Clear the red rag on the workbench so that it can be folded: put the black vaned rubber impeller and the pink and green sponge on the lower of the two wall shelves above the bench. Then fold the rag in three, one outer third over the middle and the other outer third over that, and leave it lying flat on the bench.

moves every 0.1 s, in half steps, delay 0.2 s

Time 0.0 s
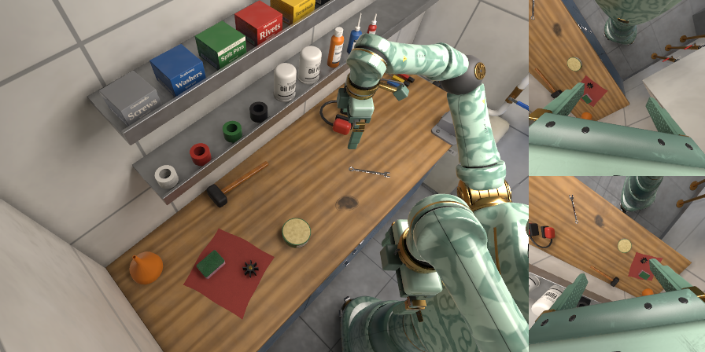C558 R549666387501600500497500400110e612639404 L553654290499600500498500400110e586630233

hold
L498492502502500504500
L493466515511504513500
L487422531525508532500e533478505
L489372547539510548500e553466507
R504498500 L502328558551512561500e565462507
L520308558557514565500e569462505
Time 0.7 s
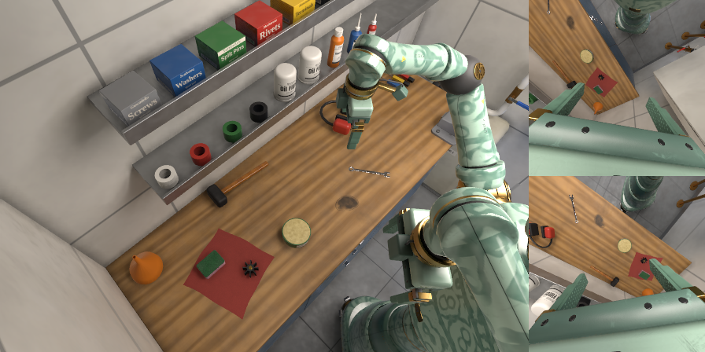C558 R548666387501600500497500400110e612639404 L550639296479596518491516402110e592625234

L533316549552514557500e565472503
L534352533543510544500e549480503
L522412518527506525500e528490499
L509464505
hold
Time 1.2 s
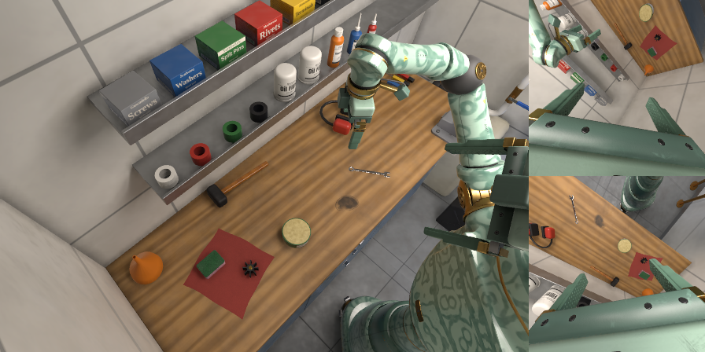C558 R549666387501600500497500400110e612639404 L558599306447565554469544416110e607619236

L498500500500500502500
L500500500
hold
R502500502
R503502506504496502500
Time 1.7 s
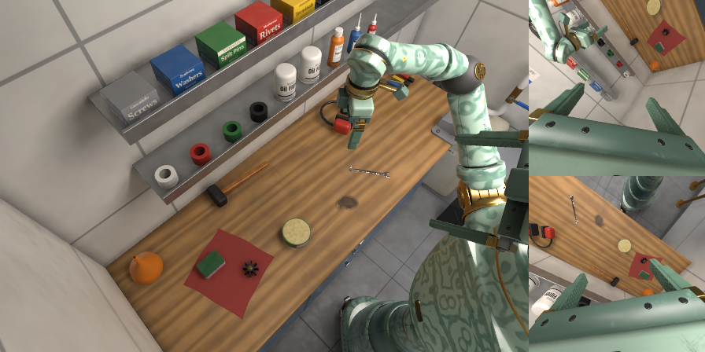C558 R549666387501600500497500400110e612639404 L558597307446564555468545417110e607619235

R505504512506492503500
R508504517509488505500
R510504523513484507500
R513506527517480508500e531498509
R513510531519474508500e537498510
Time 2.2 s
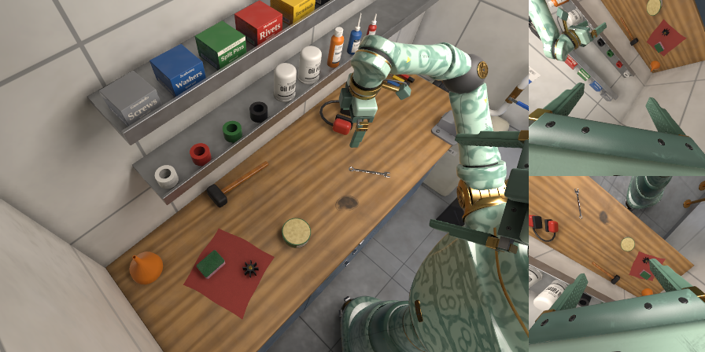C558 R550667390497600506505506400110e616640406 L558598307446564555468545417110e607619235

R514514537521468508500e540504516
R512518541523458508500e544512522
R510526541523448508500e547518525
R502534540521434508500e549528531
R493544533517422508500e544538536
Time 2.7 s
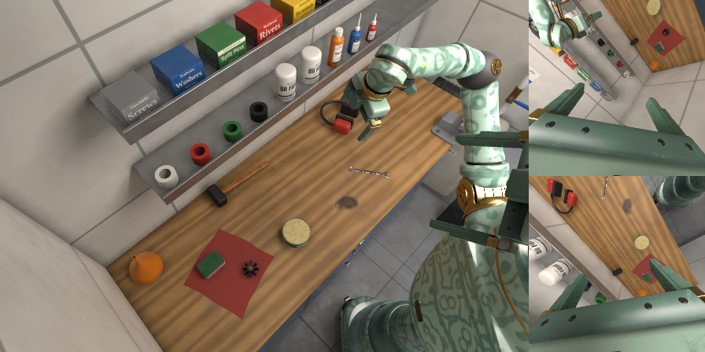C558 R553672400484596522538526411110e627642411 L558598307446564555468545417110e607619235

R482552520513416507500e536546537
R472556505509414509500e526550536
R465558492505410514500e520556534
R460556480502408518500e513562533
R455554470500408524500e505566532
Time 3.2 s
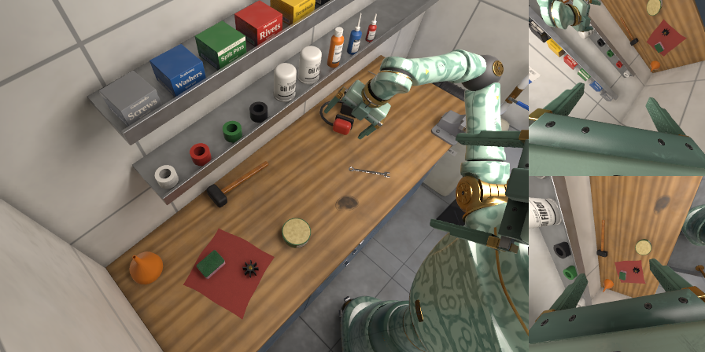C558 R548686404460591509585540467110e636654421 L558597307446564555468545417110e607619235

R450548459501410534500e501568530
R449542449503412544500e497572526
R448534441504416554500e494580525
R447524435504424562500e486578520
R447512431505432570500e484580516
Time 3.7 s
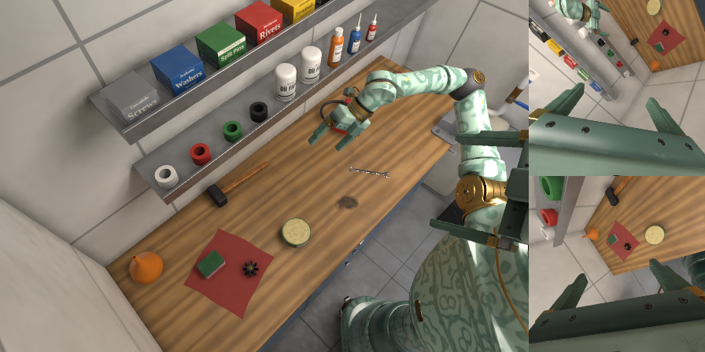C558 R535698392440573468564568536110e636673428 L558598307446564555468545417110e607619236

R449504431506444578500e477582510
R449496431506456582500
R451488433509468586500
R453484438511482585500e463574494
R456484444515494583500e463574490
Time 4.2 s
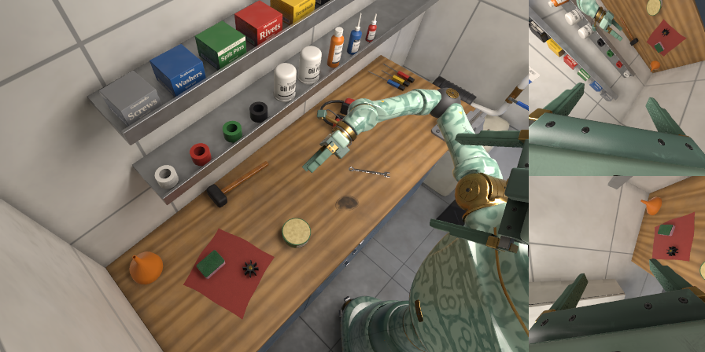C558 R521699373426527438483581556110e629695431 L558598307446564555468545417110e607619235

R458484448516508579500e458574484
R463490452518518573500e456570478
R465496455521528564500e451566473
R467502457526536556500e449560469
R469512455533540545500e446556463
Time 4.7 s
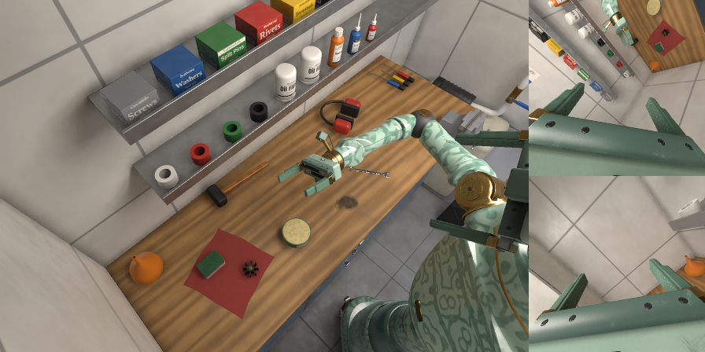C558 R511696358418482445443542571110e617714426 L558598307446564555468545417110e607619236

R475520452536542535500e446552459
R479530448538544522500e445544457
R484544441543542512500e443536454
R487558435548538497500
R491576435546530481500
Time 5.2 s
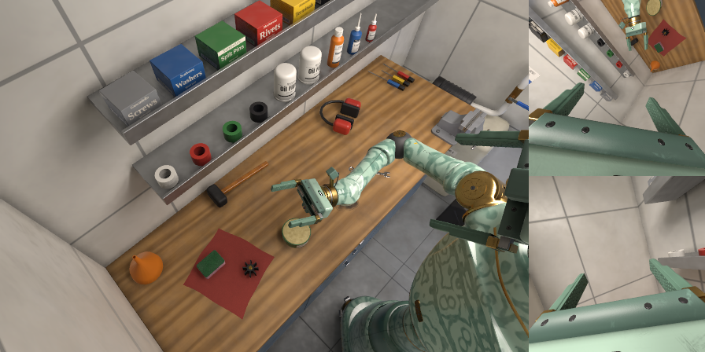C558 R504703344409473470469498595110e602727415 L558597307446564555468545417110e607619235

R498590440539518468500e446496465
R503600455526508457500e456478480
R506600477511506453500e467468491
R510598497501506452500e476464498
R515592511495508452500e483462506
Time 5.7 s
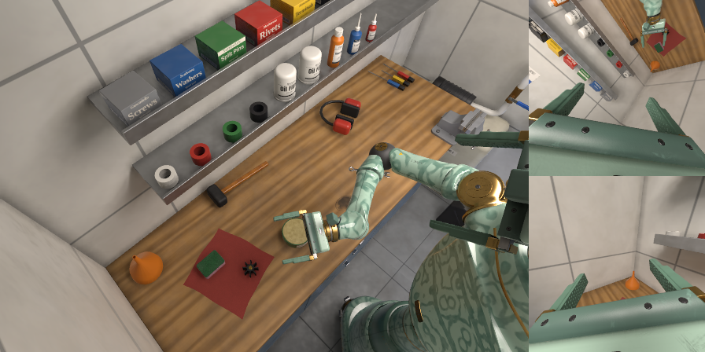C558 R504727331402509480479476595110e589725407 L558598307446564555468545417110e607619235

R518584522493512452500e487462509
R521576530491514455500e491464509
R524570534490516459500e495468509
R524560536490518465500e497470508
R524552536493520469500e497472508
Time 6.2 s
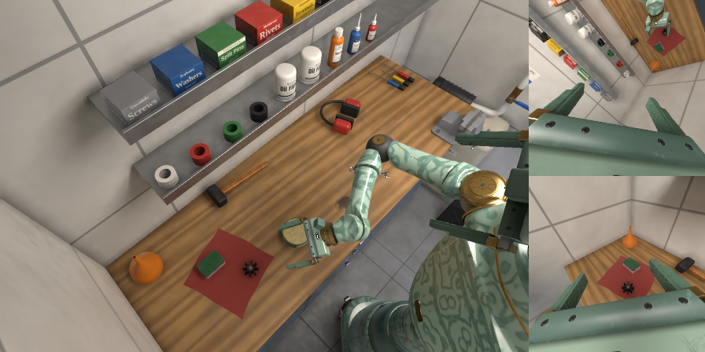C558 R509749337412547489483491598110e587716409 L558598307446564555468545417110e607619236

R523544532493518473500e496476504
R523536530496516476500e498480504
R521528528496516480500e498484502
R516522522498512484500e498488502
R512516517499508488500e498490500
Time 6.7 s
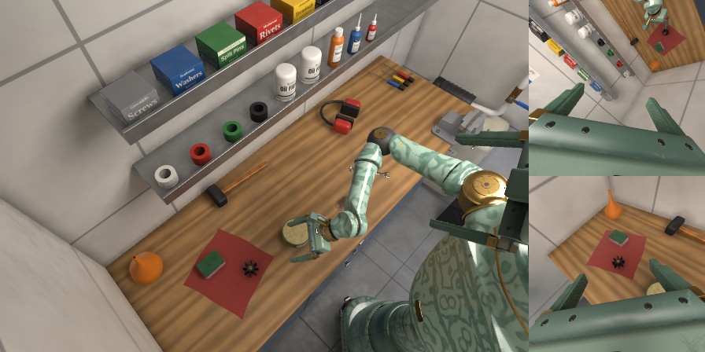C558 R515760345425566499498499600110e586710411 L558598307446564555468545417110e607619235

R509510511499506492500
R505506506500504496500
hold
hold
R481512494500502500497
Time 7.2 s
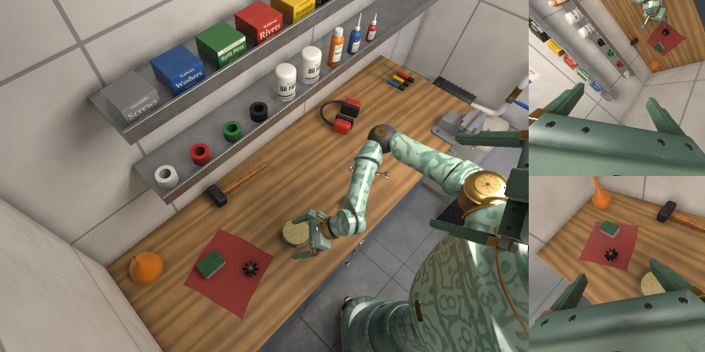C558 R517763348429571502503500600110e586709411 L558598307446564555468545417110e607619235

R461526490500506502493
R440542486500508502500
R424552482500510504495
R416558481500512504500
R414560481501512506496
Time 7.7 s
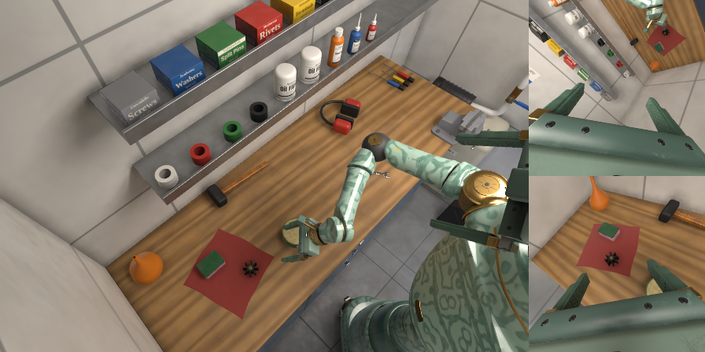C558 R505772345428570506509500600098e579714403 L558598307446564555468545417110e607619235

R418556480501512506500
R426552481500512504500
R444538486498508504500
R463524492498504504500
R481510496500502502500
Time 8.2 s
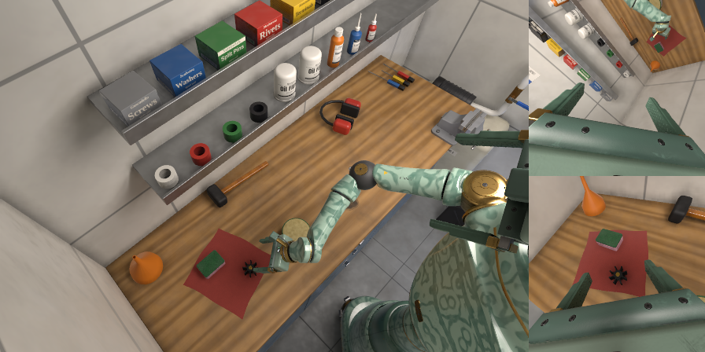C558 R484786340427567514519500598094e570722383 L557598306446564555468545417110e607619235

R496504498500502500497
R500500500500500500500
hold
hold
hold
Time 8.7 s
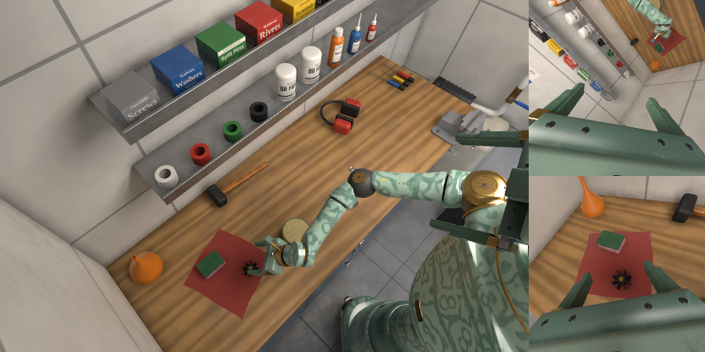C558 R482787340427567515520500598091e569723380 L558598307446564555468545417110e607619235

R500504500e502510502 L500504500e496506500
R500516500e512540501 L500516500e490518499
R502528502e518566502 L500526500e486530499
R500526502e520568502 L500526500e490530501
R500514502e518552498 Le494518503
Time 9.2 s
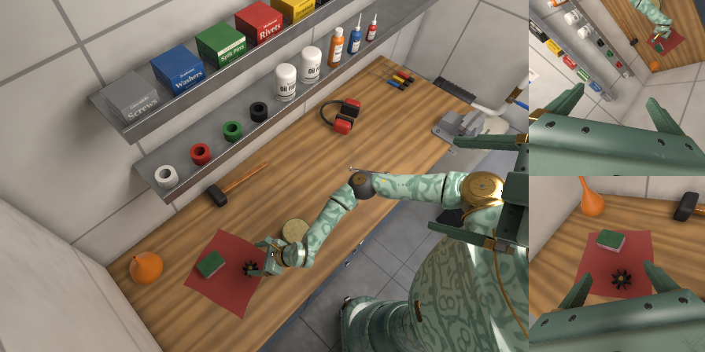C558 R482791340427567515520500598091e571731380 L558601307446564555468545417110e605622235

Re512526497
hold
hold
R500500500
hold
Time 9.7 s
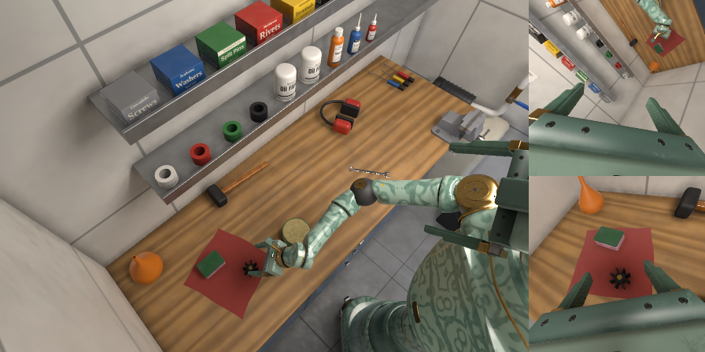C558 R482792340427566515520500598091e574738380 L558602307446564555468545417110e604624235

R496512500
R492530499
R485550495
R481564494
R481566496
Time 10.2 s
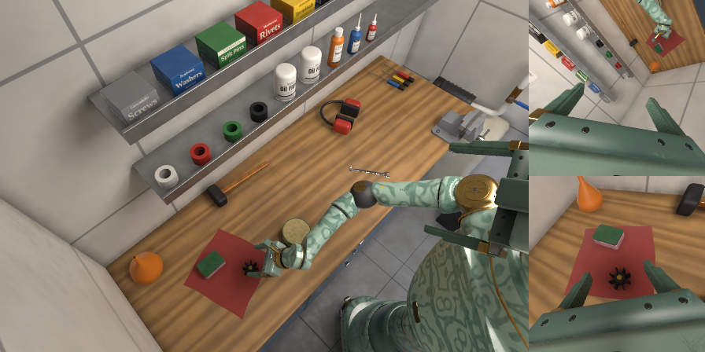C558 R479800340427566515520500598091e573739376 L558602307446564555468545417110e604624235

R486560497
R492554499
R494550501
R494542501
R496532500
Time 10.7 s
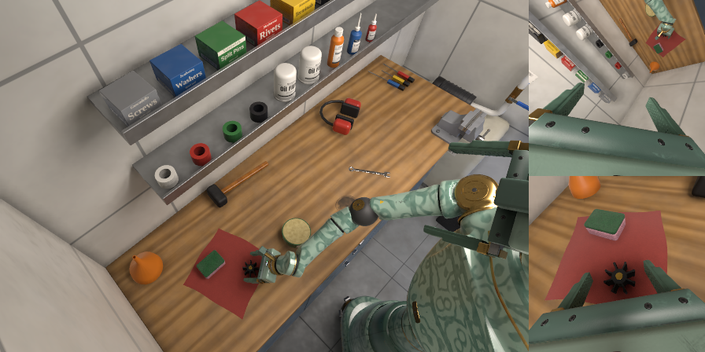C558 R476814339427566515520500598091e572743362 L558602307446564555468545417110e604624235

R498516500502500500500
R500506500
hold
R502500502500500500495
hold
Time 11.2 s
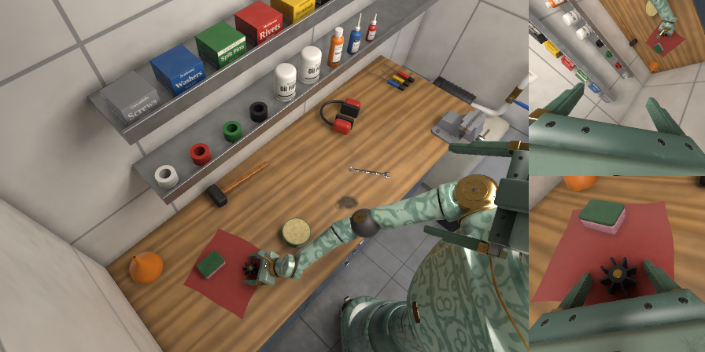C558 R475819339427566515520500598091e572744355 L558602307446564555468545417110e604624235

R500498500500502500495
hold
R500500500500500500495
hold
R500500502500500500495
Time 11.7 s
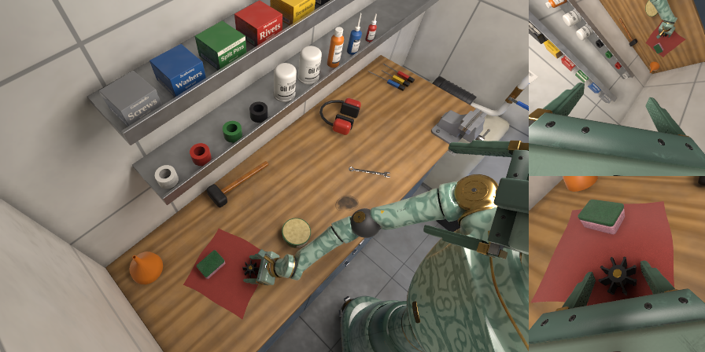C558 R475819339427566515521500598076e572744355 L558602307446564555468545417110e604624235

hold
R500498500500500500495
hold
hold
R500500500500500500495
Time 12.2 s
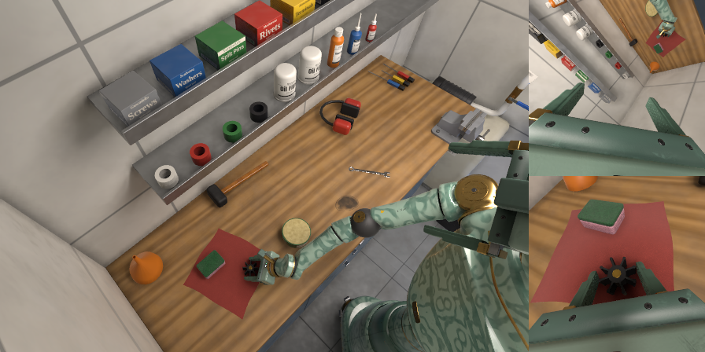C558 R475819339427566515520500598066e572744356 L558602307446564555468545417110e604624235

hold
R500500498500500500495
hold
hold
R502500500500500500495
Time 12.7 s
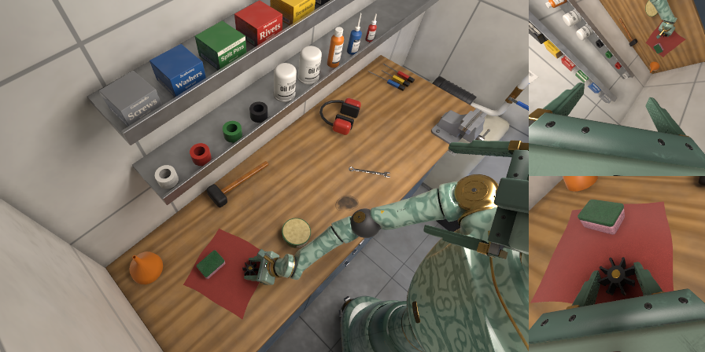C558 R475819339427566515521500598058e572744355 L558602307446564555468545417110e604624235

hold
R500500502500500500505
hold
hold
hold
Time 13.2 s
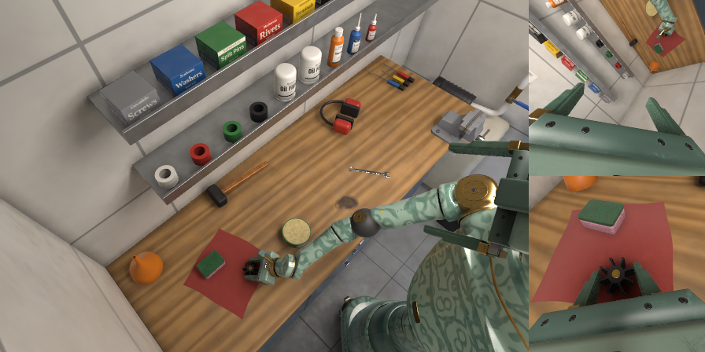C558 R475819339427566515520500598057e572744356 L558602307446564555468545417110e604624235

R504480500
R508458499
R512440501 L502500502
R515434505
R514426519500504502500
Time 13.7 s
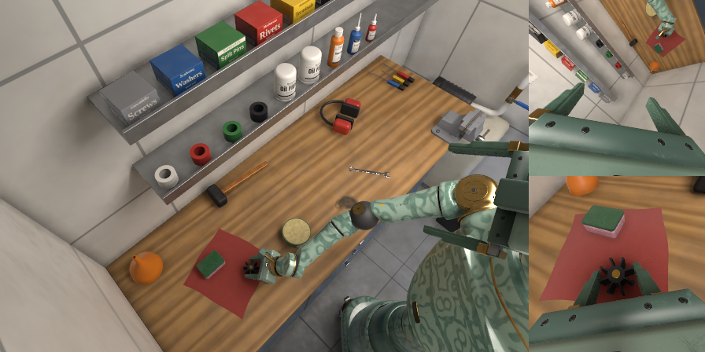C558 R477811339427566516521500598057e573743366 L558602307446564555468545417110e604624235

R515422533500508502500
R517418547500512500500
R518418556500514500500e509470565
R518416562500514500500
R520416562500514500500
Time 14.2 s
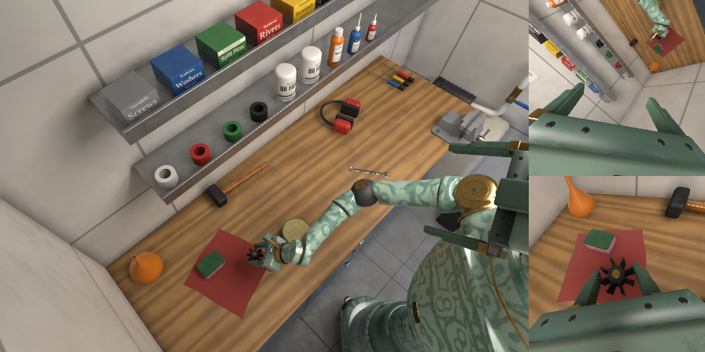C558 R482791349428566521528500596057e575738384 L558602307446564555468545417110e604625235

R518416560500514500500
R518416560500514500500
R518414560500514500500
R520416562500514500500
R520416562500514500500
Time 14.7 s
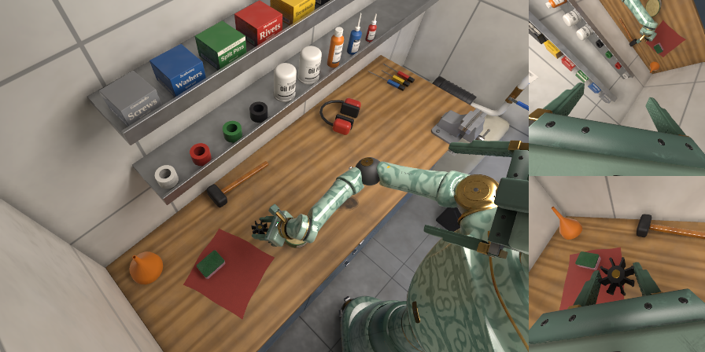C558 R488766367431566531540500591057e579729398 L558602307446564555468545417110e604625236

R520418560500514500500
R518422558500514498500
R515428553500512500500
R512444539498510500500
R509464525
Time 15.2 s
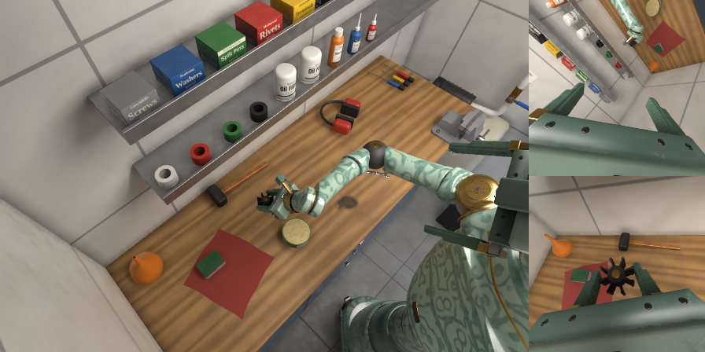C558 R492748381435566538550500587057e583721407 L558602307446564555468545417110e604625236

R503480514500504500500
hold
R500500500
hold
R502498500
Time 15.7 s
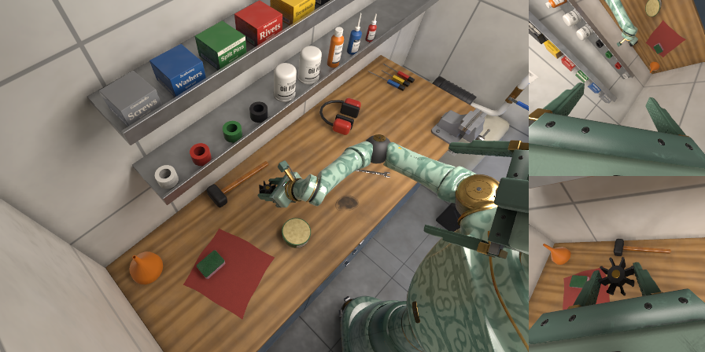C558 R493743385436566539553500585057e584718408 L558603307446564555468545417110e604625236

R502488500e502490500 L502488500e498488498
R500472500e502482496 L502474500e500474498
R500464500e501476494 L502464500e500464498
R502466500e501478494 L500466498e498466498
R502480500e501488494 L500478498e498478498
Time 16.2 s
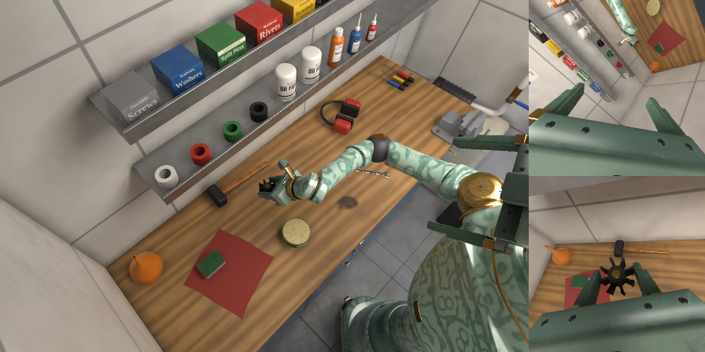C558 R493738385436566539553500585057e584715408 L558598307446564555468545417110e605620236

R500494500e500500496 L498492500
hold
hold
hold
hold
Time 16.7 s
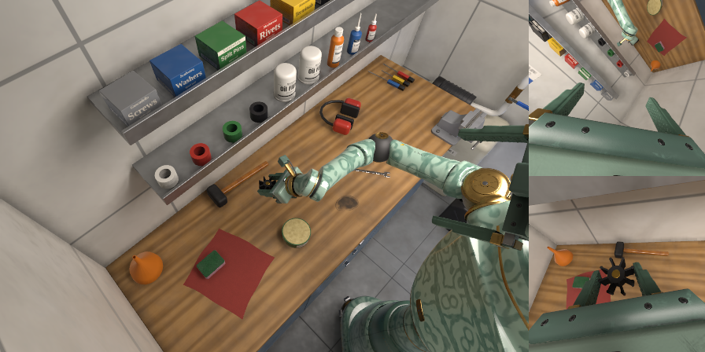C558 R493735385436566539553500585057e585714407 L557595307446564555468545417110e604617236

R508484515500506500500
R515468533500512500500
R523454552500520500500
R529442567500526500500 L502500500
R534434575500530500500
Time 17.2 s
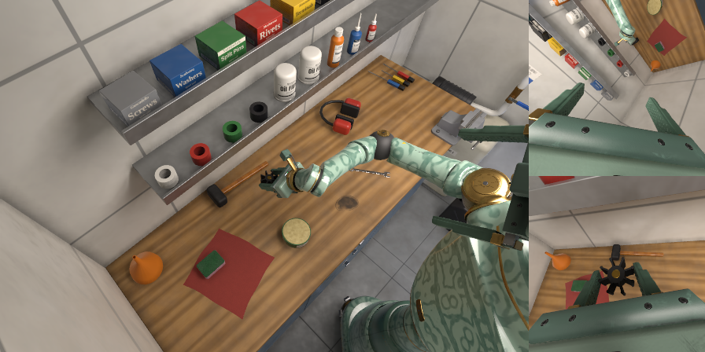C558 R496730391440566545560500580057e586711409 L557595307446564555468545417110e604617236

R536434575500530500500
R534432575500530500500
R534432575500530498500
R532434577500530498500
R526436578500528500500
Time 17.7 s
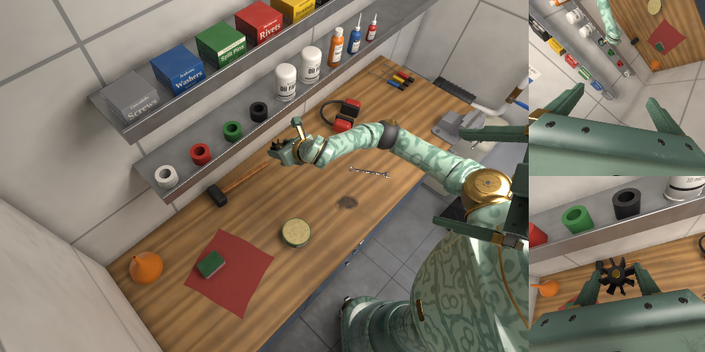C558 R505712412454566559579500561057e588703413 L558595307446564555468545417110e604617236

R510446577502522500500
R493458573502512500500
R484472556
R484484538
R492494517
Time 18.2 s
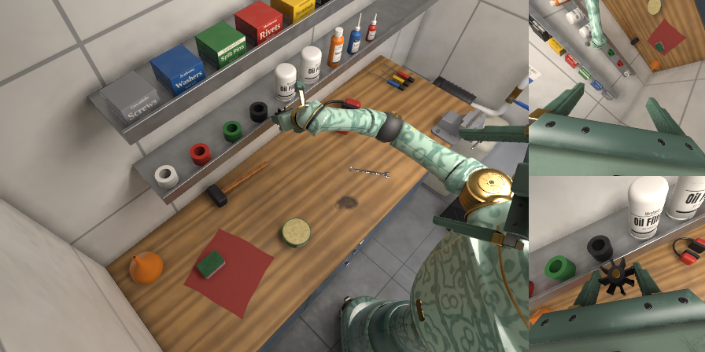C558 R507699431465567566588500547057e587697414 L558595307446564555468545417110e604617236

hold
R500498498
hold
hold
hold
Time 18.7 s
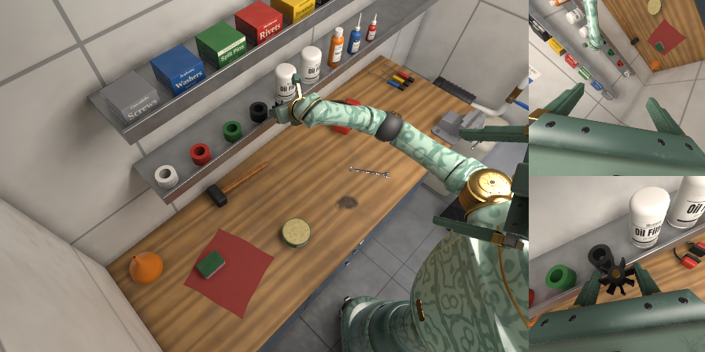C558 R505698433464566566588500548057e587696413 L558595307446564555468545417110e604617236

R488500519
R476498541
R462498564
R452500579
R448502584
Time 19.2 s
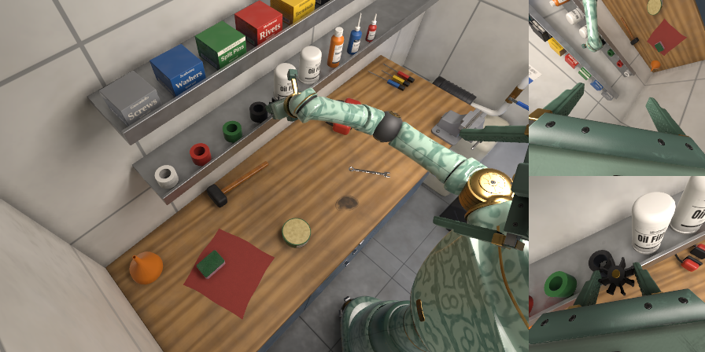C558 R500698441465567566588500548057e584694411 L558595307446564555468545417110e604617236

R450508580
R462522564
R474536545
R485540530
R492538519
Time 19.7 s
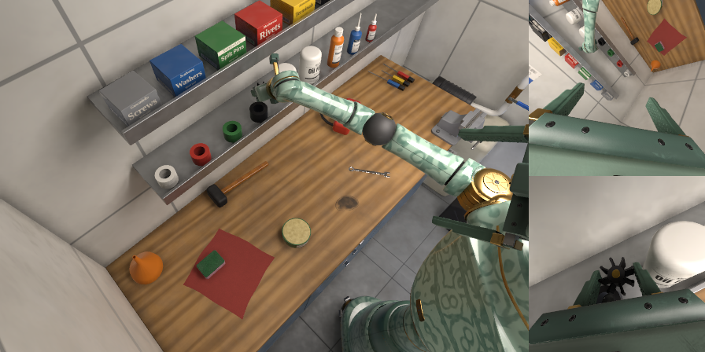C558 R489703460465566566588500548057e575686401 L558595307446564555468545417110e604617236

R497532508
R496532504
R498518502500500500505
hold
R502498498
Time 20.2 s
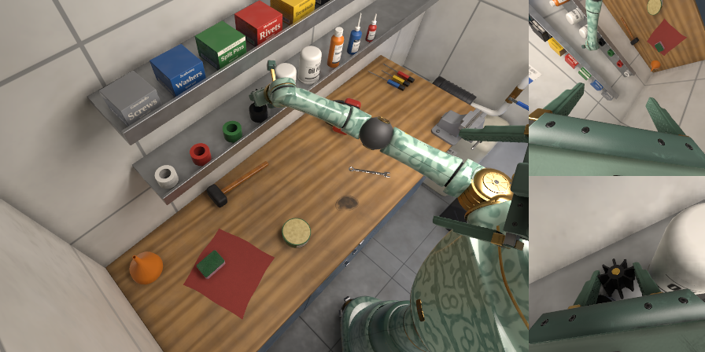C558 R488711463464566566588500548056e574688401 L557595307446564555468545417110e604617236

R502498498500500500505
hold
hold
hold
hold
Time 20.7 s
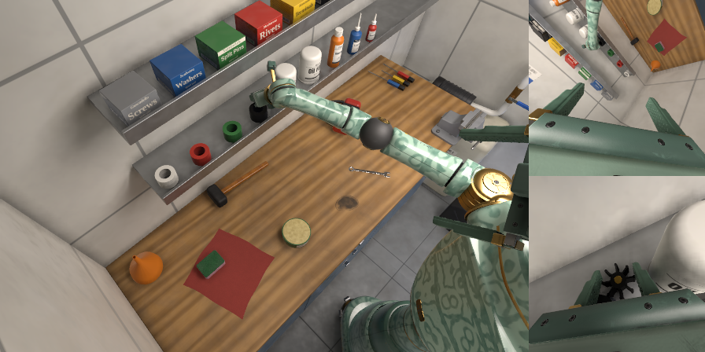C558 R488710462464566566588500548055e574688401 L558595307446564555468545417110e604617236

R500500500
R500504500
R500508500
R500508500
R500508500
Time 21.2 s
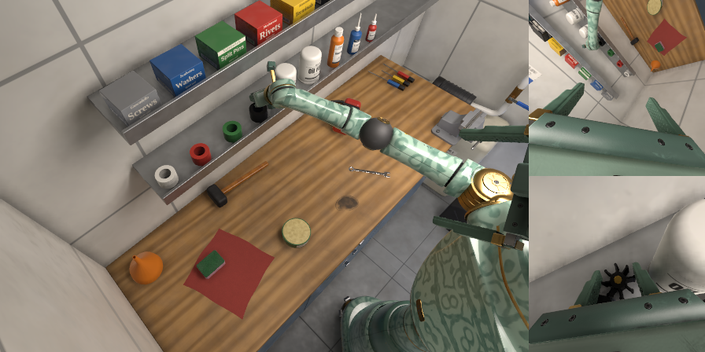C558 R488711462464566566588500548055e574689401 L558595307446564555468545417110e604617236

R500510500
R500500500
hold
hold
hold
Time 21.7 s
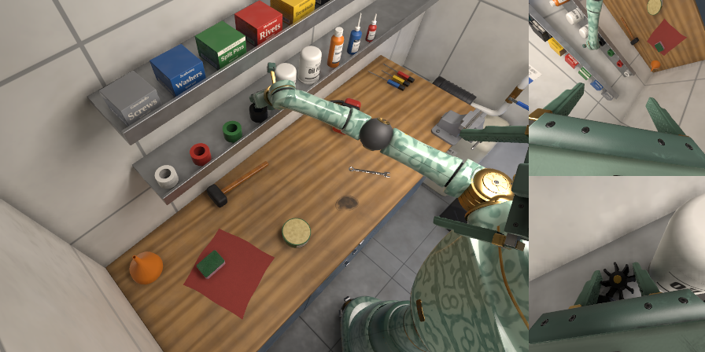C558 R488712462464566566588500548055e574689401 L558595307446564555468545417110e604617236

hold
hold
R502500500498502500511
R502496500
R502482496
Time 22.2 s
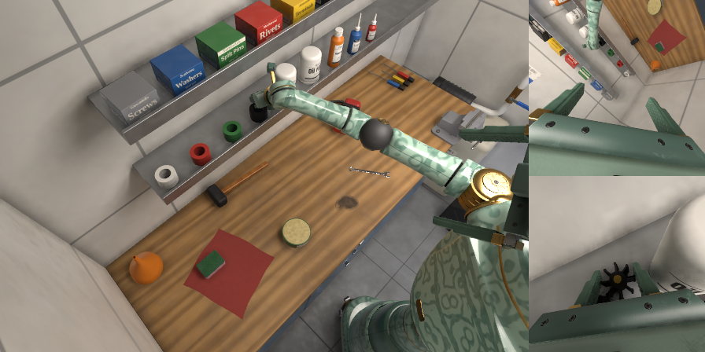C558 R488712463464566566588500547066e574689400 L558595307446564555468545417110e604617236

R503466492
R509456485
R514456476
R524464457
R534474436
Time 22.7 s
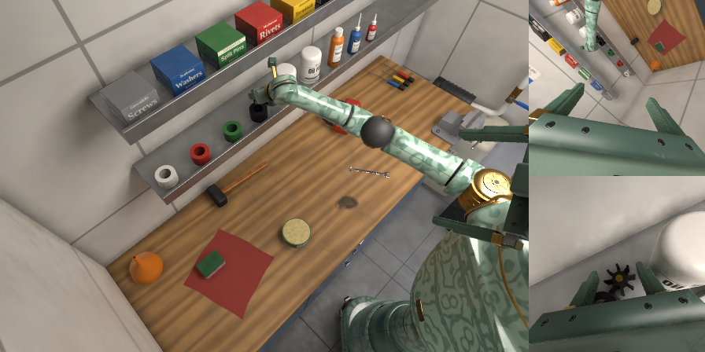C558 R489704459464566566588500547066e576688402 L558595307446564555468545417110e604617236

R542480423
R546482419
R542484421
R537486430
R527490449e507504505
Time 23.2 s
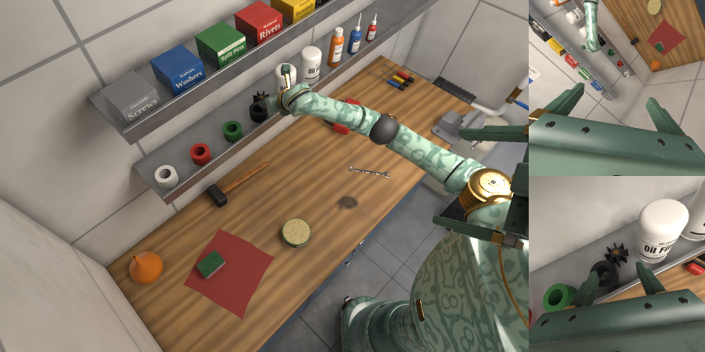C558 R500698440464566566588501547066e583696410 L558595307446564555468545417110e604617236

R519494466
R510498483
hold
R500500498500500498500
hold
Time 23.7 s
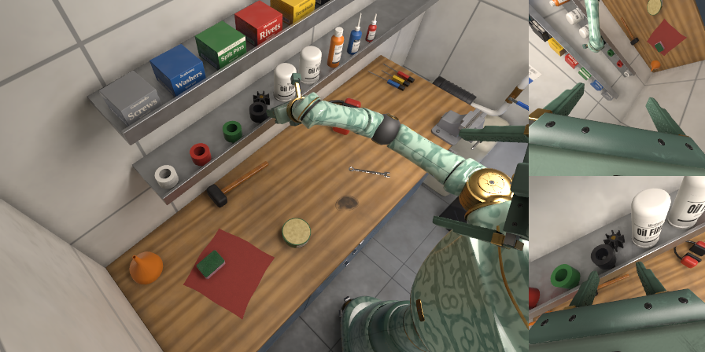C558 R505696432465566566588500547066e585697411 L558595307446564555468545417110e604617236

hold
R486510483500492500503
R472520463500484500506
R458532442500474500500
R448540427500466500504
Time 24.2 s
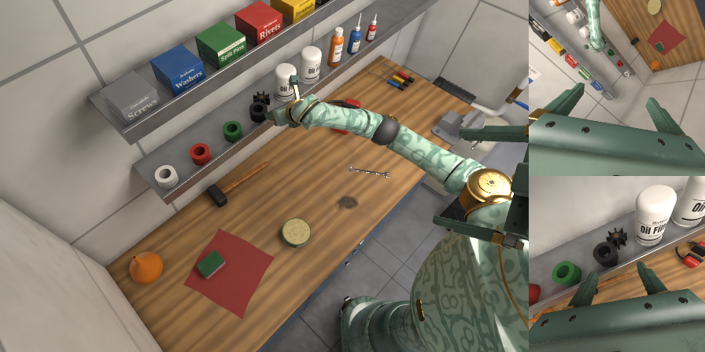C558 R502698428461567564585500552072e584698410 L558595307446564555468545417110e604617236

R441544418500464500500
R441546416500462502504
R441546416500462502500
R441546414500462500503
R443544413500462500500
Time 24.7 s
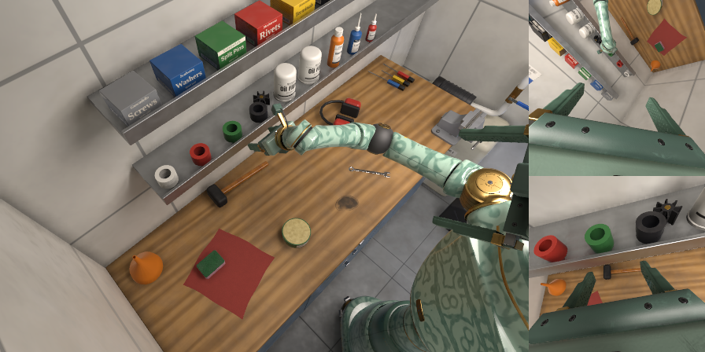C558 R486710407442566548564500577080e580703405 L558595307446564555468545417110e604617236

R443546415500462500505
R443546415498462502500
R443546415498462502504
R445546413500462500500
R445544413500462500504
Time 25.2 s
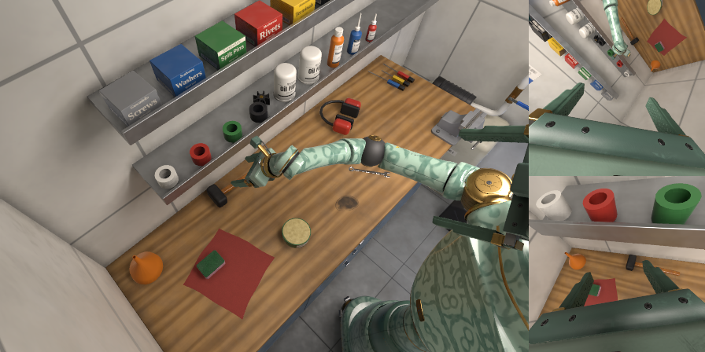C558 R469724381429567522530500595092e574708397 L558595307446564555468545417110e604617236

R445544413500462502500
R445546415500462502503
R449544419500464500500
R454538424498468500500
R466530443498476502500
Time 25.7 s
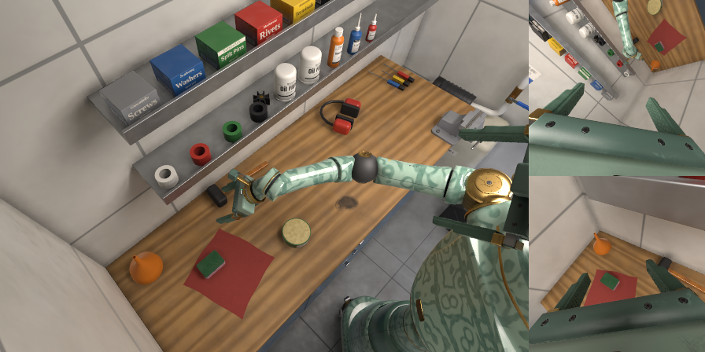C558 R456735360426567500499500600099e566709382 L558595307446564555468545417110e604617236

R478518464500484502500
R490508483500492500500
hold
hold
hold
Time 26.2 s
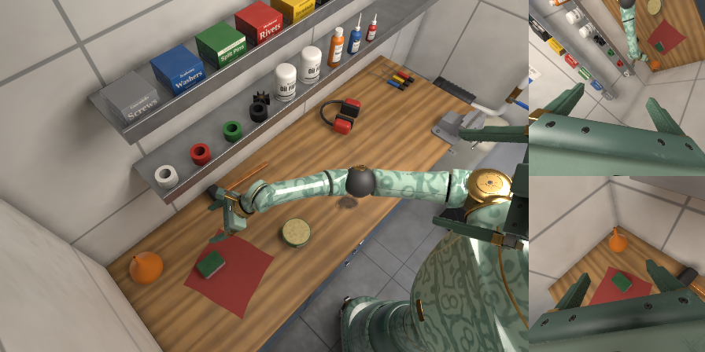C558 R451740351426567489486500599099e562708373 L558595307446564555468545417110e604617236

R500502500
R500506500 L500506500e500506500
R500516500e500518500 L500516500e498516498
R500526502e500532500 L500526500e498526500
R500536500e498544502 L498536500e498536500
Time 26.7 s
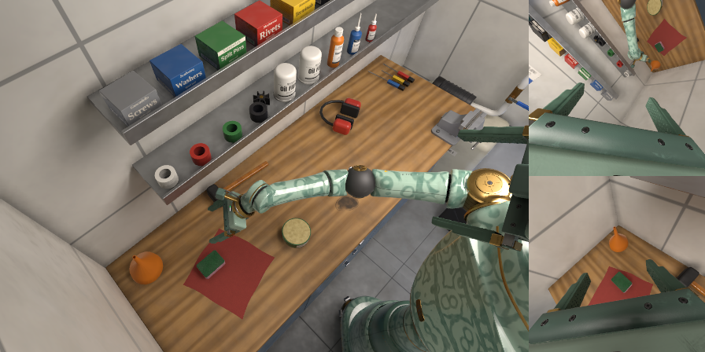C558 R451741351426566489486500599099e562710373 L558597307446564555468545417110e604619236

R500546500e498550502 L500544500e496542496
R500554500e498554502 L500552500e492544485
R500550500e498550502 L500550500e493542487
R500544500e498548504 L500546498e493542495
R500540500e497548506 L500542500e496542500
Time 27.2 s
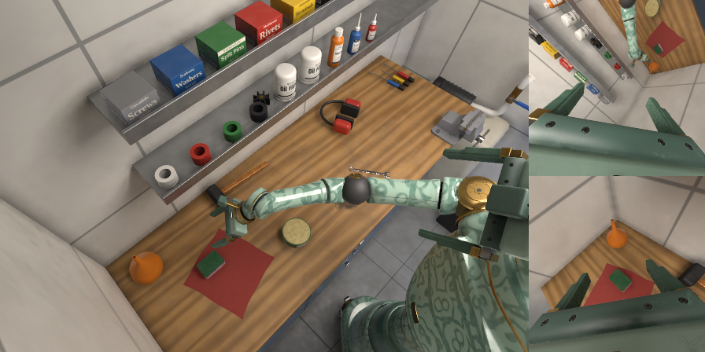C558 R451754351426567489486500599099e562723373 L557609307446564555468545417110e602630233

R500542500e497548506 L500540500e496542502
R500544500e497548506 L500542500e496542500
R500544500e497550506 L500544500e496542498
R500544500e497550506 L500544500e496542496
R500544500e497550506 L500544500e494542497
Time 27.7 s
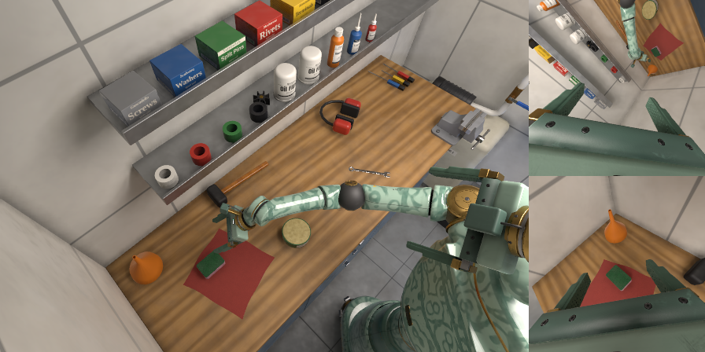C558 R451767351426567489486500599099e561736375 L557622307446564555468545417110e601641233

R500540500e497548508 L500540500e496542500
R500538500e497548508 L500540500e496542502
R500542500500498500500e497550508 L502544500e494542499
R502546500e497552508 L502546500e493542495
R500540500e497548510 L500540500e494540499
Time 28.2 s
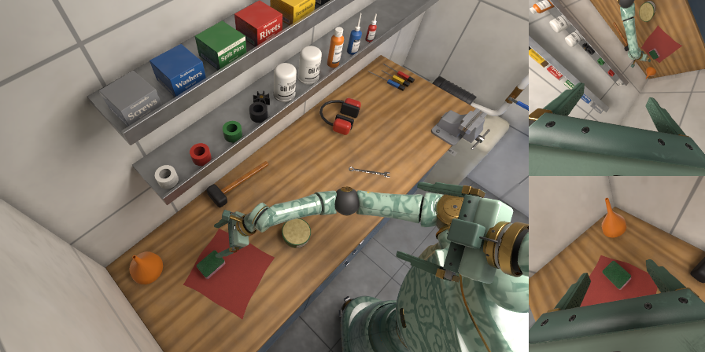C558 R451778351426567489486500599099e560750377 L557632307446564555468545417110e600653232

R500536500e495546511 L500538500e494540503
R500540500e495548511 L502540500e494542501
R500540500e495548511 L502542500e496542498
R500534500e495546513 L502536498e498540502
R502524498e493540513 L504526500e501536512
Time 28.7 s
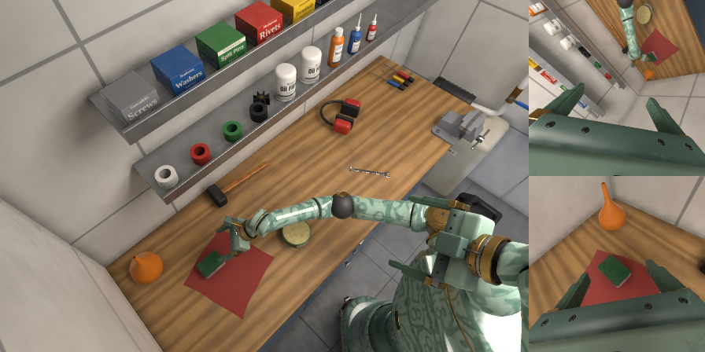C558 R451789351426567489486500599099e559763380 L557644307446564555468545417110e598664231

R502514500e497526508 L506516501e501522510
R502504502e498508504 L506506501
hold
R502500498
hold
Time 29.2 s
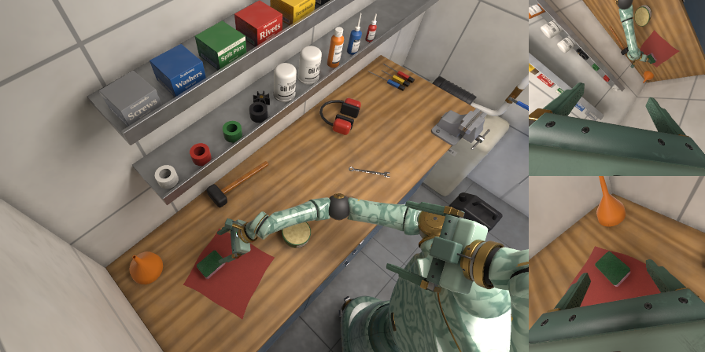C558 R451792351426567489486500599099e559769382 L558647307446563555468545417110e599669233

hold
R494518497
R487536493
R478554486500500502500
R474566483
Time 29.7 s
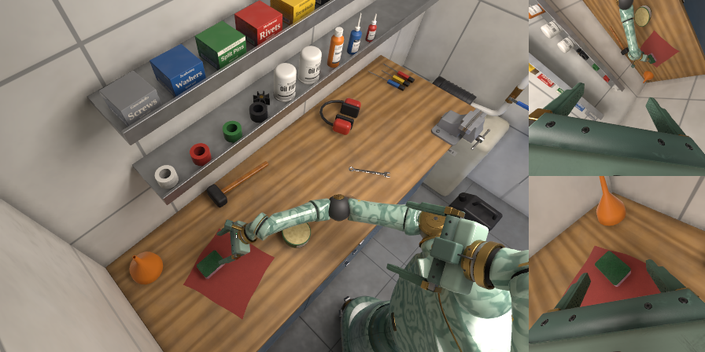C558 R449796351426567489486500599099e558769380 L558647307446564555468545417110e598669233

R476568486
R481562490
R487556493
R492550497
R494542499
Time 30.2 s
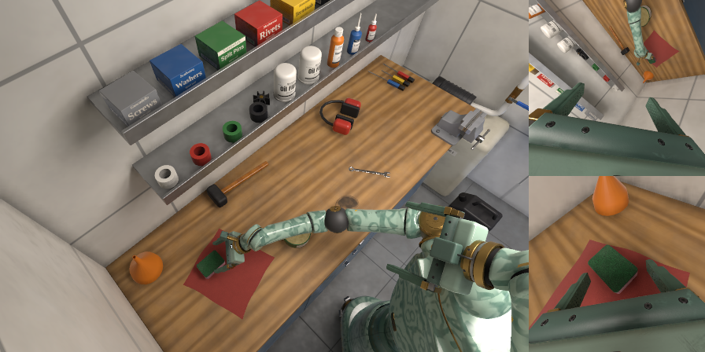C558 R443814347426566489486500599099e555771369 L558647307446564555468545417110e598669233

R496530498
R498516498
hold
R500500500
R500500502502502500460
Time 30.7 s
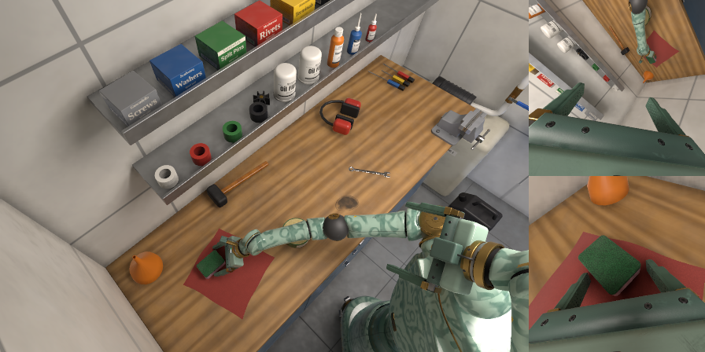C558 R442819347426566489485500599099e554771363 L558647307446564555468545417110e598669233

R500500500502500500460
R500498498500500500460
hold
R502500500500500500496
hold
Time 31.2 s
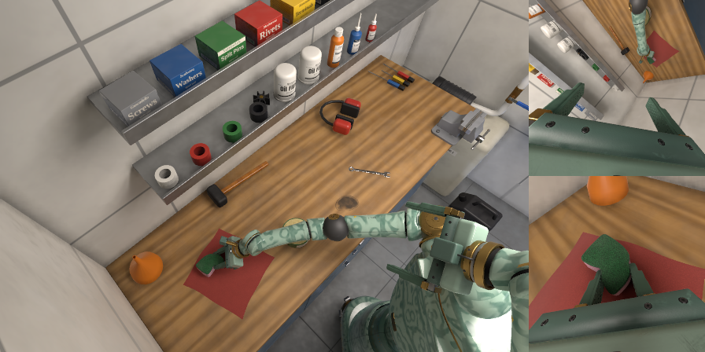C558 R442819347426566490486500599043e554771363 L558647307446564555468545417110e598669233

hold
hold
hold
hold
hold
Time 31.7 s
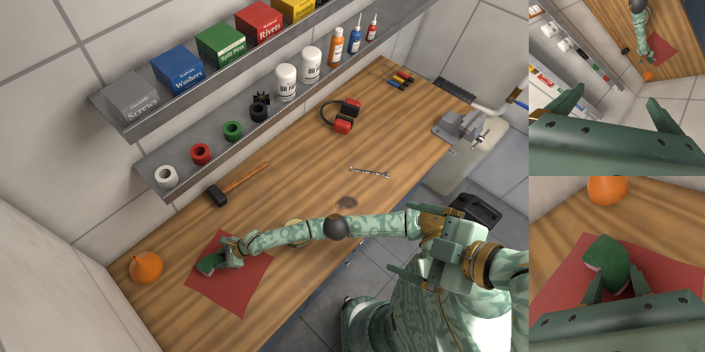C558 R442819347426566490486500599041e554771364 L558647307446564555468545417110e598669233

R504478502
R510456503
R517442508
R527438513500502500500
R543444528500514500500
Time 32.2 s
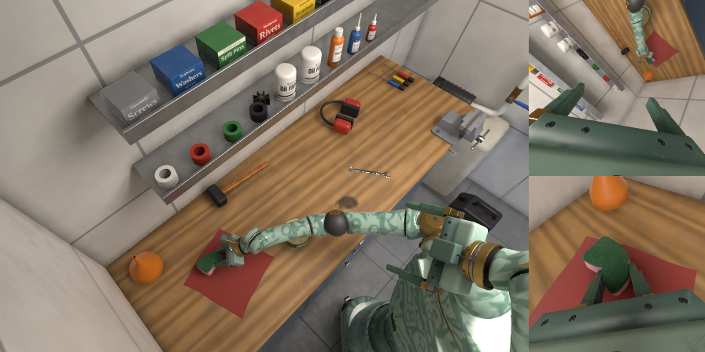C558 R445811348426566490486499599041e556772371 L558647307446564555468545417110e598669233

R559454546500526500500
R574462559498534500500
R581468564498536500500
R583470568500536500500
R585470568500536498500
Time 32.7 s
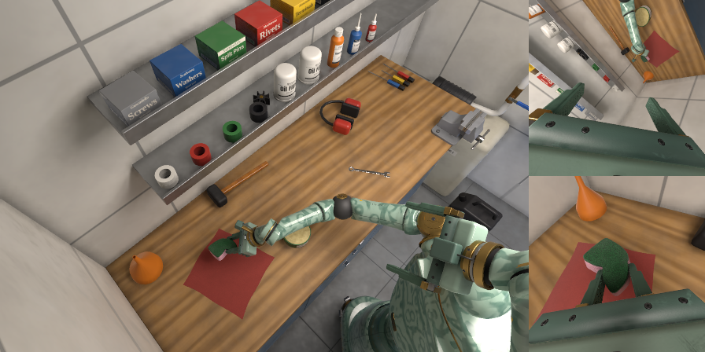C558 R461799360425566507509500600041e566777389 L558648307446564555468545417110e598669233

R587468567500538498500
R585470568500538498500
R583472564500536500500
R576474558500532500500
R559478546502526498500
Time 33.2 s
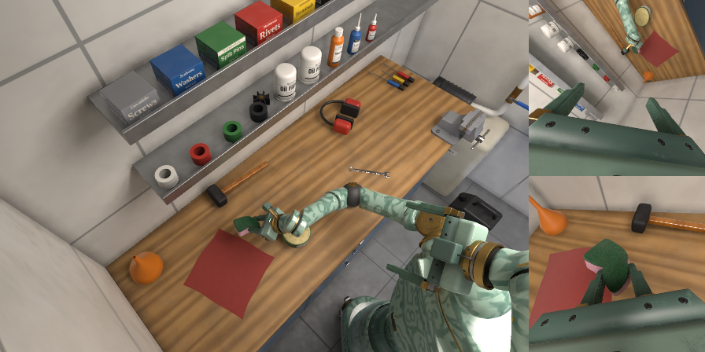C558 R484791377431566530541501591041e577779402 L558647307446564555468545417110e598669233

R537486530502518498500
R518494516
hold
hold
hold
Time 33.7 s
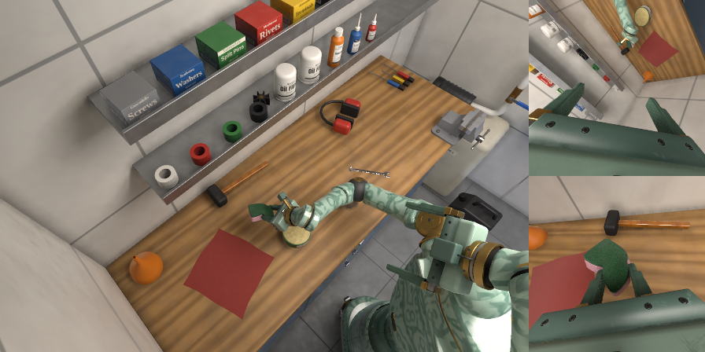C558 R493788385436566540553500585041e581779405 L558648307446564555468545417110e598669233

hold
R500494498 L502494500
R502484500e502482500 L504484500e504486502
R502472500e504466502 L504472500e506472497
R502460500e506454499 L506462499e506462497
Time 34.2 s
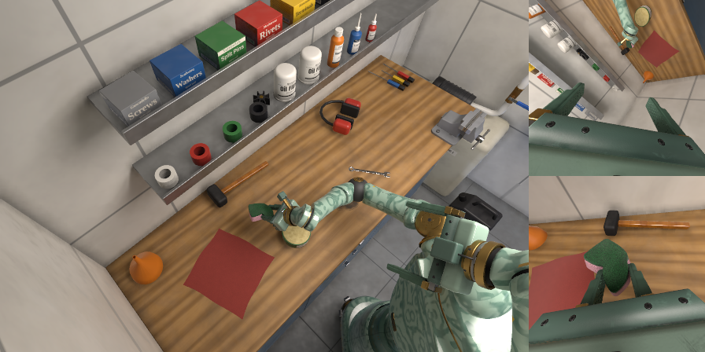C558 R493787385436566540553500585041e581778405 L558646307446564555468545417110e599668233

R502454500e504450500 L504456498e508458503
R500448500e504446500 L500448500e511456513
R500448500e502448498 L500448500e512456515
R500450500e504450498 L500450502e509458513
R502456500e506452499 L500456500500500502500e507458505
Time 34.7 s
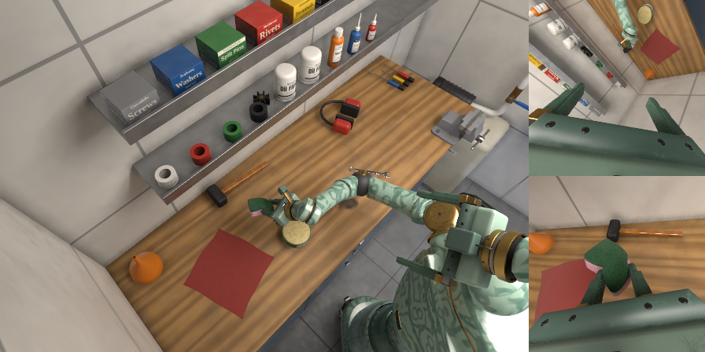C558 R493774385436566540553500585041e582764405 L559633307446564555468545417110e602657236

R500456500e504452500 L500456498e506460503
R500462500e504456500 L500460498e504462502
R500464500e506460497 L500462500e504462502
R500464500e506460497 L500464502e504460500
R500460500e504456498 L500460500e504460504
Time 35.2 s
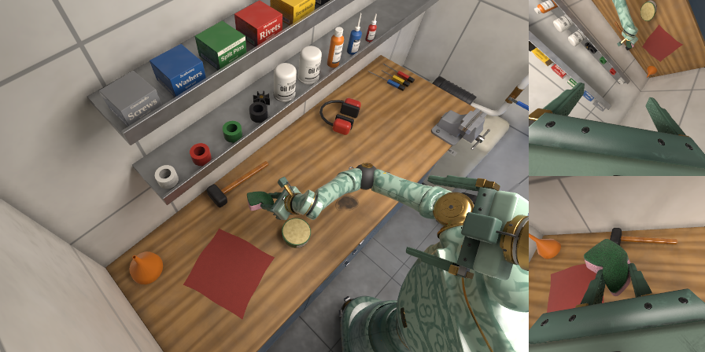C558 R493762385436566540553500585041e583752404 L559622306446563555467545417110e603646237

R502460498e504456500 L500458500e502460504
R502458498e504456498 L500460500e502460504
R500460500e504458498 L498462500e502460502
R500462500e504458498 L498462500e502460504
R500462500e504458500 L500460500e502460504
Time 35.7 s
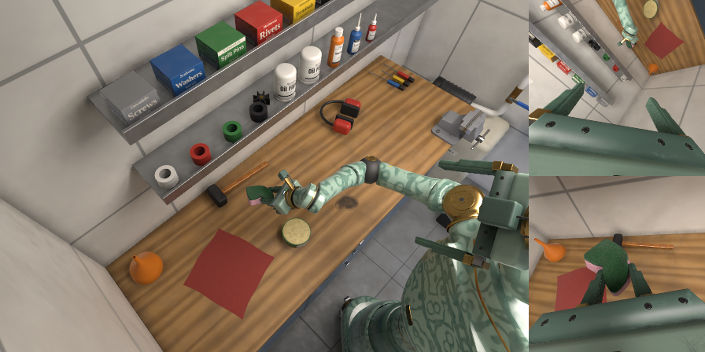C558 R493752385436566540553500585041e583740404 L558611307446563555467545417110e604635237

R500460500e504458500 L500460500e502460502
R500462500e504458498 L500462500e502460498
R500460500e502458498 L500460498e502460502
R500464500e502458500 L500462498e500462502
R500464500e502460500 L498464500500500498500e500462502
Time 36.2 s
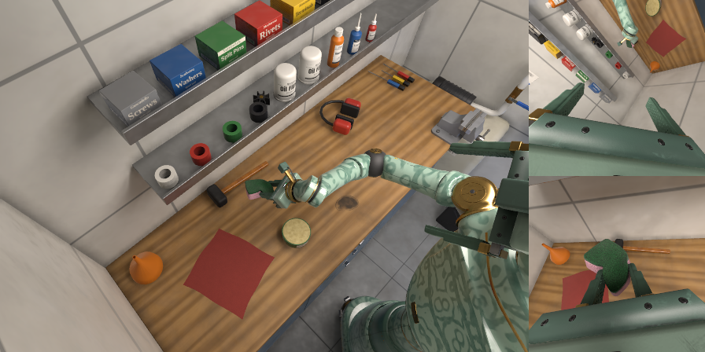C558 R493741385436566540553500585041e584729403 L558601307446563555467545417110e605625238

R500466500e504460500 L498466500e499460494
R500472498498500500500e504460500 L500470500e494460483
R500482498e504472500 L500480498e494472484
R500490500
hold
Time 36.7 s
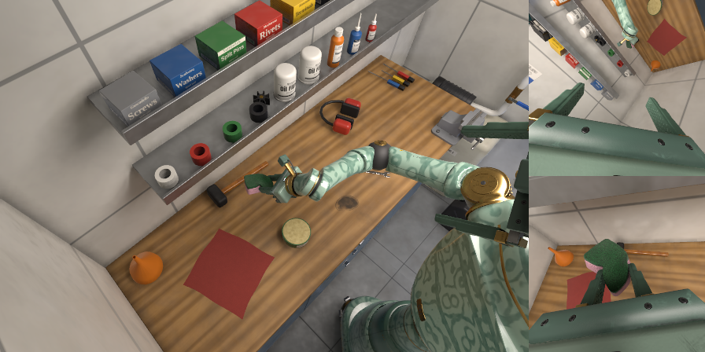C558 R493733385436566539553500585041e585718403 L558592306446564555468545417110e604615236

hold
hold
hold
R503476506
R501450512500498500500
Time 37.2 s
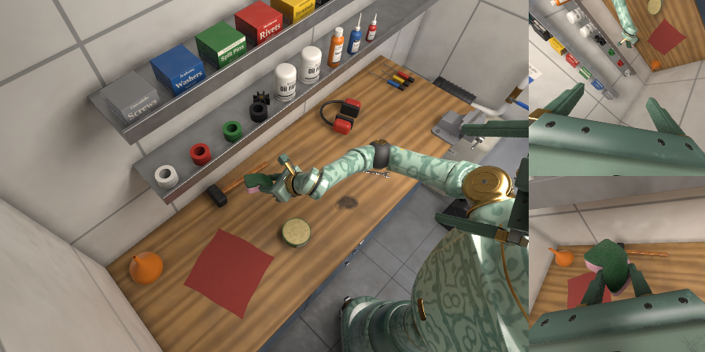C558 R493733385436566539553500585041e585718403 L558593307446564555468545417110e604615236

R500426518500494500500
R500408524500492500500
R503398528500494500500
R501396530500494500500
R494404543500492500500
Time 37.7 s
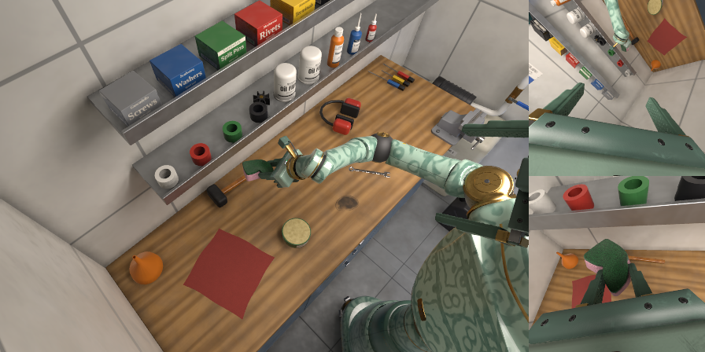C558 R493713390434566537549500587041e583710406 L558593307446564555468545417110e604615236

R486418560500490500500
R476442579502490502500
R469466594502490504500
R464484598500490504500
R462492600500490504500
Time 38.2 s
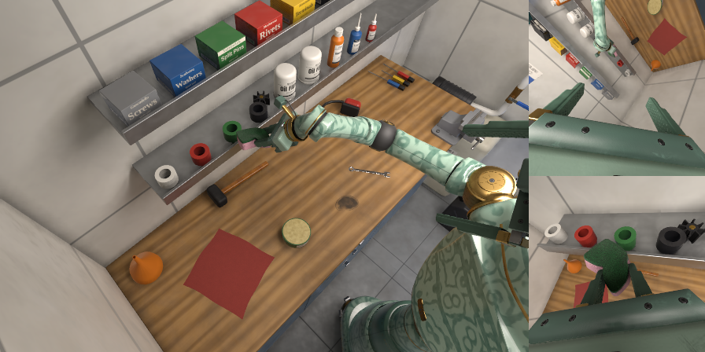C558 R488695408431566531541500591041e583700409 L558593307446564555468545417110e604615236

R462496600503490506500
R462498600503490506500
R464500596502490504500
R465504588502490504500
R466520564
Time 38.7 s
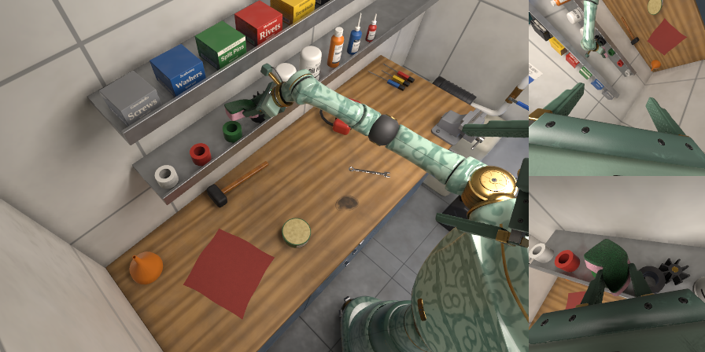C558 R478693435427564524532500595041e581693408 L558593307446564555468545417110e604615236

R470538539502498502500
R472550521
R477552510
R484546504
R492538501
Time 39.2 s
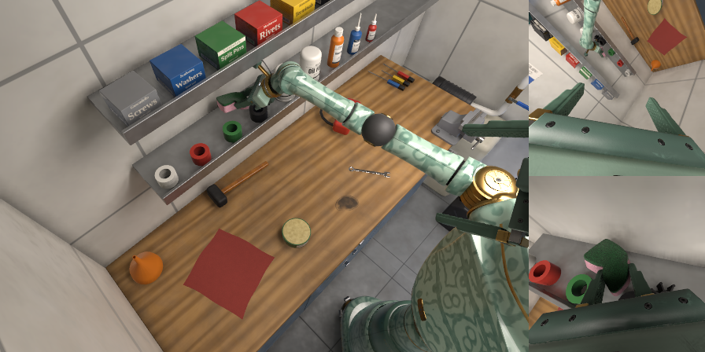C558 R470703445425562522528500596041e574685400 L558593306446564555468545417110e604615236

R500532502
R502526500
R500514500
R500504500
hold
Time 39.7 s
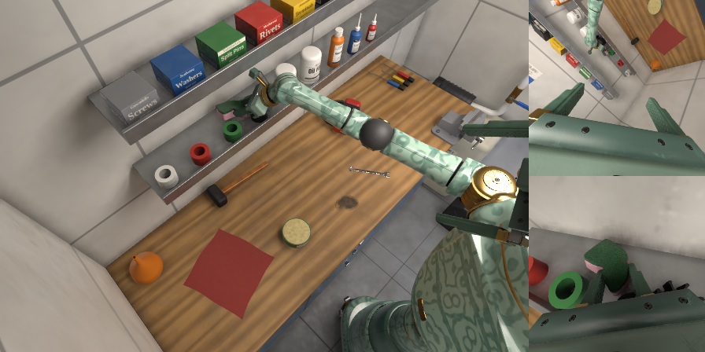C558 R469711445425562523529500596041e574689400 L558593307446564555468545417110e604615236

hold
R500502500
R500504500500500500521
hold
hold
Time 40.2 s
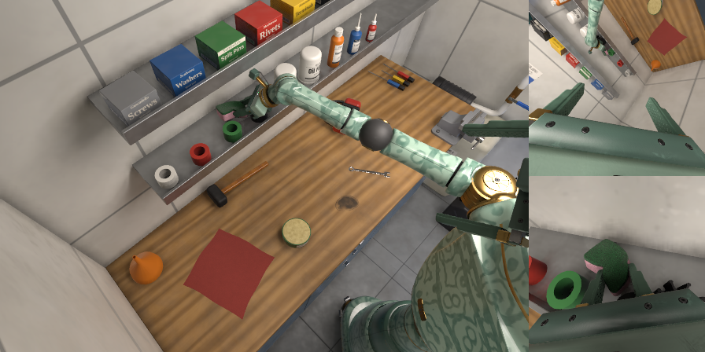C558 R469711445425562523529500596061e574690400 L558593307446564555468545417110e604615236

hold
R502500500500500500522
hold
R500498500
R502482498
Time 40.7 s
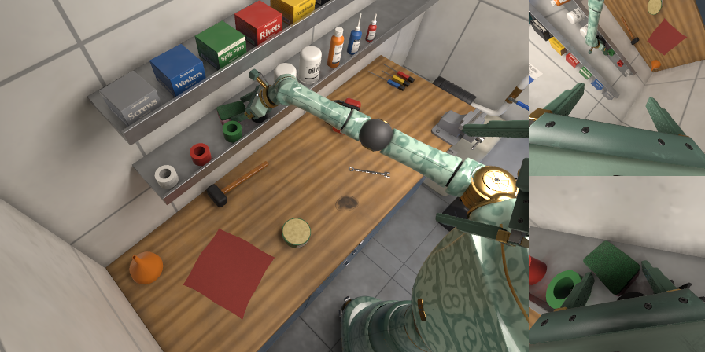C558 R470711445425562523529500596085e574690401 L558593307446564555468545417110e604615236

R504464498
R510452497
R519452494
R541462490500504498500
R563474485500506498500
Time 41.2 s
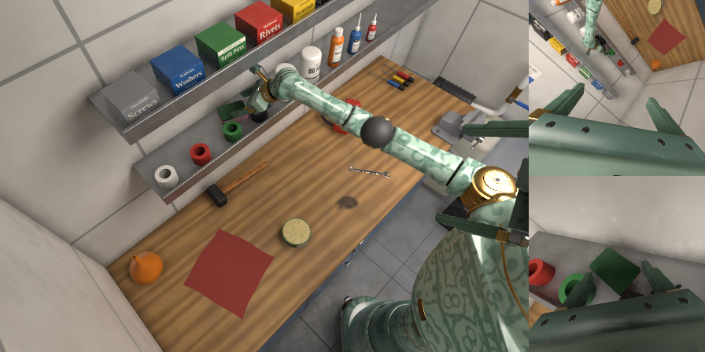C558 R471702444425562523529500596085e576689403 L558593306446564555468545417110e604615236

R582480479498508496500
R594482474498508496500
R594484472498508496500
R586486473497506494500
R566490479497504494500
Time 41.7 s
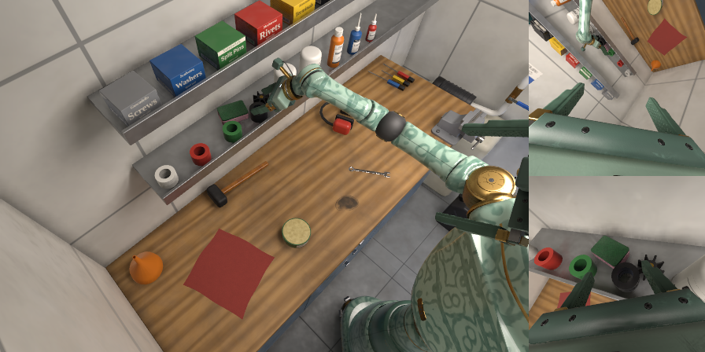C558 R495696438429564528537500593085e594699418 L558593307446564555468545417110e604615236

R545496485498504496500
R521500494
R506500497
hold
hold
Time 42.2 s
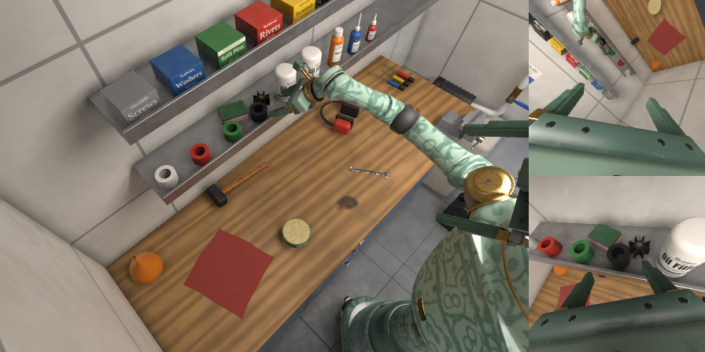C558 R503695436431566529539500592085e602699422 L558593307446564555468545417110e604615236

R501502490498506498500
R500502478494512497500
R498504462487520495500
R495508452483526494503
R494506446483530494500
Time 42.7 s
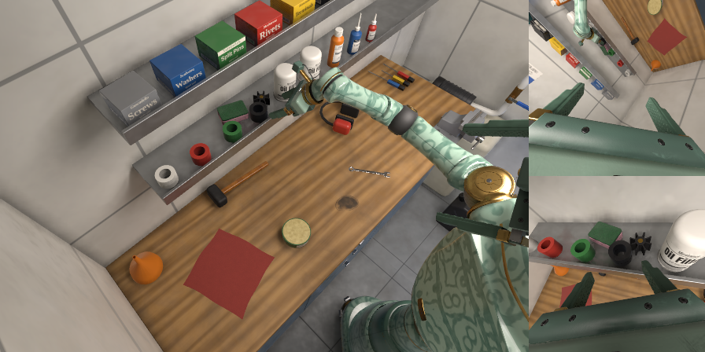C558 R503696431435569531547504588085e599699421 L558593307446564555468545417110e604615236

R496506444483532494500
R498508444481532494500
R498508446481530494500
R498508444481530494500
R496506444481530494503
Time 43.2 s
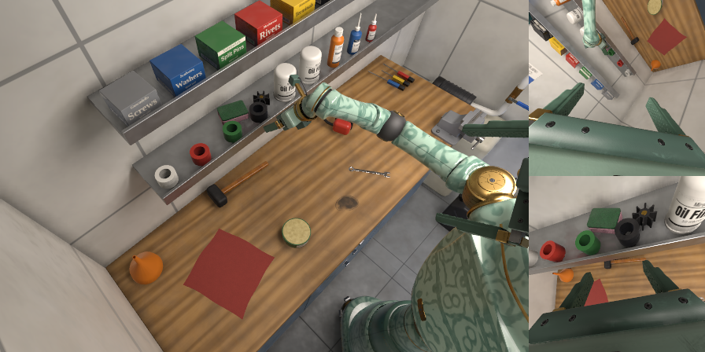C558 R502698415450579536572514568088e588697413 L558593307446564555468545417110e604615236

R496506444481532494500
R498506442483532494500
R498506442483530494500
R496506442481530494500e475462474
R496506442481532494500e477452476
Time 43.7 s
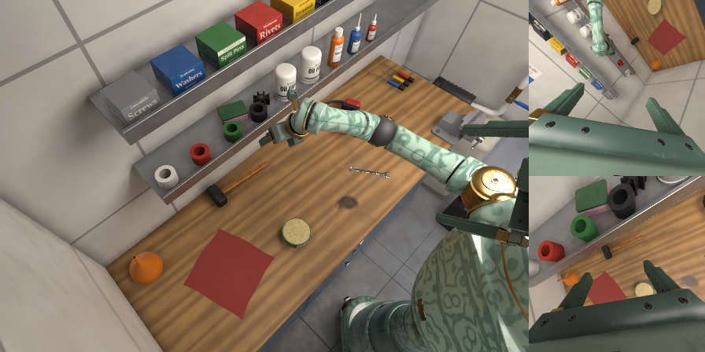C558 R501700401464586536588518545091e578691405 L558593307446564555468545417110e604615236

R498506440481532494503e479452476
R498506440481530494500e483460472
R498504440481530494500e481464468
R498504442481532494500e478468464
R496504442481530494503
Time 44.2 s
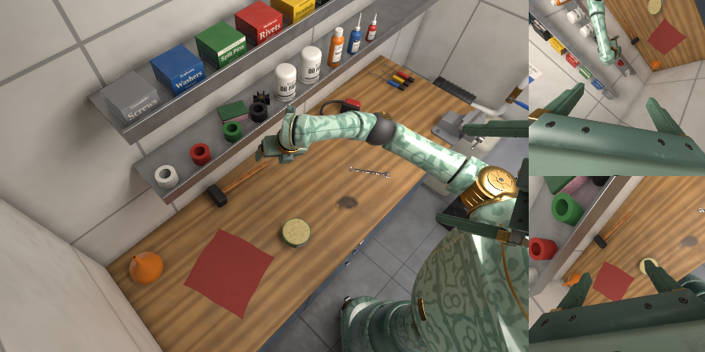C558 R500701384480594529598517511094e572680397 L558593307446564555468545417110e604615236

R496504440481530494500
R498506440481530494500
R498504440481530494500
R496504440481530494500
R496504440483530494500
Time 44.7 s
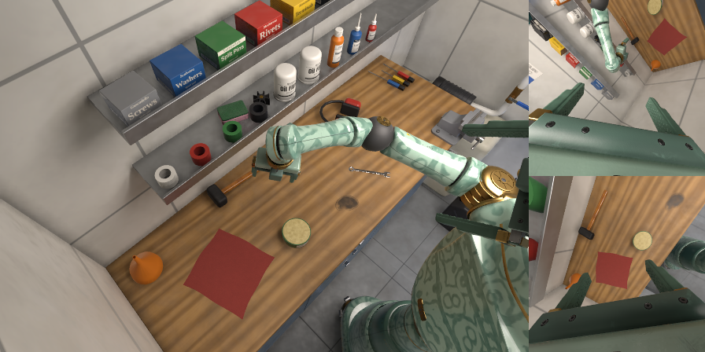C558 R499703368492598516597511480097e567674387 L558593307446564555468545417110e604615236

R496506440483530494503
R496504442483528496500
R495502448485524495500
R496502464488518497500
R500502478492512499500
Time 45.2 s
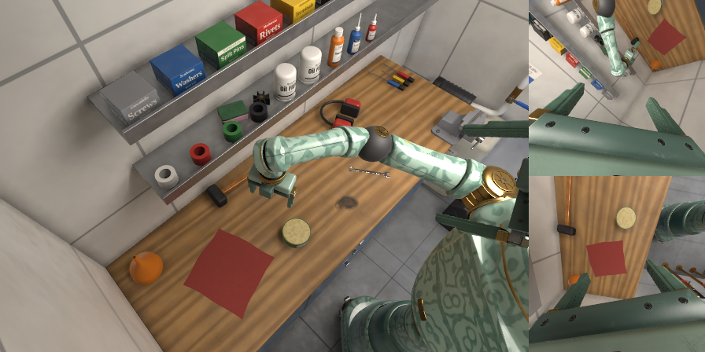C558 R498704354500600504590502456100e563671377 L558593306446564555468545417110e604615236

R501500490
hold
hold
R500500500
hold
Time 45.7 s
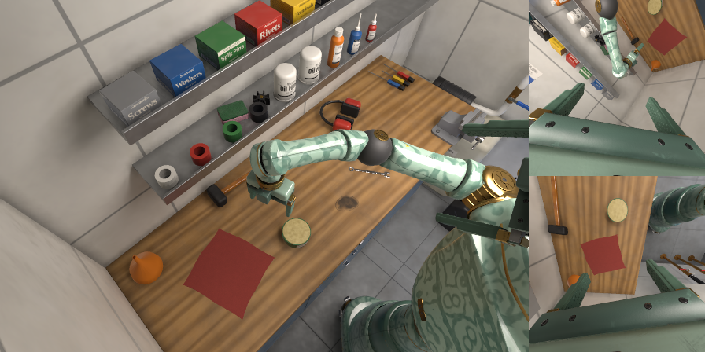C558 R498704351500600500587500451100e563671375 L558593307446564555468545417110e604615236

R500504500 L500502500e500504502
R500510500e498510498 L500508500e500510502
R500516500e498518500 L500516500e500518502
R500522500e498522500 L500522500e500524500
R500528500e498528502 L500528500e500530500
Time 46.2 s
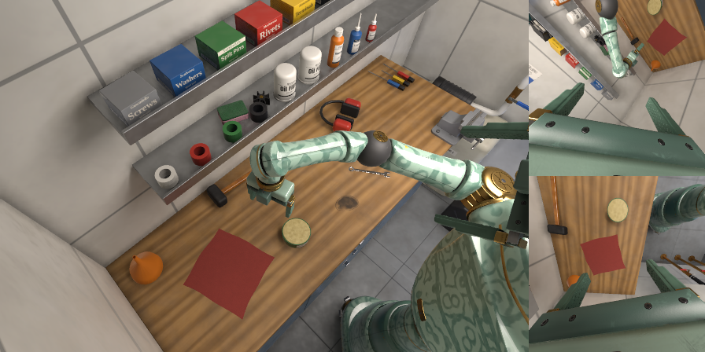C558 R498706351500600500587500452100e563673375 L557594307446564555468545417110e604617236

R500534500e498534502 L500534500e498536500
R500542500e498540504 L500542500e496540496
R500546500e497544506 L500546500e495542490
R500550500e497548508 L500552500e492542485
R500548500e497546508 L500548500e493542489
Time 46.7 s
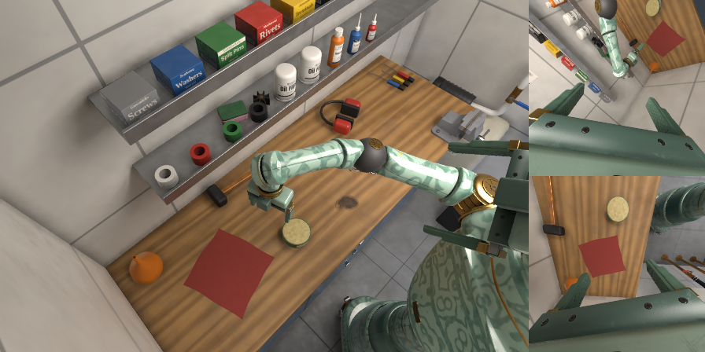C558 R498717351500600500587500452100e562683377 L557605307446564555468545417110e603626235

R500542500e497540506 L500540500e496540496
R502538500e496536504 L502538500e498538500
R502542500e497540506 L502542500e496542496
R500542500e497542506 L500544500e494542497
R500540500e494540505 L498540500e496542500
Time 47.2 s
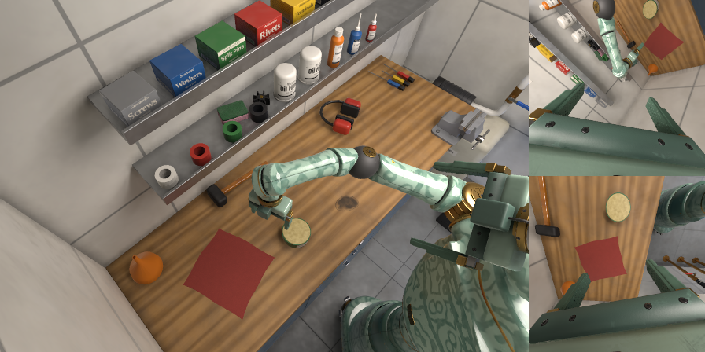C558 R498729351500600500587500452100e562695379 L557617307446564555468545417110e602637233

R500538500500500498500e494540505 L498540500e496540500
R500542500e495542507 L500544500e494540497
R500542500e495540509 L500542500e494540499
R500540500e497538510 L500538500e496540502
R500542500e495540511 L500542500e494540499
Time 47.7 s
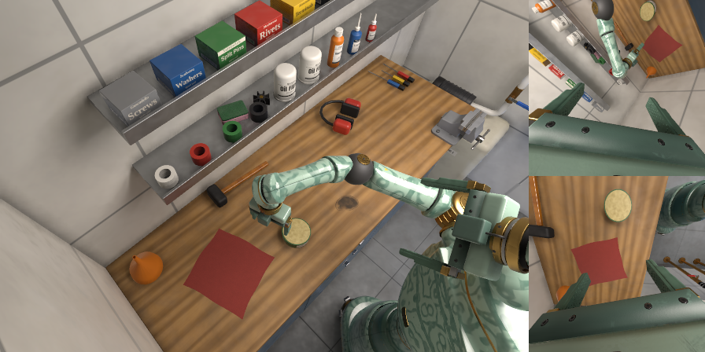C558 R498740351501600500587499452100e560706381 L557628307446564555468545417110e600649232

R500540500e495540511 L500542500e494540497
R500540500e495540511 L500540498e494540499
R500540498e495540511 L500538500e494540501
R500544500e495542511 L500542500e492540497
R500542500e495540511 L500544500500500498500e492540497
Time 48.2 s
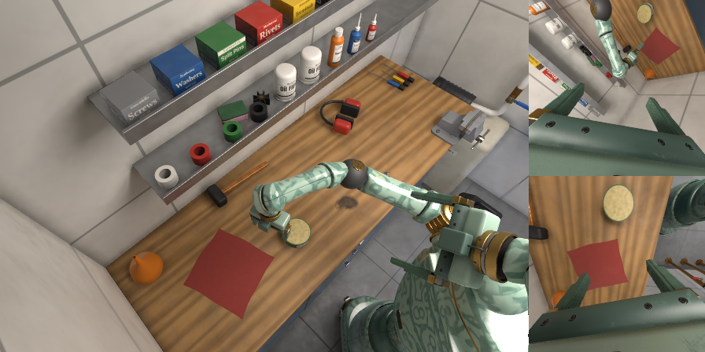C558 R498753351501600500587499452100e559717383 L556641307446564555468545417110e598660232

R500540500e495540511 L500542500e494540499
R500538500e495538511 L500538500e494540499
R500538500e495538511 L500538500e492540499
R500538500e493538511 L500538500e490540499
R500540500e493538511 L500540498e490540499
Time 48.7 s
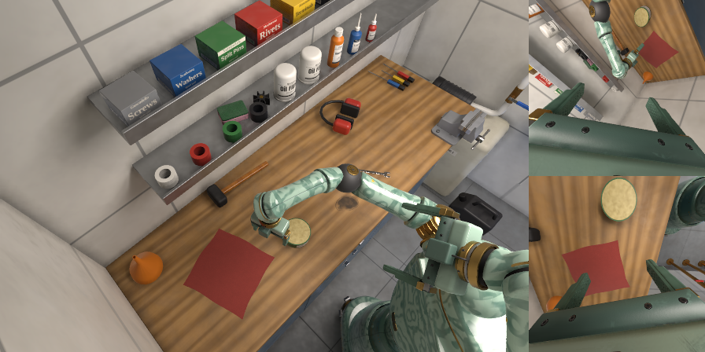C558 R497763351501600500587499452100e558727386 L556651307447564555468545417110e596671231

R500542500e493540511 L500542498e488542497
R500540500e493538511 L500540500e486542499
R500542498e493538511 L500542502e482542500
R500540500e493538511 L500540502e480544502
R500540500e493538513 L500540500e476546502
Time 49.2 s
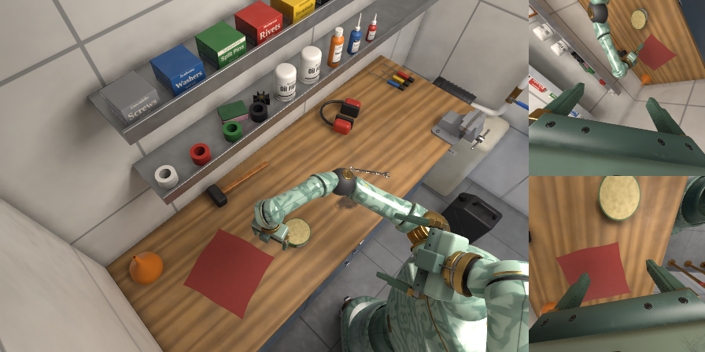C558 R497774351501600500587499452100e556738389 L556662307447564555468545417110e593682231

R500540500e493538511 L500542500e476546502
R502538500e493538511 L500542500e476546504
R502542500e493540513 L502542498e475548507
R500542500e491540513 L502542500e473548509
R500544500e491540511 L500544500e471548509
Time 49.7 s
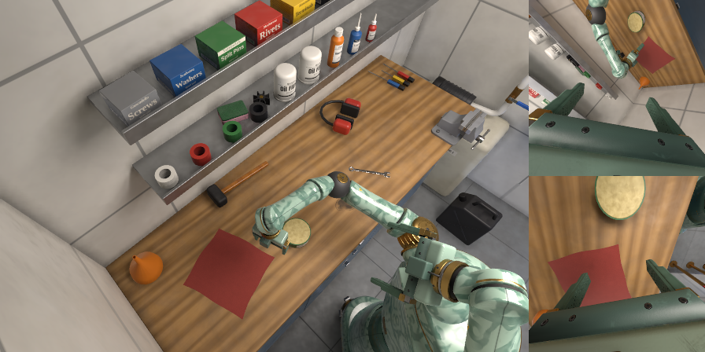C558 R497785351501600500587499451100e554748393 L556673307447564555468545417110e586694231

R500540500e493538511 L502542500e473548511
R502540500e491538513 L502542500e473548513
R502542498e491538513 L502542500e471550515
R502540498e491538513 L502540500e472548517
R502534500e493534511 L504536502498500502500e478544518
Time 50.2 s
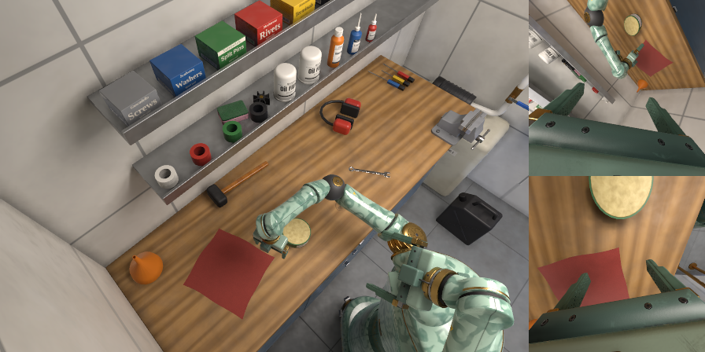C558 R498797351501600500587499451100e552759396 L556685307447564555468545417110e578708234

R502526500e495528511 L504530502e486540520
R502522500e495522509 L506522499e490534517
R502516500500500500500e499514506 L504516498e491524513
L504510500e493514507
L504504502e496506502
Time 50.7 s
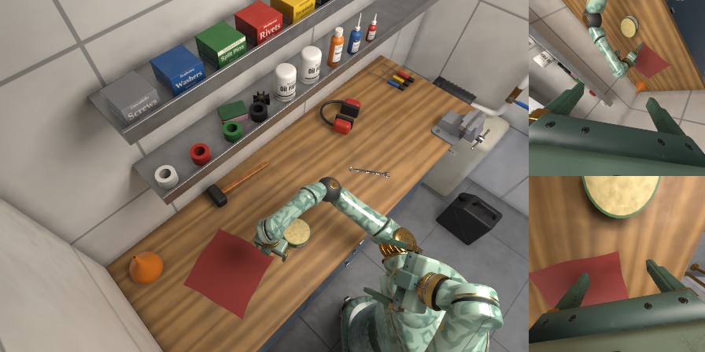C558 R498804351501600500587499451100e550766398 L557692306446564555468545416110e575717239

Le498502500
hold
hold
hold
R484500500500500502500
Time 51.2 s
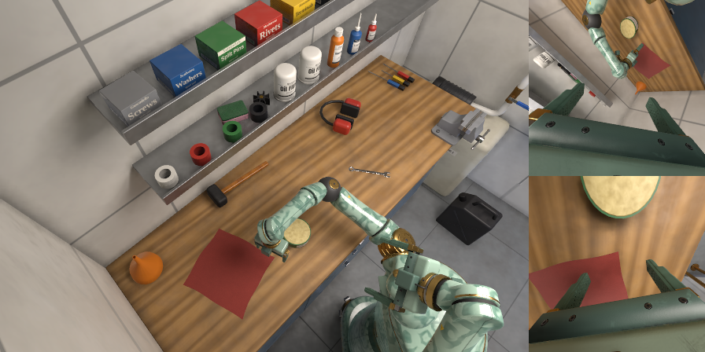C558 R498804351501600500587499451100e550766399 L558692307446564555468545416110e574718240

R466500499
R446502500 L500500498
R434504501
R432502501
R436502501
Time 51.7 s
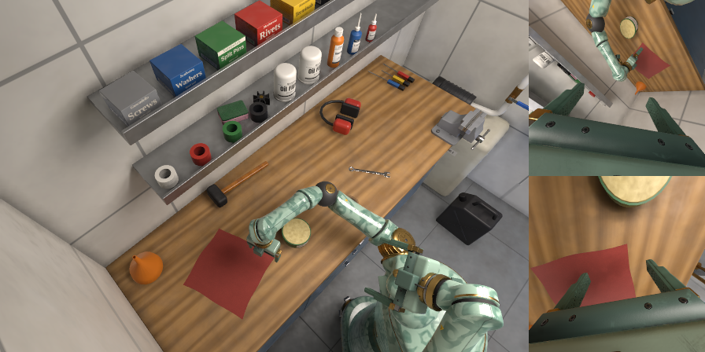C558 R487804351501600500587500451100e545767391 L558692307446564555468545416110e574718239

R452502501498500502500
R468500499
R484500500
hold
hold
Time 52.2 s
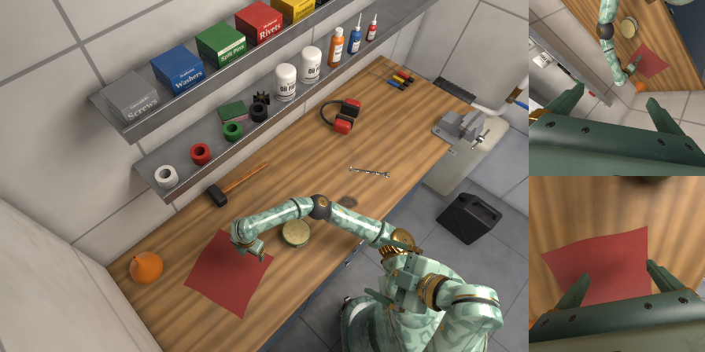C558 R476804351500600499587499452100e540768381 L558692307446564555468545416110e574718240

hold
R489510487
R477524472500498500500
R463538458502496500500
R457548450502494500500 L500500500
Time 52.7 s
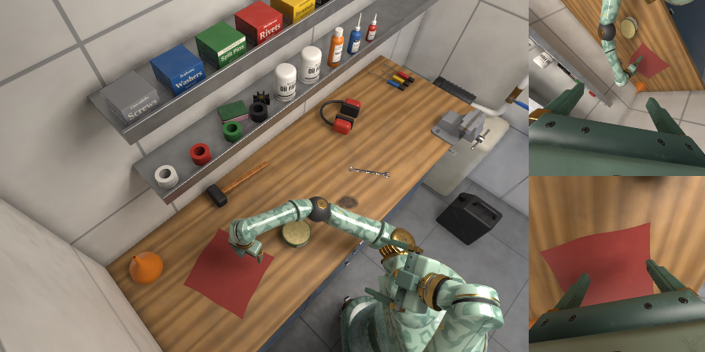C558 R473807348500600499588500452100e538770377 L558692307446564555468545416110e574718239

R465552457
R477552472
R489544487
R495534494
R498520498
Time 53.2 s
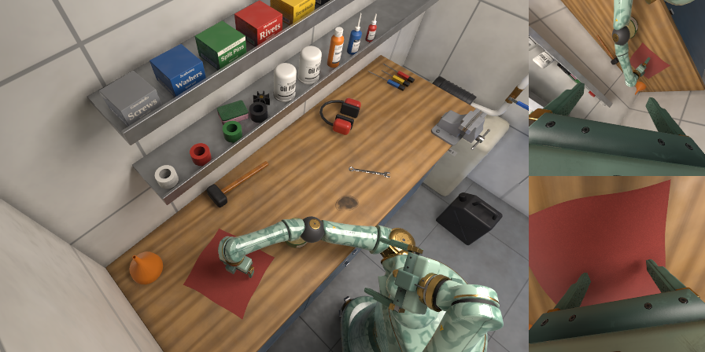C558 R466819339500600500589500454100e533777363 L558692307446564555468545416110e574718240

hold
hold
hold
hold
R500504500
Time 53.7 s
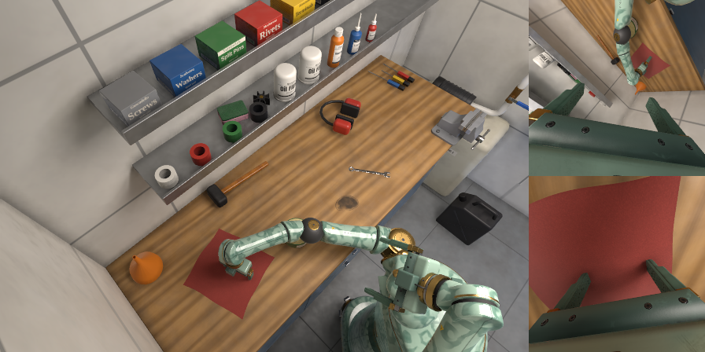C558 R465822339500600500589500454100e533778364 L558692307446564555468545416110e574718240

R502508500
R502508502
R500510502
hold
R500508500
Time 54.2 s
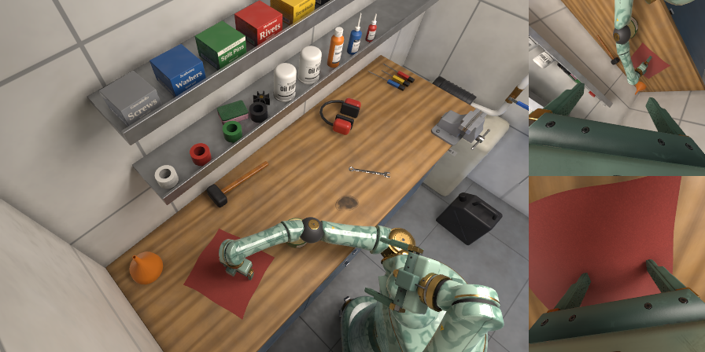C558 R466823339500600500589500454099e533779364 L558692306446564555468545416110e574718240

hold
hold
hold
hold
hold
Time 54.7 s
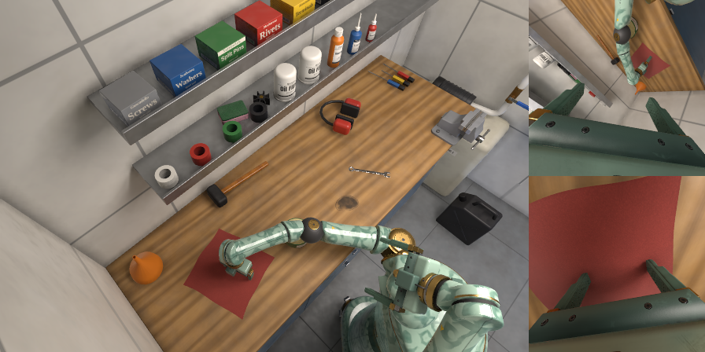C558 R466823339500600500589500454099e533779364 L558692307446564555468545416110e574718240

R502508502500496500500
R506506503500492500500
R511506505500488500500
R517508506500482500500
R523508506500476500500
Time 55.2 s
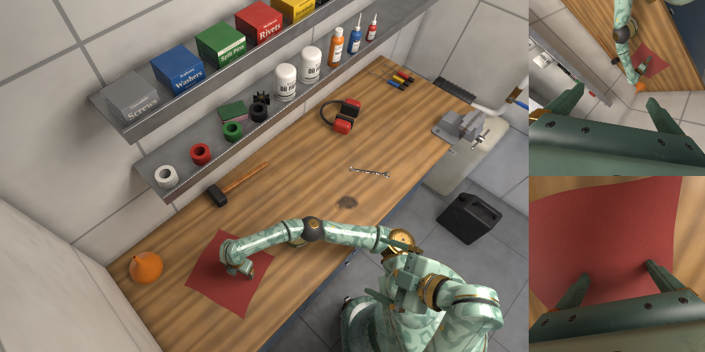C558 R467823340500600500591500459100e533779367 L558692307446564555468545416110e574718240

R525508507500474500500
R525508507500472500500
R523508510502472500500
R525508509502474500500
R525508507500474500500
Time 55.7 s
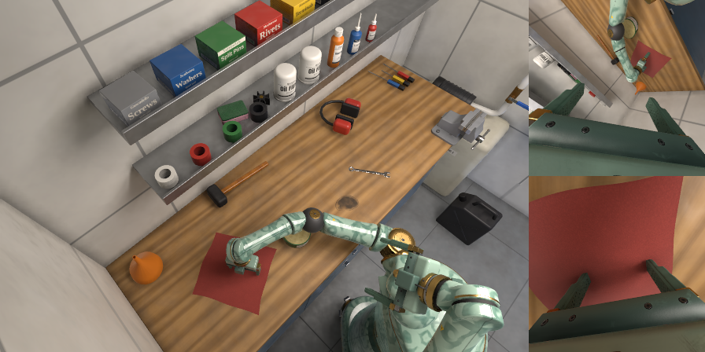C558 R473823341500600500599500483099e535780376 L558692306446564555468545416110e574718240

R525508507500472500500
R525508509500472500500
R525508509500472500500
R525508507502474500500
R525508507502474500500
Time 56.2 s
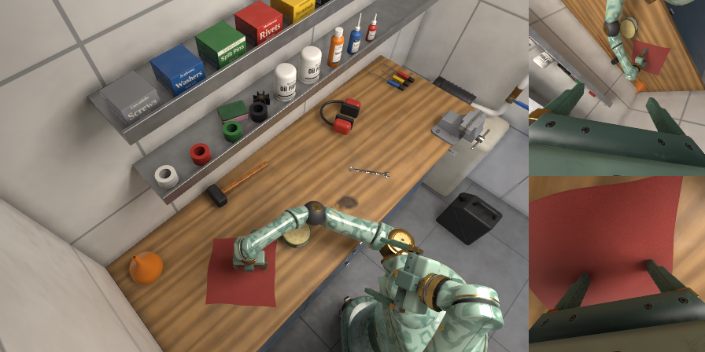C558 R479823343501600499600500505099e538782384 L558692306446564555468545416110e574718240

R525508507500472500500
R523508508500474500500
R519508508500478500500
R515508507500484500500
R510508503500490500500
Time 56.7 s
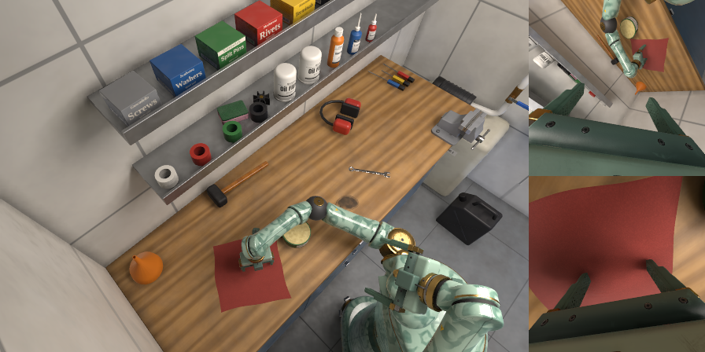C558 R485823345501600500596499527099e540783389 L558692306446564555468545416110e574718240

R506508501500494500500
R502508502
hold
hold
R500482502
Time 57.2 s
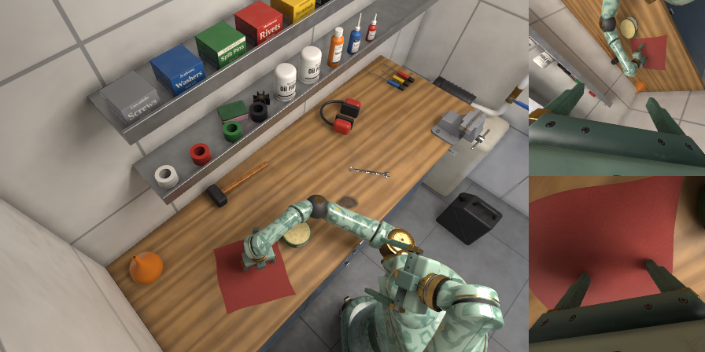C558 R486823345501600500595499531099e541784390 L558692306446564555468545416110e574718240

R499466510500500500490
R492458537500506502492
R485460566500512502492
R480470580498514500500
R480480580500514500488
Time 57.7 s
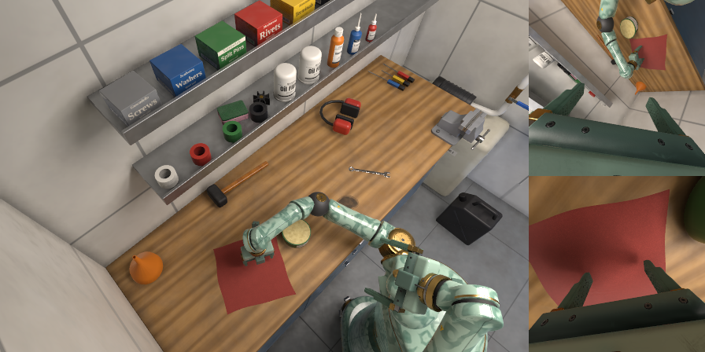C558 R484814355500600500597500526083e543779392 L558692307446564555468545416110e574718240

R484488564500510500500
R490492541500506500500
R496496521
R499498506
hold
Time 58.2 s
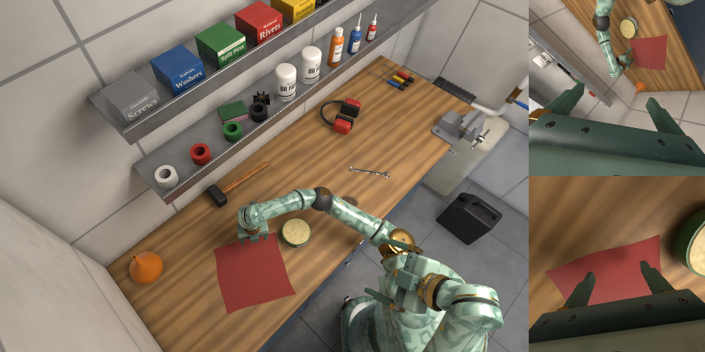C558 R481812367501600499598500519080e545777395 L558692307446564555468545416110e574718240

hold
hold
hold
Re504484502
Re506472501
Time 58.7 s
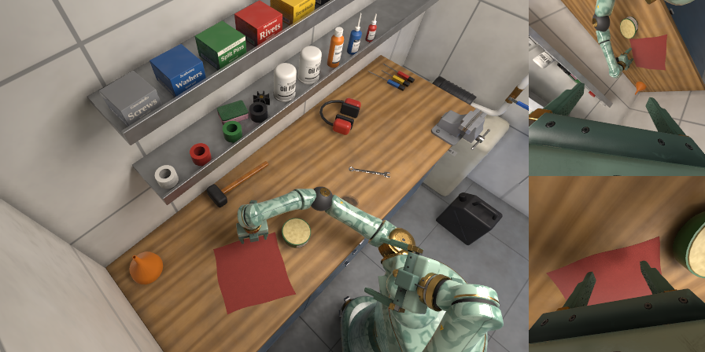C558 R481812367500600500598500519080e545777395 L558692307446564555468545416110e574718240

Re508466501
hold
hold
hold
R499518506500496500500
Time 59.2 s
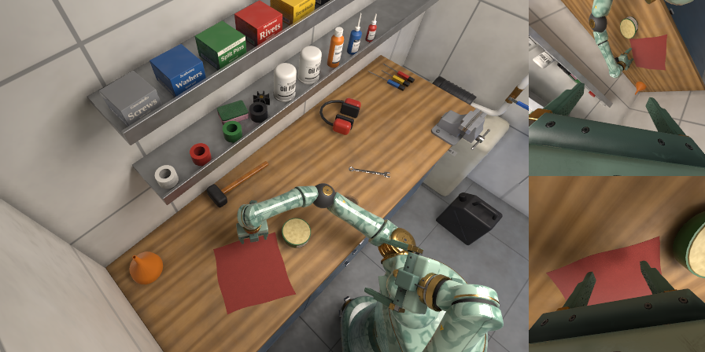C558 R481812367501600500598499519080e546772395 L558692307446564555468545416110e574718239

R497536512502492500500
R498540516502490500500
R497532514500492500500
R499518508e503506506
R500506502500498500500
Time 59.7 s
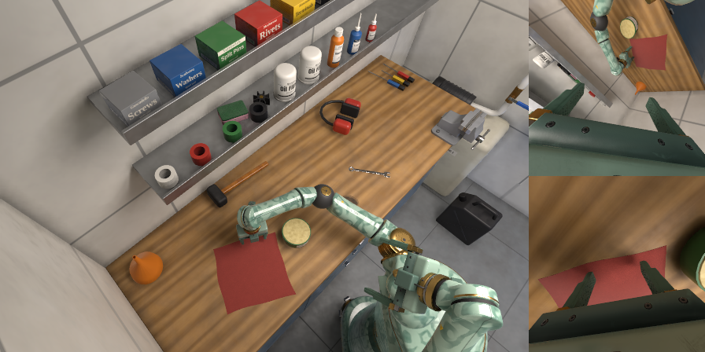C558 R480819370501600500597499526080e546777397 L558692307446564555468545416110e574718239

hold
hold
hold
R500504498
R500506498
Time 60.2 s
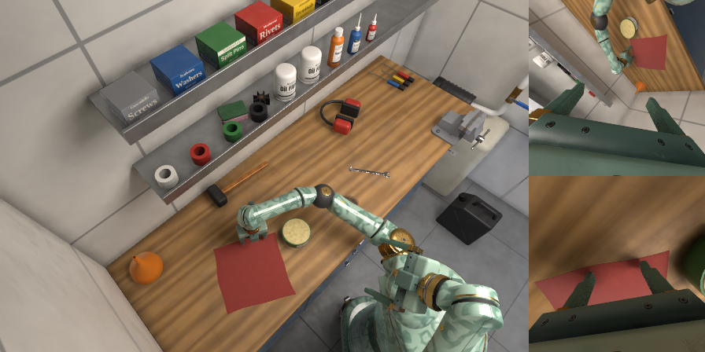C558 R480820370501600500596499526080e546776397 L558692307446564555468545416110e574718240

R500508500
R502508502
R502508500
R500506500
R500506500
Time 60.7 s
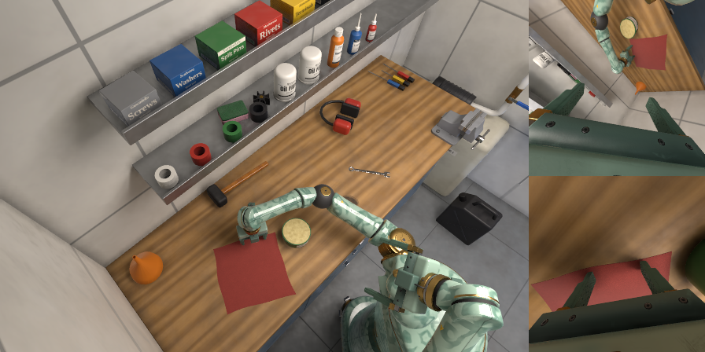C558 R480822370501600500596499526080e546777397 L558692307446564555468545416110e574718240

R500508500
hold
hold
hold
R500506500500500500490
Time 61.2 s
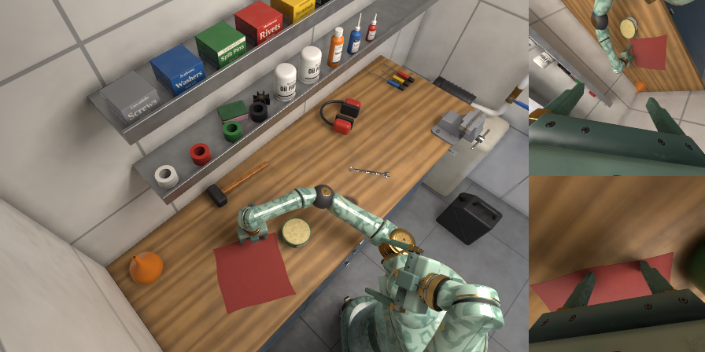C558 R480823370501600500596499526079e546778397 L558692307446564555468545416110e574718239

R500508500
R500508500500500498490
hold
hold
R502508502500500500500
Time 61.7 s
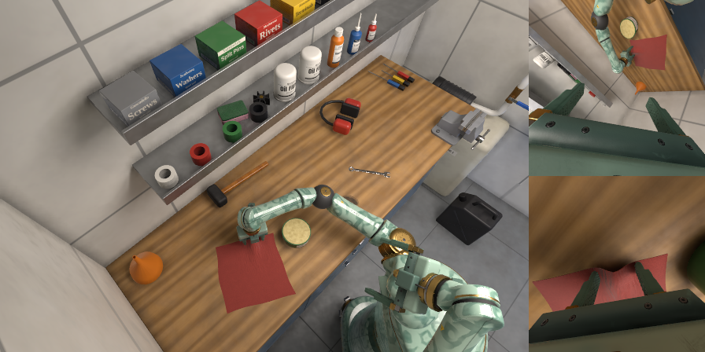C558 R480823370501600500596499526061e546778397 L558692306446564555468545416110e574718239

R502508502500500500490
hold
R500508500
hold
hold
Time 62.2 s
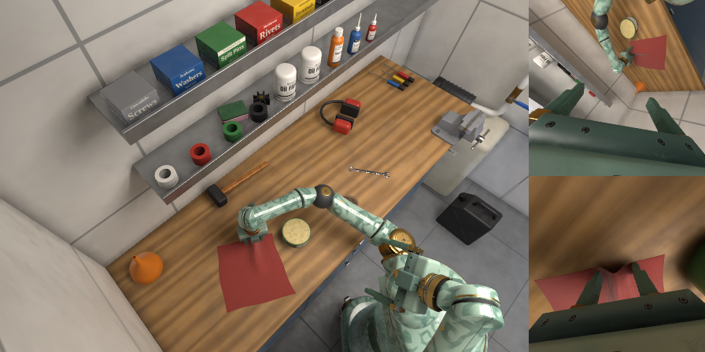C558 R480823370501600500596499526052e546778398 L558692306446564555468545416110e574718239

R500510500
hold
hold
R500482500500500500504
R500462500500498500505
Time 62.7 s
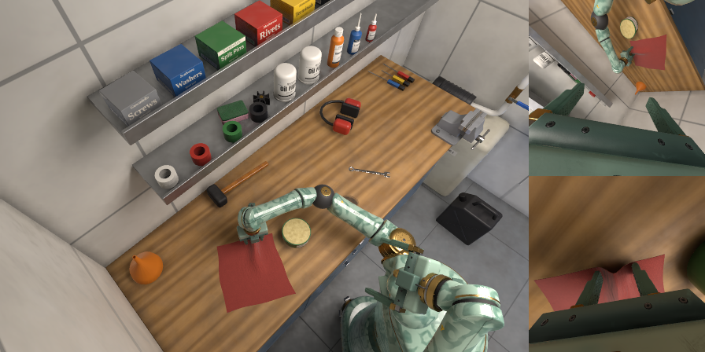C558 R480822370501600500596499526051e546778398 L558692307446564555468545416110e574718240

R498456502496490504500
R498466502491480507500
R497480506487474511500
R497492506485470514500
R496496504485468514500
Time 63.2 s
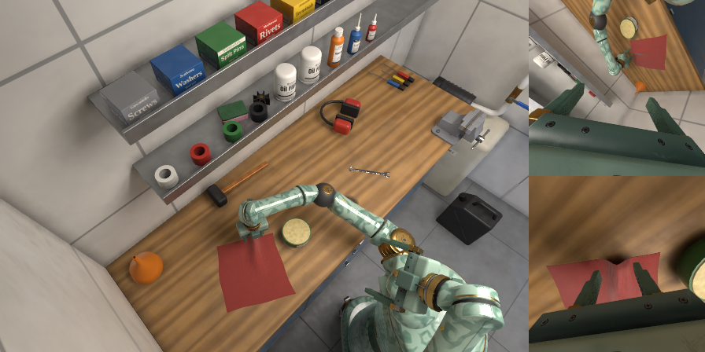C558 R479814371496600494592506538057e548776399 L558692307446564555468545416110e574718240

R496496504485468514496
R496496504485468514500
R496496504485468514495
R496496504485468514500
R498496504487468513500
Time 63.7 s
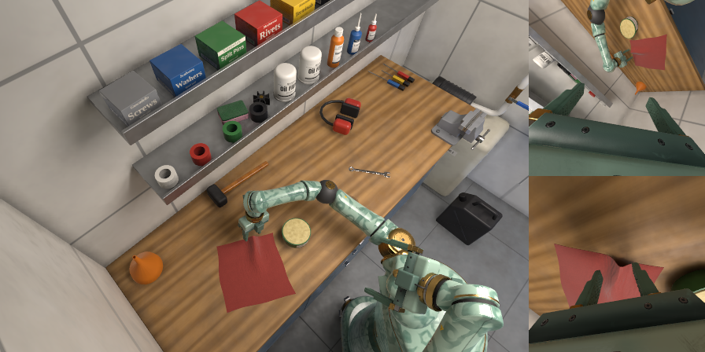C558 R478813372488597478575523562052e551781405 L558692307446564555468545416110e574718240

R498496504487470513500
R498496504485470514500
R498498504485468514497
R498498504485468514500
R498498504485468512500
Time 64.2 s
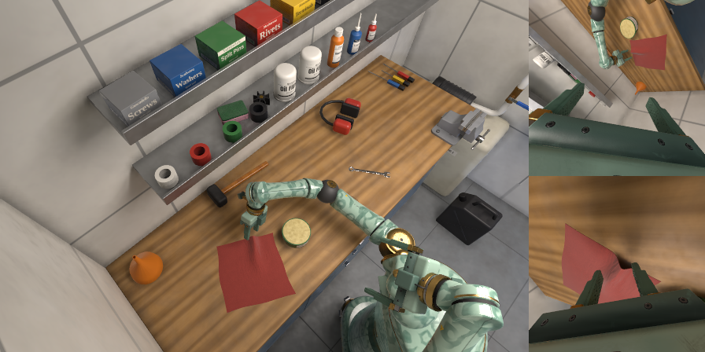C558 R478812373485591461550541577049e553786407 L558692307446564555468545416110e574718240

R500498504485468512500
R500498502485468514500
R500496504485468514500
R500498504485468514497
R500498504487470513496
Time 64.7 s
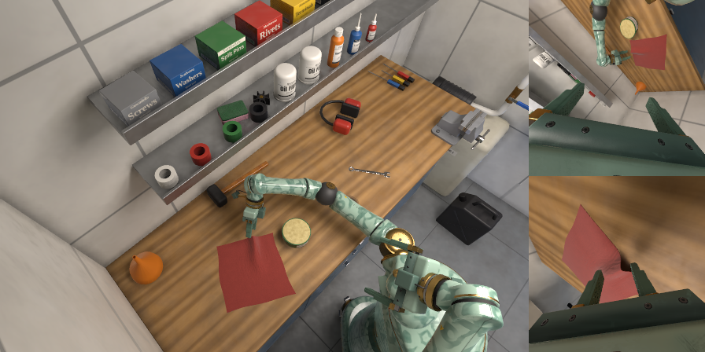C558 R477812374489583445520556580049e552790406 L558692307446564555468545416110e574718240

R500498504487470513500
R503498506485468514500
R502500504485470512500
R502502504487472511500
R500514502493482507500
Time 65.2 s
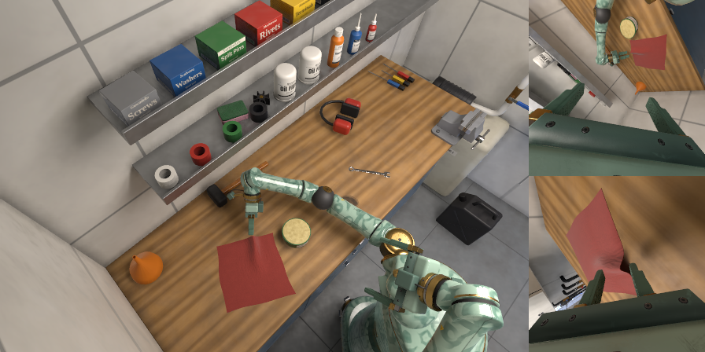C558 R478811376498573432490567573045e548790401 L558692307446564555468545416110e574718240

R500524502498492502500
R500518502
hold
hold
hold
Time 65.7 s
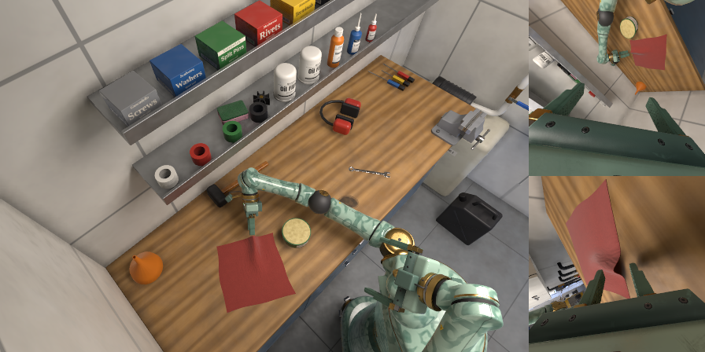C558 R477815376502571430481569569045e546791398 L558692307446564555468545416110e574718240

hold
R507506487
R513510474
R513508474e521520524
R510504477500500500497e516510516
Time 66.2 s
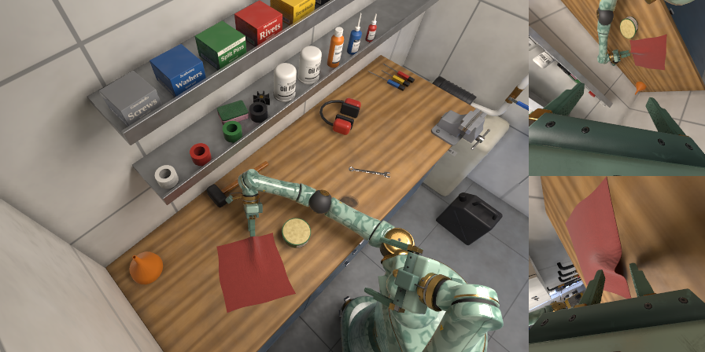C558 R479816373502571430481569570045e548794401 L558692307446564555468545416110e574718239

R508504477
R506504477498500500490
R504504481
R503506488500500500486
R502508496
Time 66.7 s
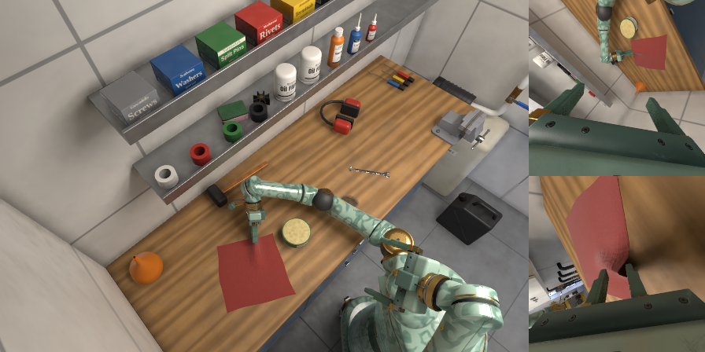C558 R481818367501571429481570569032e550797404 L558692307446564555468545416110e574718240

R500508502500500500490
R499508508
R497508510500500500495
R499506506
R499506506
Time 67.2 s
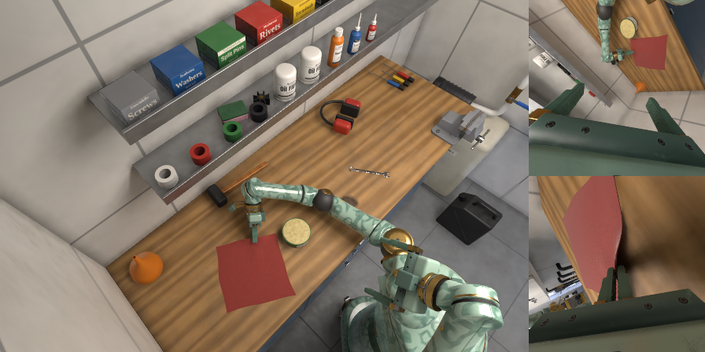C558 R480820368502571429481570569002e550797403 L558692307446564555468545416110e574718240

hold
hold
R500506502
R500506502502500502500
hold
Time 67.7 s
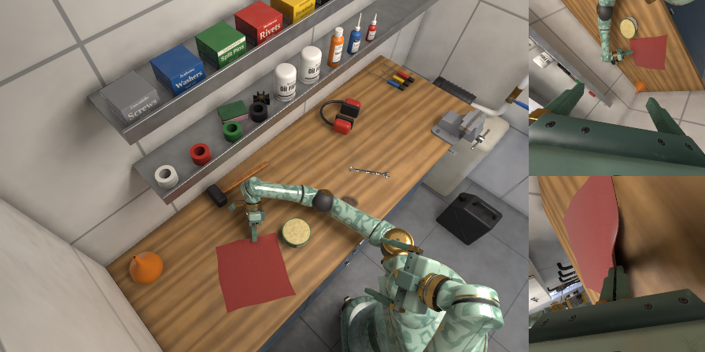C558 R480820368502570429481570569002e550797403 L558692306446564555468545416110e574718239

hold
R500500504517500504500
R498494504533500509500
R500488502539500512500
R502482498537500510500
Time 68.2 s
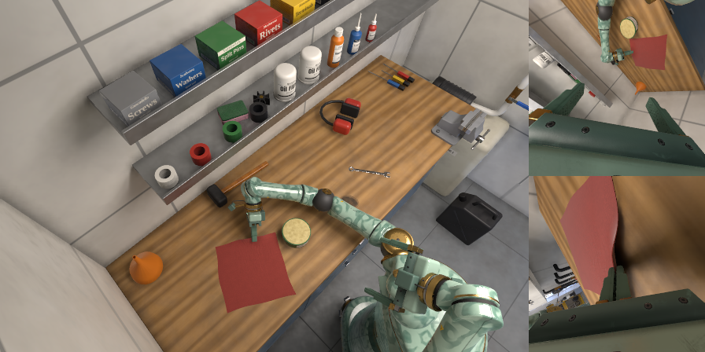C558 R480819369499578437480562576002e551796404 L558692307446564555468545416110e574718240

R503476492537500510500
R505474485537500510500
R506474481537500510500
R506478477535500508500
R507482473535500508500
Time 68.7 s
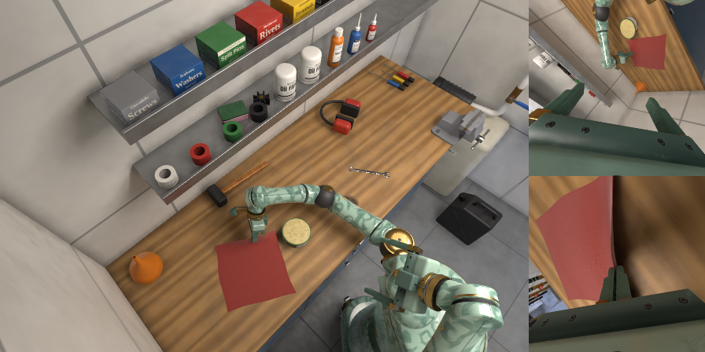C558 R481813366491594467475530592002e550790404 L558692307446564555468545416110e574718240

R507486471537500508500
R509492471537500510500
R509496471535500510500
R509500471535500508500
R507502471537500508500
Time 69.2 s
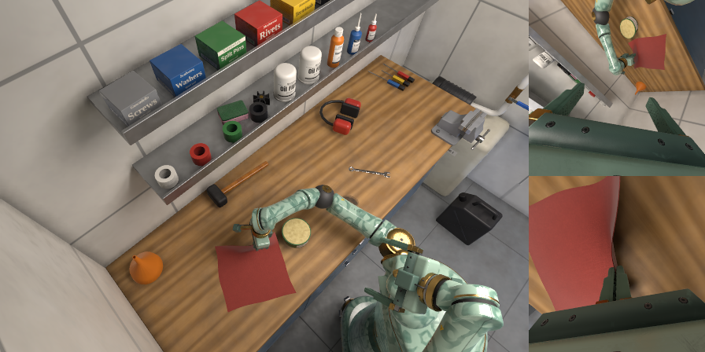C558 R483810359482598500474495596002e547783400 L558692307446564555468545416110e574718240

R507504471537500510500
R507508473535500510500
R509512473535500508500
R507514475535500508500
R506514477535500510500
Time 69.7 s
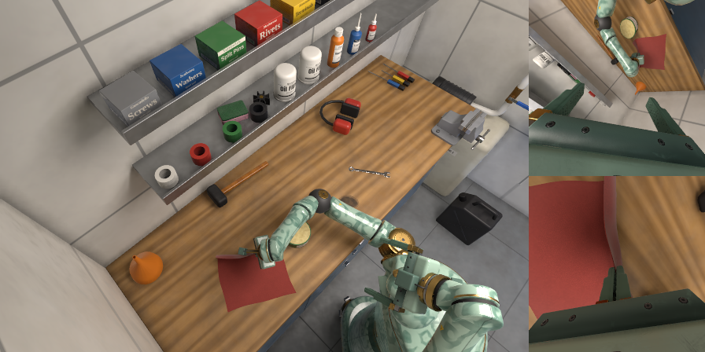C558 R485812352473591532476461589002e542777391 L558692307446564555468545416110e574718240

R506516481537500510500
R505518485537500508500e487464449
R505516487535500508500e489464447
R503510492525500507500e492480463
R502506496513500505500e496490480
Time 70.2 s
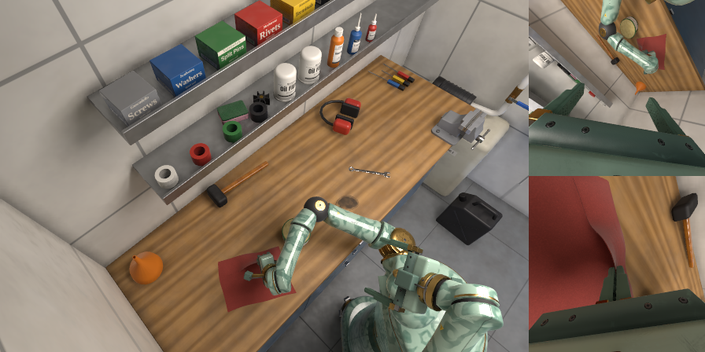C558 R486817347466572560481432571002e538770379 L558692307446564555468545416110e574718239

R500504498504500502500
R502502500502500500500
R502498500
hold
hold
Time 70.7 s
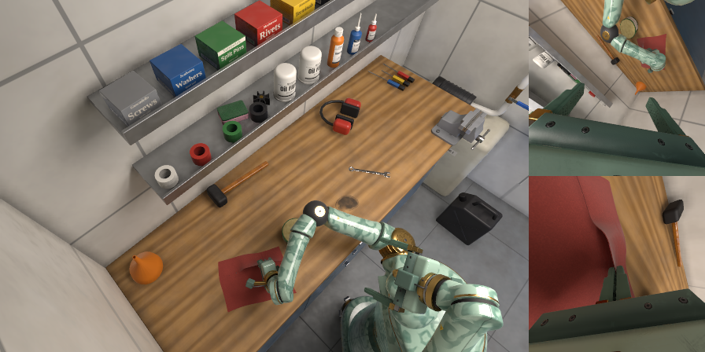C558 R487818346464567565482427566002e538769376 L558692307446564555468545416110e575718240

hold
hold
hold
hold
R500504500500500500513
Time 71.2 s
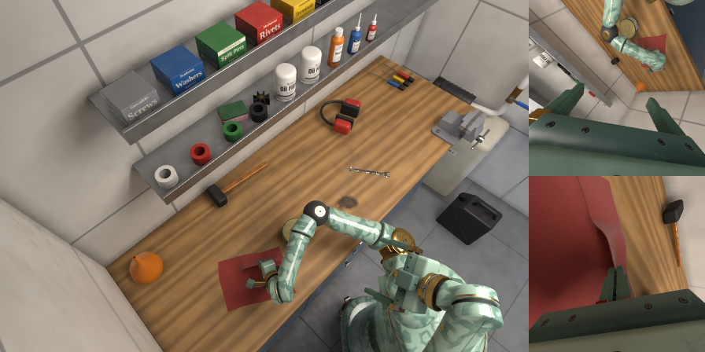C558 R486818346464568564482427566002e538769376 L558692307446564555468545416110e574718240

R500506500
R500504500
R502500496
R508494483
R519484472
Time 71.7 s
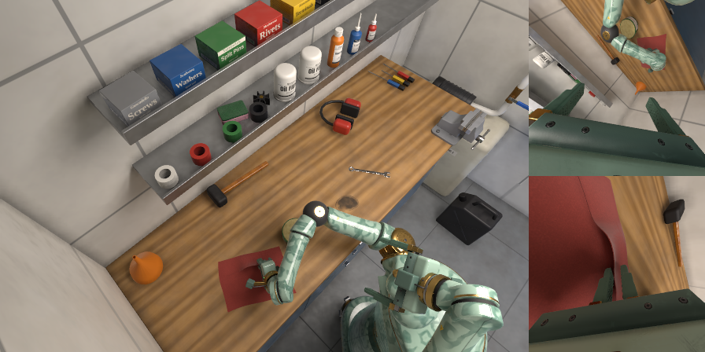C558 R486819346464568564482427566015e537769375 L558692307446564555468545416110e574718240

R534468474
R544458481500502500504e519436486
R535464484494512501500e521442486
R520476484486522503508e514458478
R504490483482528504500e506478479
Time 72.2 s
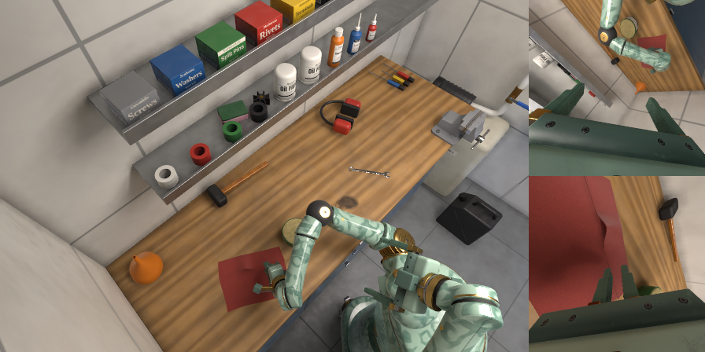C558 R494811341466568565485428568019e540757371 L558692307446564555468545416110e574718239

R494498484482532504505
R490500483483532506500
R492502481483532506505
R492502481483532506500
R490502481481532506505
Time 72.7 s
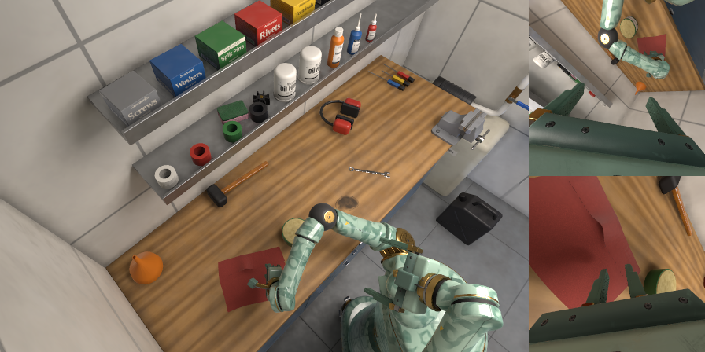C558 R493810335482578560512441580035e541754364 L558692307446564555468545416110e574718239

R488502481481532506500
R488502481483532506505
R490502479483530506500
R490502477483530506505
R488500479483532506500
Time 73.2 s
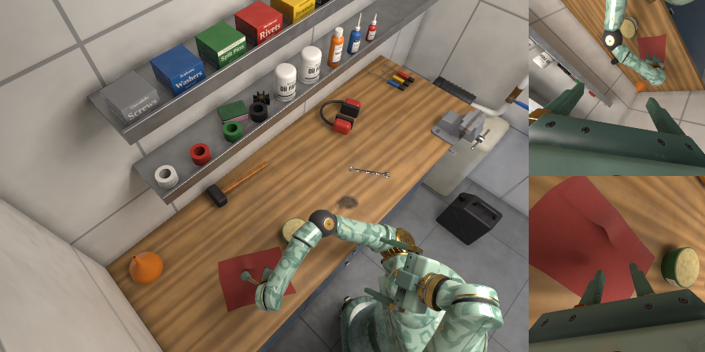C558 R491811331493586551537455581045e540755359 L558692307446564555468545416110e574718239

R488502479481532506505
R488502479481532506500
R488502479483530506505
R488500479483530506500
R488500479483532506505
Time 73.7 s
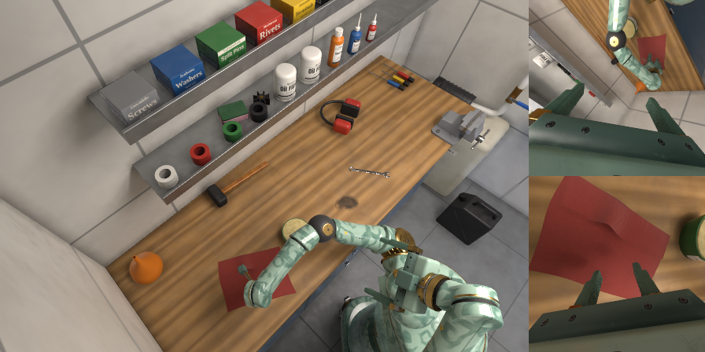C558 R487811325501593536562471573060e539756355 L558692307446564555468545416110e574718239

R488500479483532506500
R486500479483532506505e494518501
R486500477483532506500e490526505
R486502479483532506505e493524509
R486502479481530506500e493520511
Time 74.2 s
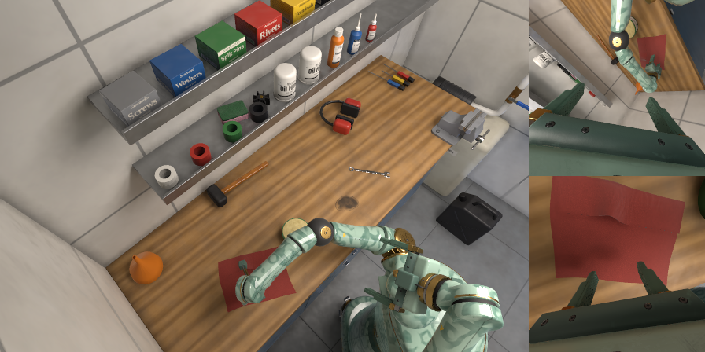C558 R483811319504598520583486554070e537760354 L558692307446564555468545416110e574718239

R486498479481530508504e493514511
R488500481484528506500e494512505
R488500483486524503500
R491500487490518503500
R495500494494510503500
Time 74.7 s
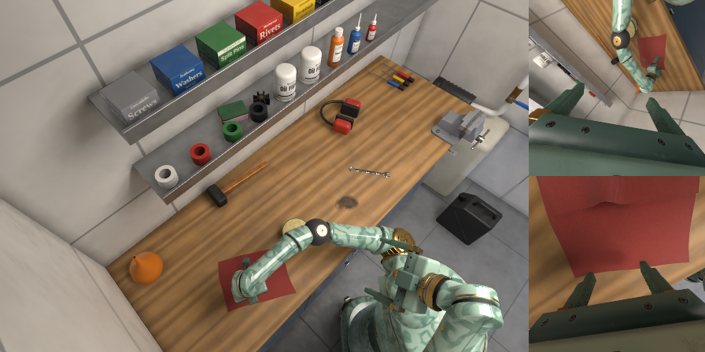C558 R480812313502600503595497531079e536764356 L557692307446564555468545416110e574718240

hold
hold
hold
R500520500500502500500
R500538500500504500500
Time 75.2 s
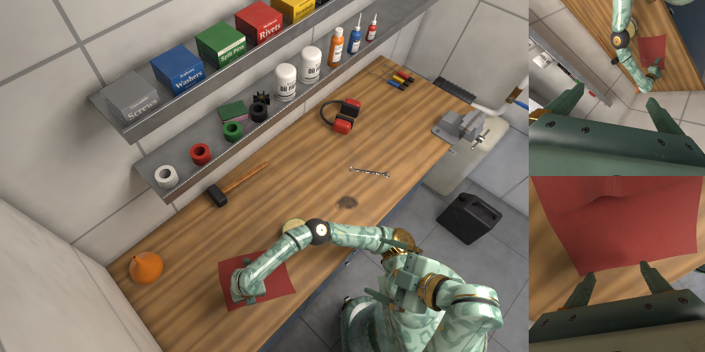C558 R479812313501600501596499527079e536764357 L558692307446564555468545416110e574718240

R498544502
R500536500500502500500
R502520500
hold
R500500500
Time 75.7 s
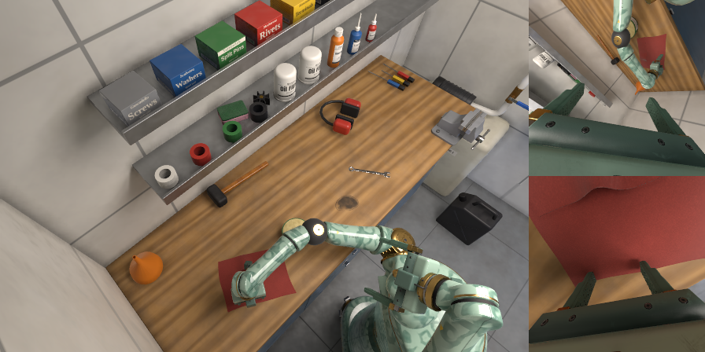C558 R479821313501600500597499524079e534769359 L558692307446564555468545416110e574718240

hold
hold
R502502500
R502506500
R500508500
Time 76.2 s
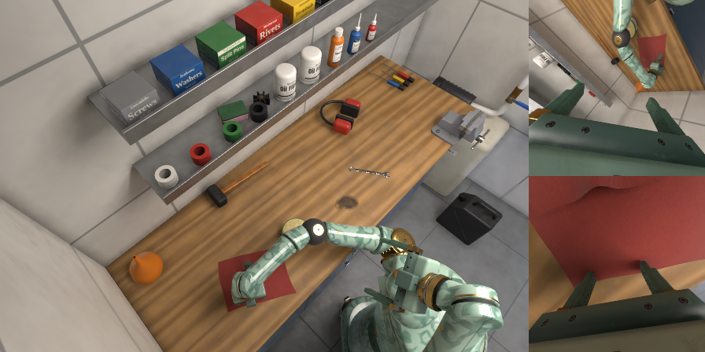C558 R479821313501600500597499525079e534769359 L558692307446564555468545416110e574718240

R500506500
R500506500
R500506500
R500508500
R500510500
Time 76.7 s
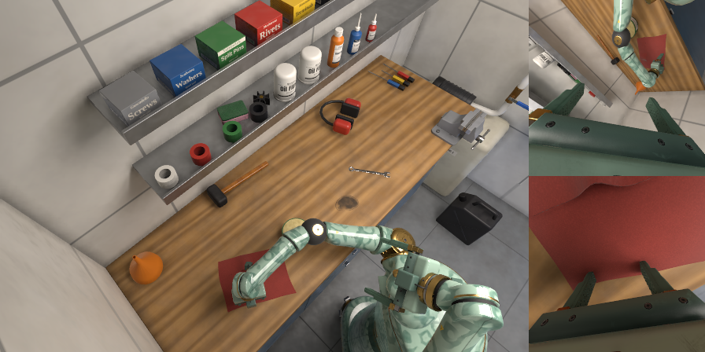C558 R479823313501600500597499524079e534770359 L558692307446564555468545416110e574718240

hold
hold
R500508500500500500490
R500508500500500500490
R500508500500500500491
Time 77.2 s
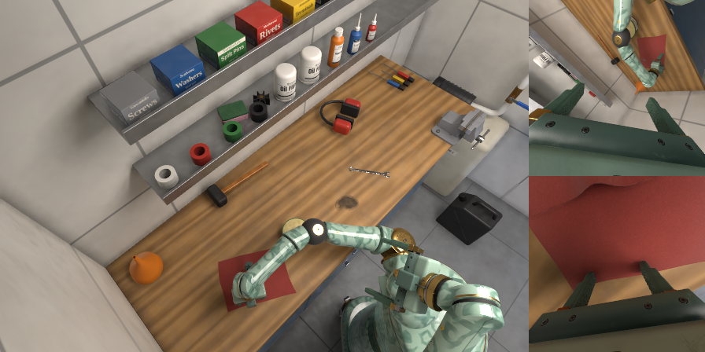C558 R479823313500600500597500524069e534770359 L558692307446564555468545416110e574718240

hold
R500506500
hold
R500508500500500500490
R500508500500500500490
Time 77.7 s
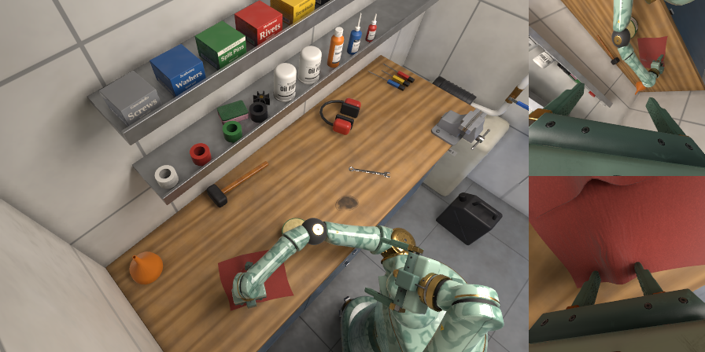C558 R479823313500600500597500524060e534770359 L558692307446564555468545416110e574718240

hold
R500506500
hold
R500508500
R500508500500500500503
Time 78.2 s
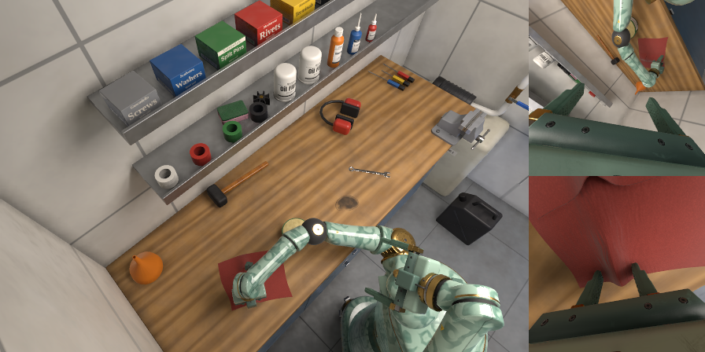C558 R479823313500600501597500524050e534770359 L558692307446564555468545416110e574718240

hold
R500508500500500498497
hold
hold
hold
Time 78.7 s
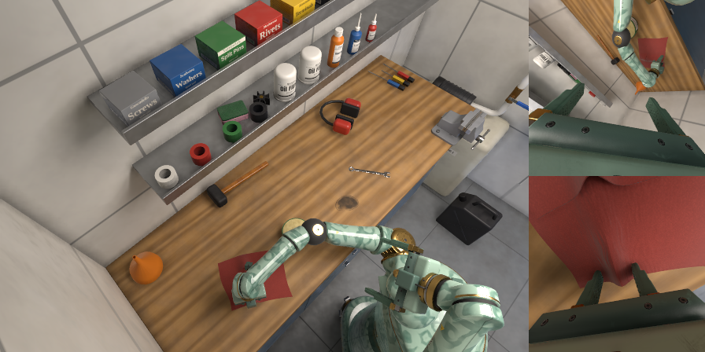C558 R479823313501600500597499524050e534770359 L558692307446564555468545416110e574718240

hold
R500480500500500500506
R500460500500498500500
R502456500506490499500
R506466497512480497500
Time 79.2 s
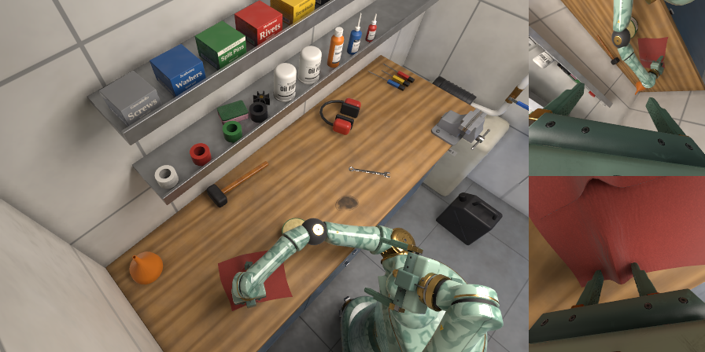C558 R478819313501600500597499525056e535768358 L557692307446564555468545416110e574718240

R506480495516472494500
R504492498517468494500
R504498498518468496500
R506498497518468496497
R506498497518468496500
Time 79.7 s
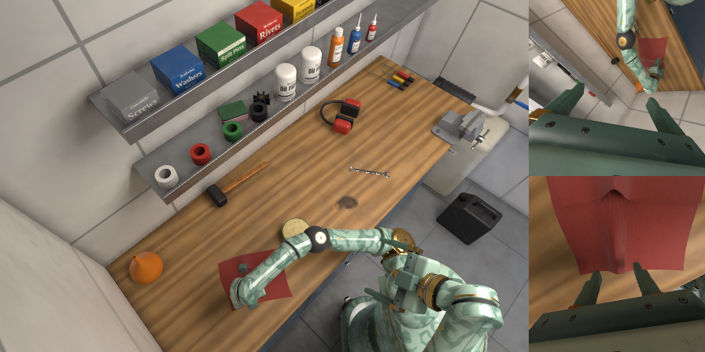C558 R480814312503599515588491547056e535767349 L558692307446564555468545416110e575718240

R504498498518466496500
R502496498518466496500
R502496498520468496500
R504496498520468496500
R504496498517468494496
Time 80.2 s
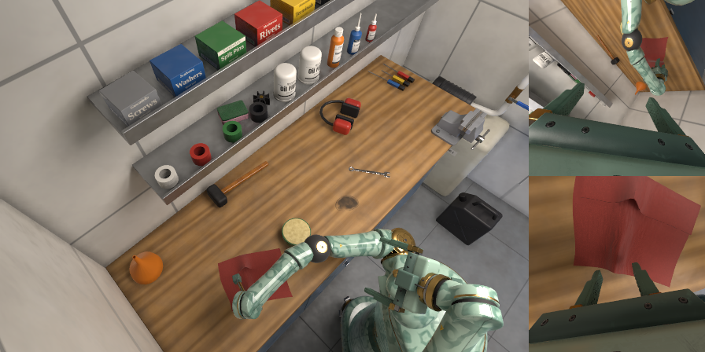C558 R480813311500595531569477569053e535768341 L558692307446564555468545416110e575718240

R502496498517468494500
R502498498518468496500
R502498496518468496500
R502498496518468496500
R502498496518468496500
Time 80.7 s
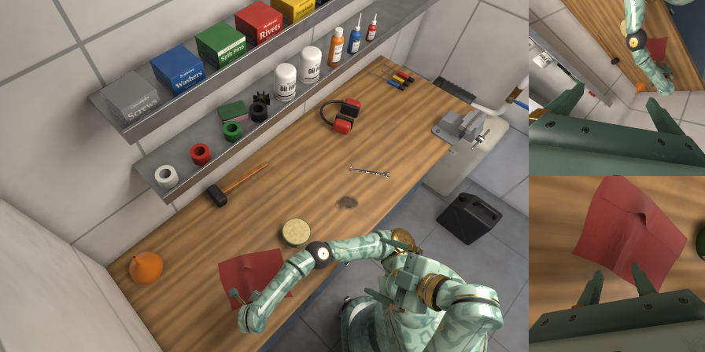C558 R481812311492589546544462581049e536769337 L558692307446564555468545416110e574718240

R502498496518466496497
R502498496517466494500
R500498496517468494500e502498498
R499496494518468496500
R501496494518468496500
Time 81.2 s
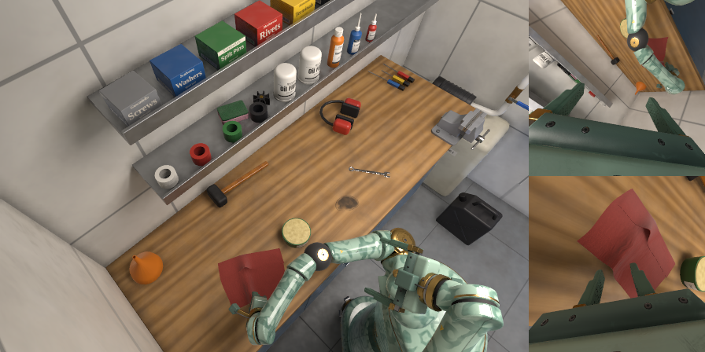C558 R481812309480581556516447583046e536769337 L558692307446564555468545416110e574718240

R501498494518468496500
R499498494518468496497e500494504
R499498494516470496500
R500502496514474497500
R500514498510482497500
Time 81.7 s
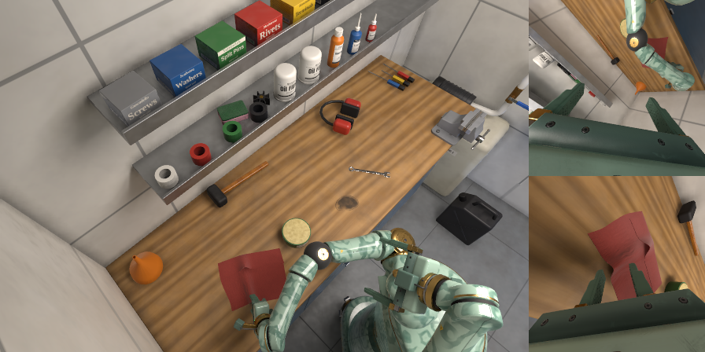C558 R481811308466572560490433574043e536768338 L558692307446564555468545416110e574718240

R500526498
R500518498502498500500
hold
R502500500
hold
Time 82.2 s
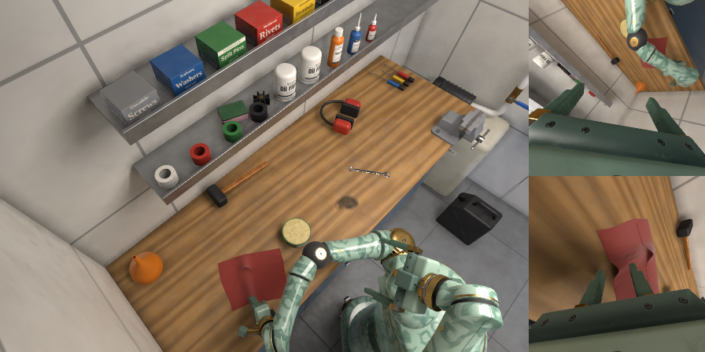C558 R481815307462570561483430569043e535771339 L558692307446564555468545416110e575718240

hold
hold
Re504488498
Re507476493
Re511468491
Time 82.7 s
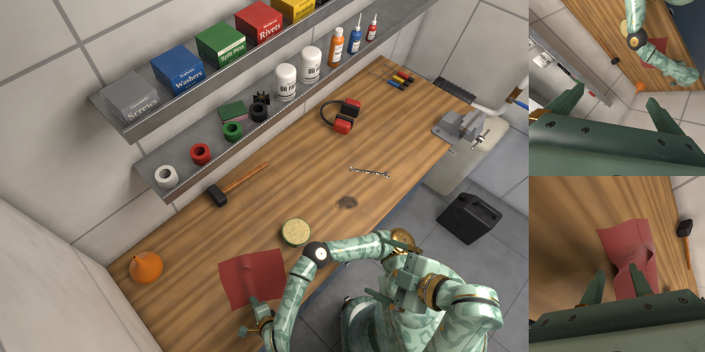C558 R481815307462570561483430570043e535770339 L558692307446564555468545416110e574718240

R502498498e513468491
Re511474489
hold
hold
R500500500
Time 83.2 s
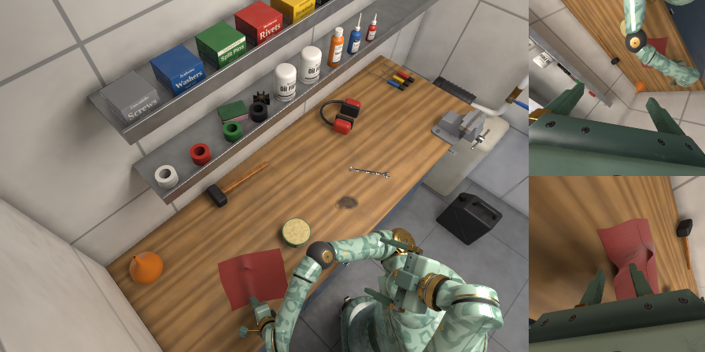C558 R481815307462570561483430569043e538764336 L558692307446564555468545416110e574718240

hold
hold
R499502506
R497504512498498500500
R496506517
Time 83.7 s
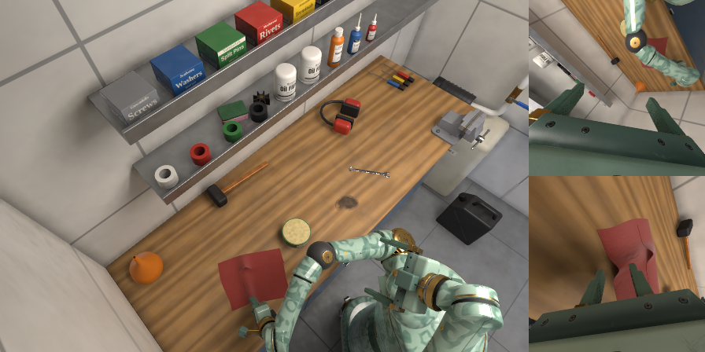C558 R481815308462570561483430570043e538764336 L558692306446564555468545416110e574718239

R496504521
R494504523
R494502523500500500489
R496504521
R498506516500500500485
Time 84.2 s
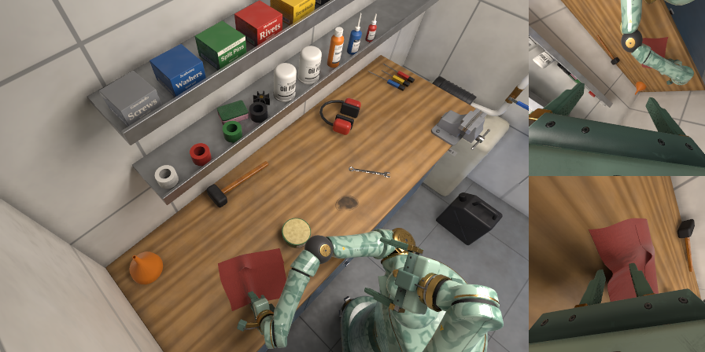C558 R479816313461570560482431570033e536764342 L558692307446564555468545416110e574718239

R499508506
R500508498500500500491
R501508494
R503510492500500500495
R503508492
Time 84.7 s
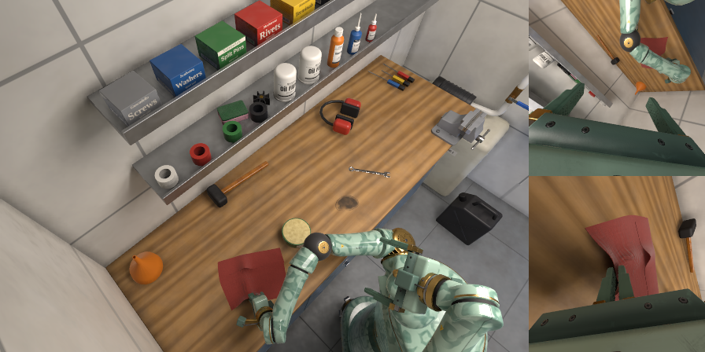C558 R479818314461570560482431570008e536765344 L558692307446564555468545416110e574718239

R503506492
hold
hold
hold
hold
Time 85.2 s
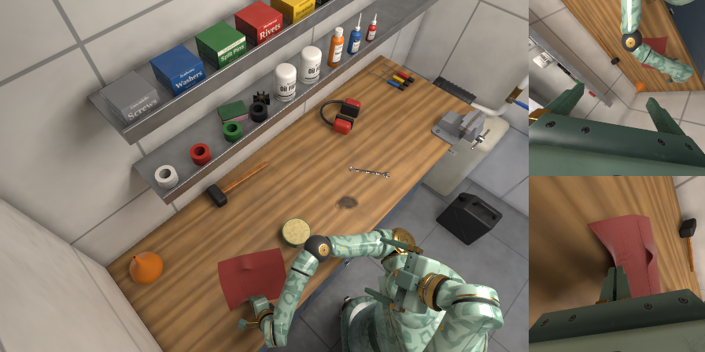C558 R479819313461569560483430569002e536766342 L558692307446564555468545416110e574718240

R502494498483500494500
R502480498469500489500
R500468504463500488500
R497458512463500490500
R496454521463500492500
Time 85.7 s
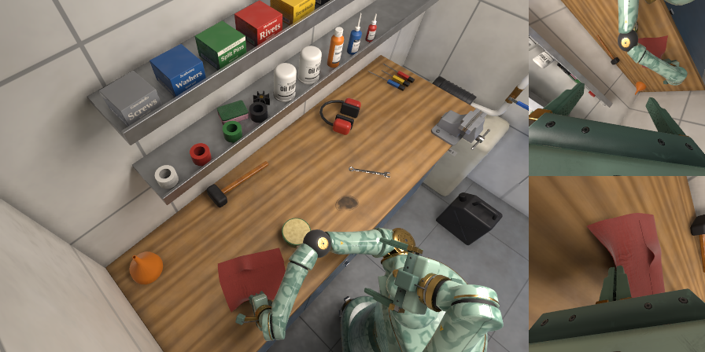C558 R479815313465581547479445581002e536764350 L557692307446564555468545416110e574718239

R493454527463500492500
R490460535463500492500
R490466541463500490500
R489472545463500490500
R489480549465500492500
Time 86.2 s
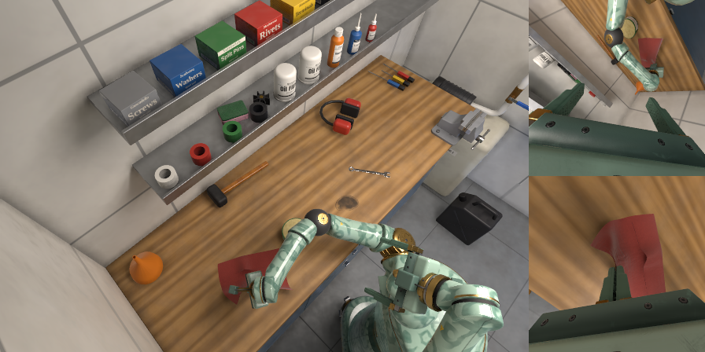C558 R477804321473595516476477594002e538763368 L558692307446564555468545416110e574718239

R487490552465500492500
R487496552463500492500
R487504550465500492500
R487508550465500492500
R489514547463500490500e512532543
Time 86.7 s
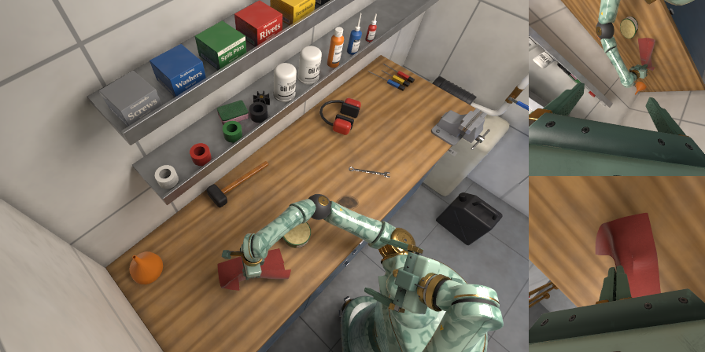C558 R474802334481597483476512596002e541770385 L558692307446564555468545416110e574718239

R489520545463500490500
R490526543465500492500
R492530539465500492500
R491534533463500492500
R493536527463500492500
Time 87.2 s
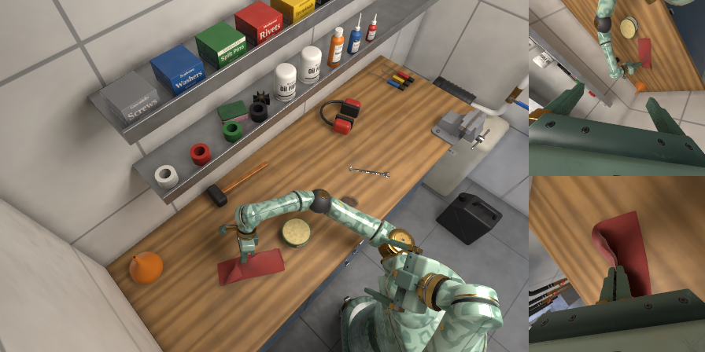C558 R471808346489587452478545586002e544780394 L558692307446564555468545416110e575718240

R494536521465500492500e498554502
R496534517467500491500e495556492
R499526510475500493500e495542490
R500514504485500495500e497524492
hold
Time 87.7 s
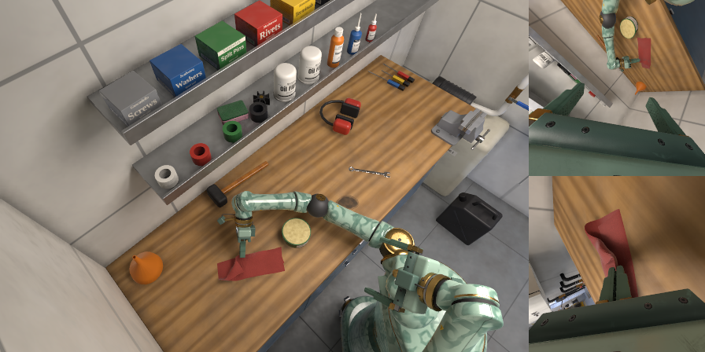C558 R469817351495569427483571568002e543793394 L558692307446564555468545416110e575718240

hold
R500500500500500500500
hold
R502498500502500500500
R502492496515500505500e500496500
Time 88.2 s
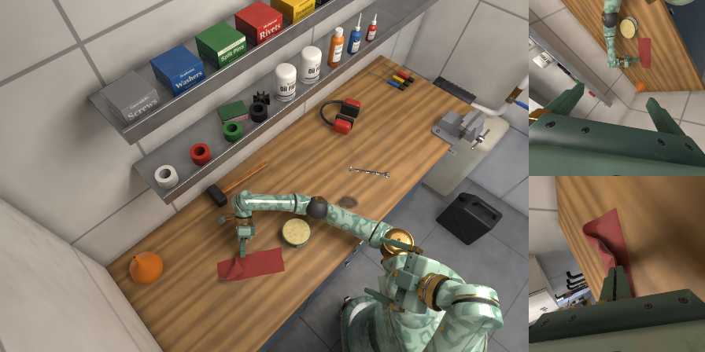C558 R469817352496567426483573566002e543794394 L558692307446564555468545416110e574718240

R501484494529500507500e498488498
R501480492537500508500
R499482492539500510500
R499480490537500510500
R503478488537500510500
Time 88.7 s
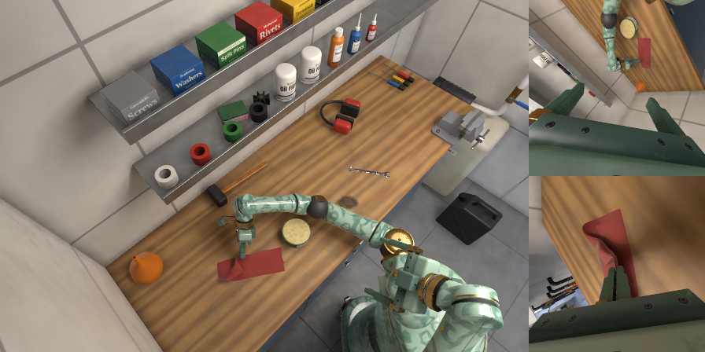C558 R469814350491583445479553582002e542790393 L558692307446564555468545416110e575718240

R503478486537500510500
R502478484537500508500
R502480482537500508500
R504480479537500510500
R506480477537500510500
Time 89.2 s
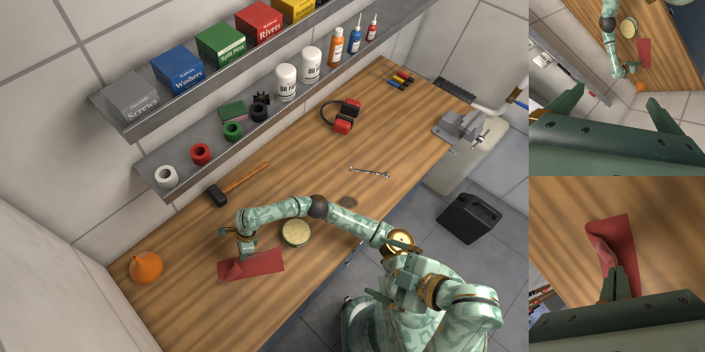C558 R470808346483596476476520595002e540782389 L558692307446564555468545416110e575718240

R506480475537500508500
R507482471539500508500
R508482465539500510500
R512484459537500510500e493456450
R513488452537500508500e494458442
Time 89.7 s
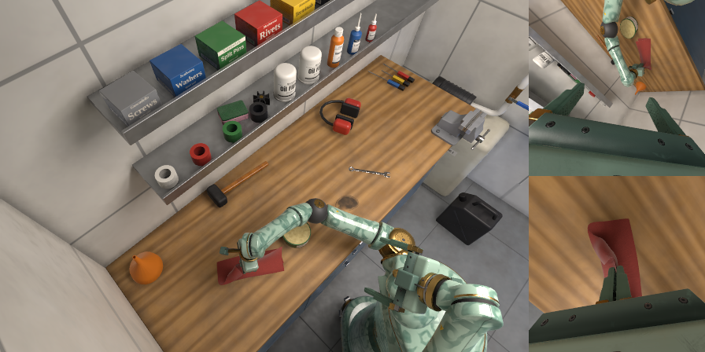C558 R471803339474596511476483595002e538774379 L558692307446564555468545416110e575718240

R515492448537500508500e493466434
R515500446537500508500e495474430
R513506448535500510500
R513514448535500510500
R513524450535500508500
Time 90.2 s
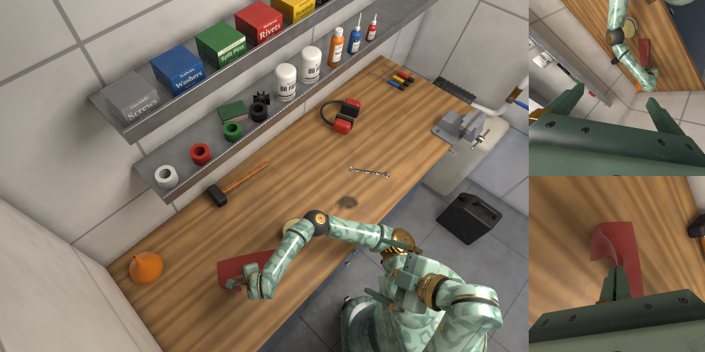C558 R475802326466584542479450584002e536765361 L558692307446564555468545416110e575718240

R513532452531500507500
R512542459519500504500
R510550465508500503500
R506552477
R505546485
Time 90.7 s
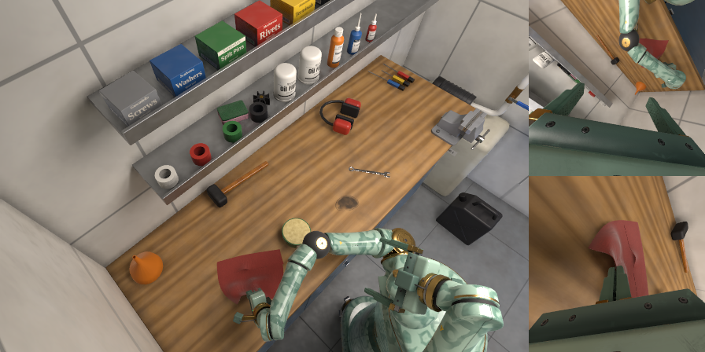C558 R478812314462571560482431570002e535768344 L558692307446564555468545416110e575718240

R503530492
R502514498
R502506500
R502506500500500498500
hold
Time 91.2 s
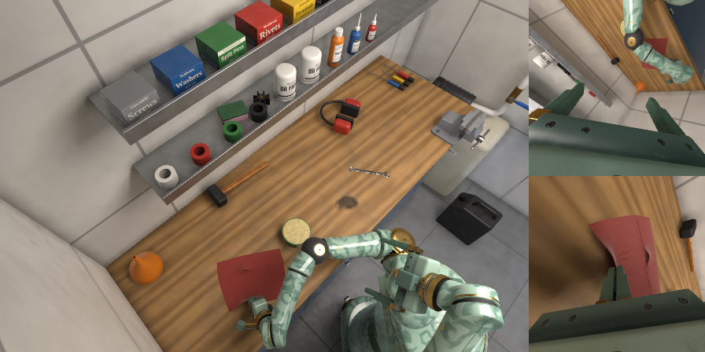C558 R478819312461570560483430570002e534772343 L558692307446564555468545416110e574718240

hold
hold
R500498502483500494500
R499492506467500489500
R499488508461500488500
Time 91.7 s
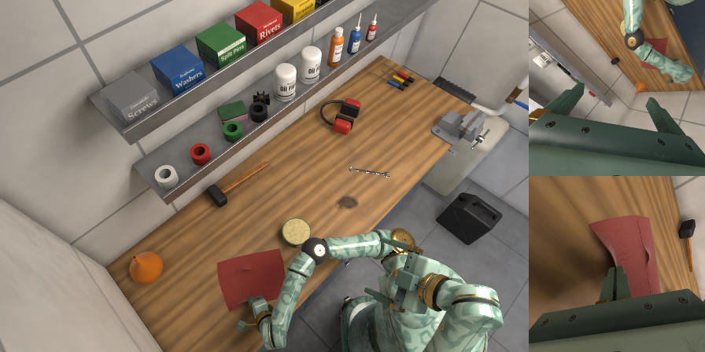C558 R478818312462572558482433572002e534772344 L558692306446564555468545416110e574718240

R497484510463500490500
R497478510463500492500
R497478510463500492500
R497478514463500490500
R496478519465500490500
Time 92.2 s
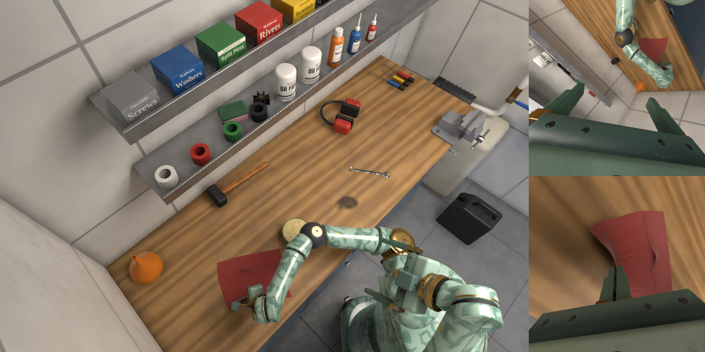C558 R478814314469591529477463590002e534772359 L558692307446564555468545416110e574718240

R496476521465500492500
R496476521463500492500
R494478523463500492500
R493480527465500492500
R493482527465500492500
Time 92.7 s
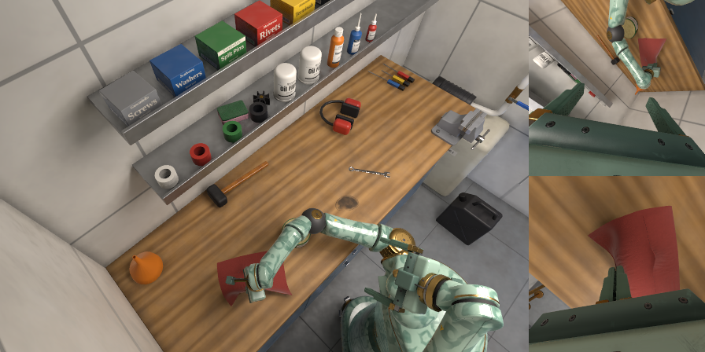C558 R476808320477597497475497597002e536775373 L558692307446564555468545416110e574718240

R493486529463500492500
R493488531463500492500
R492490535465500490500
R490496541465500490500
R489500545465500492500
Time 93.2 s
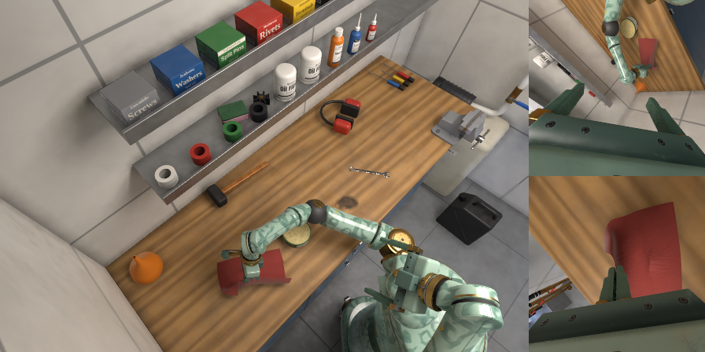C558 R474804328486593465477531592002e538781384 L558692307446564555468545416110e574718240

R489508547465500492500
R489512545465500492500
R490518543463500492500
R492522539465500492500
R492526535469500491500
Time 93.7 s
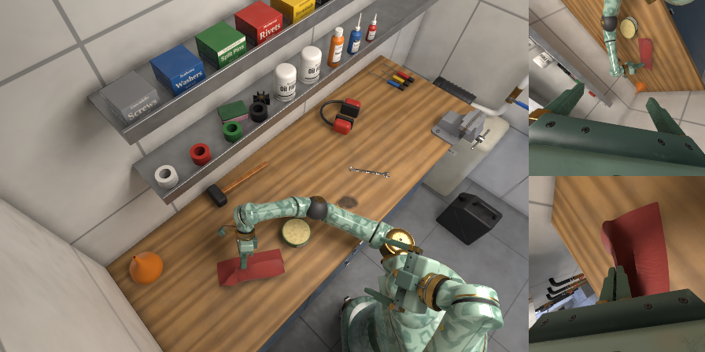C558 R471806340493577436480562576002e541790391 L558692307446564555468545416110e574718240

R491530533475500493500
R492536535488500497500
R492536535502500502500
R494526525
R497516510506500499500
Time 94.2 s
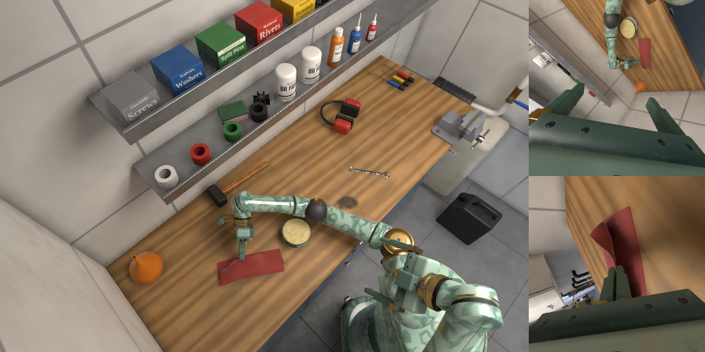C558 R469815350496565424483574565002e542795392 L558692307446564555468545416110e574718240

R498508504504500500500
hold
hold
hold
hold
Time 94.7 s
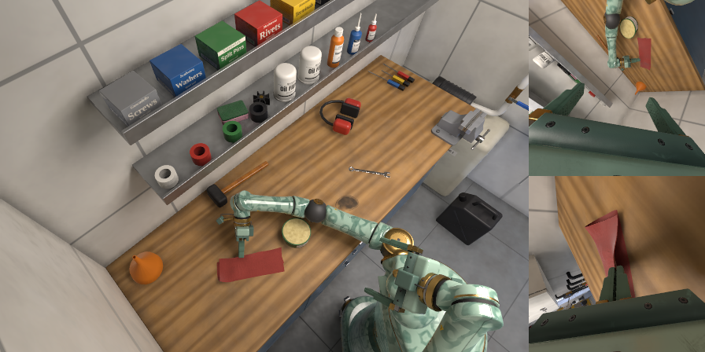C558 R468817351496567426483573566002e542795391 L558692307446564555468545416110e574718240

hold
hold
R502502500500500500513
R502506500
hold
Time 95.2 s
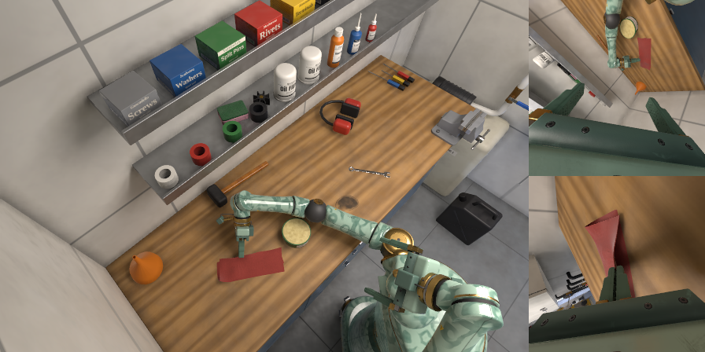C558 R468817351496567426483573567010e542795391 L558692307446564555468545416110e574718240

R500500502
R500492516
R503484532e498494498
R518470536e508500515
R531458531502500500504
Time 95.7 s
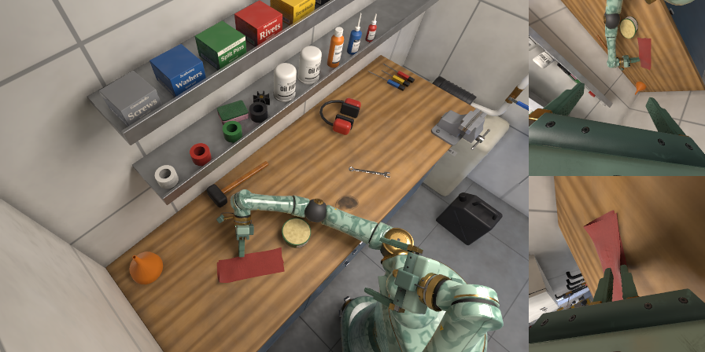C558 R468816355496567426483573566015e542795391 L558692307446564555468545416110e574718240

R530456515512500503500
R522466496524498504504
R510476483531498505500
R502482478535498504504
R500486476537498504500
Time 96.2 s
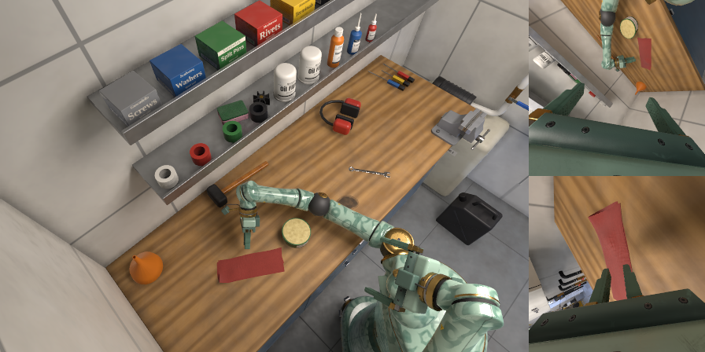C558 R474807357494577437481561577023e545792397 L558692307446564555468545416110e575718240

R499486474537498504504
R497484474537498506500
R497484472537498506504
R499484474537498506500
R500484476535498504504
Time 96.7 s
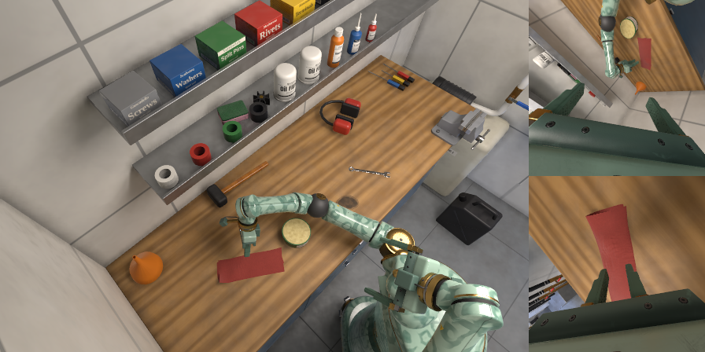C558 R474803351491594467477531592035e541783390 L558692307446564555468545416110e575718240

R498484478533498505500
R498486480529500505500
R498490484521500504500
R499492490512500501500
R500496496506500499500
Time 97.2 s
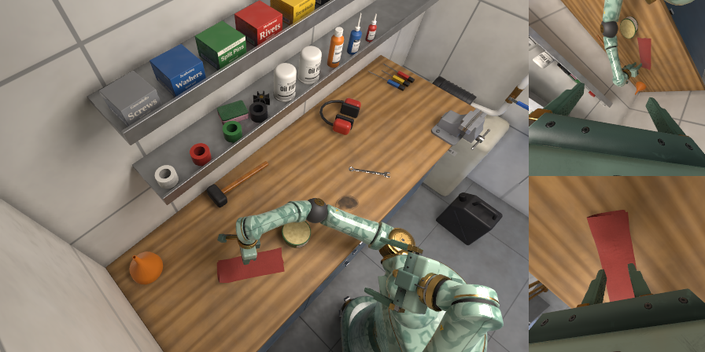C558 R473800345487599494476503597039e538776381 L558692307446564555468545416110e575718240

hold
R502500500
hold
hold
R485510493498500504500
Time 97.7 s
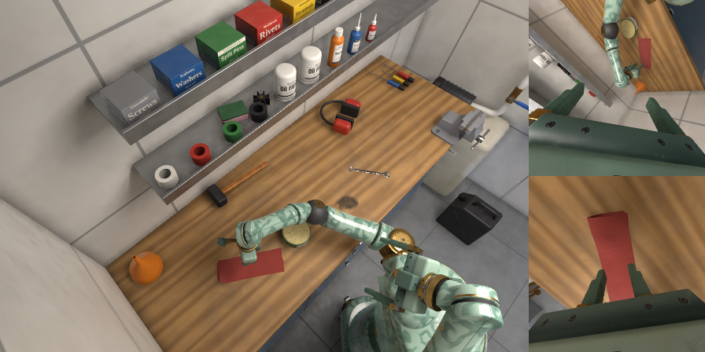C558 R473799345487599496476500597039e538775380 L558692307446564555468545416110e575718240

R467520487499500508500
R447530477497500512500
R435538473496500517500
R431542471496500519500
R435542473496500517500
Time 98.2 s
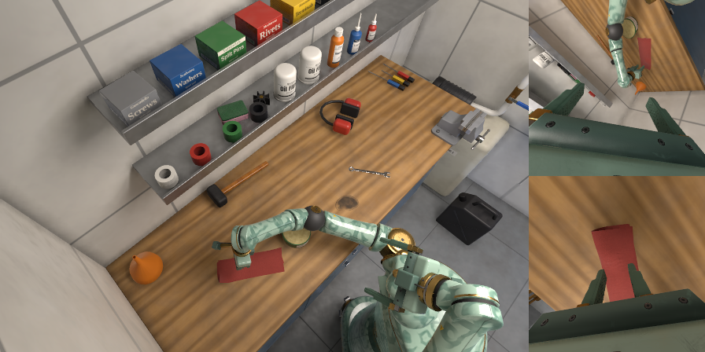C558 R463805340479598494475501597039e535780373 L558692307446564555468545416110e575718240

R454544481497500512500
R475544489499500508500
R490540497
R498534498
R500524500
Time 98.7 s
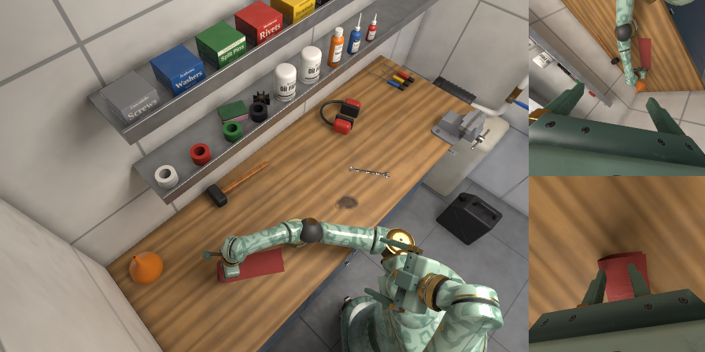C558 R452817336471595492475501597039e533787367 L558692307446564555468545416110e575718240

R500516500
R500508500
hold
hold
hold
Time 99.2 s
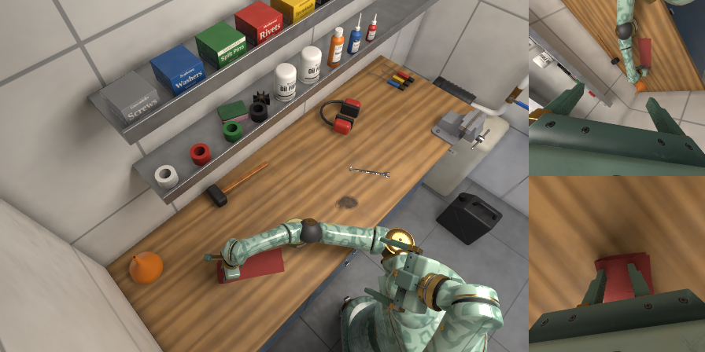C558 R452821336470595492475500597039e533789368 L558692307446564555468545416110e575718240

hold
R500480500
R502458502500500500508
R513438505498500504500e504468516
R527428509499500506515e510472539
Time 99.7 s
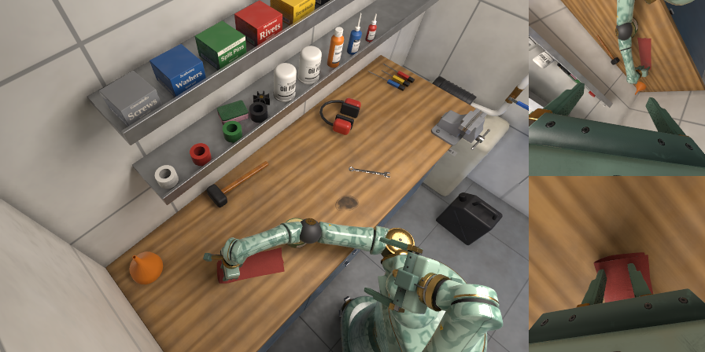C558 R452817336470595492475500597047e533787367 L557692307446564555468545416110e574718240

R544422516497500508500e516478561
R554422521497500510515
R559422522497500512500
R563420522495500513515
R563420522495500513500
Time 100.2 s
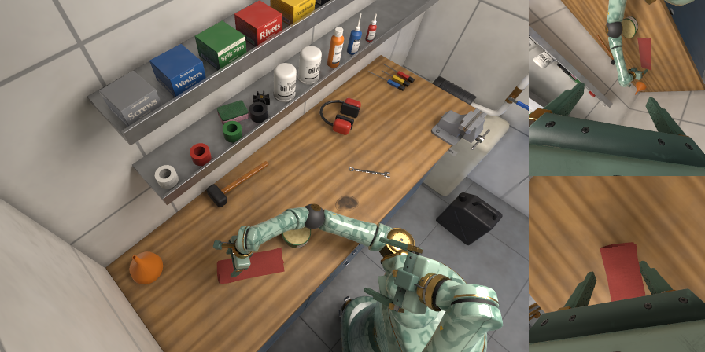C558 R464797340461592490476500597077e538781383 L558692307446564555468545416110e575718240

R561420522497500512513
R556424520497498512500
R552432519497498510505
R540448516497500506500
R527466509498500504500
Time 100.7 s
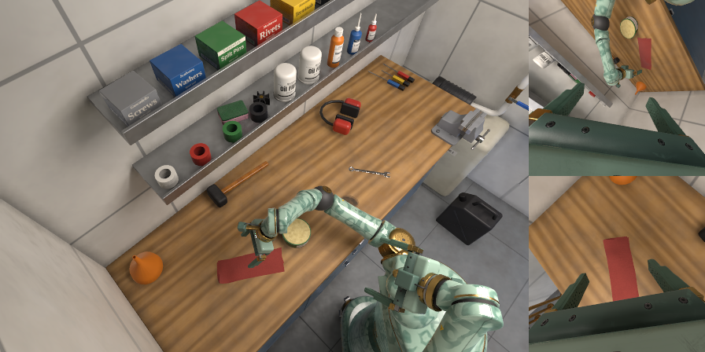C558 R479777346450586487475500597110e546773396 L558692307446564555468545416110e575718240

R512484503
R504494500500500500500
hold
hold
R485516495500500498492
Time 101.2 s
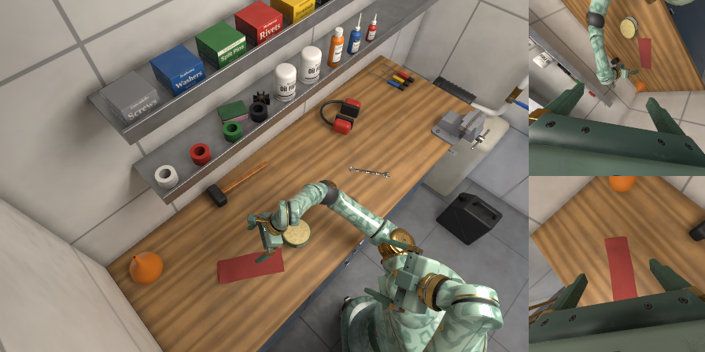C558 R483772347449585487475500597110e548771398 L558692307446564555468545416110e575718240

R469536487500500496478
R448556481501500494500
R437568476503500494484
R431574473503500494500
R429576473501500494485
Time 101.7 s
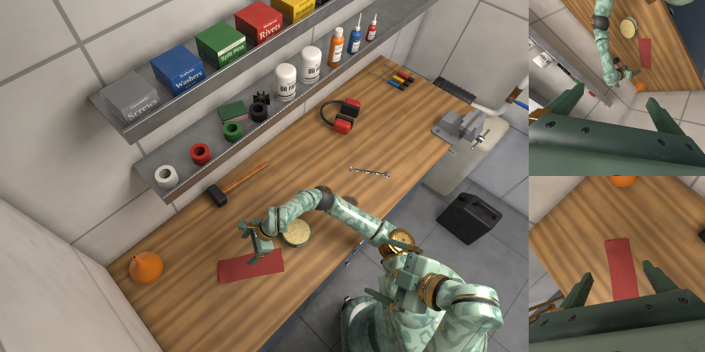C558 R473783343453587488475500597072e543776391 L558692307446564555468545416110e575718240

R429578473501500494500
R429578473501500494486
R431574473501500494500
R437572476502500496497
R456566482502500498500
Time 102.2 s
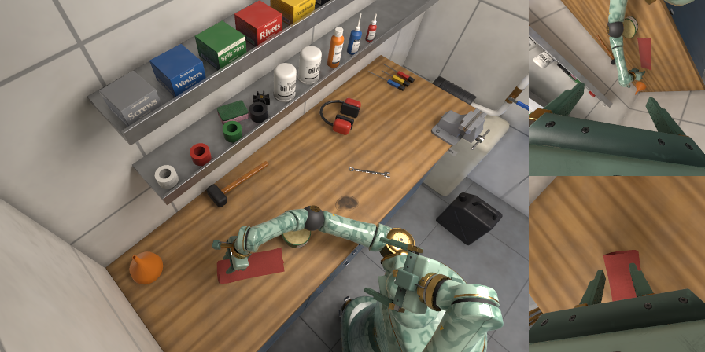C558 R454804336460591488475501597043e534784374 L558692307446564555468545416110e575718240

R475560493
R490546499
R498536498
R500526500
R500518500
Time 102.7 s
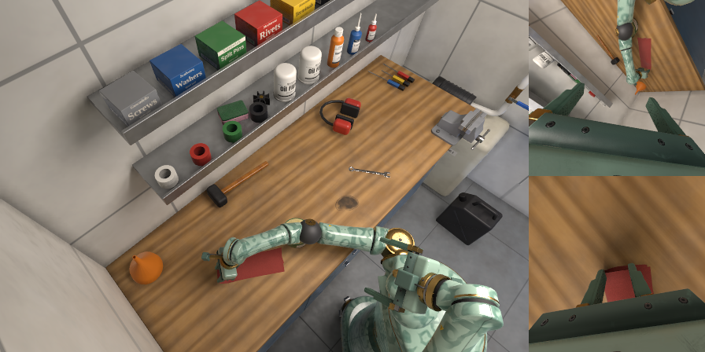C558 R447819334461591489475501597040e533790367 L558692307446564555468545416110e575718240

R500510502
hold
R500502500
hold
hold
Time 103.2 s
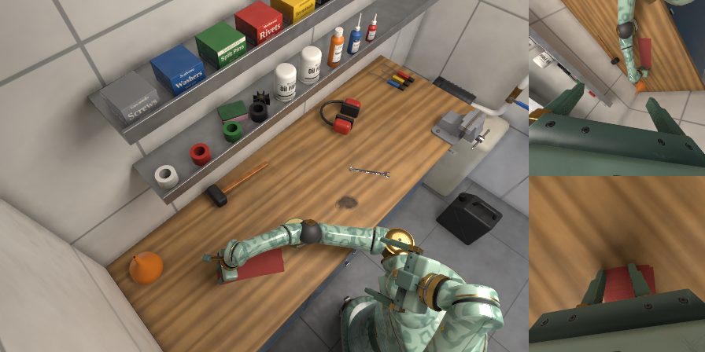C558 R447821334460591489475501597040e533791368 L558692307446564555468545416110e575718240

hold
R500482500
R502460502500502500506
R511440505
R525432507500500502515
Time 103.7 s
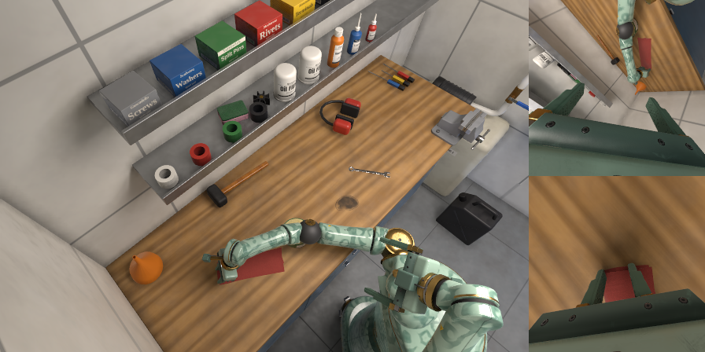C558 R447817334460591489475500597046e533789367 L557692307446564555468545416110e575718240

R544428516498500504500e513478553
R559430524499500506515e522484574
R567430527499500508500e526484576
R569432525497500506516
R569430525497498506500
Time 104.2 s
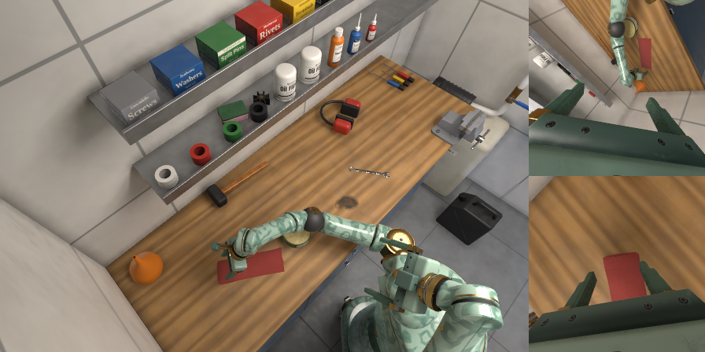C558 R459799339455589489476500597076e537784381 L558692307446564555468545416110e574718240

R569430525499498506513
R565434524499500506500
R558442520498500504505
R544456516498500502500
R529470511498500502500
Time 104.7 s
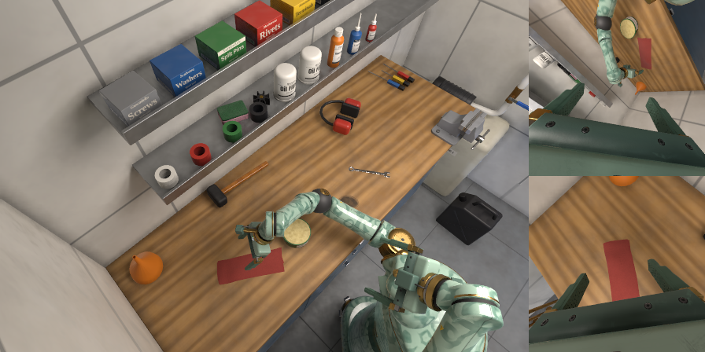C558 R477781345450585487475500597110e545777395 L558692307446564555468545416110e574718239

R515486505
hold
R500500500
hold
hold
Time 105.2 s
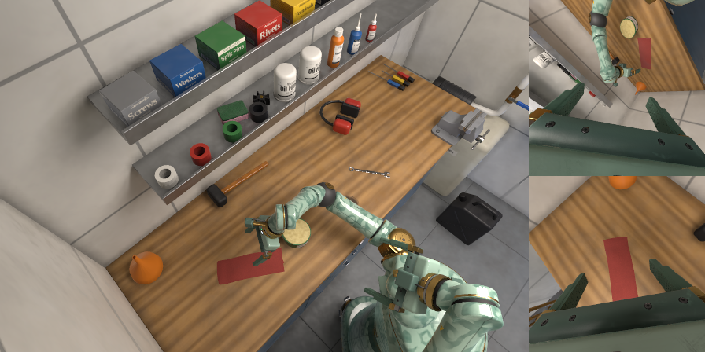C558 R480777347449585487475500597110e547775398 L558692307446564555468545416110e574718239

hold
hold
hold
hold
hold
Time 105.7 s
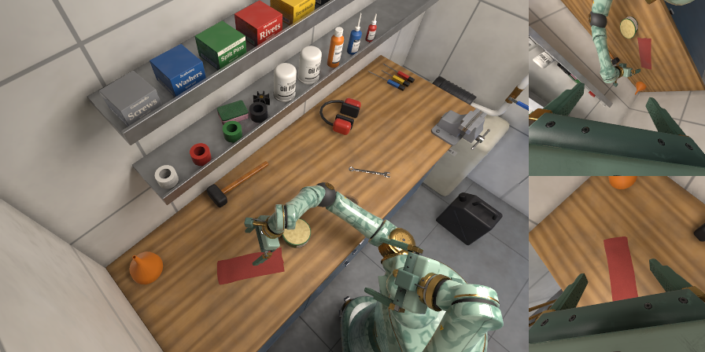C558 R480777347449585487475500597110e547774398 L558692307446564555468545416110e574718239

hold
hold
hold
hold
hold
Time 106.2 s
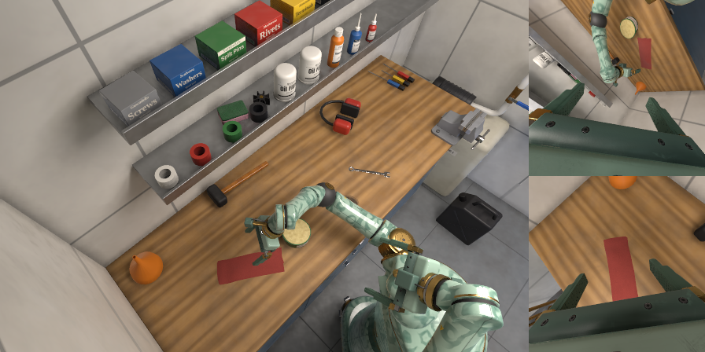C558 R480777347449585487475500597110e547774398 L558692307446564555468545416110e574718239

hold
hold
hold
hold
hold
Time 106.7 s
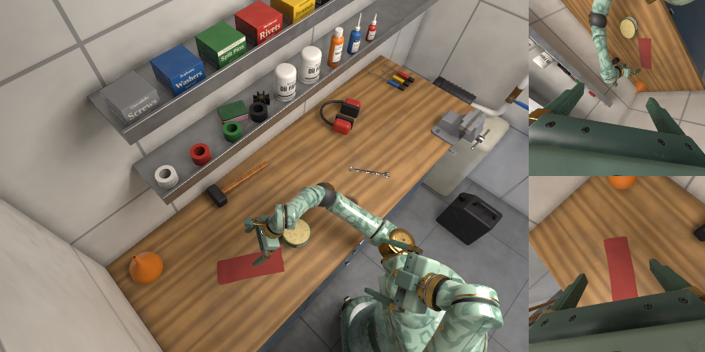C558 R480777347449585487475500597110e547774398 L558692307446564555468545416110e574718239

done
